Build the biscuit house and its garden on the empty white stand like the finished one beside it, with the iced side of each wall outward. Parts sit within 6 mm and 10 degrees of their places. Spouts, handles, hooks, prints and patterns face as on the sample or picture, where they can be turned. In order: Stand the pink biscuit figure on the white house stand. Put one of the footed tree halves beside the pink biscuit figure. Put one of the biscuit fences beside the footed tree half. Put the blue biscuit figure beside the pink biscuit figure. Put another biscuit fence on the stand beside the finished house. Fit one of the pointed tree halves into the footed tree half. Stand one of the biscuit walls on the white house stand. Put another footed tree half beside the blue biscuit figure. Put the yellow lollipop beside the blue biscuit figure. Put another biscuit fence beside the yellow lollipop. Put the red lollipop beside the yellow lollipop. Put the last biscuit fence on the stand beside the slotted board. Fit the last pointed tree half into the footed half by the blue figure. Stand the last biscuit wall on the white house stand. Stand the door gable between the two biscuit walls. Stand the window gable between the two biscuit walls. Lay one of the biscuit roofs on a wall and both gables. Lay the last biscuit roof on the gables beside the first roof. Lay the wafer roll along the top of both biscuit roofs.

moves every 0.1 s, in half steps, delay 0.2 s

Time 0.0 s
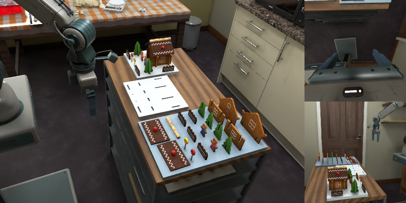C540 R457636409500600501542500409110e383534428

hold
B500500498
B500500492
B500500483
B500500474
R500500498 B500500466
B500500459
B500500452
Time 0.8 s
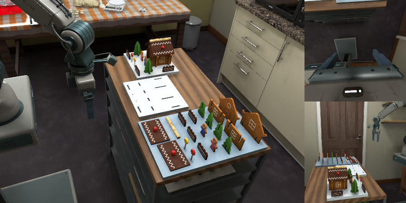C540 R456636404500600500537500407110e384534426

B500500446
B500500440
B500500435
R499500498 B500500430
B500500425
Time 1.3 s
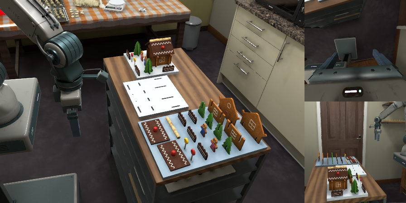C540 R452636386500600500520500402110e384534421

B500500421
B500500418
B500500417
B500500415
B500500415
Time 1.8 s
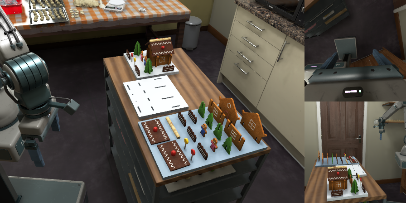C540 R438636361500600500492500400110e383534413

B500500415
B500500417
B500500419
B500500422
B500500426
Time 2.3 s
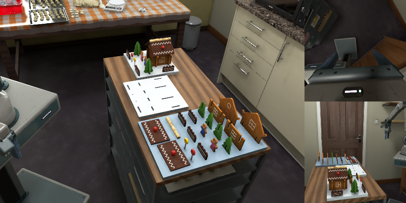C540 R415636338500600500462500408110e379534405

B500500430
B500500435
B500500441
B500500448
B500500455
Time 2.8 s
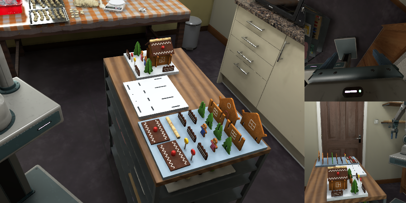C540 R390636325501600500438501421110e373534399

R502500501 B500500462
B500500469
B500500477
B500500485
R502500500
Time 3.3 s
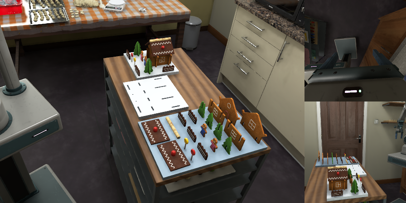C540 R374636321501600500426501432110e369534397

B502500503
B505500511
B510500521
B514500530
B518501539
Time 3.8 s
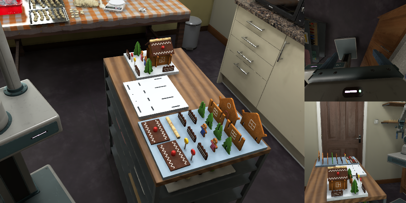C540 R373636320501600500425500434110e370534396

R502500500 B522501547
B526501553
B529502558
B532502565
B534502571
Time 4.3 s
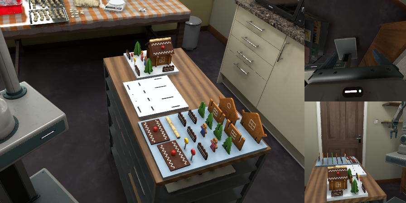C540 R396636317501600500436500423110e381534391

B536503574
R502500501 B538503579
B540503580
B541503581
B541503582
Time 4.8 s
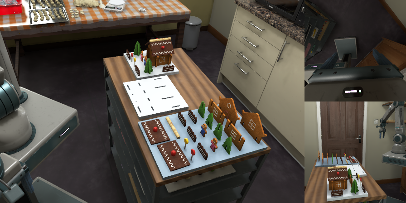C540 R437636319501600500459501409110e402534387

B540503582
B539503580
R500498500 B538503578
B537503575
R500500500 B535503570
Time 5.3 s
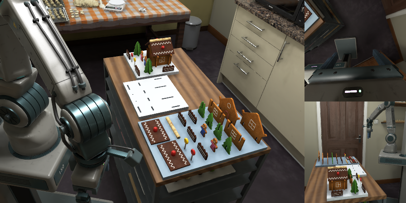C540 R481636335500600500488500401110e427534388

B532503564
B529502557
B525502550
B522502544
B518502537
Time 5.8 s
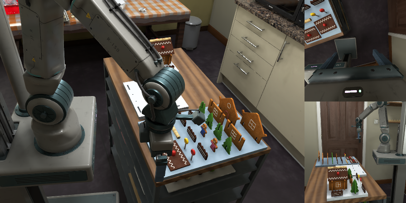C540 R513636358500600500515500401110e447534396

B515501528
R499500498 B510501519
B506501512
R497498497
hold
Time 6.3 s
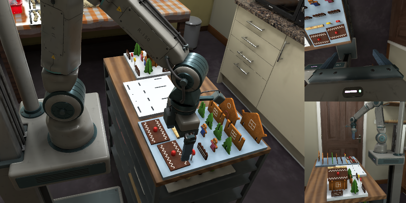C540 R527636372500600500527500404110e457534402

hold
hold
hold
R508486508500502500500 B500500500
R521476519500508500500
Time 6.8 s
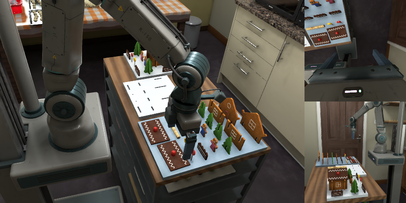C540 R527636373500600501528500404110e457534402

R543490539500524500500
R564514556500542500500
R572530562500558500500
R567538561500566500460
R562542558500570500460
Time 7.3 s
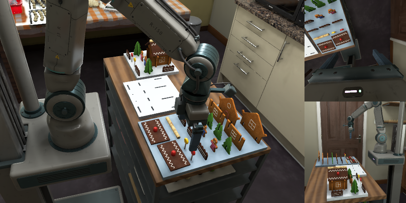C540 R535634380500600500510500401110e462535404

R564544558500572498460
R564548558500572498460
R562550557500572498460
R559552553500572500481
R556554552500572500500
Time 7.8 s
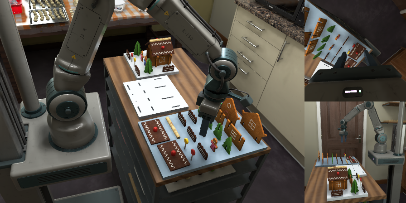C540 R553646396500600500448500414041e481541413

R556562550500564498500
R551566545500550498500
R535564530500530498500
R517554516501514498500
R506538507
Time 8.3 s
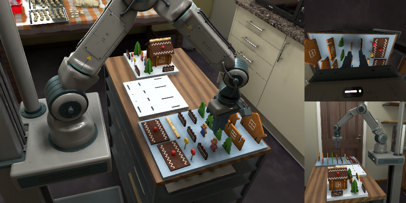C540 R569662410499600500409499459022e498554426

R500524500
R500510500500500500500
hold
hold
hold
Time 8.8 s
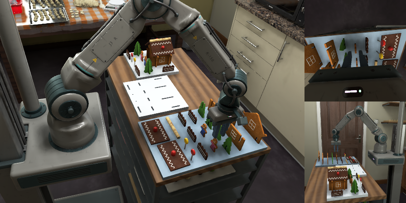C540 R571671412500600500406500465022e503559428

R497510503
R495522505
R497534505
R499540502
R498540500
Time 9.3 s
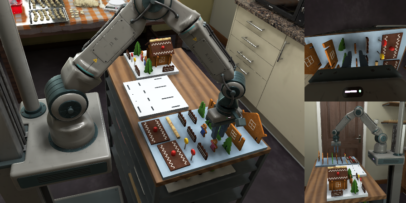C540 R571675413500600500406500465022e505560429

R498534499
R500522498
R500512500500500500485
hold
hold
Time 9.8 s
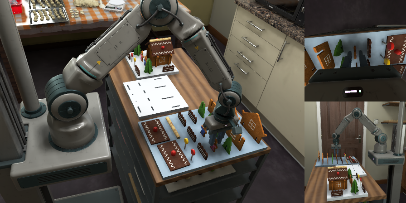C540 R570683413500600500406500465013e509564429

R500500500
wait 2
R500496500
R500484500
R500470500
R495452505
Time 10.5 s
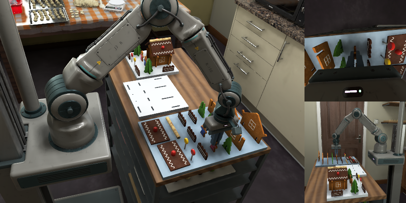C540 R570683413500600500406500465005e509564429

R486440516
R464444544
R442456572
R428472591
R423484596
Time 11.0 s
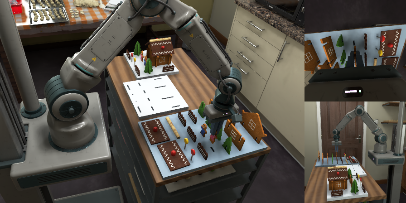C540 R567671418500600500406500465005e500556430

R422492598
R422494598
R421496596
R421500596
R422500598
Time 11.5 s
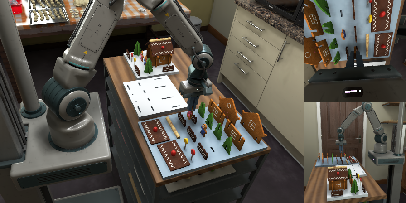C540 R544666446500600500406500465005e479547440

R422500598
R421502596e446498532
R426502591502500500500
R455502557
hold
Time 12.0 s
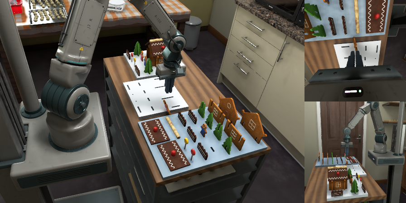C540 R525666470500600500406500465003e467546446

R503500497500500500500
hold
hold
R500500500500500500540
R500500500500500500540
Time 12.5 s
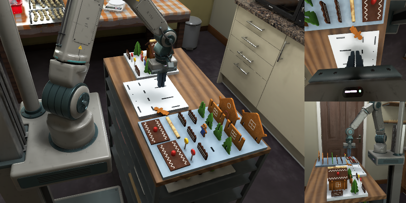C540 R519666477500600500406500465003e464546448

R500500500500500500532
hold
hold
hold
hold
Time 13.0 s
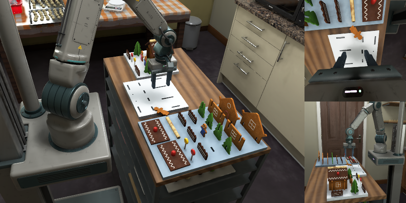C540 R519667477500600500406500465056e464546448

hold
R499502490497494495500
R500508477490484486500
R501518473481472476500
R505528472473460468497
R505534472469456467500
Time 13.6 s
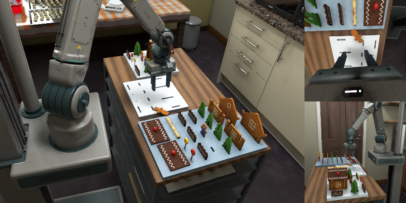C540 R520668474507600495410505458056e462546448

R505534472465456468500
R506532474461458469500
R507532478459462469500
R505534480463468474500
R504532484471476483500
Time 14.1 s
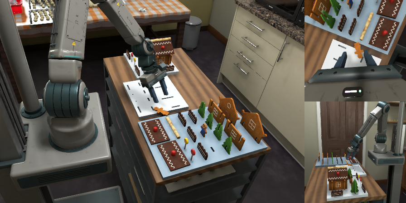C540 R521677467541587475436508424053e446555465

R501526489483488490500
R500518494
R500510498
hold
hold
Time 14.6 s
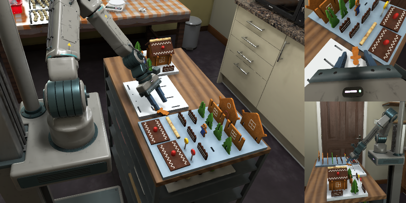C540 R522684464555576467448500415053e431573481

hold
R502510500498500500500
R502522500
R500526500
R500524500500502500500
R500518500
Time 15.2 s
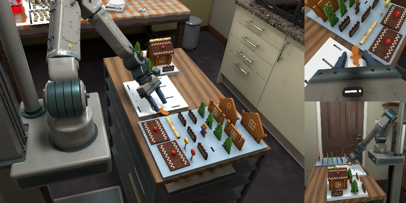C540 R522686464555576466448499415053e432575483

R500514500
hold
hold
hold
R500500500500500500497
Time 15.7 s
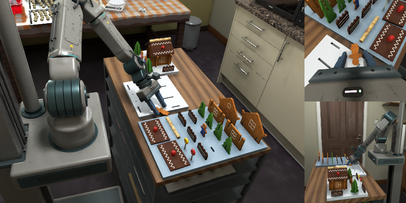C540 R522691464555576465447499415053e433579486

hold
R500500500500500500497
hold
R502500500500500500497
hold
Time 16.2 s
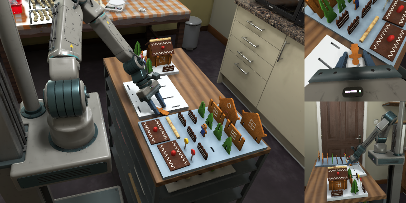C540 R522691464555576465447499415047e433579486

R500500500500500500497
hold
R500500498500500500497
hold
R500500500500500500497
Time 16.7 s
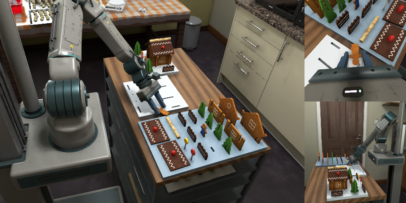C540 R522691464555576465447499415039e433579486

hold
R500498500500500500497
hold
R500490500500500500497
R500480500
R499464502499498504500
R494450510497496513500
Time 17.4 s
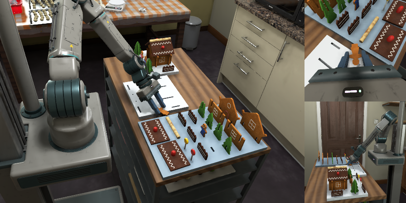C540 R522690464555576465447499415038e433578485

R490450519494492526500
R486464526493488539500
R485478531491486548500
R484484533492484551500
R480488534495484553500
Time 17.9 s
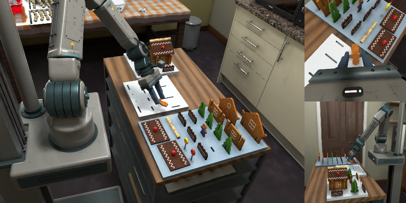C540 R520679468542584466454487412038e442561472

R478492535497482554500
R478494536501482553500
R481494538503482553500
R478496536504482555500
R478496536506482554500
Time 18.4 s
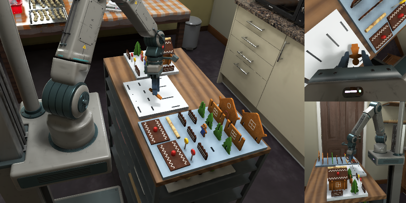C540 R515675477505594466480468407038e465555461

R479496538507482552500
R480496536509484551500
R480498536511484553500
R480500536513484552500
R479506538515486552500
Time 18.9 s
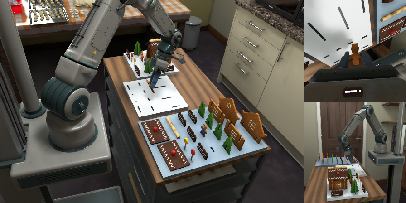C540 R509673487465588469512471405038e482563461

R479512540517488549500
R484524535515490542500
R487538524511494528500
R493540512506498515500
R497528505
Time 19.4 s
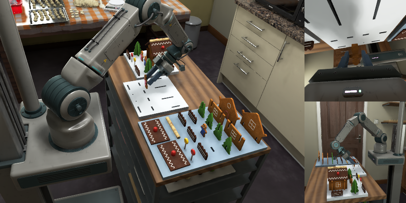C540 R504677498431567473534497406038e500582465

R500516500500500500500
hold
hold
R500500500
hold
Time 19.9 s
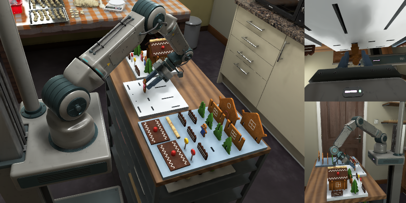C540 R503682499428565474534500406038e502586466

R500502500
R500506500500498500500
R502508500
R500510500
R500510500
R500510500
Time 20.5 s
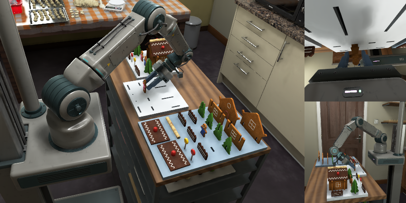C540 R504684499429565473535500406038e502587466

R500510500
R500508500
R500506500
hold
R500500500
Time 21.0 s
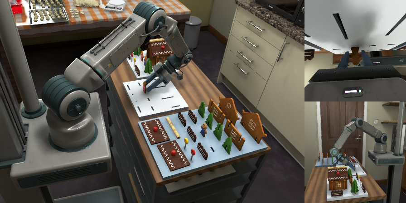C540 R503686499429565473535500406038e503589467

hold
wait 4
R500500500500500500515
hold
hold
hold
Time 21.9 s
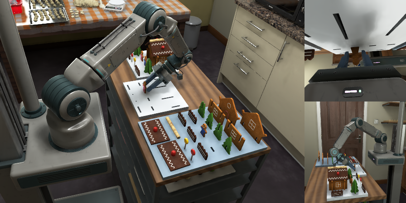C540 R504686499429565473535500406053e503589467

R502498500
R511490503
R526478506
R549464500496506493500
R569456489492514484500
R575458477485524473500
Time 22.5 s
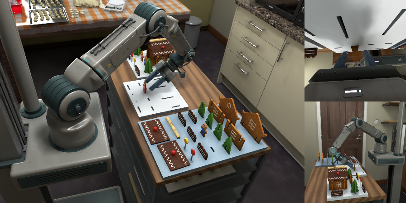C540 R509682500430566474533498406053e504588466

R572468465479534464468
R566476460476542461500
R561480458477546458500
R561480458481546457500
R561480456483548459500
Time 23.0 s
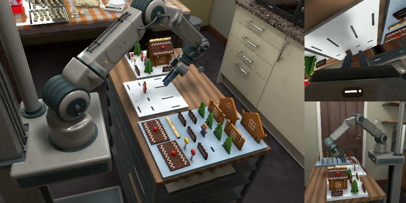C540 R526674492443580480502477403021e502580461

R561482456486552460500
R560482454488552462500
R560484454493552463500
R560484454495554464500
R562486453497556466500
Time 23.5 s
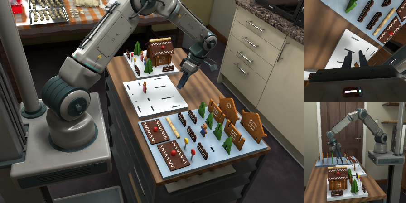C540 R543669480468594489449473419021e495568456

R562488451500556467500
R563494449503550470500
R563502449504544474500
R551514458504530483500
R532524471502514491500
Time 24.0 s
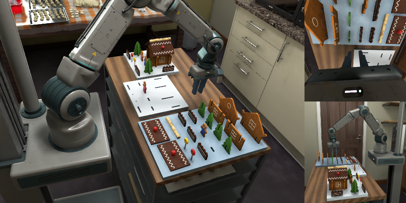C540 R561667465496600499409496459021e491561451

R515526486501504498500
R505520495
R500510500
hold
hold
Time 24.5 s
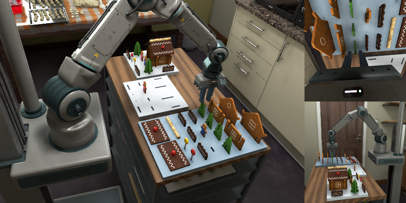C540 R566672461500600500406500465021e495563450

R500500500
R500502500
R500514500
R500528500
R500534500
R500532500
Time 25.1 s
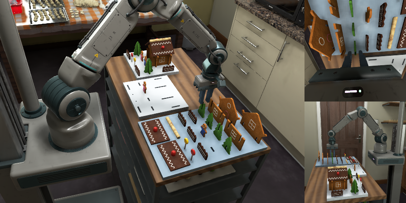C540 R566674462500600500406500465021e495564450

R500520500
R500510498500502500485
R500504500
hold
hold
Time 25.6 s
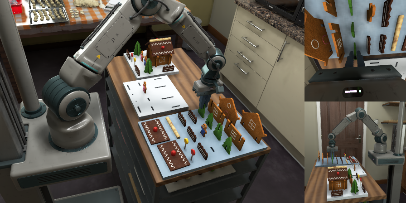C540 R566680462500600500406500465005e498567452

hold
R500500500
R500498500
R500486500
R500472500
R498452500
R493438504
R470438522
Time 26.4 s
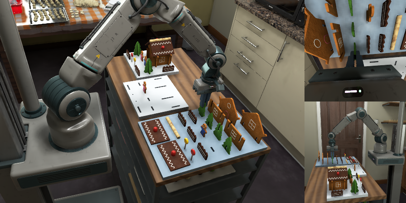C540 R566677462500600500406500466005e497565451

R443448543
R420462559
R408476567
R403486572500500500500
R401492575
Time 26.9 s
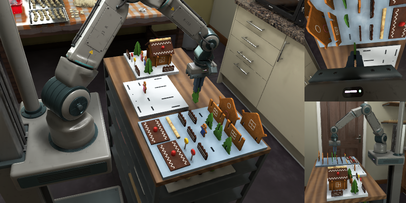C540 R555663470500600500406500465005e484556450

R401496573
R401500573
R401502573e441494519
R401504573
R401508573
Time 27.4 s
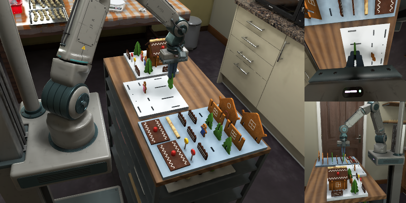C540 R528661490500600500406500465005e467550454

R405514572
R413526565
R425538554
R453546533
R481546513
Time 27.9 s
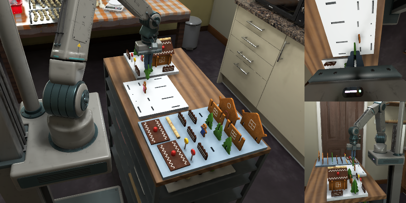C540 R502664509500600500406500465005e454552460

R497538503502500500500
R500524500
R500510498
R500502500
hold
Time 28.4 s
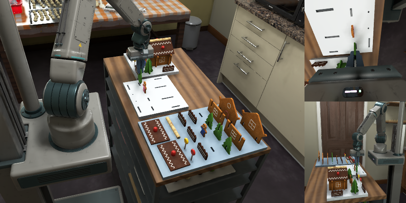C540 R496675513500600500406500465005e452556466

hold
R500500500
R498504499
R496508499500498500500
R498508500
R500508500
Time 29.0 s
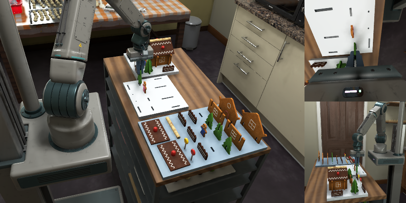C540 R495676513500600500406500465005e452556466

R500508500
R500510498
R500510498
R500510500
R500508500
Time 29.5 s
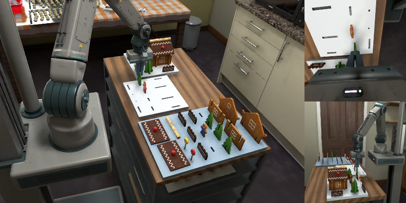C540 R495678513500600500406500465005e453558468

R500508500
hold
hold
R500502500500500500516
hold
hold
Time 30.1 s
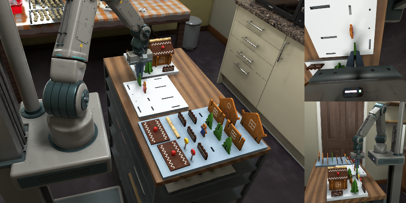C540 R495680514500600500406500465005e453559469

hold
R500496498
R500482498
R502462500
R505442495
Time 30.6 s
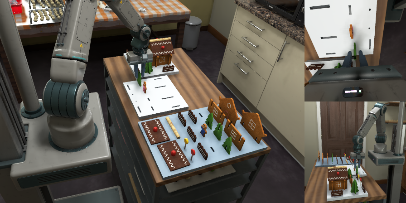C540 R495679513500600500406500465021e453558468

R511432485
R531442459
R555462430
R570482410
R574494403
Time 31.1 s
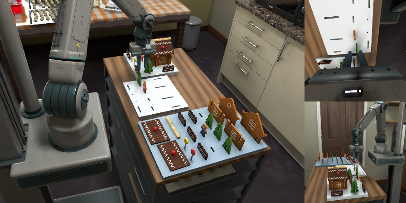C540 R500665507500600500407500465021e452551460

R576502400
R576508400498500500500
R576512400
R574516401
R574520401
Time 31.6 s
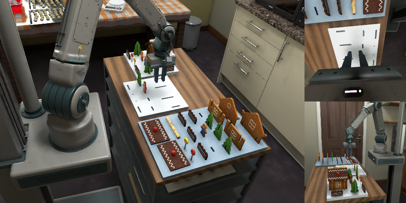C540 R522665478500600500406500465021e465547449

R572524403
R566532411
R557540424
R540544446500500500500
R522546472
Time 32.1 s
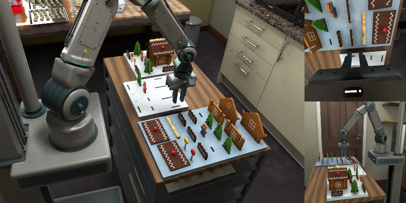C540 R539672456500600500406500465021e478549444

R508536490
R501524498
hold
hold
R500500500
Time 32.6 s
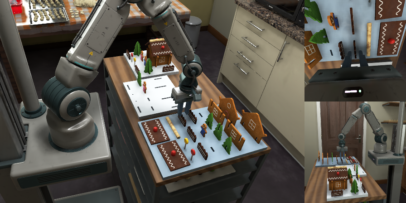C540 R543681450500600500406500465021e488555445

hold
R500502500e498504509
R500512500
R500526500500502500500
R500532500
R500530500
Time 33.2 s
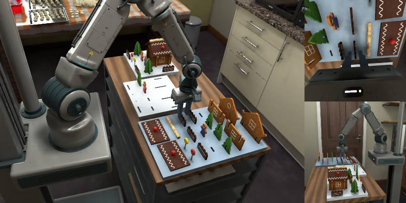C540 R543683450500600500406500465021e489557447

R500520500
R500510500500500500485
R500504500
hold
hold
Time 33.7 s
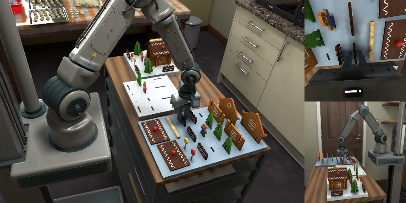C540 R543689450500600500406500466005e492559448

hold
R500500500
R500498500
R500488500
R498476500
R497458503
R493444506
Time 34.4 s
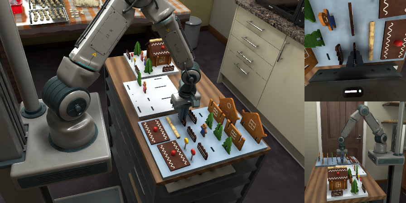C540 R543688450500600500406500466005e491559447

R471444526
R448454548
R428468566
R419480572
R416488577
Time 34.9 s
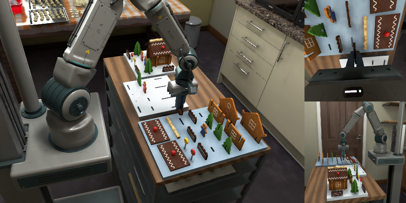C540 R537675456500600500406500465005e480551446

R415492579
R414496577
R414498577
R416502577
R416506577
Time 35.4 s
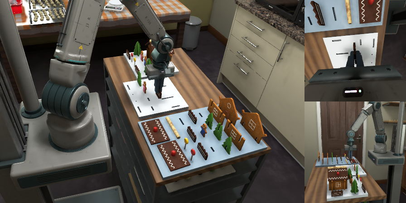C540 R515672476500600500406500466005e463547450

R416510577
R416514575
R426522566
R438530557
R460538537
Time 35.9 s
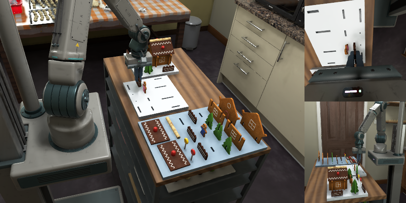C540 R492674497499600500406499466005e450549457

R480540519
R493532506
R500520500
R501508498
hold
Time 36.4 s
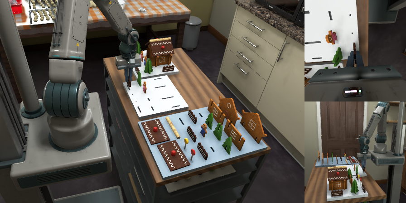C540 R482683506499600500406499465005e447556466

hold
R500500500
hold
R500504500502498500500
R500506500
R500508500
R500510500
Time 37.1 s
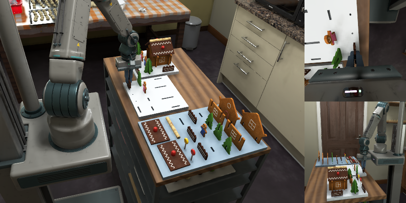C540 R482685506499600501406500465005e448556466

R500510500
R500508498
R500508498
R500508500
R500508500
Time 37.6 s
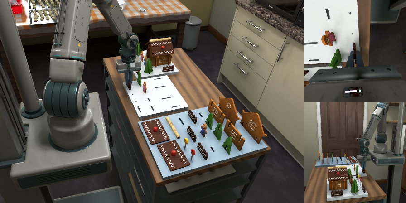C540 R482687506499600501406500465005e449557468

R500508500
R500506500
hold
hold
R500500500
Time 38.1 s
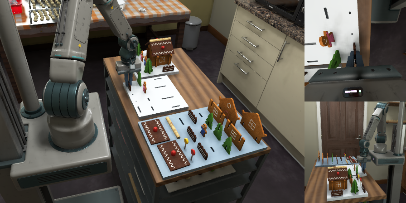C540 R482689506499600501406500465005e449558469

hold
hold
hold
R500500500500500500516
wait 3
R500494500
R500478498
R501456498
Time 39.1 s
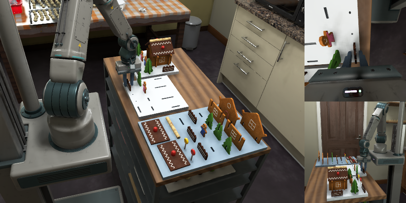C540 R482689506499600501406500465021e449558469

R508436492
R522428480
R549438457
R574454434
R589470420
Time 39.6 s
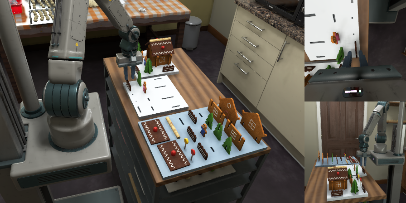C540 R484676504500600501406500465021e447551460

R592478415
R592484417
R592488417
R594492414
R594492414
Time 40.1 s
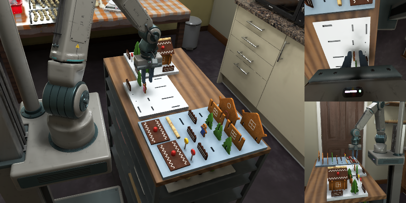C540 R507668484499600501406500465021e458545449

R594494414
R592494417
R592494417
R592496415
R594502414
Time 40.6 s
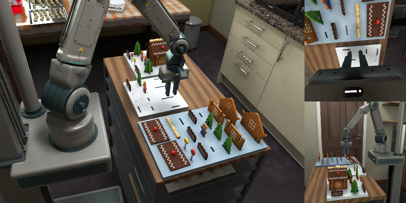C540 R532666461500600501406500465021e472546443

R591508419
R584518425
R571526437
R547536457
R523540478
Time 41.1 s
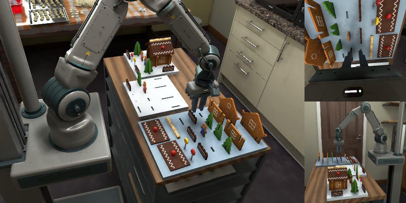C540 R556667438500600501407500465021e489552438

R508532492
R501520498
hold
hold
hold
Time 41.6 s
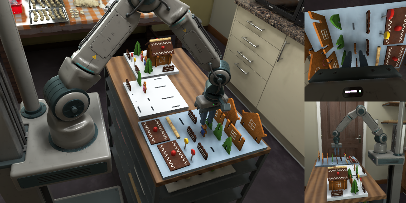C540 R563675432500600501406500465021e498558438

R500514500498502500500
R500528500
R500534502
R500530500e515518509
R500520500e508512508
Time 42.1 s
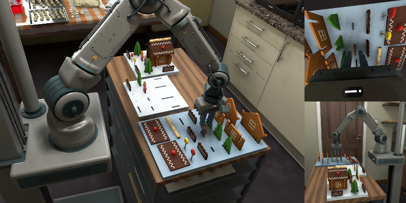C540 R563679432500600500406500465021e500560439

R500510500500500500485e505506505
hold
hold
hold
hold
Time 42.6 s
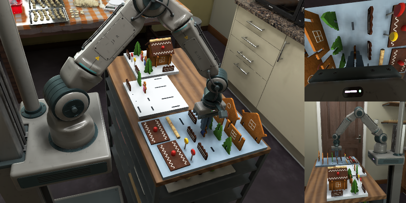C540 R563683432500600500406500466005e502563440

hold
R500496500
R500484500
R498472500
R495454503
R488442511
R463444534
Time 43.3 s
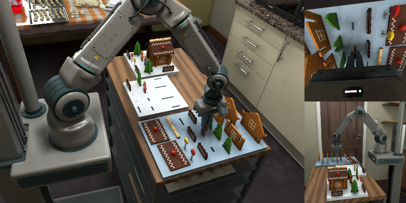C540 R563679432500600500406500466005e500561440

R438456557
R420470574
R413482582
R412492582
R412496582
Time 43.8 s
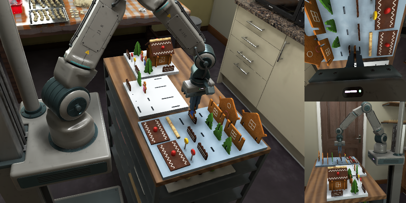C540 R549667446500600500406500466005e485551441

R412500582
R412504582
R412508582
R413514580
R422522574
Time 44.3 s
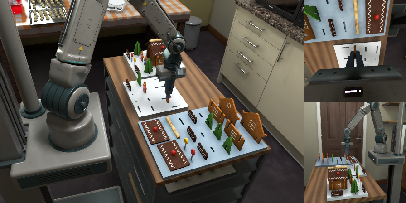C540 R525667468500600500406500466005e469546446

R433532562
R456540540
R478542520
R492534508
R499520502
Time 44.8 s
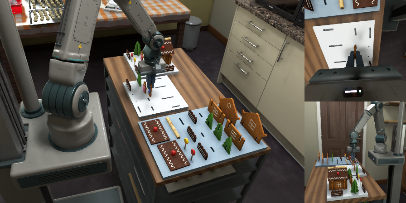C540 R508675484499600500406499466005e460549454

R500510500
hold
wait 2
R500500498
R502504500
R502508500
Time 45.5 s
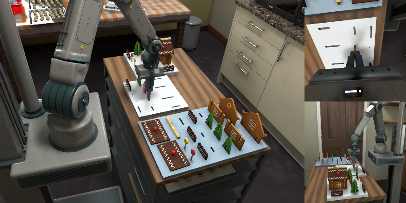C540 R507679485499600500406499466005e462551457

R500510500
R500510500
R500510500502498500500
R500510500
R500510498500500500500
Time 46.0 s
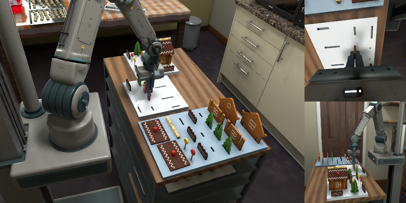C540 R508682485499600500406499465005e463552458

R500508500
hold
hold
R500500500500500500516
hold
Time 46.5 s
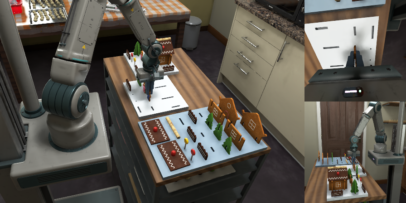C540 R507683485499600500406500465005e464553459

hold
hold
R500496498
R500482500
R502464500
R503444497
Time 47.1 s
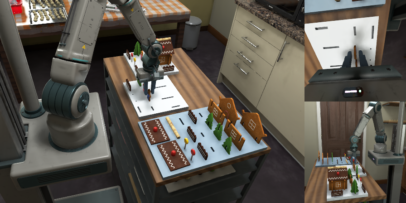C540 R507683485499600500406499465021e463552458

R511432493
R536438479
R562456461
R584478448
R594492441
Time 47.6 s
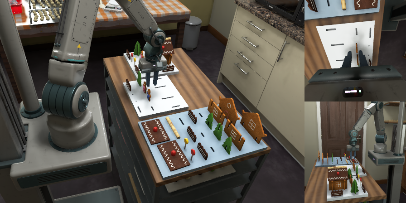C540 R511669483499600501406500465021e460547451

R598504438
R598510438
R596518439
R592524440
R580534449
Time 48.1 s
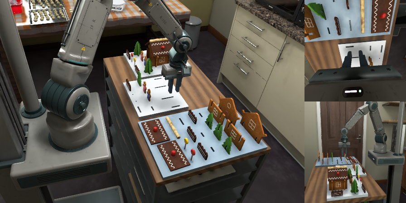C540 R535667467499600500406499465021e474549448

R562542460
R537544476
R518542489
R505532497e516518513
R501520498
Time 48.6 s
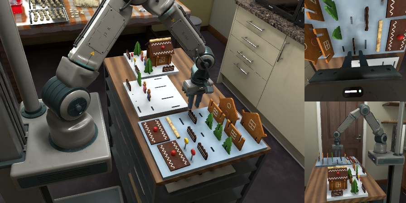C540 R554676455499600500406499465021e490558448

R500508500
hold
hold
R498514500
R498528500
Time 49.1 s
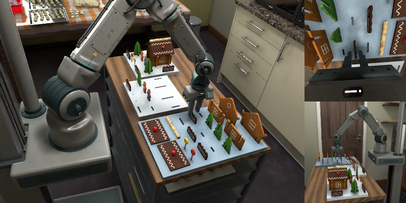C540 R555681454500600501406500465021e493561450

R500532500
R500528500
R500518500
R500510500500500500485
hold
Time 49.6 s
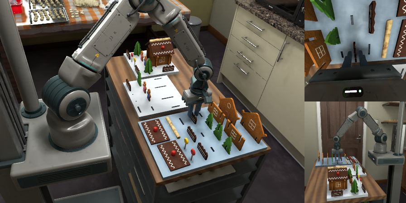C540 R555687455500600501406500465021e496564451

hold
hold
hold
R500498500
R500496500
R500484500
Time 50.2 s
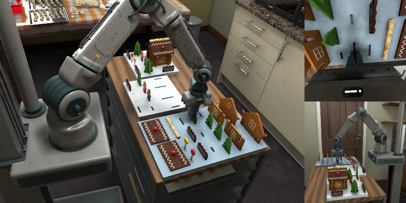C540 R555689455500600500406500465005e497565451

R500472500
R497454505
R491442515500496500500
R478444545500482500500
R463456575500468500500
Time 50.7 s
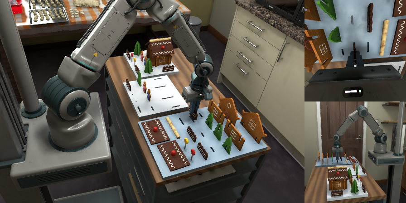C540 R555681455500600501406500465005e493562450

R455472592500452500500
R452484597500438500500
R454492594500432500500
R453494592500432500500
R453496592500432502500
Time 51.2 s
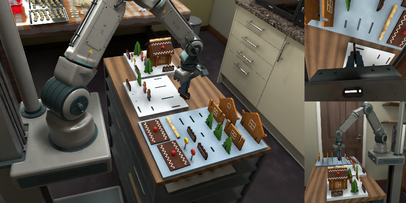C540 R544672477500600500428500430005e483556452

R453500592500432502500
R454504594502430500500
R454506594502430500500
R452508595500432500500
R453514592500436500500
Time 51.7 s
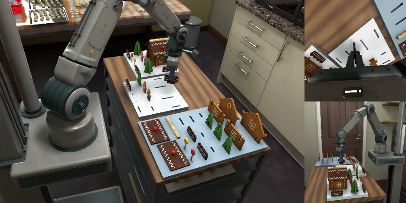C540 R531672502500600501486500401005e479558458

R454522588500448502500
R460530578502462501500
R473538554502478500500
R485542529
R494534510500498500500
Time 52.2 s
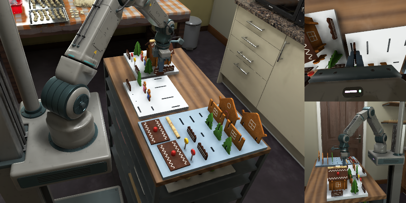C540 R520678525499600501533501406005e478566467

R500522502
R502508500
hold
hold
hold
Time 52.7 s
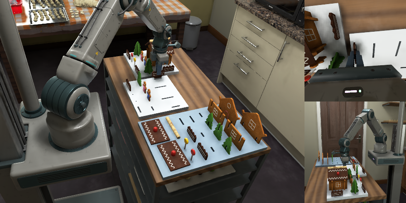C540 R519684527499600500535501406005e479571472

hold
R501504498
R501508498
R501512498
R500510500
R500510500500502498500
R500510500
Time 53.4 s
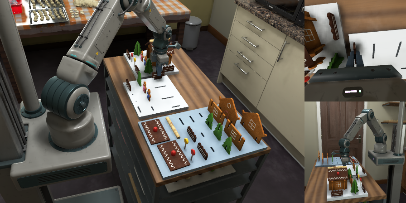C540 R519686527499600500535501406005e479572472

R500510500500500500500
R500508500
hold
R500502498
hold
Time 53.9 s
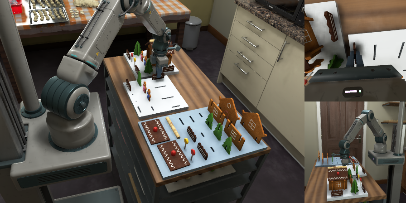C540 R519688527500600500534500406005e480573473

hold
R500500500500500500516
hold
hold
hold
R500490500
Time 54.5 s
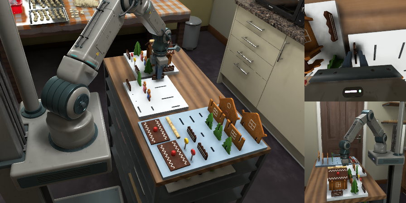C540 R519689527500600500535500406021e480573473

R500474500
R501452498
R504434493
R516430475500506500500
R534440448500516500500
R551454423500530500500
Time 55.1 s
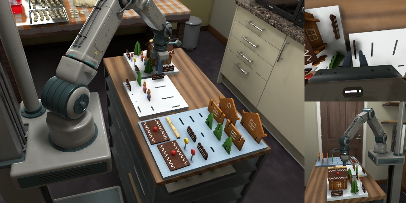C540 R519679527500600500535500406021e478568470

R558464411498546500500e504470460
R563472406499556502500e506476466
R562480404500562500500
R564484403500564500500
R562486402500564500500
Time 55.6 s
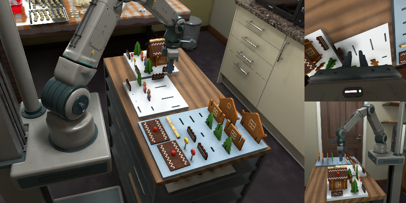C540 R532667507499600500503500400021e479559459

R564486401500566500500
R564488403500566500500
R564490403498564500500
R562492404498564500500
R562496402500562500500
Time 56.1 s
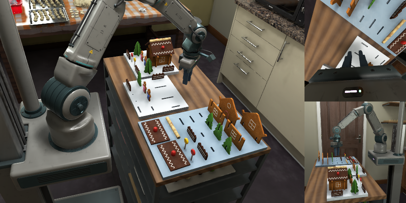C540 R549663480499600501444501417021e483555450

R564500401500558500500
R559508409500546500500
R552518421500532500500
R539528441498518499500
R522536465498508499500
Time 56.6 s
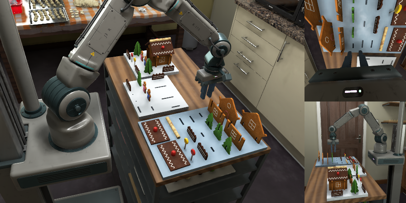C540 R566663455499600501409500458021e492558445

R509534485500502500500
R501526496
R500514498
hold
hold
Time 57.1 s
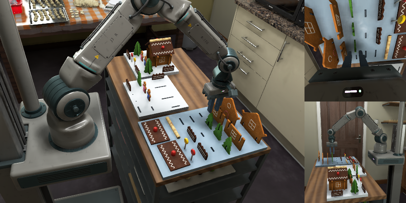C540 R572671446499600501406499466021e500563444

hold
R500510500
R500518502
R500522500
R500518500
R498512500500498498500
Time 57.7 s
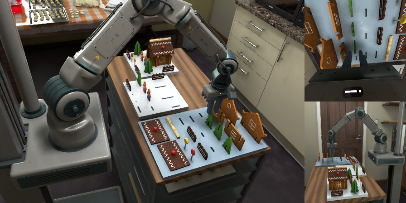C540 R572674446499600501406500466021e501564444

R500506500500498498478
hold
hold
hold
hold
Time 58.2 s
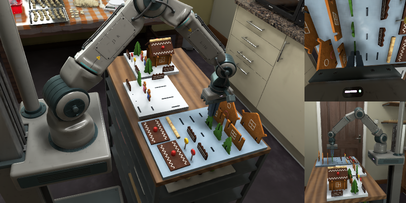C540 R572677446500600501406500465004e501565445

R500498500
R500496500
R500492500
R500484500
R500470500
R499456502500500500500
R488446509500498500500
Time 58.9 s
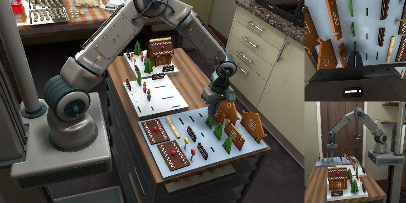C540 R572675446500600500406500465003e501565445

R475440523500494500500
R449440544500482502500
R429450561500470502500
R419462572498456500500
R416468575498446500500
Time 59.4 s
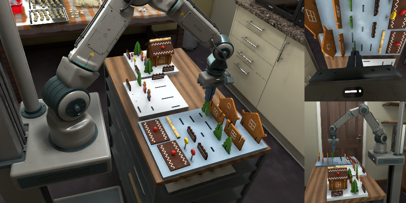C540 R564660453500600501410500456002e492556443

R414472576500440500500
R414474577500438502500
R414476577500438502500
R414478577500438500500
R414480575500438500500
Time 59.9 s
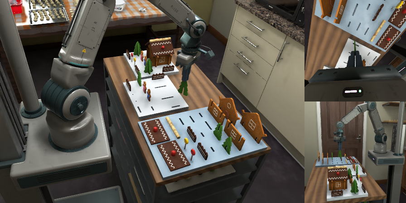C540 R541652473500600500444500417002e475547442

R414480575500438500500
R414482577500438502500
R412484578500440502500
R412488578500444500500e469500516
R414494576500450500500
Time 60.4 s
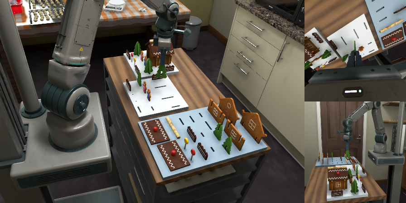C540 R515646496500600500505500400002e464543441

R423506569500464502500
R436516557500478502500
R458526538500490500500
R476534519500496500500
R491530506
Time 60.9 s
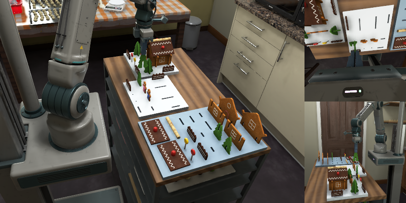C540 R498648512500600500534500406002e459544447

R500522500
hold
R500502500
hold
hold
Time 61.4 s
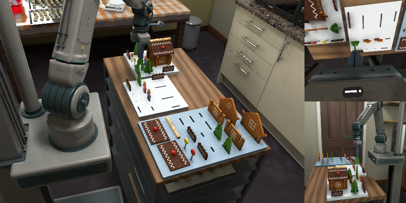C540 R496654514500600500534500406002e460546450

R500502500
R500506498
R498510499
R498510499
R500510500
R500510500
R500510500
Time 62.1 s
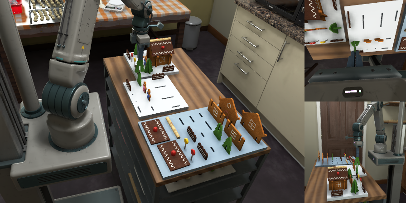C540 R495655513500600500534500406002e460547451

R500512498
R500512498
R500510500
R500508500
R500510500
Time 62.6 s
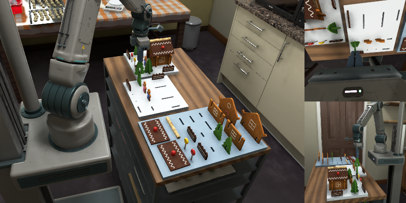C540 R495659513500600500534500406002e460548452

R500510500
R500510500
R500510498
R500512498
R500510500
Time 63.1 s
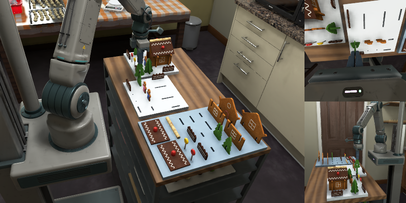C540 R495661514500600500534500406002e461549454

R500510500
R502510500
R502510500
R500510500
R498510500
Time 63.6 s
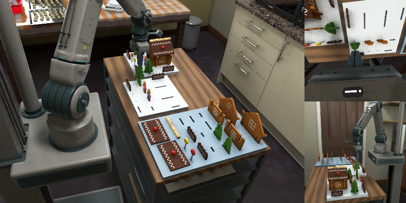C540 R495664513500600500534500406002e462550455

R500510500
R500510498
R500512498
R500512500
R500510500
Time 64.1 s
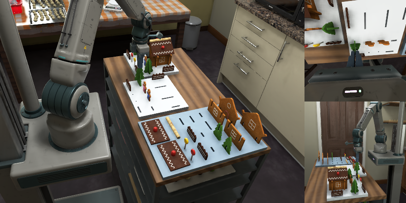C540 R495667513500600500534500406002e462551457

R500510500
R500510498
R500510498
R500510500
R500510500
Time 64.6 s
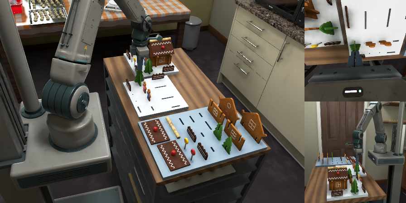C540 R495670513500600500534500406002e463552458

R502510500
R500510500
R500508500
hold
hold
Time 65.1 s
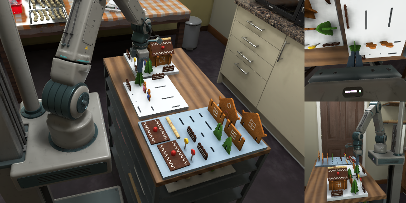C540 R495673513500600500534500406002e464553459

hold
R500500500500498500519
hold
hold
hold
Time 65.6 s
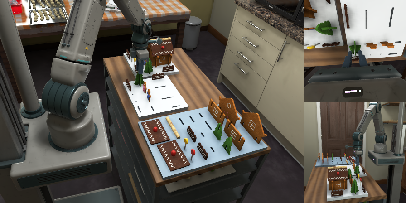C540 R495673514500600500535500406021e464553460

R500490498
R500472500
R505454497
R515440492
R535442477500492500500
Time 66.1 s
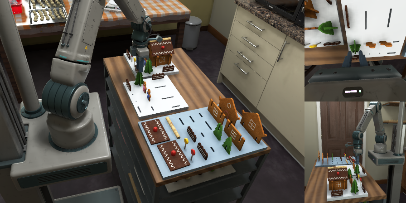C540 R495670514500600500535500406021e463552458

R563458457500480500500
R587474443500468500500
R598486438500454500500
R600494438500442500500
R599500436500438500500
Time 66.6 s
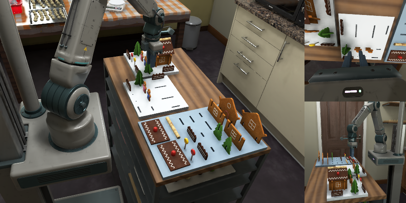C540 R511658503500600500552500414021e467547449

R599504436500436500500
R599506436500436500500
R599506436500436500500e556516476
R599508436500436500500e556520476
R599508436500436500500
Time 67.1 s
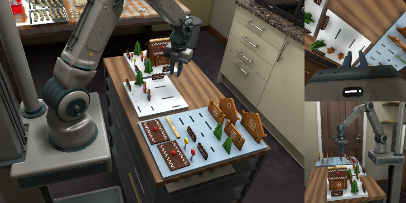C540 R538659486500600500590501457021e482549440

R599510436502436500500
R597514436502438500500
R598520438500442498500
R590526442500452498500
R578532449500468500500
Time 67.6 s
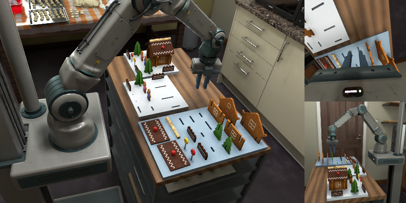C540 R564661469499600501599501514021e498556432

R559538462500482500500
R534542479500492498500
R515538492
R503526497
R500514498502500500500
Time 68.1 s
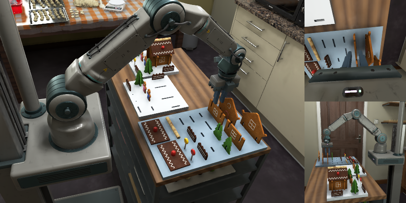C540 R580671458499600500594501535021e512567426

hold
hold
hold
hold
R500514500
R501528498498500499500
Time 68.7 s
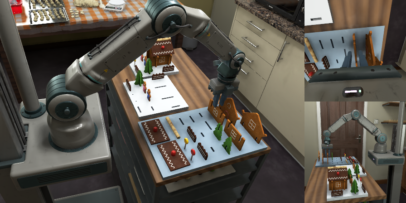C540 R580674458500600501594500535021e513568426

R501534498
R500528498
R500518498
R500510498500500500485
hold
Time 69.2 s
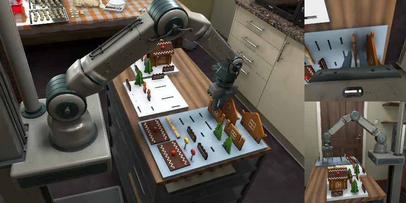C540 R581680458500600500594500535021e515571427

hold
hold
hold
R500498500
R500494500
R500484500
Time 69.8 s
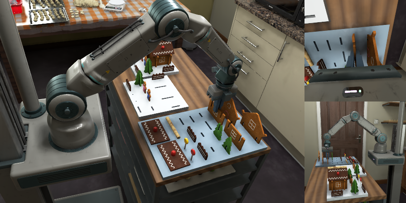C540 R581681458500600500594500535005e516572428

R498472500
R495454503
R488442511500504500500
R463444534500518500500
R438456555500534500500
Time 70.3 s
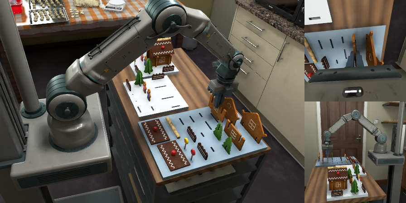C540 R580674458500600500594500535005e513569427

R426470566500550500500
R424482567500562500500
R426490566500566500500
R424494567500568502500
R424496567500568502500
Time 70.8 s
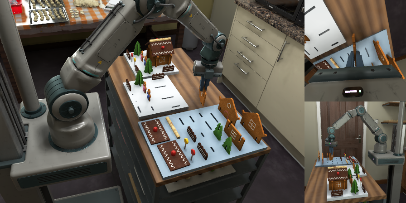C540 R563665474501600500600499494005e501559434

R426498566498568500500
R426502566498570500500
R426506566500570500500
R426508564500568500500
R424512565500566500500e447504551
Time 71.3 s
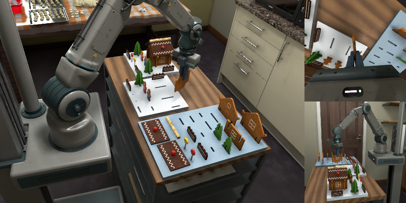C540 R542665492500600500576500435005e488556446

R427522564500554500500
R434530558500538500500
R456538538500522500500
R478540520500510500500
R493534506
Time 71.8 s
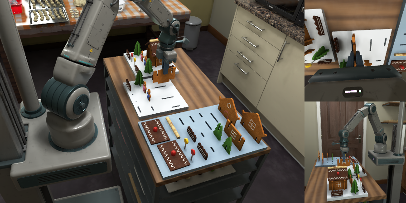C540 R523671509500600499536499407005e475558461

R499522502
hold
R500502500
hold
hold
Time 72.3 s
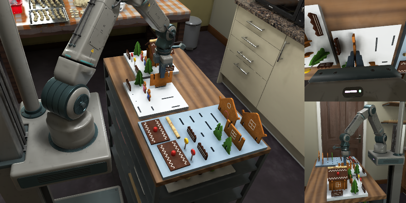C540 R522677510500600499535499406005e476561463

R500502498502500500500
R500506500
R502508500
R502510500
R500510500
R500510500
R500510500
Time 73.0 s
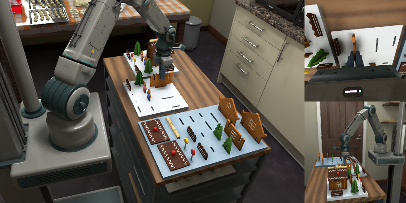C540 R522679510500600500535500406005e476561463

R500512500
R500508498
hold
R500500500
hold
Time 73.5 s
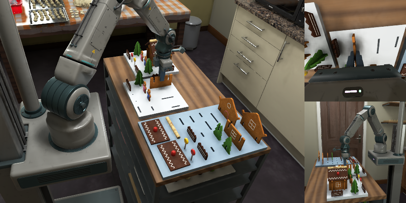C540 R522681510500600500535500406005e477563465

hold
R500500500500500500517
hold
hold
hold
R500490500
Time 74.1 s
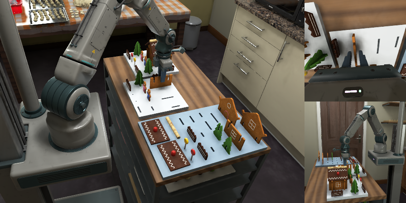C540 R522681510500600500535500406022e477563465

R500472500
R501452498
R504436493500502500500
R516434475500508500500
R536444447500514500500
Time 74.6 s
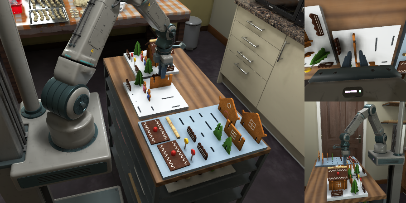C540 R522674510500600500535500406022e476560462

R555460422500528500500
R564472410500544500500
R565482405500556500500
R567488405500562500500
R566492403500564500500
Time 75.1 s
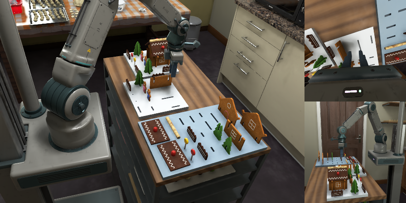C540 R534662492500600500509500400022e476553452

R566494403500566500500
R567496405500566500500
R569498404500564500500
R568500402500564500500
R566500403500564500500
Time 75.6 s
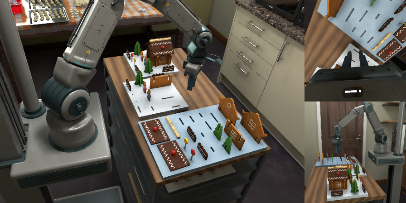C540 R552660466500600501450501413022e482552445

R567504405500562500500e542524495
R567510405498558500500
R562516410498548500500
R554524420500532498500
R539532441500518498500
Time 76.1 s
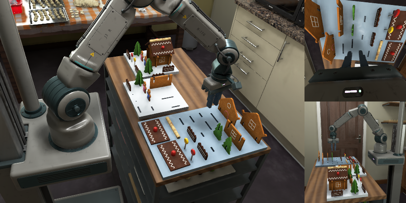C540 R570662440499600501411500454022e494557443

R521538468500508500500
R509536487
R503526495
R500514500
hold
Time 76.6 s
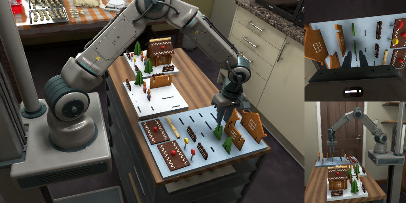C540 R578671429499600501406500465022e504565440

hold
hold
R500516500
R499532502
R499536502
R500530500
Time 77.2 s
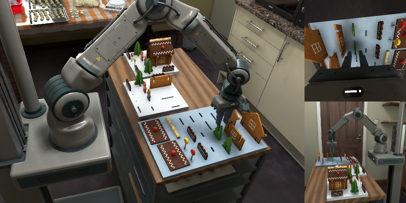C540 R578673429500600501406500465022e505566440

R500520498500500498500
R500510500500500498484
R500502502
hold
hold
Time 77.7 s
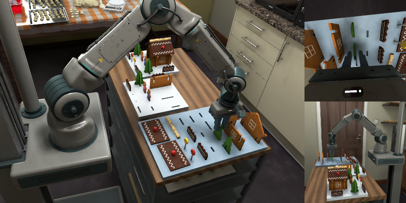C540 R578680430500600500406500465022e508569441

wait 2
R500496500
R500484500
R500470500
R494454501
R485442508
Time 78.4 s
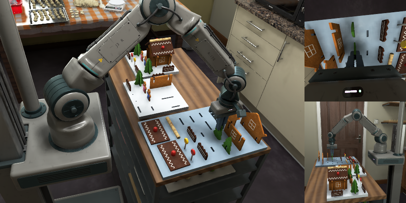C540 R578678430501600500406501465005e506567440

R457444525
R426456543
R407468557
R400480561
R396490562
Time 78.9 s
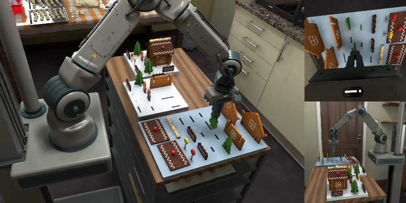C540 R566665436501600500406501465005e491555442

R396496561
R396500561
R396502561
R396506561
R398512561
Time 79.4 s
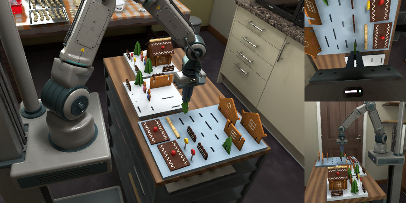C540 R541663452501600500406501465005e474547443

R409522554
R423530546
R450540529
R475542515
R491534504
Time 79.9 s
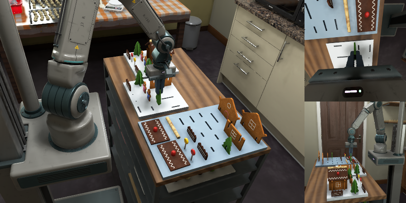C540 R515668467500600500406500465005e461544445

R498520500
R500510500
hold
hold
hold
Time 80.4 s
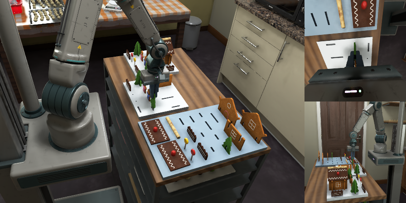C540 R512675469500600500406500465005e463547449

hold
R500502500
R498506500
R498510500
R500510500
R500510500
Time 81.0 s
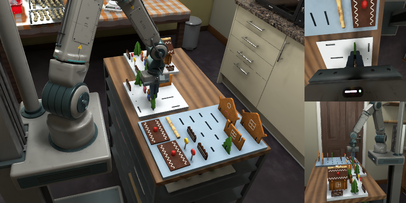C540 R512676469500600500406500465005e463547450

R500508500
R500508500
R500508500
R500510498
R500510498
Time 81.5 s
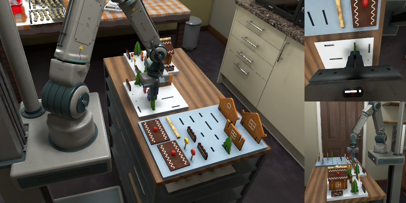C540 R512679469500600500406500465005e465548451

hold
hold
R500500500500500500517
hold
hold
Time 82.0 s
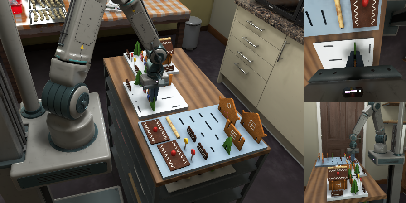C540 R512680469500600500406500465005e466549452

hold
R500498500
R500482500
R501464498
R507448486
R517442471
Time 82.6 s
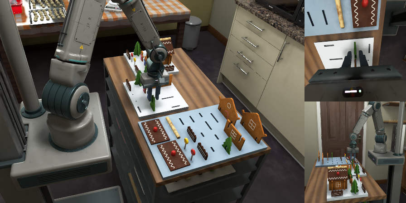C540 R512678469500600500406500465022e465548451

R535452442
R547466416e511484460
R554480402
R555490399
R555496399
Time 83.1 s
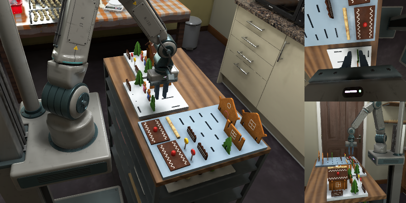C540 R520666455500600501406500465022e462542440

R557500399
R555506399
R554512404498500500500
R548520413
R540528428
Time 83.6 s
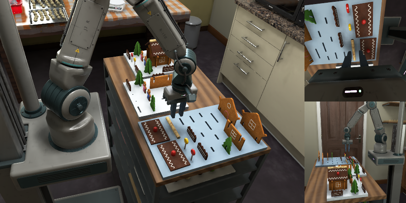C540 R535666427500600501406500465022e473543433

R528532449
R517534469
R507528486
R501518496
R500508500
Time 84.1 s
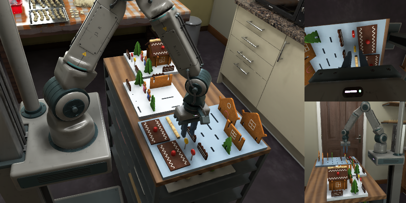C540 R543674413500600500406500465022e487548430

hold
hold
hold
R500514502
R500530502
R500534500
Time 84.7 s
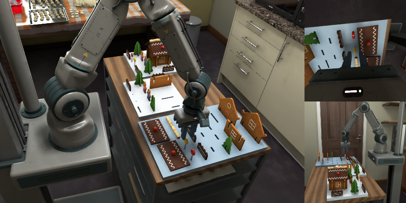C540 R543675413500600500406500465022e489549430

R500528500
R500518498502500500500
R500510500502500500485
hold
hold
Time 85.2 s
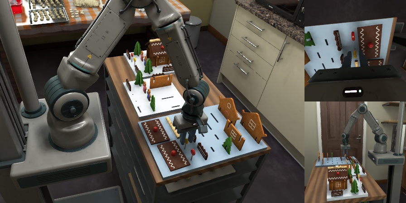C540 R543683413500600501406500465022e495553430

hold
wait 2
R500496500
R500486500
R500472500
R497456503
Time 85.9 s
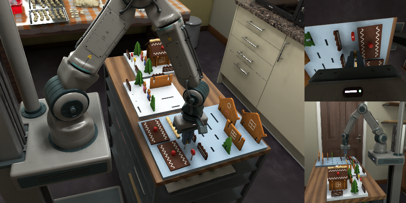C540 R543682413500600501406500465007e495553430

R493446512
R474446536
R454454561
R440468581
R434480591
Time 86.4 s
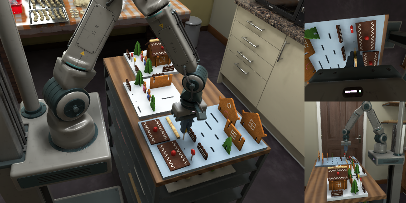C540 R539670418500600501406501465007e484546430

R433490593
R431494594
R431496594
R430500592
R429502592e454500524
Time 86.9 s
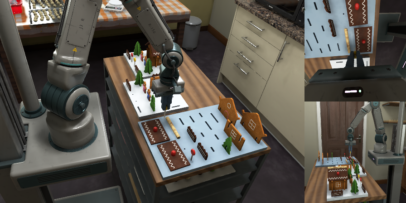C540 R521666443500600500406500465007e466540433

R431504594e457504527
R431510594
R434516591
R440524581
R451530566
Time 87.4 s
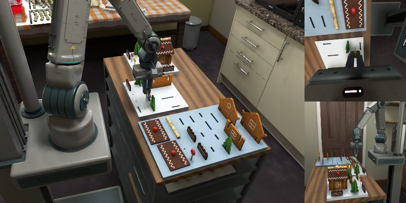C540 R502667468500600500406500465007e455541440

R468536543
R485538520
R495532505
R500520500
R500508500
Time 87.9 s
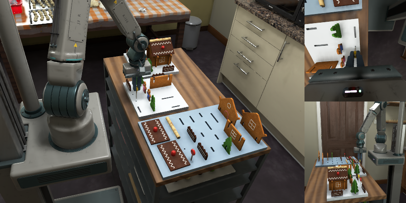C540 R493676481500600500406500465007e451545451

hold
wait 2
R500504498
R500508498
R500510500
R500508500
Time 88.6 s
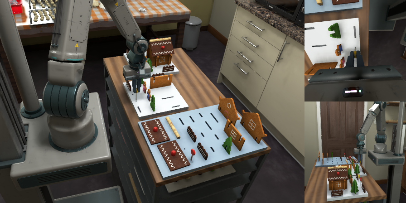C540 R493678481499600500406500465007e453547453

R500508500
R500508500
R500510500
R500510500
R500508500
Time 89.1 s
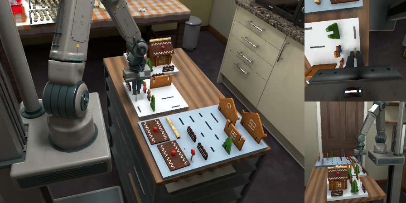C540 R493681481499600500406500465007e454548455

R500508500
hold
R500500500
hold
hold
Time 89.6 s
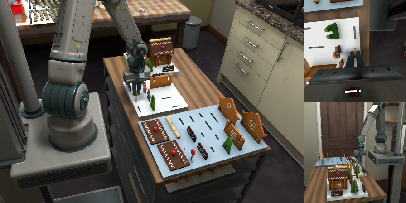C540 R493682481500600501406500465007e455549456

hold
hold
hold
R500500500500500500517
hold
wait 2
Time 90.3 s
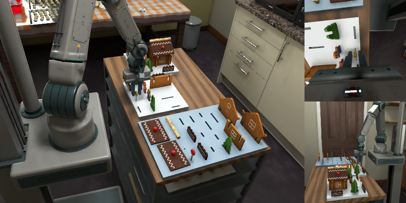C540 R493682481500600500406500465024e455549455

R500496500
R500480500
R501460498
R508444490
R524438480
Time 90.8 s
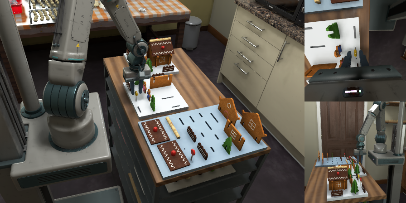C540 R493679481500600500406500465024e454548454

R551450458
R574468436500500500497
R586484425
R589494420
R589500420
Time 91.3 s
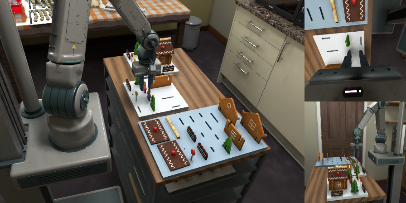C540 R505667470499600501406500465021e454542443

R591504421
R589508422
R589512422
R589516422
R588522422
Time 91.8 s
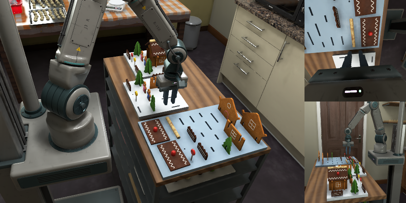C540 R532668446500600501406500465021e473545440

R575530431
R562536445
R541542465
R520542482500500500500
R507532494
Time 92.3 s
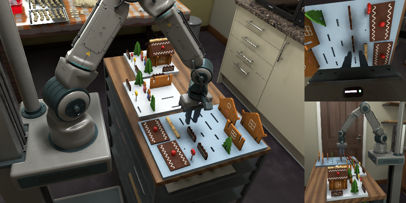C540 R550675430500600501406500465021e488552438

R501520498
hold
hold
hold
hold
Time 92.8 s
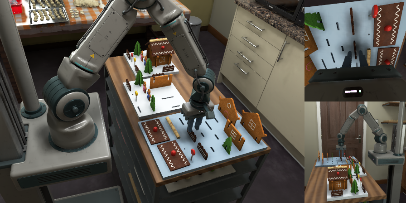C540 R551682429500600501406500465021e495556438

R498514500
R498528500
R500532500
R500528500
R500518500
R500510500498500500485
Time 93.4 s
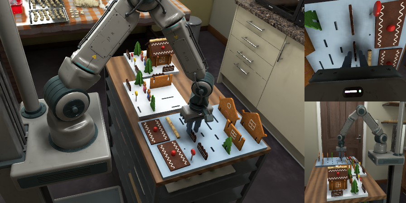C540 R551686429500600501406500465021e498559439

hold
R500500500500500500500
hold
hold
hold
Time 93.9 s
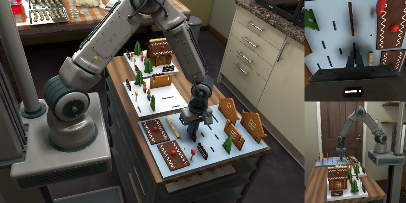C540 R551689429500600500406500465005e499560439

R500496500e496500507
R500484500
R498472500
R494452501
R484440510
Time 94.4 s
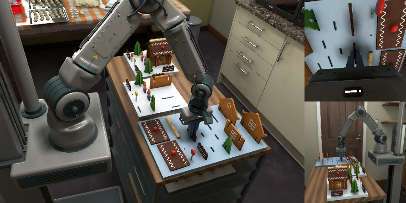C540 R551687429500600501406500465005e498560440

R456442532
R426454552
R407470563
R399484567
R398494569
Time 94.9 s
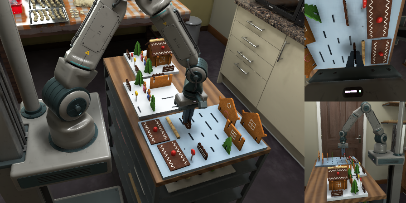C540 R542674435500600501406500465005e484550440

R398500571
R398506571
R400512569
R409522562
R423530553
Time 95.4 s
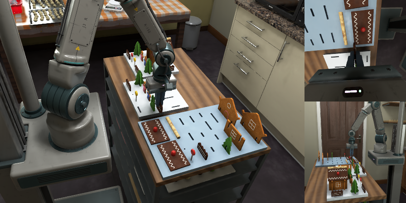C540 R515672454500600500406500465005e464543442

R449540534
R473544517
R491536506
R498522500
R500510498
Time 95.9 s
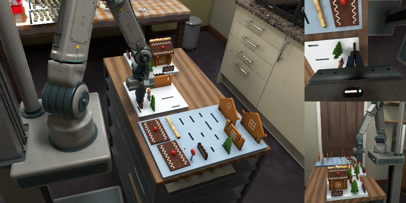C540 R497682466499600500406499465005e460547450

hold
hold
hold
R502502500
R502506501
R502510501
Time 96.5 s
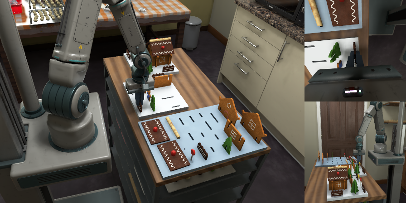C540 R497685466499600500406499465005e461547451

R500510500
R500510500
R500510500
R500510500
R500510500
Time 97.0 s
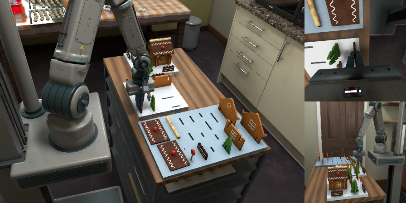C540 R497687467499600500406499465005e463549453

R500508498
hold
R500500500
hold
hold
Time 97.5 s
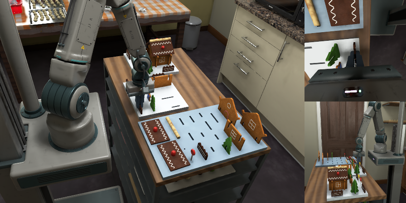C540 R497688467499600500406500465005e465549453

hold
hold
hold
hold
hold
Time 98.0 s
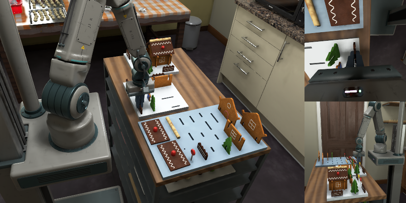C540 R497688467499600500406499465005e464549453

hold
R500500500500500500517
hold
hold
hold
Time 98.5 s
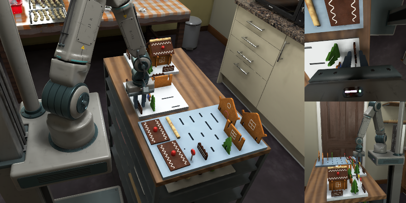C540 R497688467499600500406499465022e464549453

R500490498
R500470500
R505450495
R513438484
R529438462
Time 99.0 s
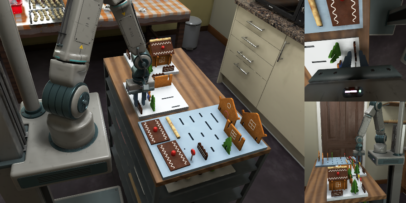C540 R497684467499600500406499465022e462548452

R551448433
R567464413
R573476405
R574482403
R574486403
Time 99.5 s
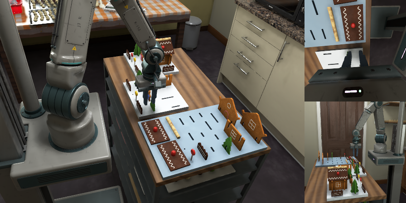C540 R509671451499600501406499465022e460541438

R574490403
R574494403
R576498402
R576502402
R571508408
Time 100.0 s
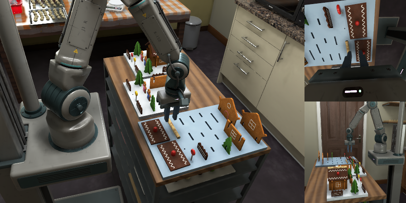C540 R529667424499600501406500465022e472541430

R563514416
R551522431
R535530452
R520532474e539524498
R508524490e524516504
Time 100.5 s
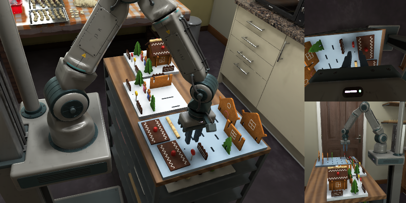C540 R546671402499600501406500465022e489548426

R501514498
hold
hold
hold
R500514500
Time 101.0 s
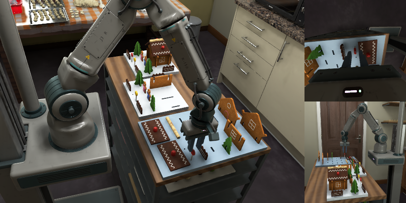C540 R548676400500600501406500465022e496552425

R500526500
R500530500
R500526500
R498518500
R500510500500500500485
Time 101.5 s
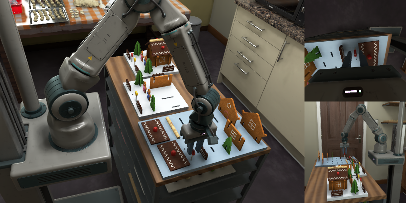C540 R548681400500600500406500465022e498554425

hold
hold
hold
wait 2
R500496500
R500484500
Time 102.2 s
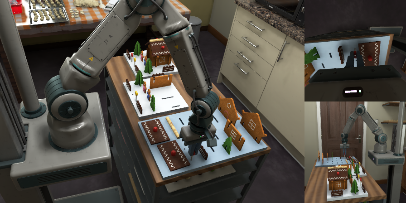C540 R548683400500600501406500465007e500555425

R500470500
R497452505
R488440518
R469440547
R452450578
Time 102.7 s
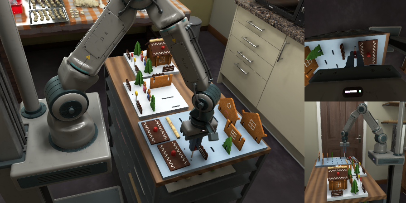C540 R547673401500600501406500465007e493550426

R440464596500500500500
R435474601
R433482604
R432486606
R432490606
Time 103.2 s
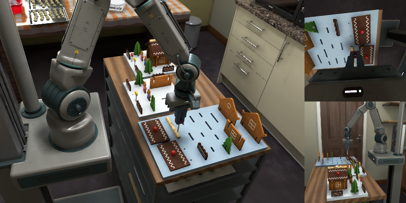C540 R531664426500600500406500465007e471541430

R432490606
R434490605
R434490605
R432492604
R432494604
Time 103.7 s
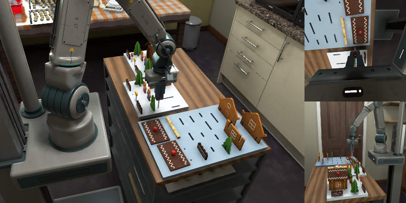C540 R515661452500600500406500465007e460538432

R432498606
R434502606
R437512601502500500500
R443522591e473522554
R459542564
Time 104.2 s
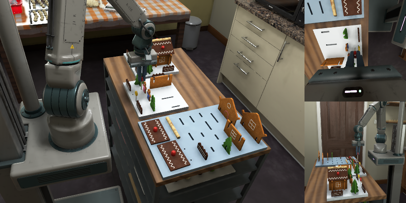C540 R497661480500600500406500465007e451540439

R474558537
R491562515
R499554502
R500540498
R501524498
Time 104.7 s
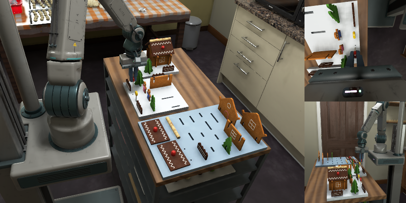C540 R489674493500600500406500465007e448547453

hold
R500502500
hold
hold
hold
R500504498
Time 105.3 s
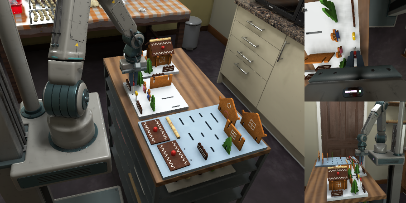C540 R488678493500600501406500465007e450549457

R500508498
R500512498
R500512500
R500510500
R500510500
R500510498
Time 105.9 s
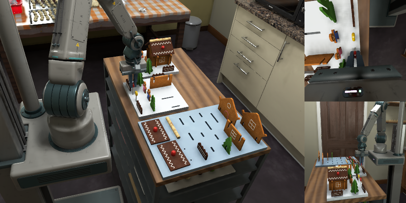C540 R488681493500600501406500465007e451550459

R500510500
R500506500
hold
R500500500
hold
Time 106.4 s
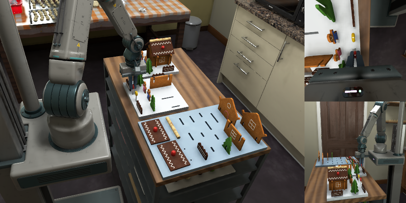C540 R488683493500600501406500465007e451551460

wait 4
R500500500500500502517
hold
hold
hold
R500490498
R500472498
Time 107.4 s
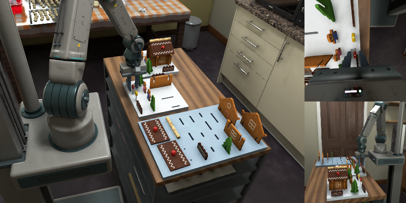C540 R488683493499600501406499465024e452551460

R503452495
R513440486
R530442465
R556456434
R573472413500500500497
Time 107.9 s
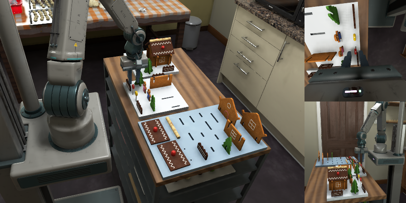C540 R490672491499600501406499465024e450547454

R579484406
R579494406
R581500403498500499500
R581502403
R581502405
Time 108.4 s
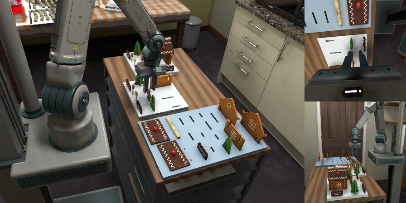C540 R510667467499600501406499465021e458542441

R581504405
R581506403
R579506406
R579506406
R581510405
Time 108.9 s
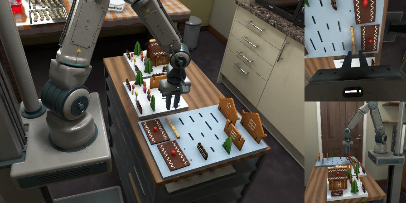C540 R532668441500600501406500465021e472543436

R581514403e571530486
R576520409
R568528419
R554536435
R533544461
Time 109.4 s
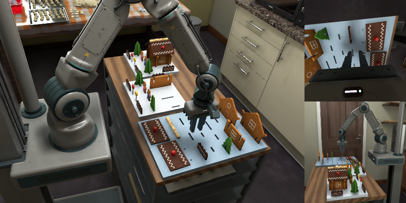C540 R553672416500600501406500465021e490550432

R516540482
R505530495
R501516498
R500506500
hold
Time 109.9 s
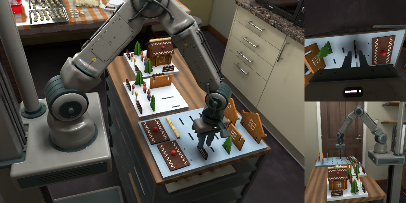C540 R559681408500600501406500465021e503559428

hold
hold
R500514500
R500528498
R500532498
R498528500
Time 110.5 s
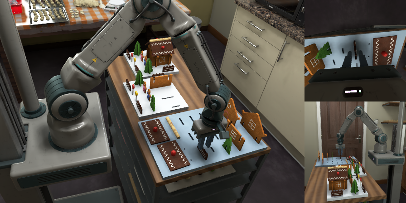C540 R559684408500600501406500465021e504559428

R498518500
R500510500500500500485
hold
hold
hold
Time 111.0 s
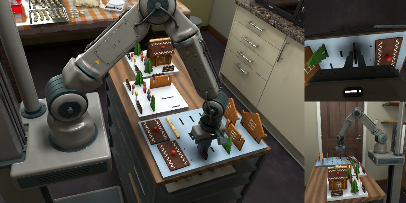C540 R559689408500600501406500465005e507562428

hold
R500498500
R500494500
R500486500
R500474500
R499456504
R495442514500496500500
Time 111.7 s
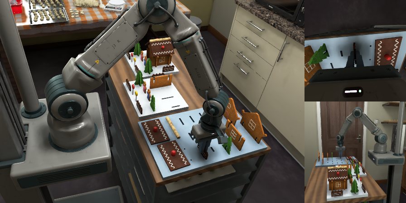C540 R559687408500600501406500465005e506562428

R486444543500482502500
R476456570500466502500
R474472585498450500500
R473482587500438500500
R474492585500434500500
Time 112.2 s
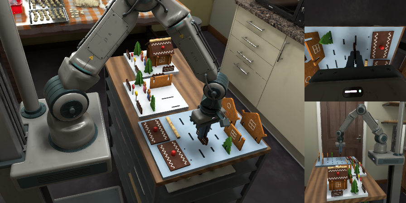C540 R557675416500600501412500453005e496554430

R474496583500434502500
R474498585500434502500
R474500585502432500500
R472502585502432500500
R472506585502434501500
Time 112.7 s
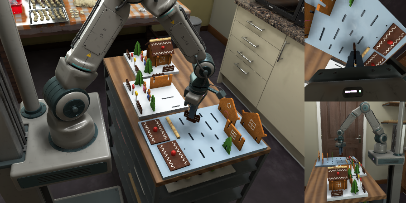C540 R549672442499600500460500408005e488550435

R472510585500434502500
R474514583500436500500
R473522581502446500500
R476532574502460500500
R484540551500478500500
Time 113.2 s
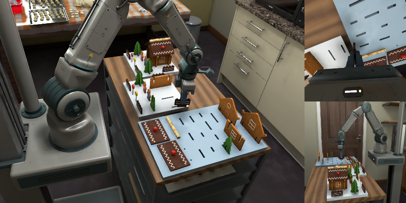C540 R542674462499600500515500401005e487552440

R492542527500490500500
R498532509
R500520500
R500508500
hold
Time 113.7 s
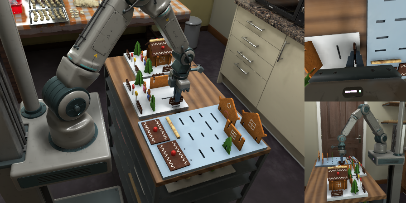C540 R538684474499600500535500406005e490557447

hold
R500500498
Re497502505
hold
R502502500
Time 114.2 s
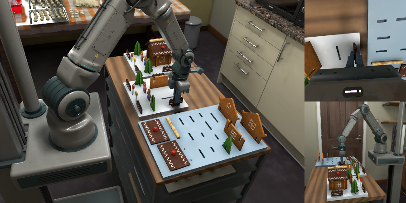C540 R538685474499600500535501406005e491558447

R504506499
R504508499
R502510500
R500508500
R500508500
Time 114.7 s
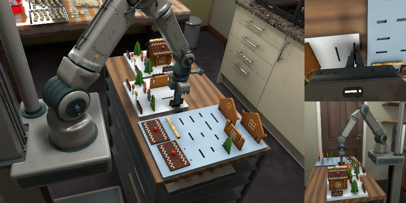C540 R539686474499600500535501406005e491559448

R500508500
R500510500
R500508500
hold
hold
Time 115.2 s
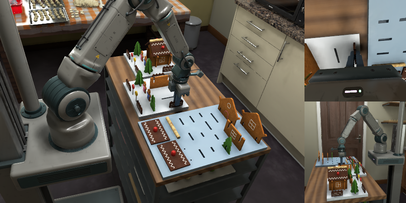C540 R539689474499600500535501406005e492560449

hold
hold
hold
hold
hold
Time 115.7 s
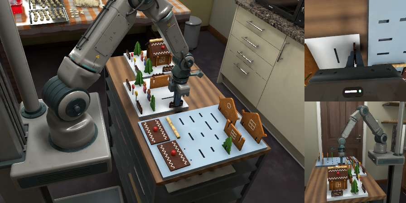C540 R539689474499600500535501406005e493560449

hold
hold
hold
hold
hold
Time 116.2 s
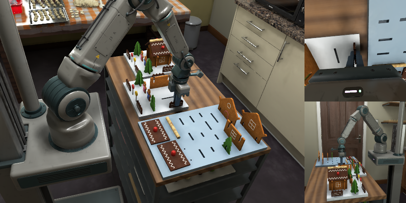C540 R539689474499600500535501406005e493560449

R500500498500500500517
hold
hold
R500488500
R500470500
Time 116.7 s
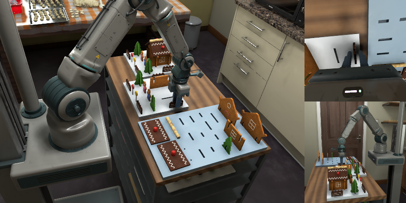C540 R539689474499600500535501406022e493560449

R503446497
R508428492500502500500
R523428469500514500500
R543440444500532500500
R556456426500548500500
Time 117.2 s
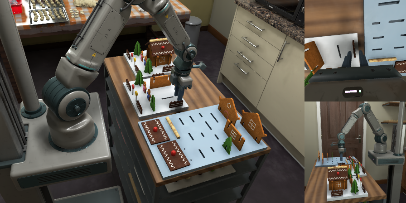C540 R541674471500600500531501405022e487553443

R557468424500560500500
R555476424500566500500
R557480424498566500500
R559484423498568500500
R557486424500568500500
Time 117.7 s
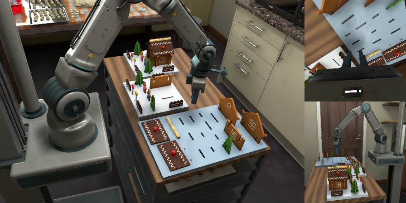C540 R556666451499600501477500403022e490552437

R557488424500566500500
R557490424500566500500
R558496421500568500500
R558498421500566498500
R557506424498556499500
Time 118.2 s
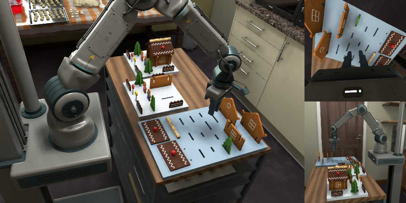C540 R570663432499600501428500431022e496555434

R554516427498542500500
R542528444500526500500
R523538467e532530498
R508534490500502498500e520522505
R502524500
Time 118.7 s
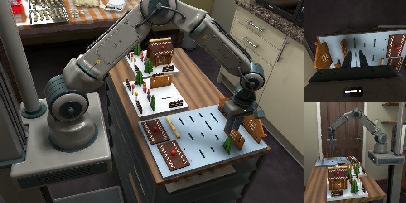C540 R583667414499600501406500465022e508564430

R500512498
R500504498500500500500
hold
hold
R499510502
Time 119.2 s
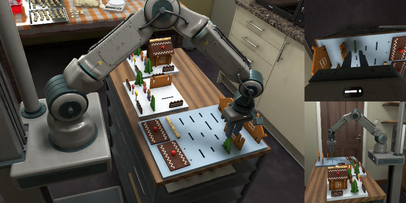C540 R584672414500600501406500465022e511567431

R499518502
R498522500
R500518500
R500512500
R500506500500500500484
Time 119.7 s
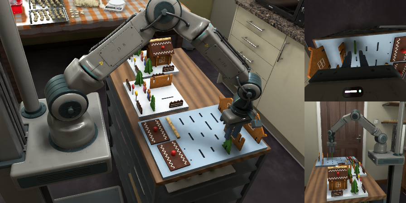C540 R583675414500600500406500465022e512569431

hold
hold
hold
hold
R500498500500500500497
R500496500
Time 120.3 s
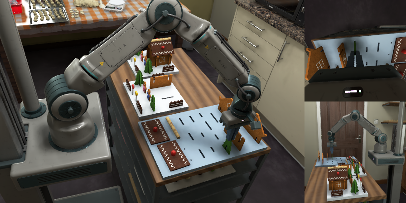C540 R584676414500600501406500465005e513570431

R500492500
R500484500
R500470500
R498456500500500498509
R486440510500496498500
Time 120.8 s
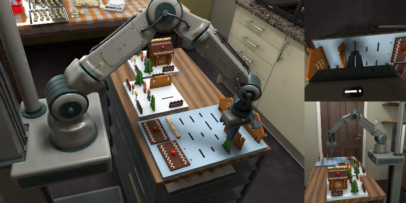C540 R584675414499600500406499465003e512569431

R469438524500490500500
R445440543500476502500
R422448559500460502500
R414456567500446500500
R412464568498436500500
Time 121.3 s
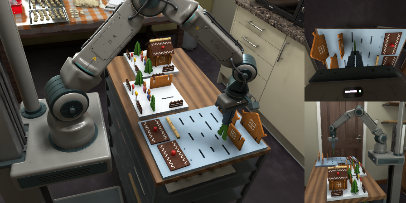C540 R575660421500600501412500453003e502559432

R410472568499432502500
R410474568500432502500
R410476568500432502500
R412478568500432502500
R412480570500432502500
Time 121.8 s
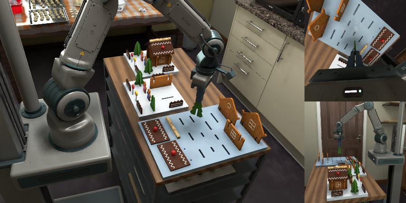C540 R551651439500600500454500411003e480545430

R411480570500434500500
R409484571500436500500
R408490569500440502500
R415502565500454502500
R426512556500470502500
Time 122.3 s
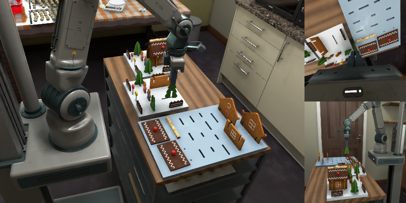C540 R526646458500600500515500401003e464538424

R450526539500484500500
R474536521500492500500
R491532506
R498520500
R500508500
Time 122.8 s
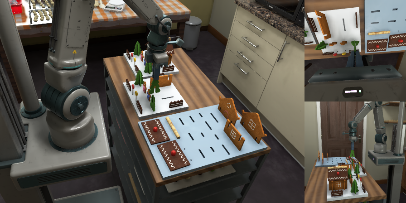C540 R512652469500600500535500406003e460537426

R500502500
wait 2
R500500500
R500504500
R498508499
R498510499502502500500
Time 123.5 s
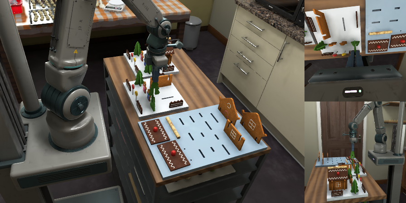C540 R512654469500600500535500406003e461538427

R498512499
R500512498
R502510500
R500510500
R500510500
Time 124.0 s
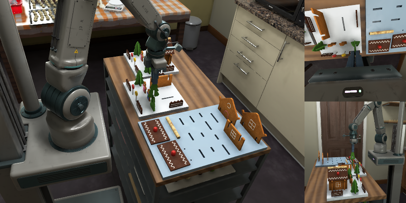C540 R512657469500600501534501406003e462538428

R500510500
R500510500
R500510500
R500510500
R500510500
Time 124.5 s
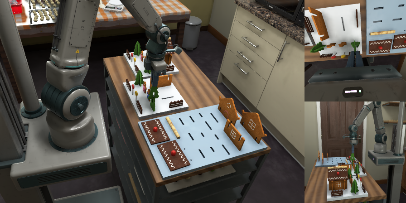C540 R512660469500600501534501406003e464539430

R500510498
R500512498
R500512500
R500510500
R500510500
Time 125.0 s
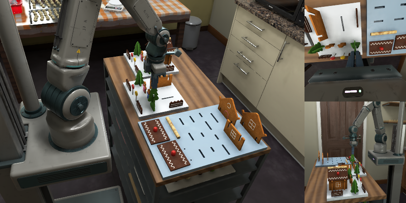C540 R512662469500600501534501406003e465540431

R500510500
R500510500
R500510500
R500510500
R500510500
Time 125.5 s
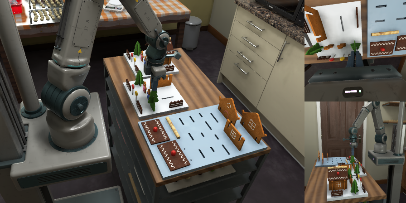C540 R512665469500600501534501406003e467541433

R500510500
R500510500
R500510500
R500510498
R500510498
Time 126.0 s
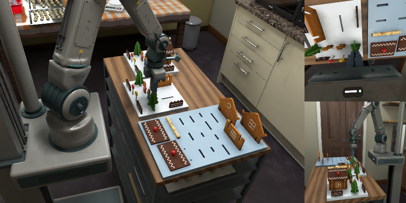C540 R512668469500600501534501406003e468542435

R500510500e501506512
R500510500
R500510500
R500512500
R500512500
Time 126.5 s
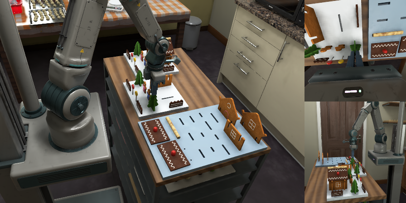C540 R512671469500600501534501406003e469543437

R500510500
hold
hold
hold
R500500500500500500518
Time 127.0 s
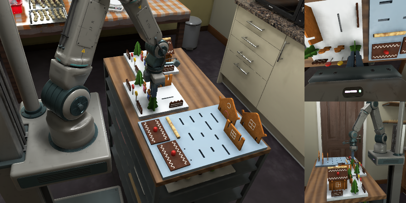C540 R512674469500600501534501406003e470544439

hold
hold
hold
R500490500
R500472500
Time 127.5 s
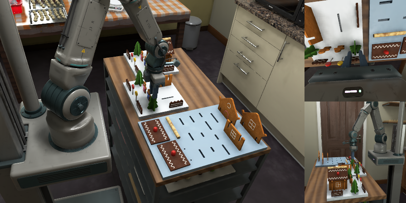C540 R512674469500600501534501406021e470544439

R507452496
R518440489500502500500
R542442479500512500500
R573458461499526502500
R596476449499542502500
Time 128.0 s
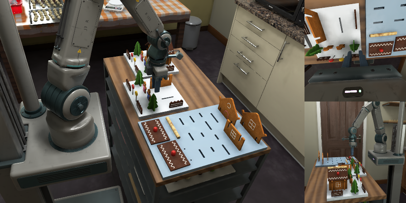C540 R516661467500600501531501405021e466540431

R606490444500558500500
R606498444500568500500
R604502445500570500500
R604506447500570498500
R604506445498568499500
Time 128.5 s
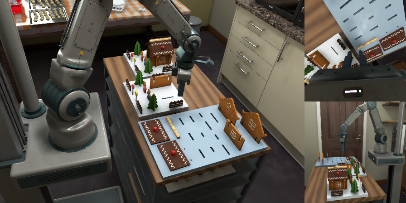C540 R541658454499600501484501401021e475543432

R602508445498568500500
R604510445500570500500
R604514445500568498500
R604518445500566498500
R596526449500556498500
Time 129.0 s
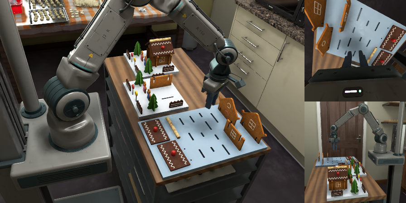C540 R569660439499600500428500431021e493554437

R587534453500542498500
R567538464500526498500
R540544479
R518540491500502500500
R505526497
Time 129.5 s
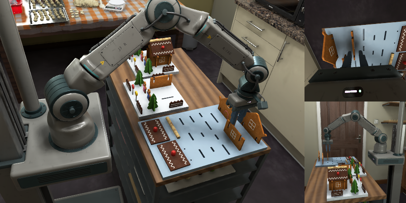C540 R591669427499600500406499465021e511571436

R502514500
hold
hold
hold
R498514499501500498500
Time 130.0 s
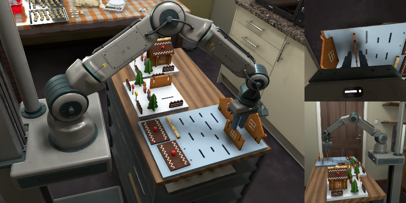C540 R593674426499600500406499465021e515575436

R498528499
R498534500
R500528502
R500518500
R500510498500500500485
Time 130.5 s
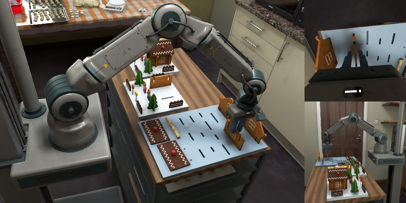C540 R592679426500600501406500465021e516577436

hold
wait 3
R500498500
R500496500
R500484500
R498470500e489488507
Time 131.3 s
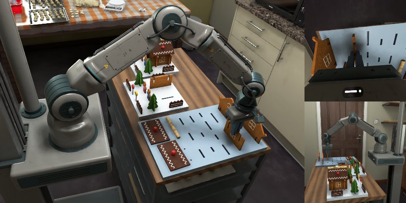C540 R592681426500600501406500465005e517578436

R495452505
R487442516500496500500
R462444537500484500500
R437456561500470500500
R421470580498452500500
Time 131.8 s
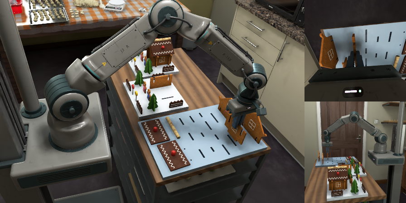C540 R591672428500600501407500464005e513573437

R418482583498438500500
R419490580500432500500
R419494580500430500500
R420498582500430500500
R418500583500430502500
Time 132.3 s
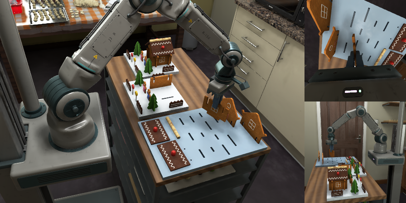C540 R571665447501600500433501426005e497559441

R417502581500430502500
R419502580500430500500
R420508582500432500500
R420512582500436500500
R424522575500448500500
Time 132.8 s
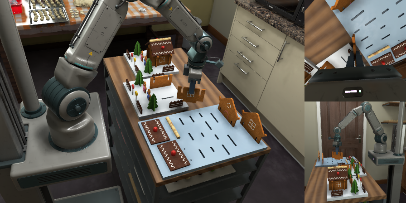C540 R549665469501600501492501400005e485552443

R432530565500464502500
R454538545500480502500
R475542525
R492534508500498500500
R499520502
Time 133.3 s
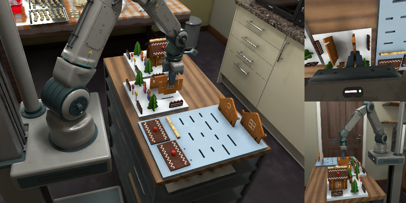C540 R531672488500600501534500406005e480553449

R500510500
hold
hold
hold
R500500500
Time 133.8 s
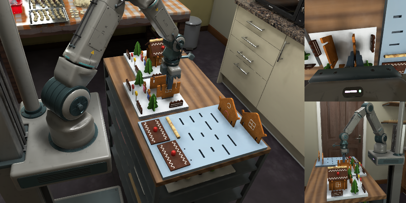C540 R530677489500600500535500406005e481555452

R502506500
R502510500
R502510500
R500510500
R500510498
R500510498
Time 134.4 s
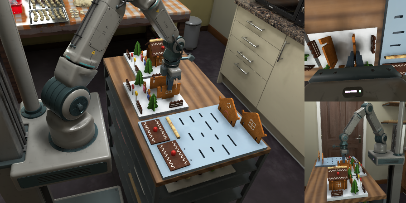C540 R530679489500600501535500406005e483556453

R500510500
R500508500
hold
hold
R500500500500500500517
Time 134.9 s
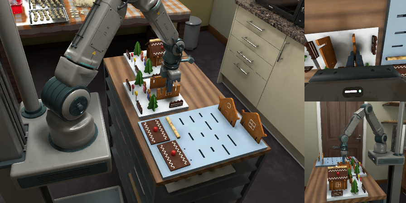C540 R530681489500600501535500406005e483557453

hold
hold
hold
R500496498
R500482498
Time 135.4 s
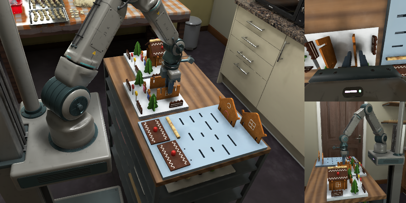C540 R530681489500600500535500406022e483557453

R502462500
R506440499
R513428495500496500500
R539430482500480500500e495480470
R566442469498462500500
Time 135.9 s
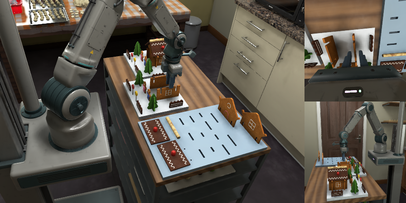C540 R531672489501600501535500406022e481554450

R579458463498448500500
R579470463500438502500
R579478463500434500500
R579480463500432500500
R579484463500432500500
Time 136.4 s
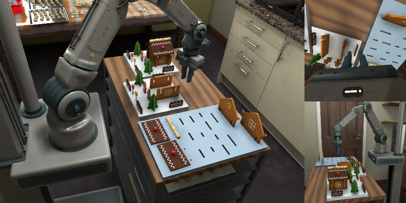C540 R549659480500600501571501430022e486552442

R579486463500434500500
R579488463500434500500
R579490463500432500500
R581494463500432500500
R583498462500436500500
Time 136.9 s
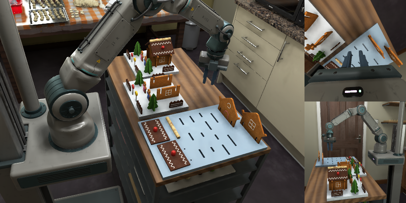C540 R570655470500600500599500485022e499558434

R581508463501448498500
R574518465501460498500
R552530477500476500500
R526538489500490500500
R508532498
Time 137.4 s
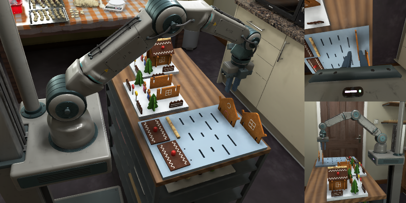C540 R591657460500600501595500533022e514569427

R500520498
R500510500
hold
hold
hold
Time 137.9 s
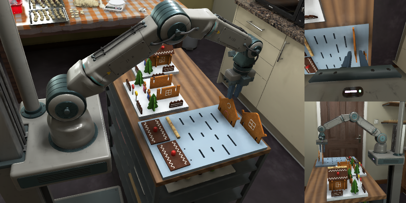C540 R593663459500600501594500535022e518574427

R499516496
R499532496
R499536496
R500530498
R498520499
R500510500500500500484
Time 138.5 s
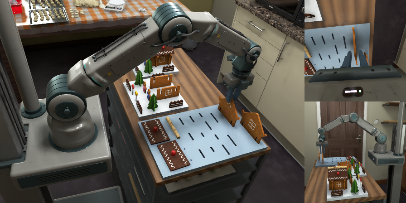C540 R593668459500600501594500535022e519576427

R500504500
hold
hold
R500500500
hold
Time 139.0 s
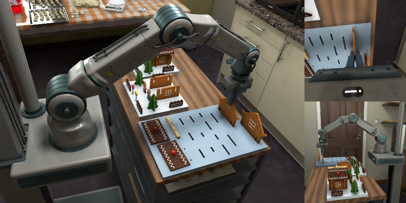C540 R593671459500600500594500535005e519577427

R500496500
R500486500
R500472500
R496454501
R487440505
R460436521e457450509
R430440534
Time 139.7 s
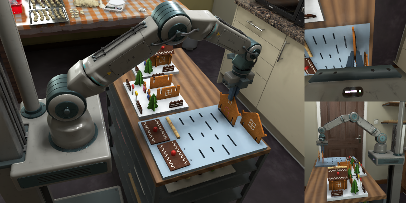C540 R592664459500600500594500535005e518574427

R410450544
R403460547
R399466548500500500500
R397470551
R397474551
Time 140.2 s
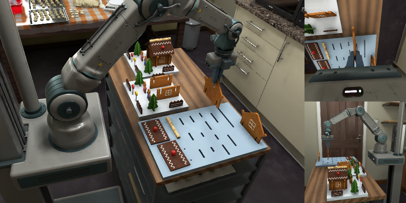C540 R569649471500600501594500535005e499556430

R397478549
R395480549
R395482551
R395486551
R399492550
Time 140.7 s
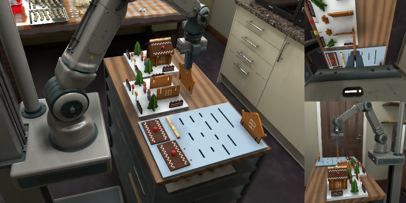C540 R543644483500600500594499535005e486547431

R406502544
R421514539
R449528525
R474536513
R491530504
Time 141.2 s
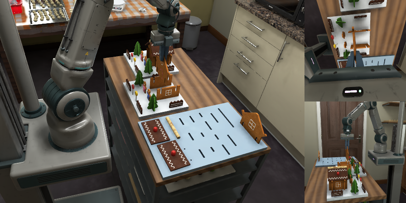C540 R519645495500600500594499535005e474543433

R498518499
R500508498
hold
hold
hold
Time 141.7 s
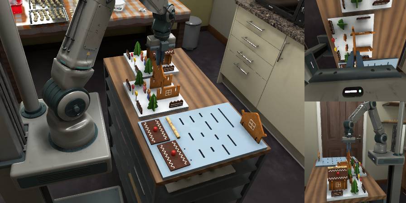C540 R517651496500600500594500535005e475544435

R500502500
R500506500
R500510498
R500510498
R500510500
R500510500
R500510500
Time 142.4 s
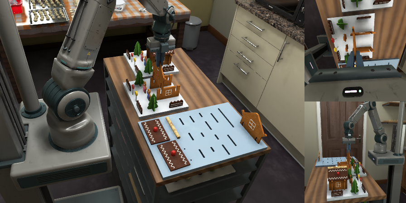C540 R517653496500600500594500535005e476545436

R500510498
R500510498
R500510500
R500510500
R500510500
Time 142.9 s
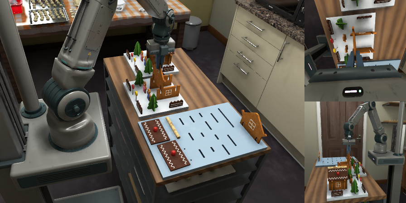C540 R517655496500600500594500535005e477545437

R500510500
R500510500
R500510500
R500510500
R500510500
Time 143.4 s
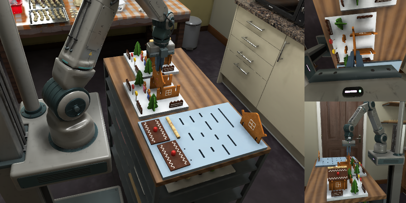C540 R517658496500600500594500535005e478546438

R500510500
R500510498
R500510498
R500510500
R500510500
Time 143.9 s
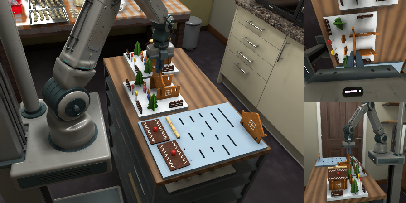C540 R517662496500600500594500535005e479548440

R500510500
R500510500
R500510500
R500510500
R500510498
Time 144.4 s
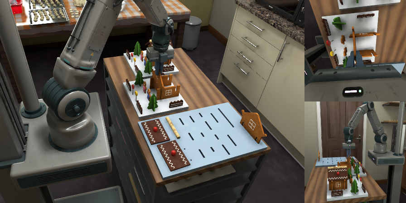C540 R517664496500600500594500535005e480548441

R500510500
R500510500
R500510500
R500508500
hold
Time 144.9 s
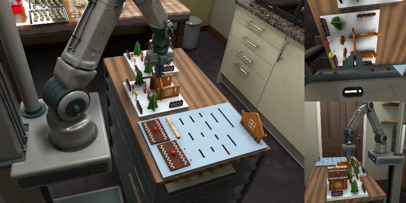C540 R517667496500600500594500535005e481550442

R500500500
hold
hold
R500500500500500500517
hold
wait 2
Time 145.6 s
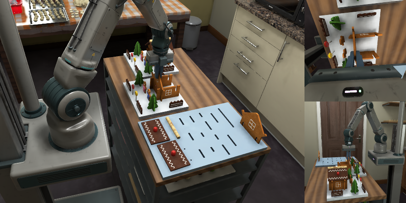C540 R517668496500600500594500535020e482550442

R500490500
R500472500
R501452498
R507436494
R527434483
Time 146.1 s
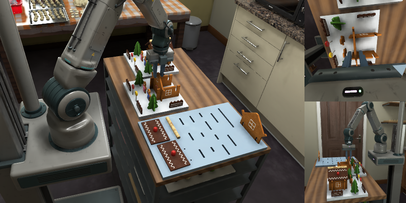C540 R517666496500600500594500535022e481549441

R557446465
R582464450
R597480442
R600490440
R602494437
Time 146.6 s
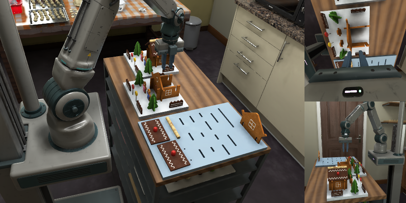C540 R528651489500600501594500535022e480545433

R602498437
R602500437
R602502439
R602502437e549532490
R602502437
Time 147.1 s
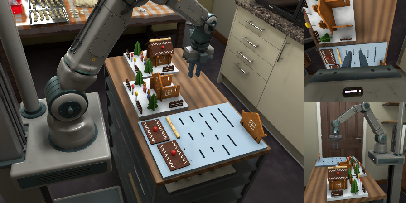C540 R558649471500600501594500535022e495552427

R602502439
R602504439
R602506439
R600510439
R600514439
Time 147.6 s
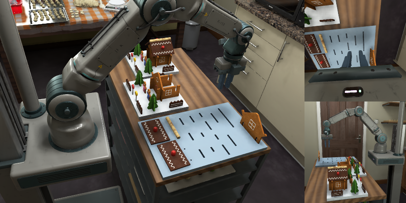C540 R583650455500600501594500535022e507561424

R595522443
R582530450
R560536462
R535540477
R516536492
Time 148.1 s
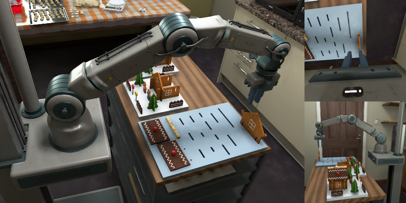C540 R610656439499600501594500535022e527586419

R506526499
R500514500
hold
R500500500
hold
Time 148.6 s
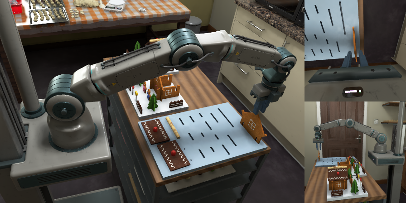C540 R613663437500600501594500535022e529590418

hold
R498516500
R498530500
R500536500
R500532500
R500520498
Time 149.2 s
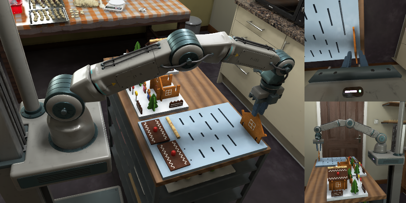C540 R613666437500600501594500535022e529591418

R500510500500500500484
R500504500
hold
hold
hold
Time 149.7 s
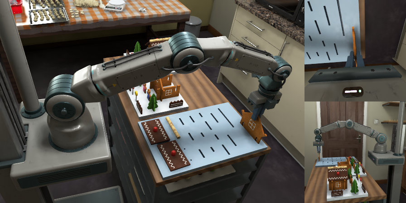C540 R613671437500600501594500535005e530593418

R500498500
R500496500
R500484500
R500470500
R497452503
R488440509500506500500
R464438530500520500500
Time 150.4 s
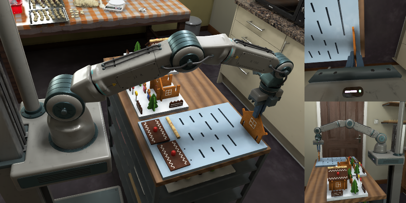C540 R613667437500600501594500535006e529591418

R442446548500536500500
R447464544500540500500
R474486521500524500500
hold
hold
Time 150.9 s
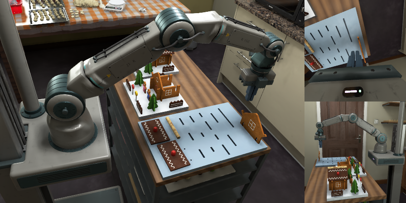C540 R603654446501600501599499511002e521577422

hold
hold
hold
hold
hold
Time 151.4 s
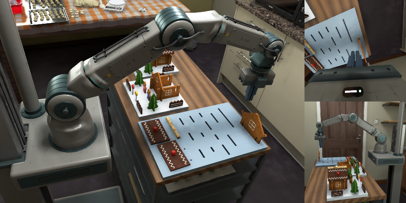C540 R603654445500600501599499511002e520576422

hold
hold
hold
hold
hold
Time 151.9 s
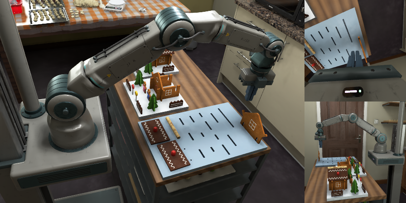C540 R603654445500600501599500511002e520576422

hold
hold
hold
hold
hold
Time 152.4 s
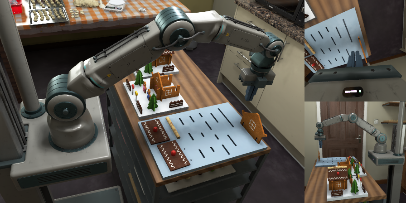C540 R603654445500600501599500511002e520576422

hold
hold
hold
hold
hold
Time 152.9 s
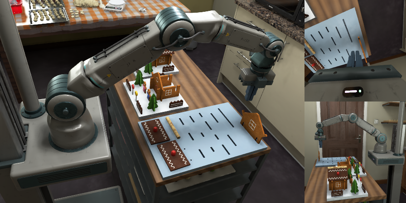C540 R603654445500600501599500511002e520576422

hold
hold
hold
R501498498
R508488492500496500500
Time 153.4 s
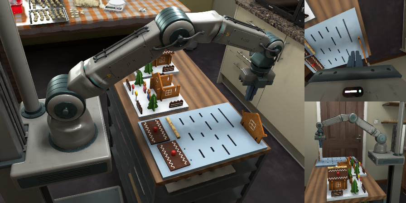C540 R603654445500600501599500511002e520576422

R518484483500488500520
R537502468500476500500
R551528458500466500500
R541546467500472500500
R522546482500482500500
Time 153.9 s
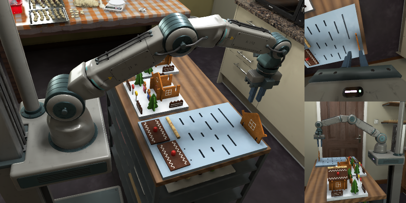C540 R609653440500600501597500523022e523580420

R507534494
R501522498
R500512498
hold
hold
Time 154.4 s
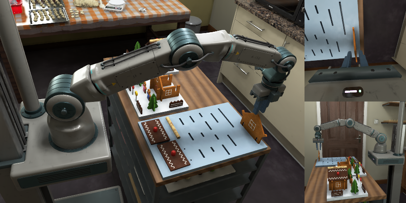C540 R613663437500600501594500534022e528590418

hold
R500516500
R500530502500498500500
R500536500
R498530500
R498520500
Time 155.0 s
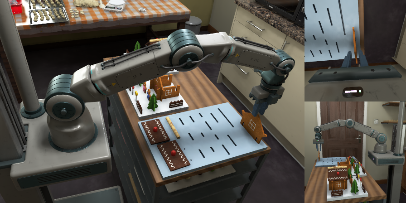C540 R613666437500600501594500535022e529591418

R500510500500500500484
R500504500
hold
R500500500
hold
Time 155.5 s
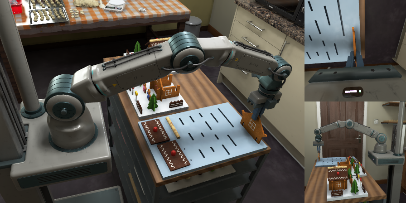C540 R613671437500600501594500535005e530592418

R500500500500500500497
R500496500
R500486500
R500470500500500500508
R495452503500502500500
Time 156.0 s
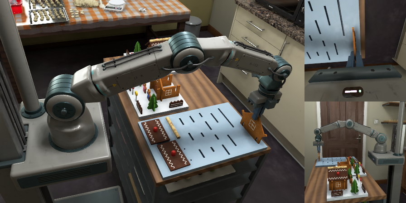C540 R613670437500600501594500535003e530592418

R488438509500506500500
R464438530500520500500
R444446547500536500500
R435458554500552500500
R440470548500562500500
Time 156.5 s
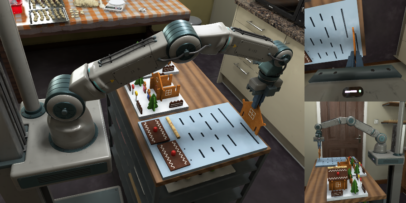C540 R608657441500600501597500525004e526584419

R447480542500566502500
R451484541500566502500
R450486539500568500500
R450486539500568500500
R451486541500568502500
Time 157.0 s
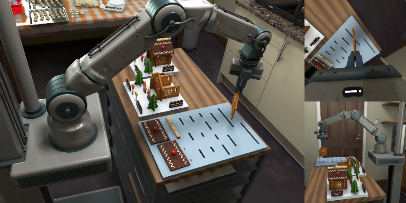C540 R593650454500600501595500467004e514569427

R453488541500570502500
R452488539500570500500
R450488539500568500500
R450488539500568500500
R453490541500568500500
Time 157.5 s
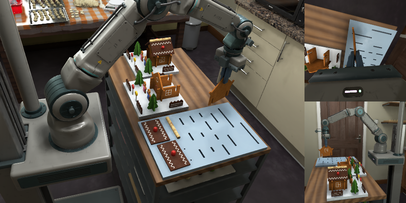C540 R580647465500600501556500417004e503561435

R453488541500568500500
R451490541500568502500
R451490541500568502500
R451490541500568500500
R450490539500568500500
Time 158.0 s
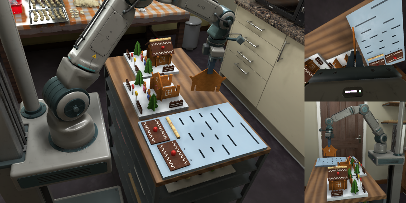C540 R567644476500600501496501400004e492556442

R450490539500570500500
R452494539500570500500
R451494541500568500500e457494527
R446494547500568500500
R439498551500566500500
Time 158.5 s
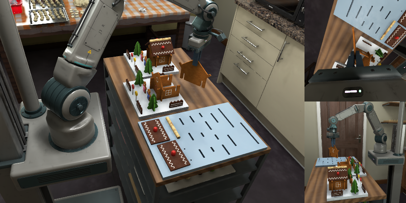C540 R553642487500600500436500423004e482553448

R435508554500554500500
R437516553502542500500
R452528539502526500500
R474536519
R491532506500502502500
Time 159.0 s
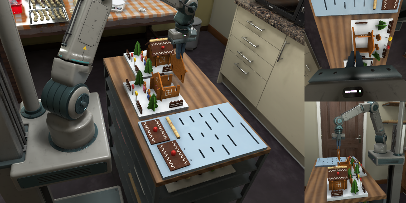C540 R536645502500600501407501464004e469552456

R499520502
R500510500
hold
hold
hold
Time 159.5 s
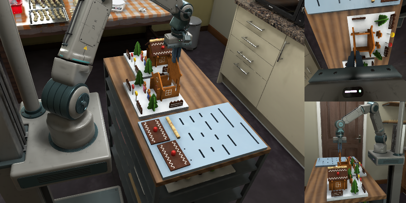C540 R535651503500600501406500465004e470554457

R500500500
R498506500500502500500
R498510500
R500510500
R500510500
R500510500
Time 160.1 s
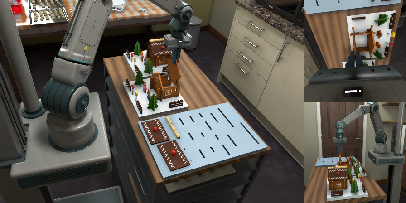C540 R535652503500600501406500466004e470554458

R500510500
R500510500
R500510498
R500510498
R500510500
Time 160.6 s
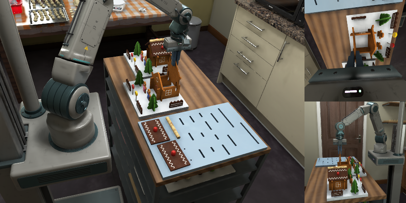C540 R535655503500600501406500466004e471555459

R500510500
R500510500
R500510500
R500510500
R500510500
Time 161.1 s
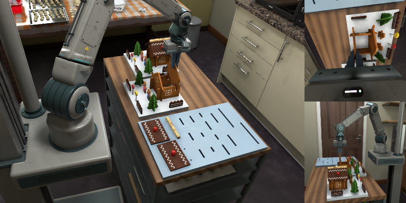C540 R535658503500600501406500466004e471556460

R500510500
R500510498
R500510498
R500510500
R500512500
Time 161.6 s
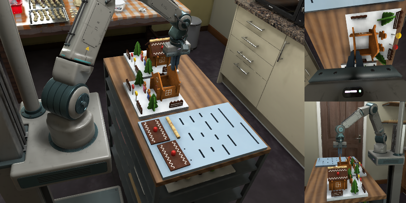C540 R535661503500600501406500466004e472557461

R500512500
R500510498
R500510500
R500510500
R500510500
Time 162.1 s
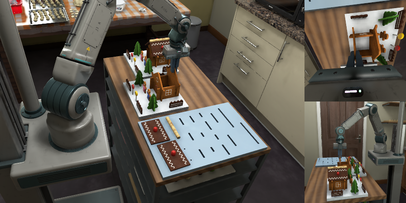C540 R535664503500600501406500466004e473559462

R500510500
R500510500
R500510500
R498510499
R500508498
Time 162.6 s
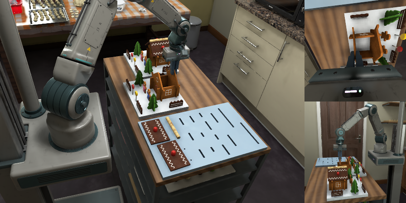C540 R535667503500600501406500466004e474560463

hold
R500500500
hold
R500500500
R500500500500500500518
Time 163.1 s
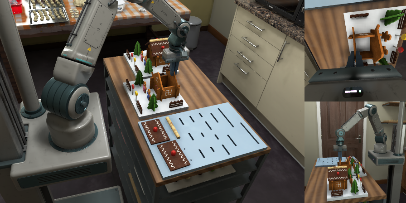C540 R535668503500600501406500466004e474560463

hold
hold
hold
R500490500
R500474500
R498460492
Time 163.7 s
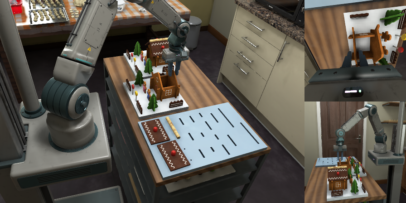C540 R534668503500600501406500466022e474560463

R495452479
R488460453
R478478423
R471498402498500500518
R469512392
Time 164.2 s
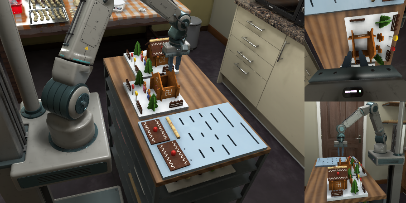C540 R533659498500600501406500466022e470554457

R469522392
R470526392500500500500
R470530392
R469532392
R470536396
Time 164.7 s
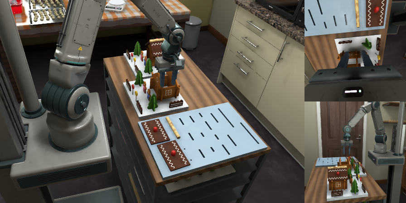C540 R524663467500600501406500465040e466543440

R470540398
R474542406
R477546419
R483546440
R489542464
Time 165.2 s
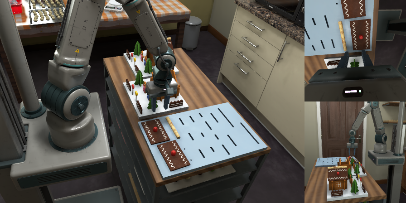C540 R517673443500600501406500465040e469541432

R495534481
R498524490
R500514498
hold
R500500500
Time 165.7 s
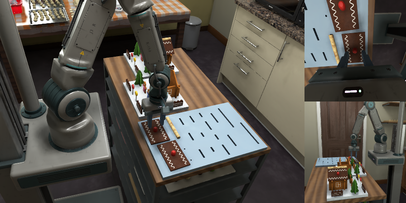C540 R515683433500600501406500465040e478544432

hold
hold
R500512502
R501524504
R501530504
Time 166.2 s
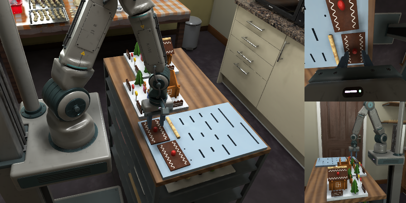C540 R515684433500600501406500466040e479545432

R500526500
R500516500
R500508500500500500475
hold
hold
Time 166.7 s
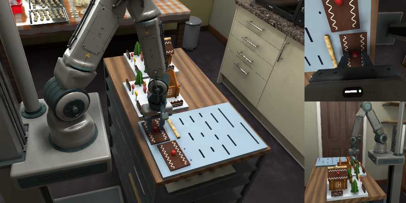C540 R515690434500600501406500466040e485548433

hold
hold
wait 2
R500498500
R500494500
R500480500
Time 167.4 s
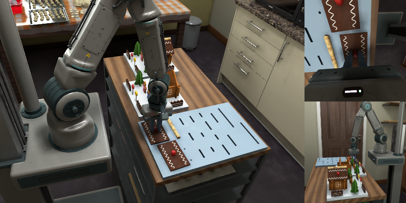C540 R515690434500600500406500466017e486549433

R500462500
R500436500
R501418504
R502416524496492499500
R505426550491482498500
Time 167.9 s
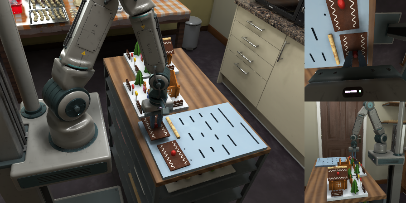C540 R515682434500600501406500466017e477544432

R508440572485468498500
R509452582479452497500
R509462584475444498500
R509470584473440499500
R509472582472440503500
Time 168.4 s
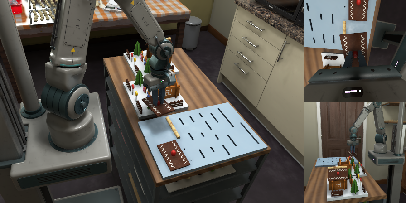C540 R516663447503599490417497445017e460539432

R509474582470442505500
R509476584469442508500
R509476584468442510500
R509478582466444513500
R509480584465446515500
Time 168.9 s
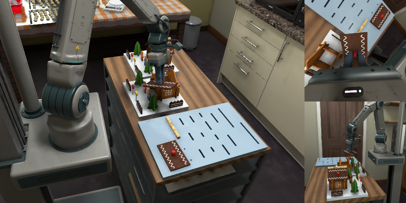C540 R518655470512594468458475413017e459544447

R510482586466448519500
R510484586466452521500
R510492588470458518500
R508502589475468515500
R505524569484480510500
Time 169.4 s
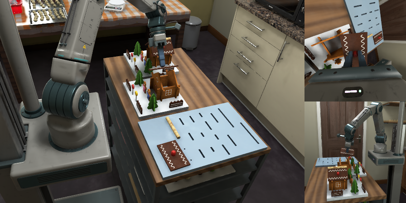C540 R521649493519582447509445417017e462557465

R505544542
R502550516498498500500
R501548504
R500536500
R500522498502500500500
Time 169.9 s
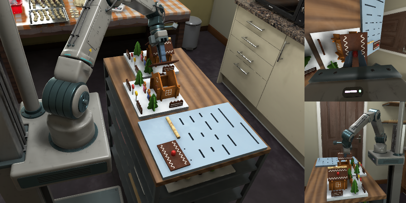C540 R522657509522576439527436428017e466573479

hold
hold
hold
hold
R502502500
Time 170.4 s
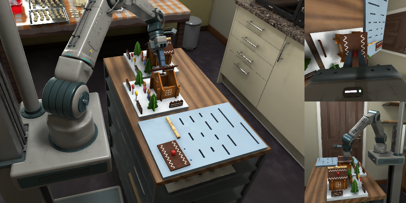C540 R522662509522577440527436428017e466575480

R502506500
R502508500e498508507
R502508500e496508507
R500508500
R500510500
R500510500
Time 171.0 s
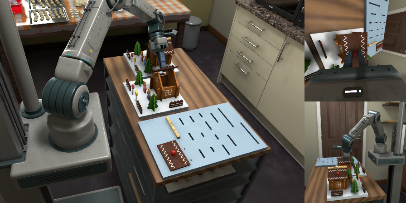C540 R523664509522577440527436428017e466576481

R500510500
R500506500
hold
R500502498
hold
R500500500
hold
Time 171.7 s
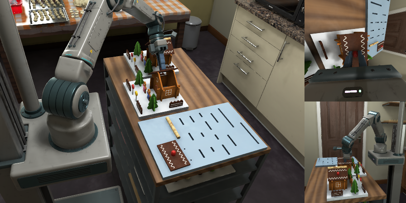C540 R523666509522577440527436428017e466577482

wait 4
R500500498500500500523
hold
hold
hold
R500498500
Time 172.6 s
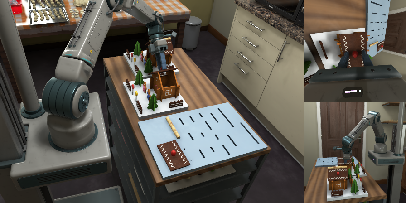C540 R523666509522577440527436428040e466577482

R500486502
R498468507
R496448509
R496434507500502500500
R499442480502504500500
R503462446505506497500
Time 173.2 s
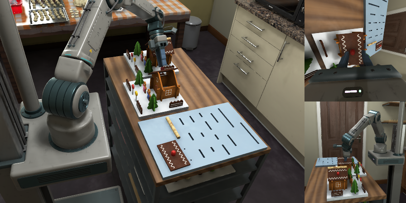C540 R522660510522577440527436428040e465575480

R508486411511514493500
R510502392519524487500
R512516384527536485500
R510522384532544481500
R510526386533548483500
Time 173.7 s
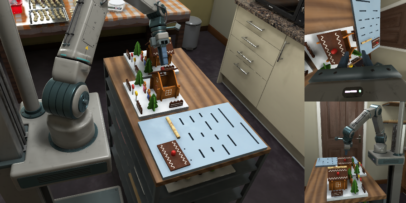C540 R523652494521581444515441420040e463560468

R511526388533550485500
R511528388532552488500
R511528388532552488500
R511528388531554490500
R511528388530554495500
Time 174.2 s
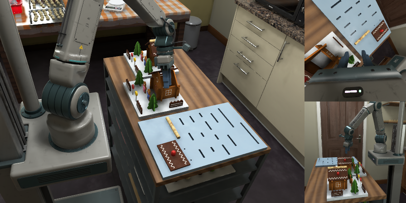C540 R526659463513592463469469410040e463547449

R511530388528554497500
R509530388527556499500
R509532388525554502500
R511536390523550502500
R509542399517540504500
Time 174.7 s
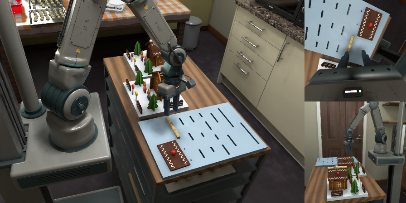C540 R529668433504599486426493433040e471542433

R508546411511528503500
R506546433507518502500
R503542456
R502534477500502500500
R500524492
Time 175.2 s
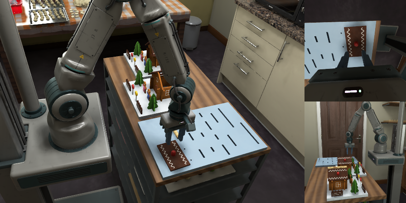C540 R531679408499600500408500460040e487546420

R500512498
hold
hold
hold
R502510500
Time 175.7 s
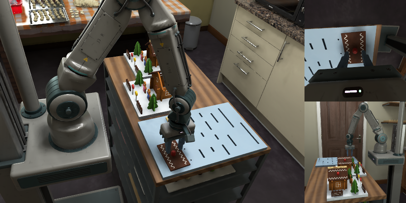C540 R531684405499600500408500461040e493549418

R501522498502502500500
R502526500
R500520500500500500500
R500512500
R500506500500500500475
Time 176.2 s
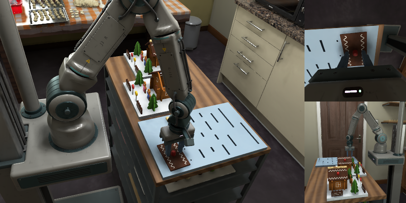C540 R532689404500600501407500462040e496551417

hold
hold
hold
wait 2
R500496500
R500480500
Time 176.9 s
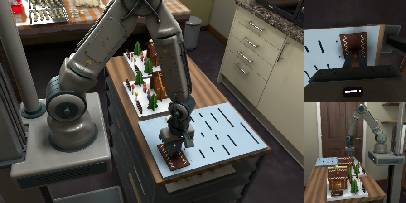C540 R532690404500600501408500462016e498552417

R499462504500498500500
R498444525504492499500
R499432552507484502500
R499436579514468505500
R499448595522454505500
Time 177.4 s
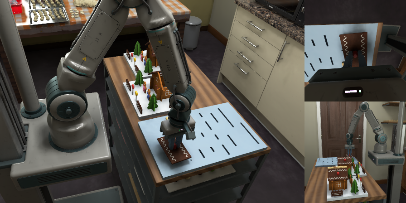C540 R531679410499600503410501456016e487545419

R498456599527444501500
R496462600529440501500e486492493
R497466602531440498500
R497468604534440496500
R497468602535442491500
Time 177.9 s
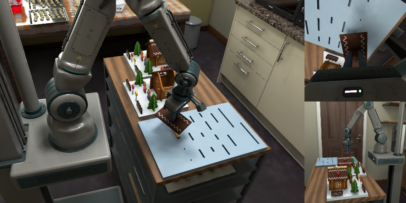C540 R531667433492597522438512423016e481542417

R497470602536444489500
R497472602536444487500
R499474603537446482500
R497476604538448480500
R498480606536452480500
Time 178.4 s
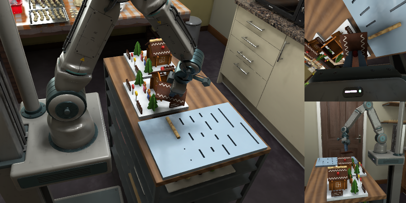C540 R530659461483588545488543411016e483543416

R499490603530464482500
R498504591521476486500
R497520563513486493500
R498532533
R501530512
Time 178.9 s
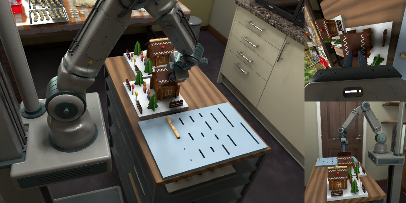C540 R529657487478577560525564427016e491547419

R500520502
R500510500
hold
hold
hold
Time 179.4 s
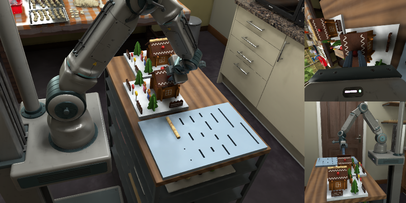C540 R529662490478576561526565428016e496551421

R502502500
R502506500500498500500
R502508501
R502508501
R500508500
R500508498
R500508500
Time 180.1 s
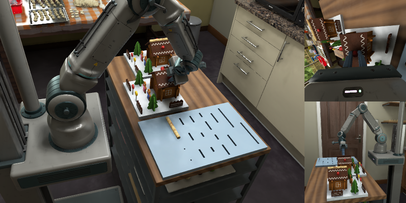C540 R530664490477576560527564428016e497552421

R500508500
R500506500
hold
hold
R500500500500500498523
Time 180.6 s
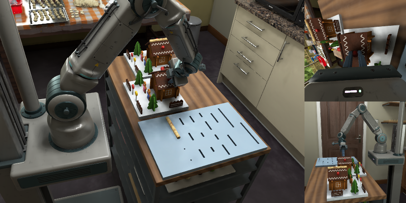C540 R530666490477576560526565428016e499554421

hold
hold
hold
R500498500
R501482496
R504464491
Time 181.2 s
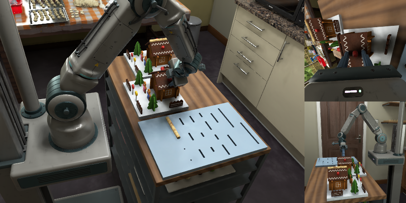C540 R530666490478577560527564428039e499553421

R506448482500502502500
R506442474497506505500
R505462453486516510500
R504492435477530514484
R505516431470542520500
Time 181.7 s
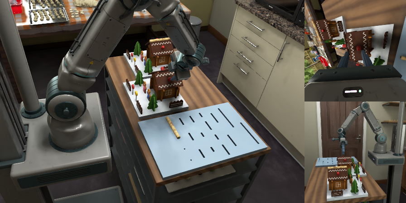C540 R531655486478577559523563426039e492548419

R504526435466548521500
R505530439464552520500
R503532439463554518500
R503534439466554513500
R504536441468556510500
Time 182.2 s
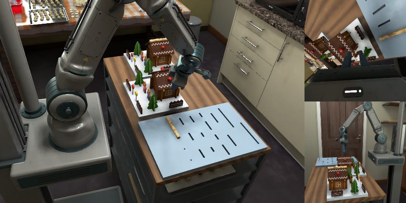C540 R532660468485589542478539410023e485545420

R502536444467558508500
R503538446468558506500
R503540446470560504500
R505540445471560501500
R503546448473556499500
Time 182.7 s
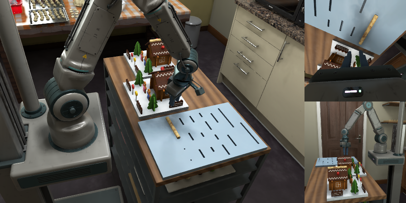C540 R533671451494598518427508432023e483545428

R502552452476552496500
R501552463483536496500
R500544477491520496500
R501532487
R499520496
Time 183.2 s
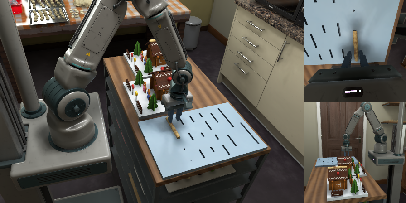C540 R533683441499600501407500463023e486550437

R500510498500500500500
hold
hold
R500498502500500500500
hold
R500500500
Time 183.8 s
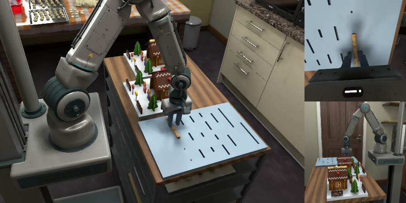C540 R533687439500600501406500465023e489553438

R498502499
R498510500
R498516500
R500520500
R500518498
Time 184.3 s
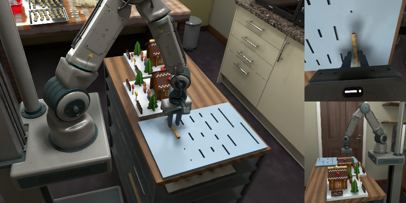C540 R533688440500600501406500465023e490553439

R500512500
R500504500500500500490
R500500500
R500500500
hold
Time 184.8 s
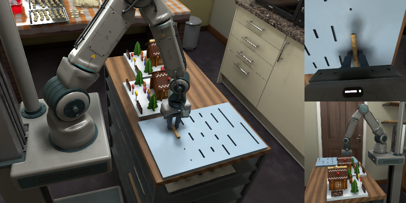C540 R533692440500600501406500465022e493555439

hold
hold
R500494500
R500478500
R499460504500498500500
R498438523500488500500
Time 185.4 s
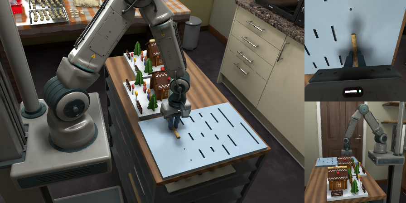C540 R533691440500600501406500465014e492555439

R497422544500474500500
R493424562500456500500
R493436570500440500500
R492446574500432500500
R493450576500430500500
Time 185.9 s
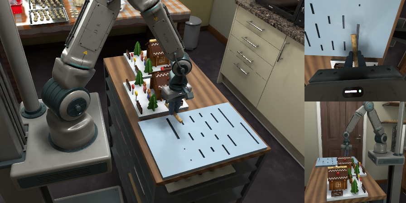C540 R532675448500600501415500448014e479547438

R491454577500430500500
R491456579500432500500
R491458579500432500500
R492460581500430500500
R492462581500430500500
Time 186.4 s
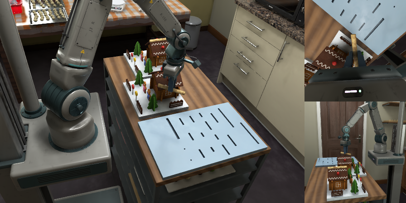C540 R530660471500600500469500405014e472544437

R490466583500434500500e497508521
R489474585500444500500
R490486583500458500500
R494508559500476500500
R496528534500490500500
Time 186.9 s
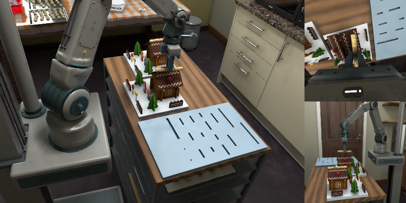C540 R527651491501600500524500403014e472546442

R497530513
R499522502
hold
hold
hold
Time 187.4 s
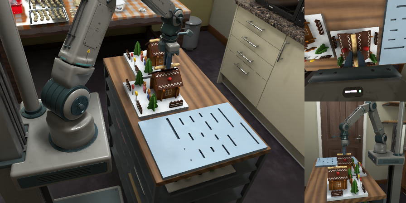C540 R526656500501600500535499406014e474550448

hold
R500502500
R500504498502498501500
R497508497
R500510498
R498510500
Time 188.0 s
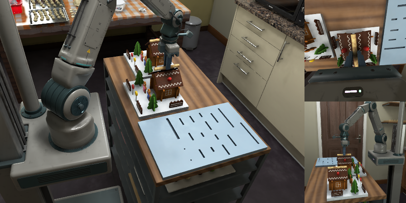C540 R526657500500600500535500406014e475550447

R500510500
R500508498
R500506498
hold
hold
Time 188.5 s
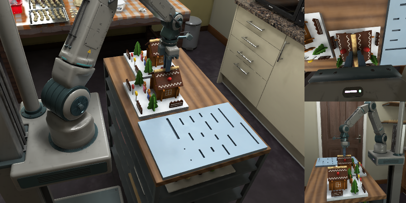C540 R526660499500600501535501406014e476550448

hold
R500500500500500500510
hold
hold
hold
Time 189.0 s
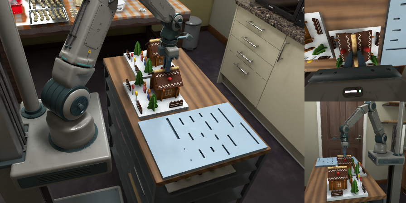C540 R526660499500600501535501406014e476550448

R500492500
R500478500
R495456497
R488436495
R480428493500500500540
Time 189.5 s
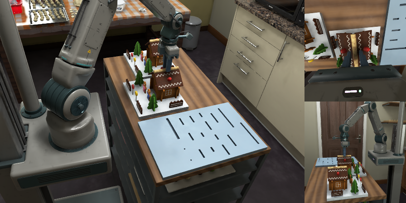C540 R526658499500600501535501406024e475550447

R470434489500500500540
R466448488500500500540
R468466488500500500540
R474482488498500500540
R482490492498500500532
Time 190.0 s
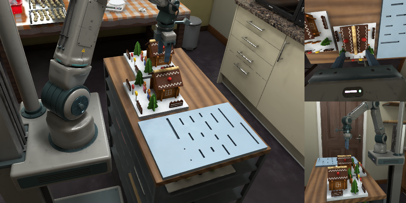C540 R520641497500600501535501406064e467543439

R489496497
hold
hold
hold
hold
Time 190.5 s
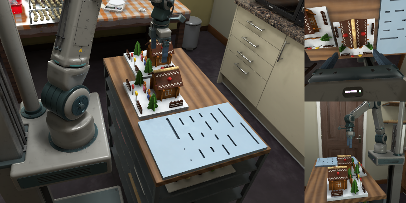C540 R515639495500600500535500406110e464541436

hold
hold
hold
hold
hold
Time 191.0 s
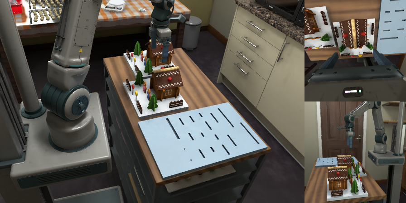C540 R515639495500600500535500406110e464541436

hold
hold
hold
hold
hold
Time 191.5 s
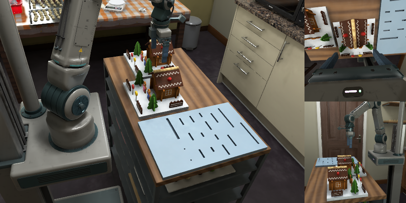C540 R515639495500600500535500406110e464541436

done
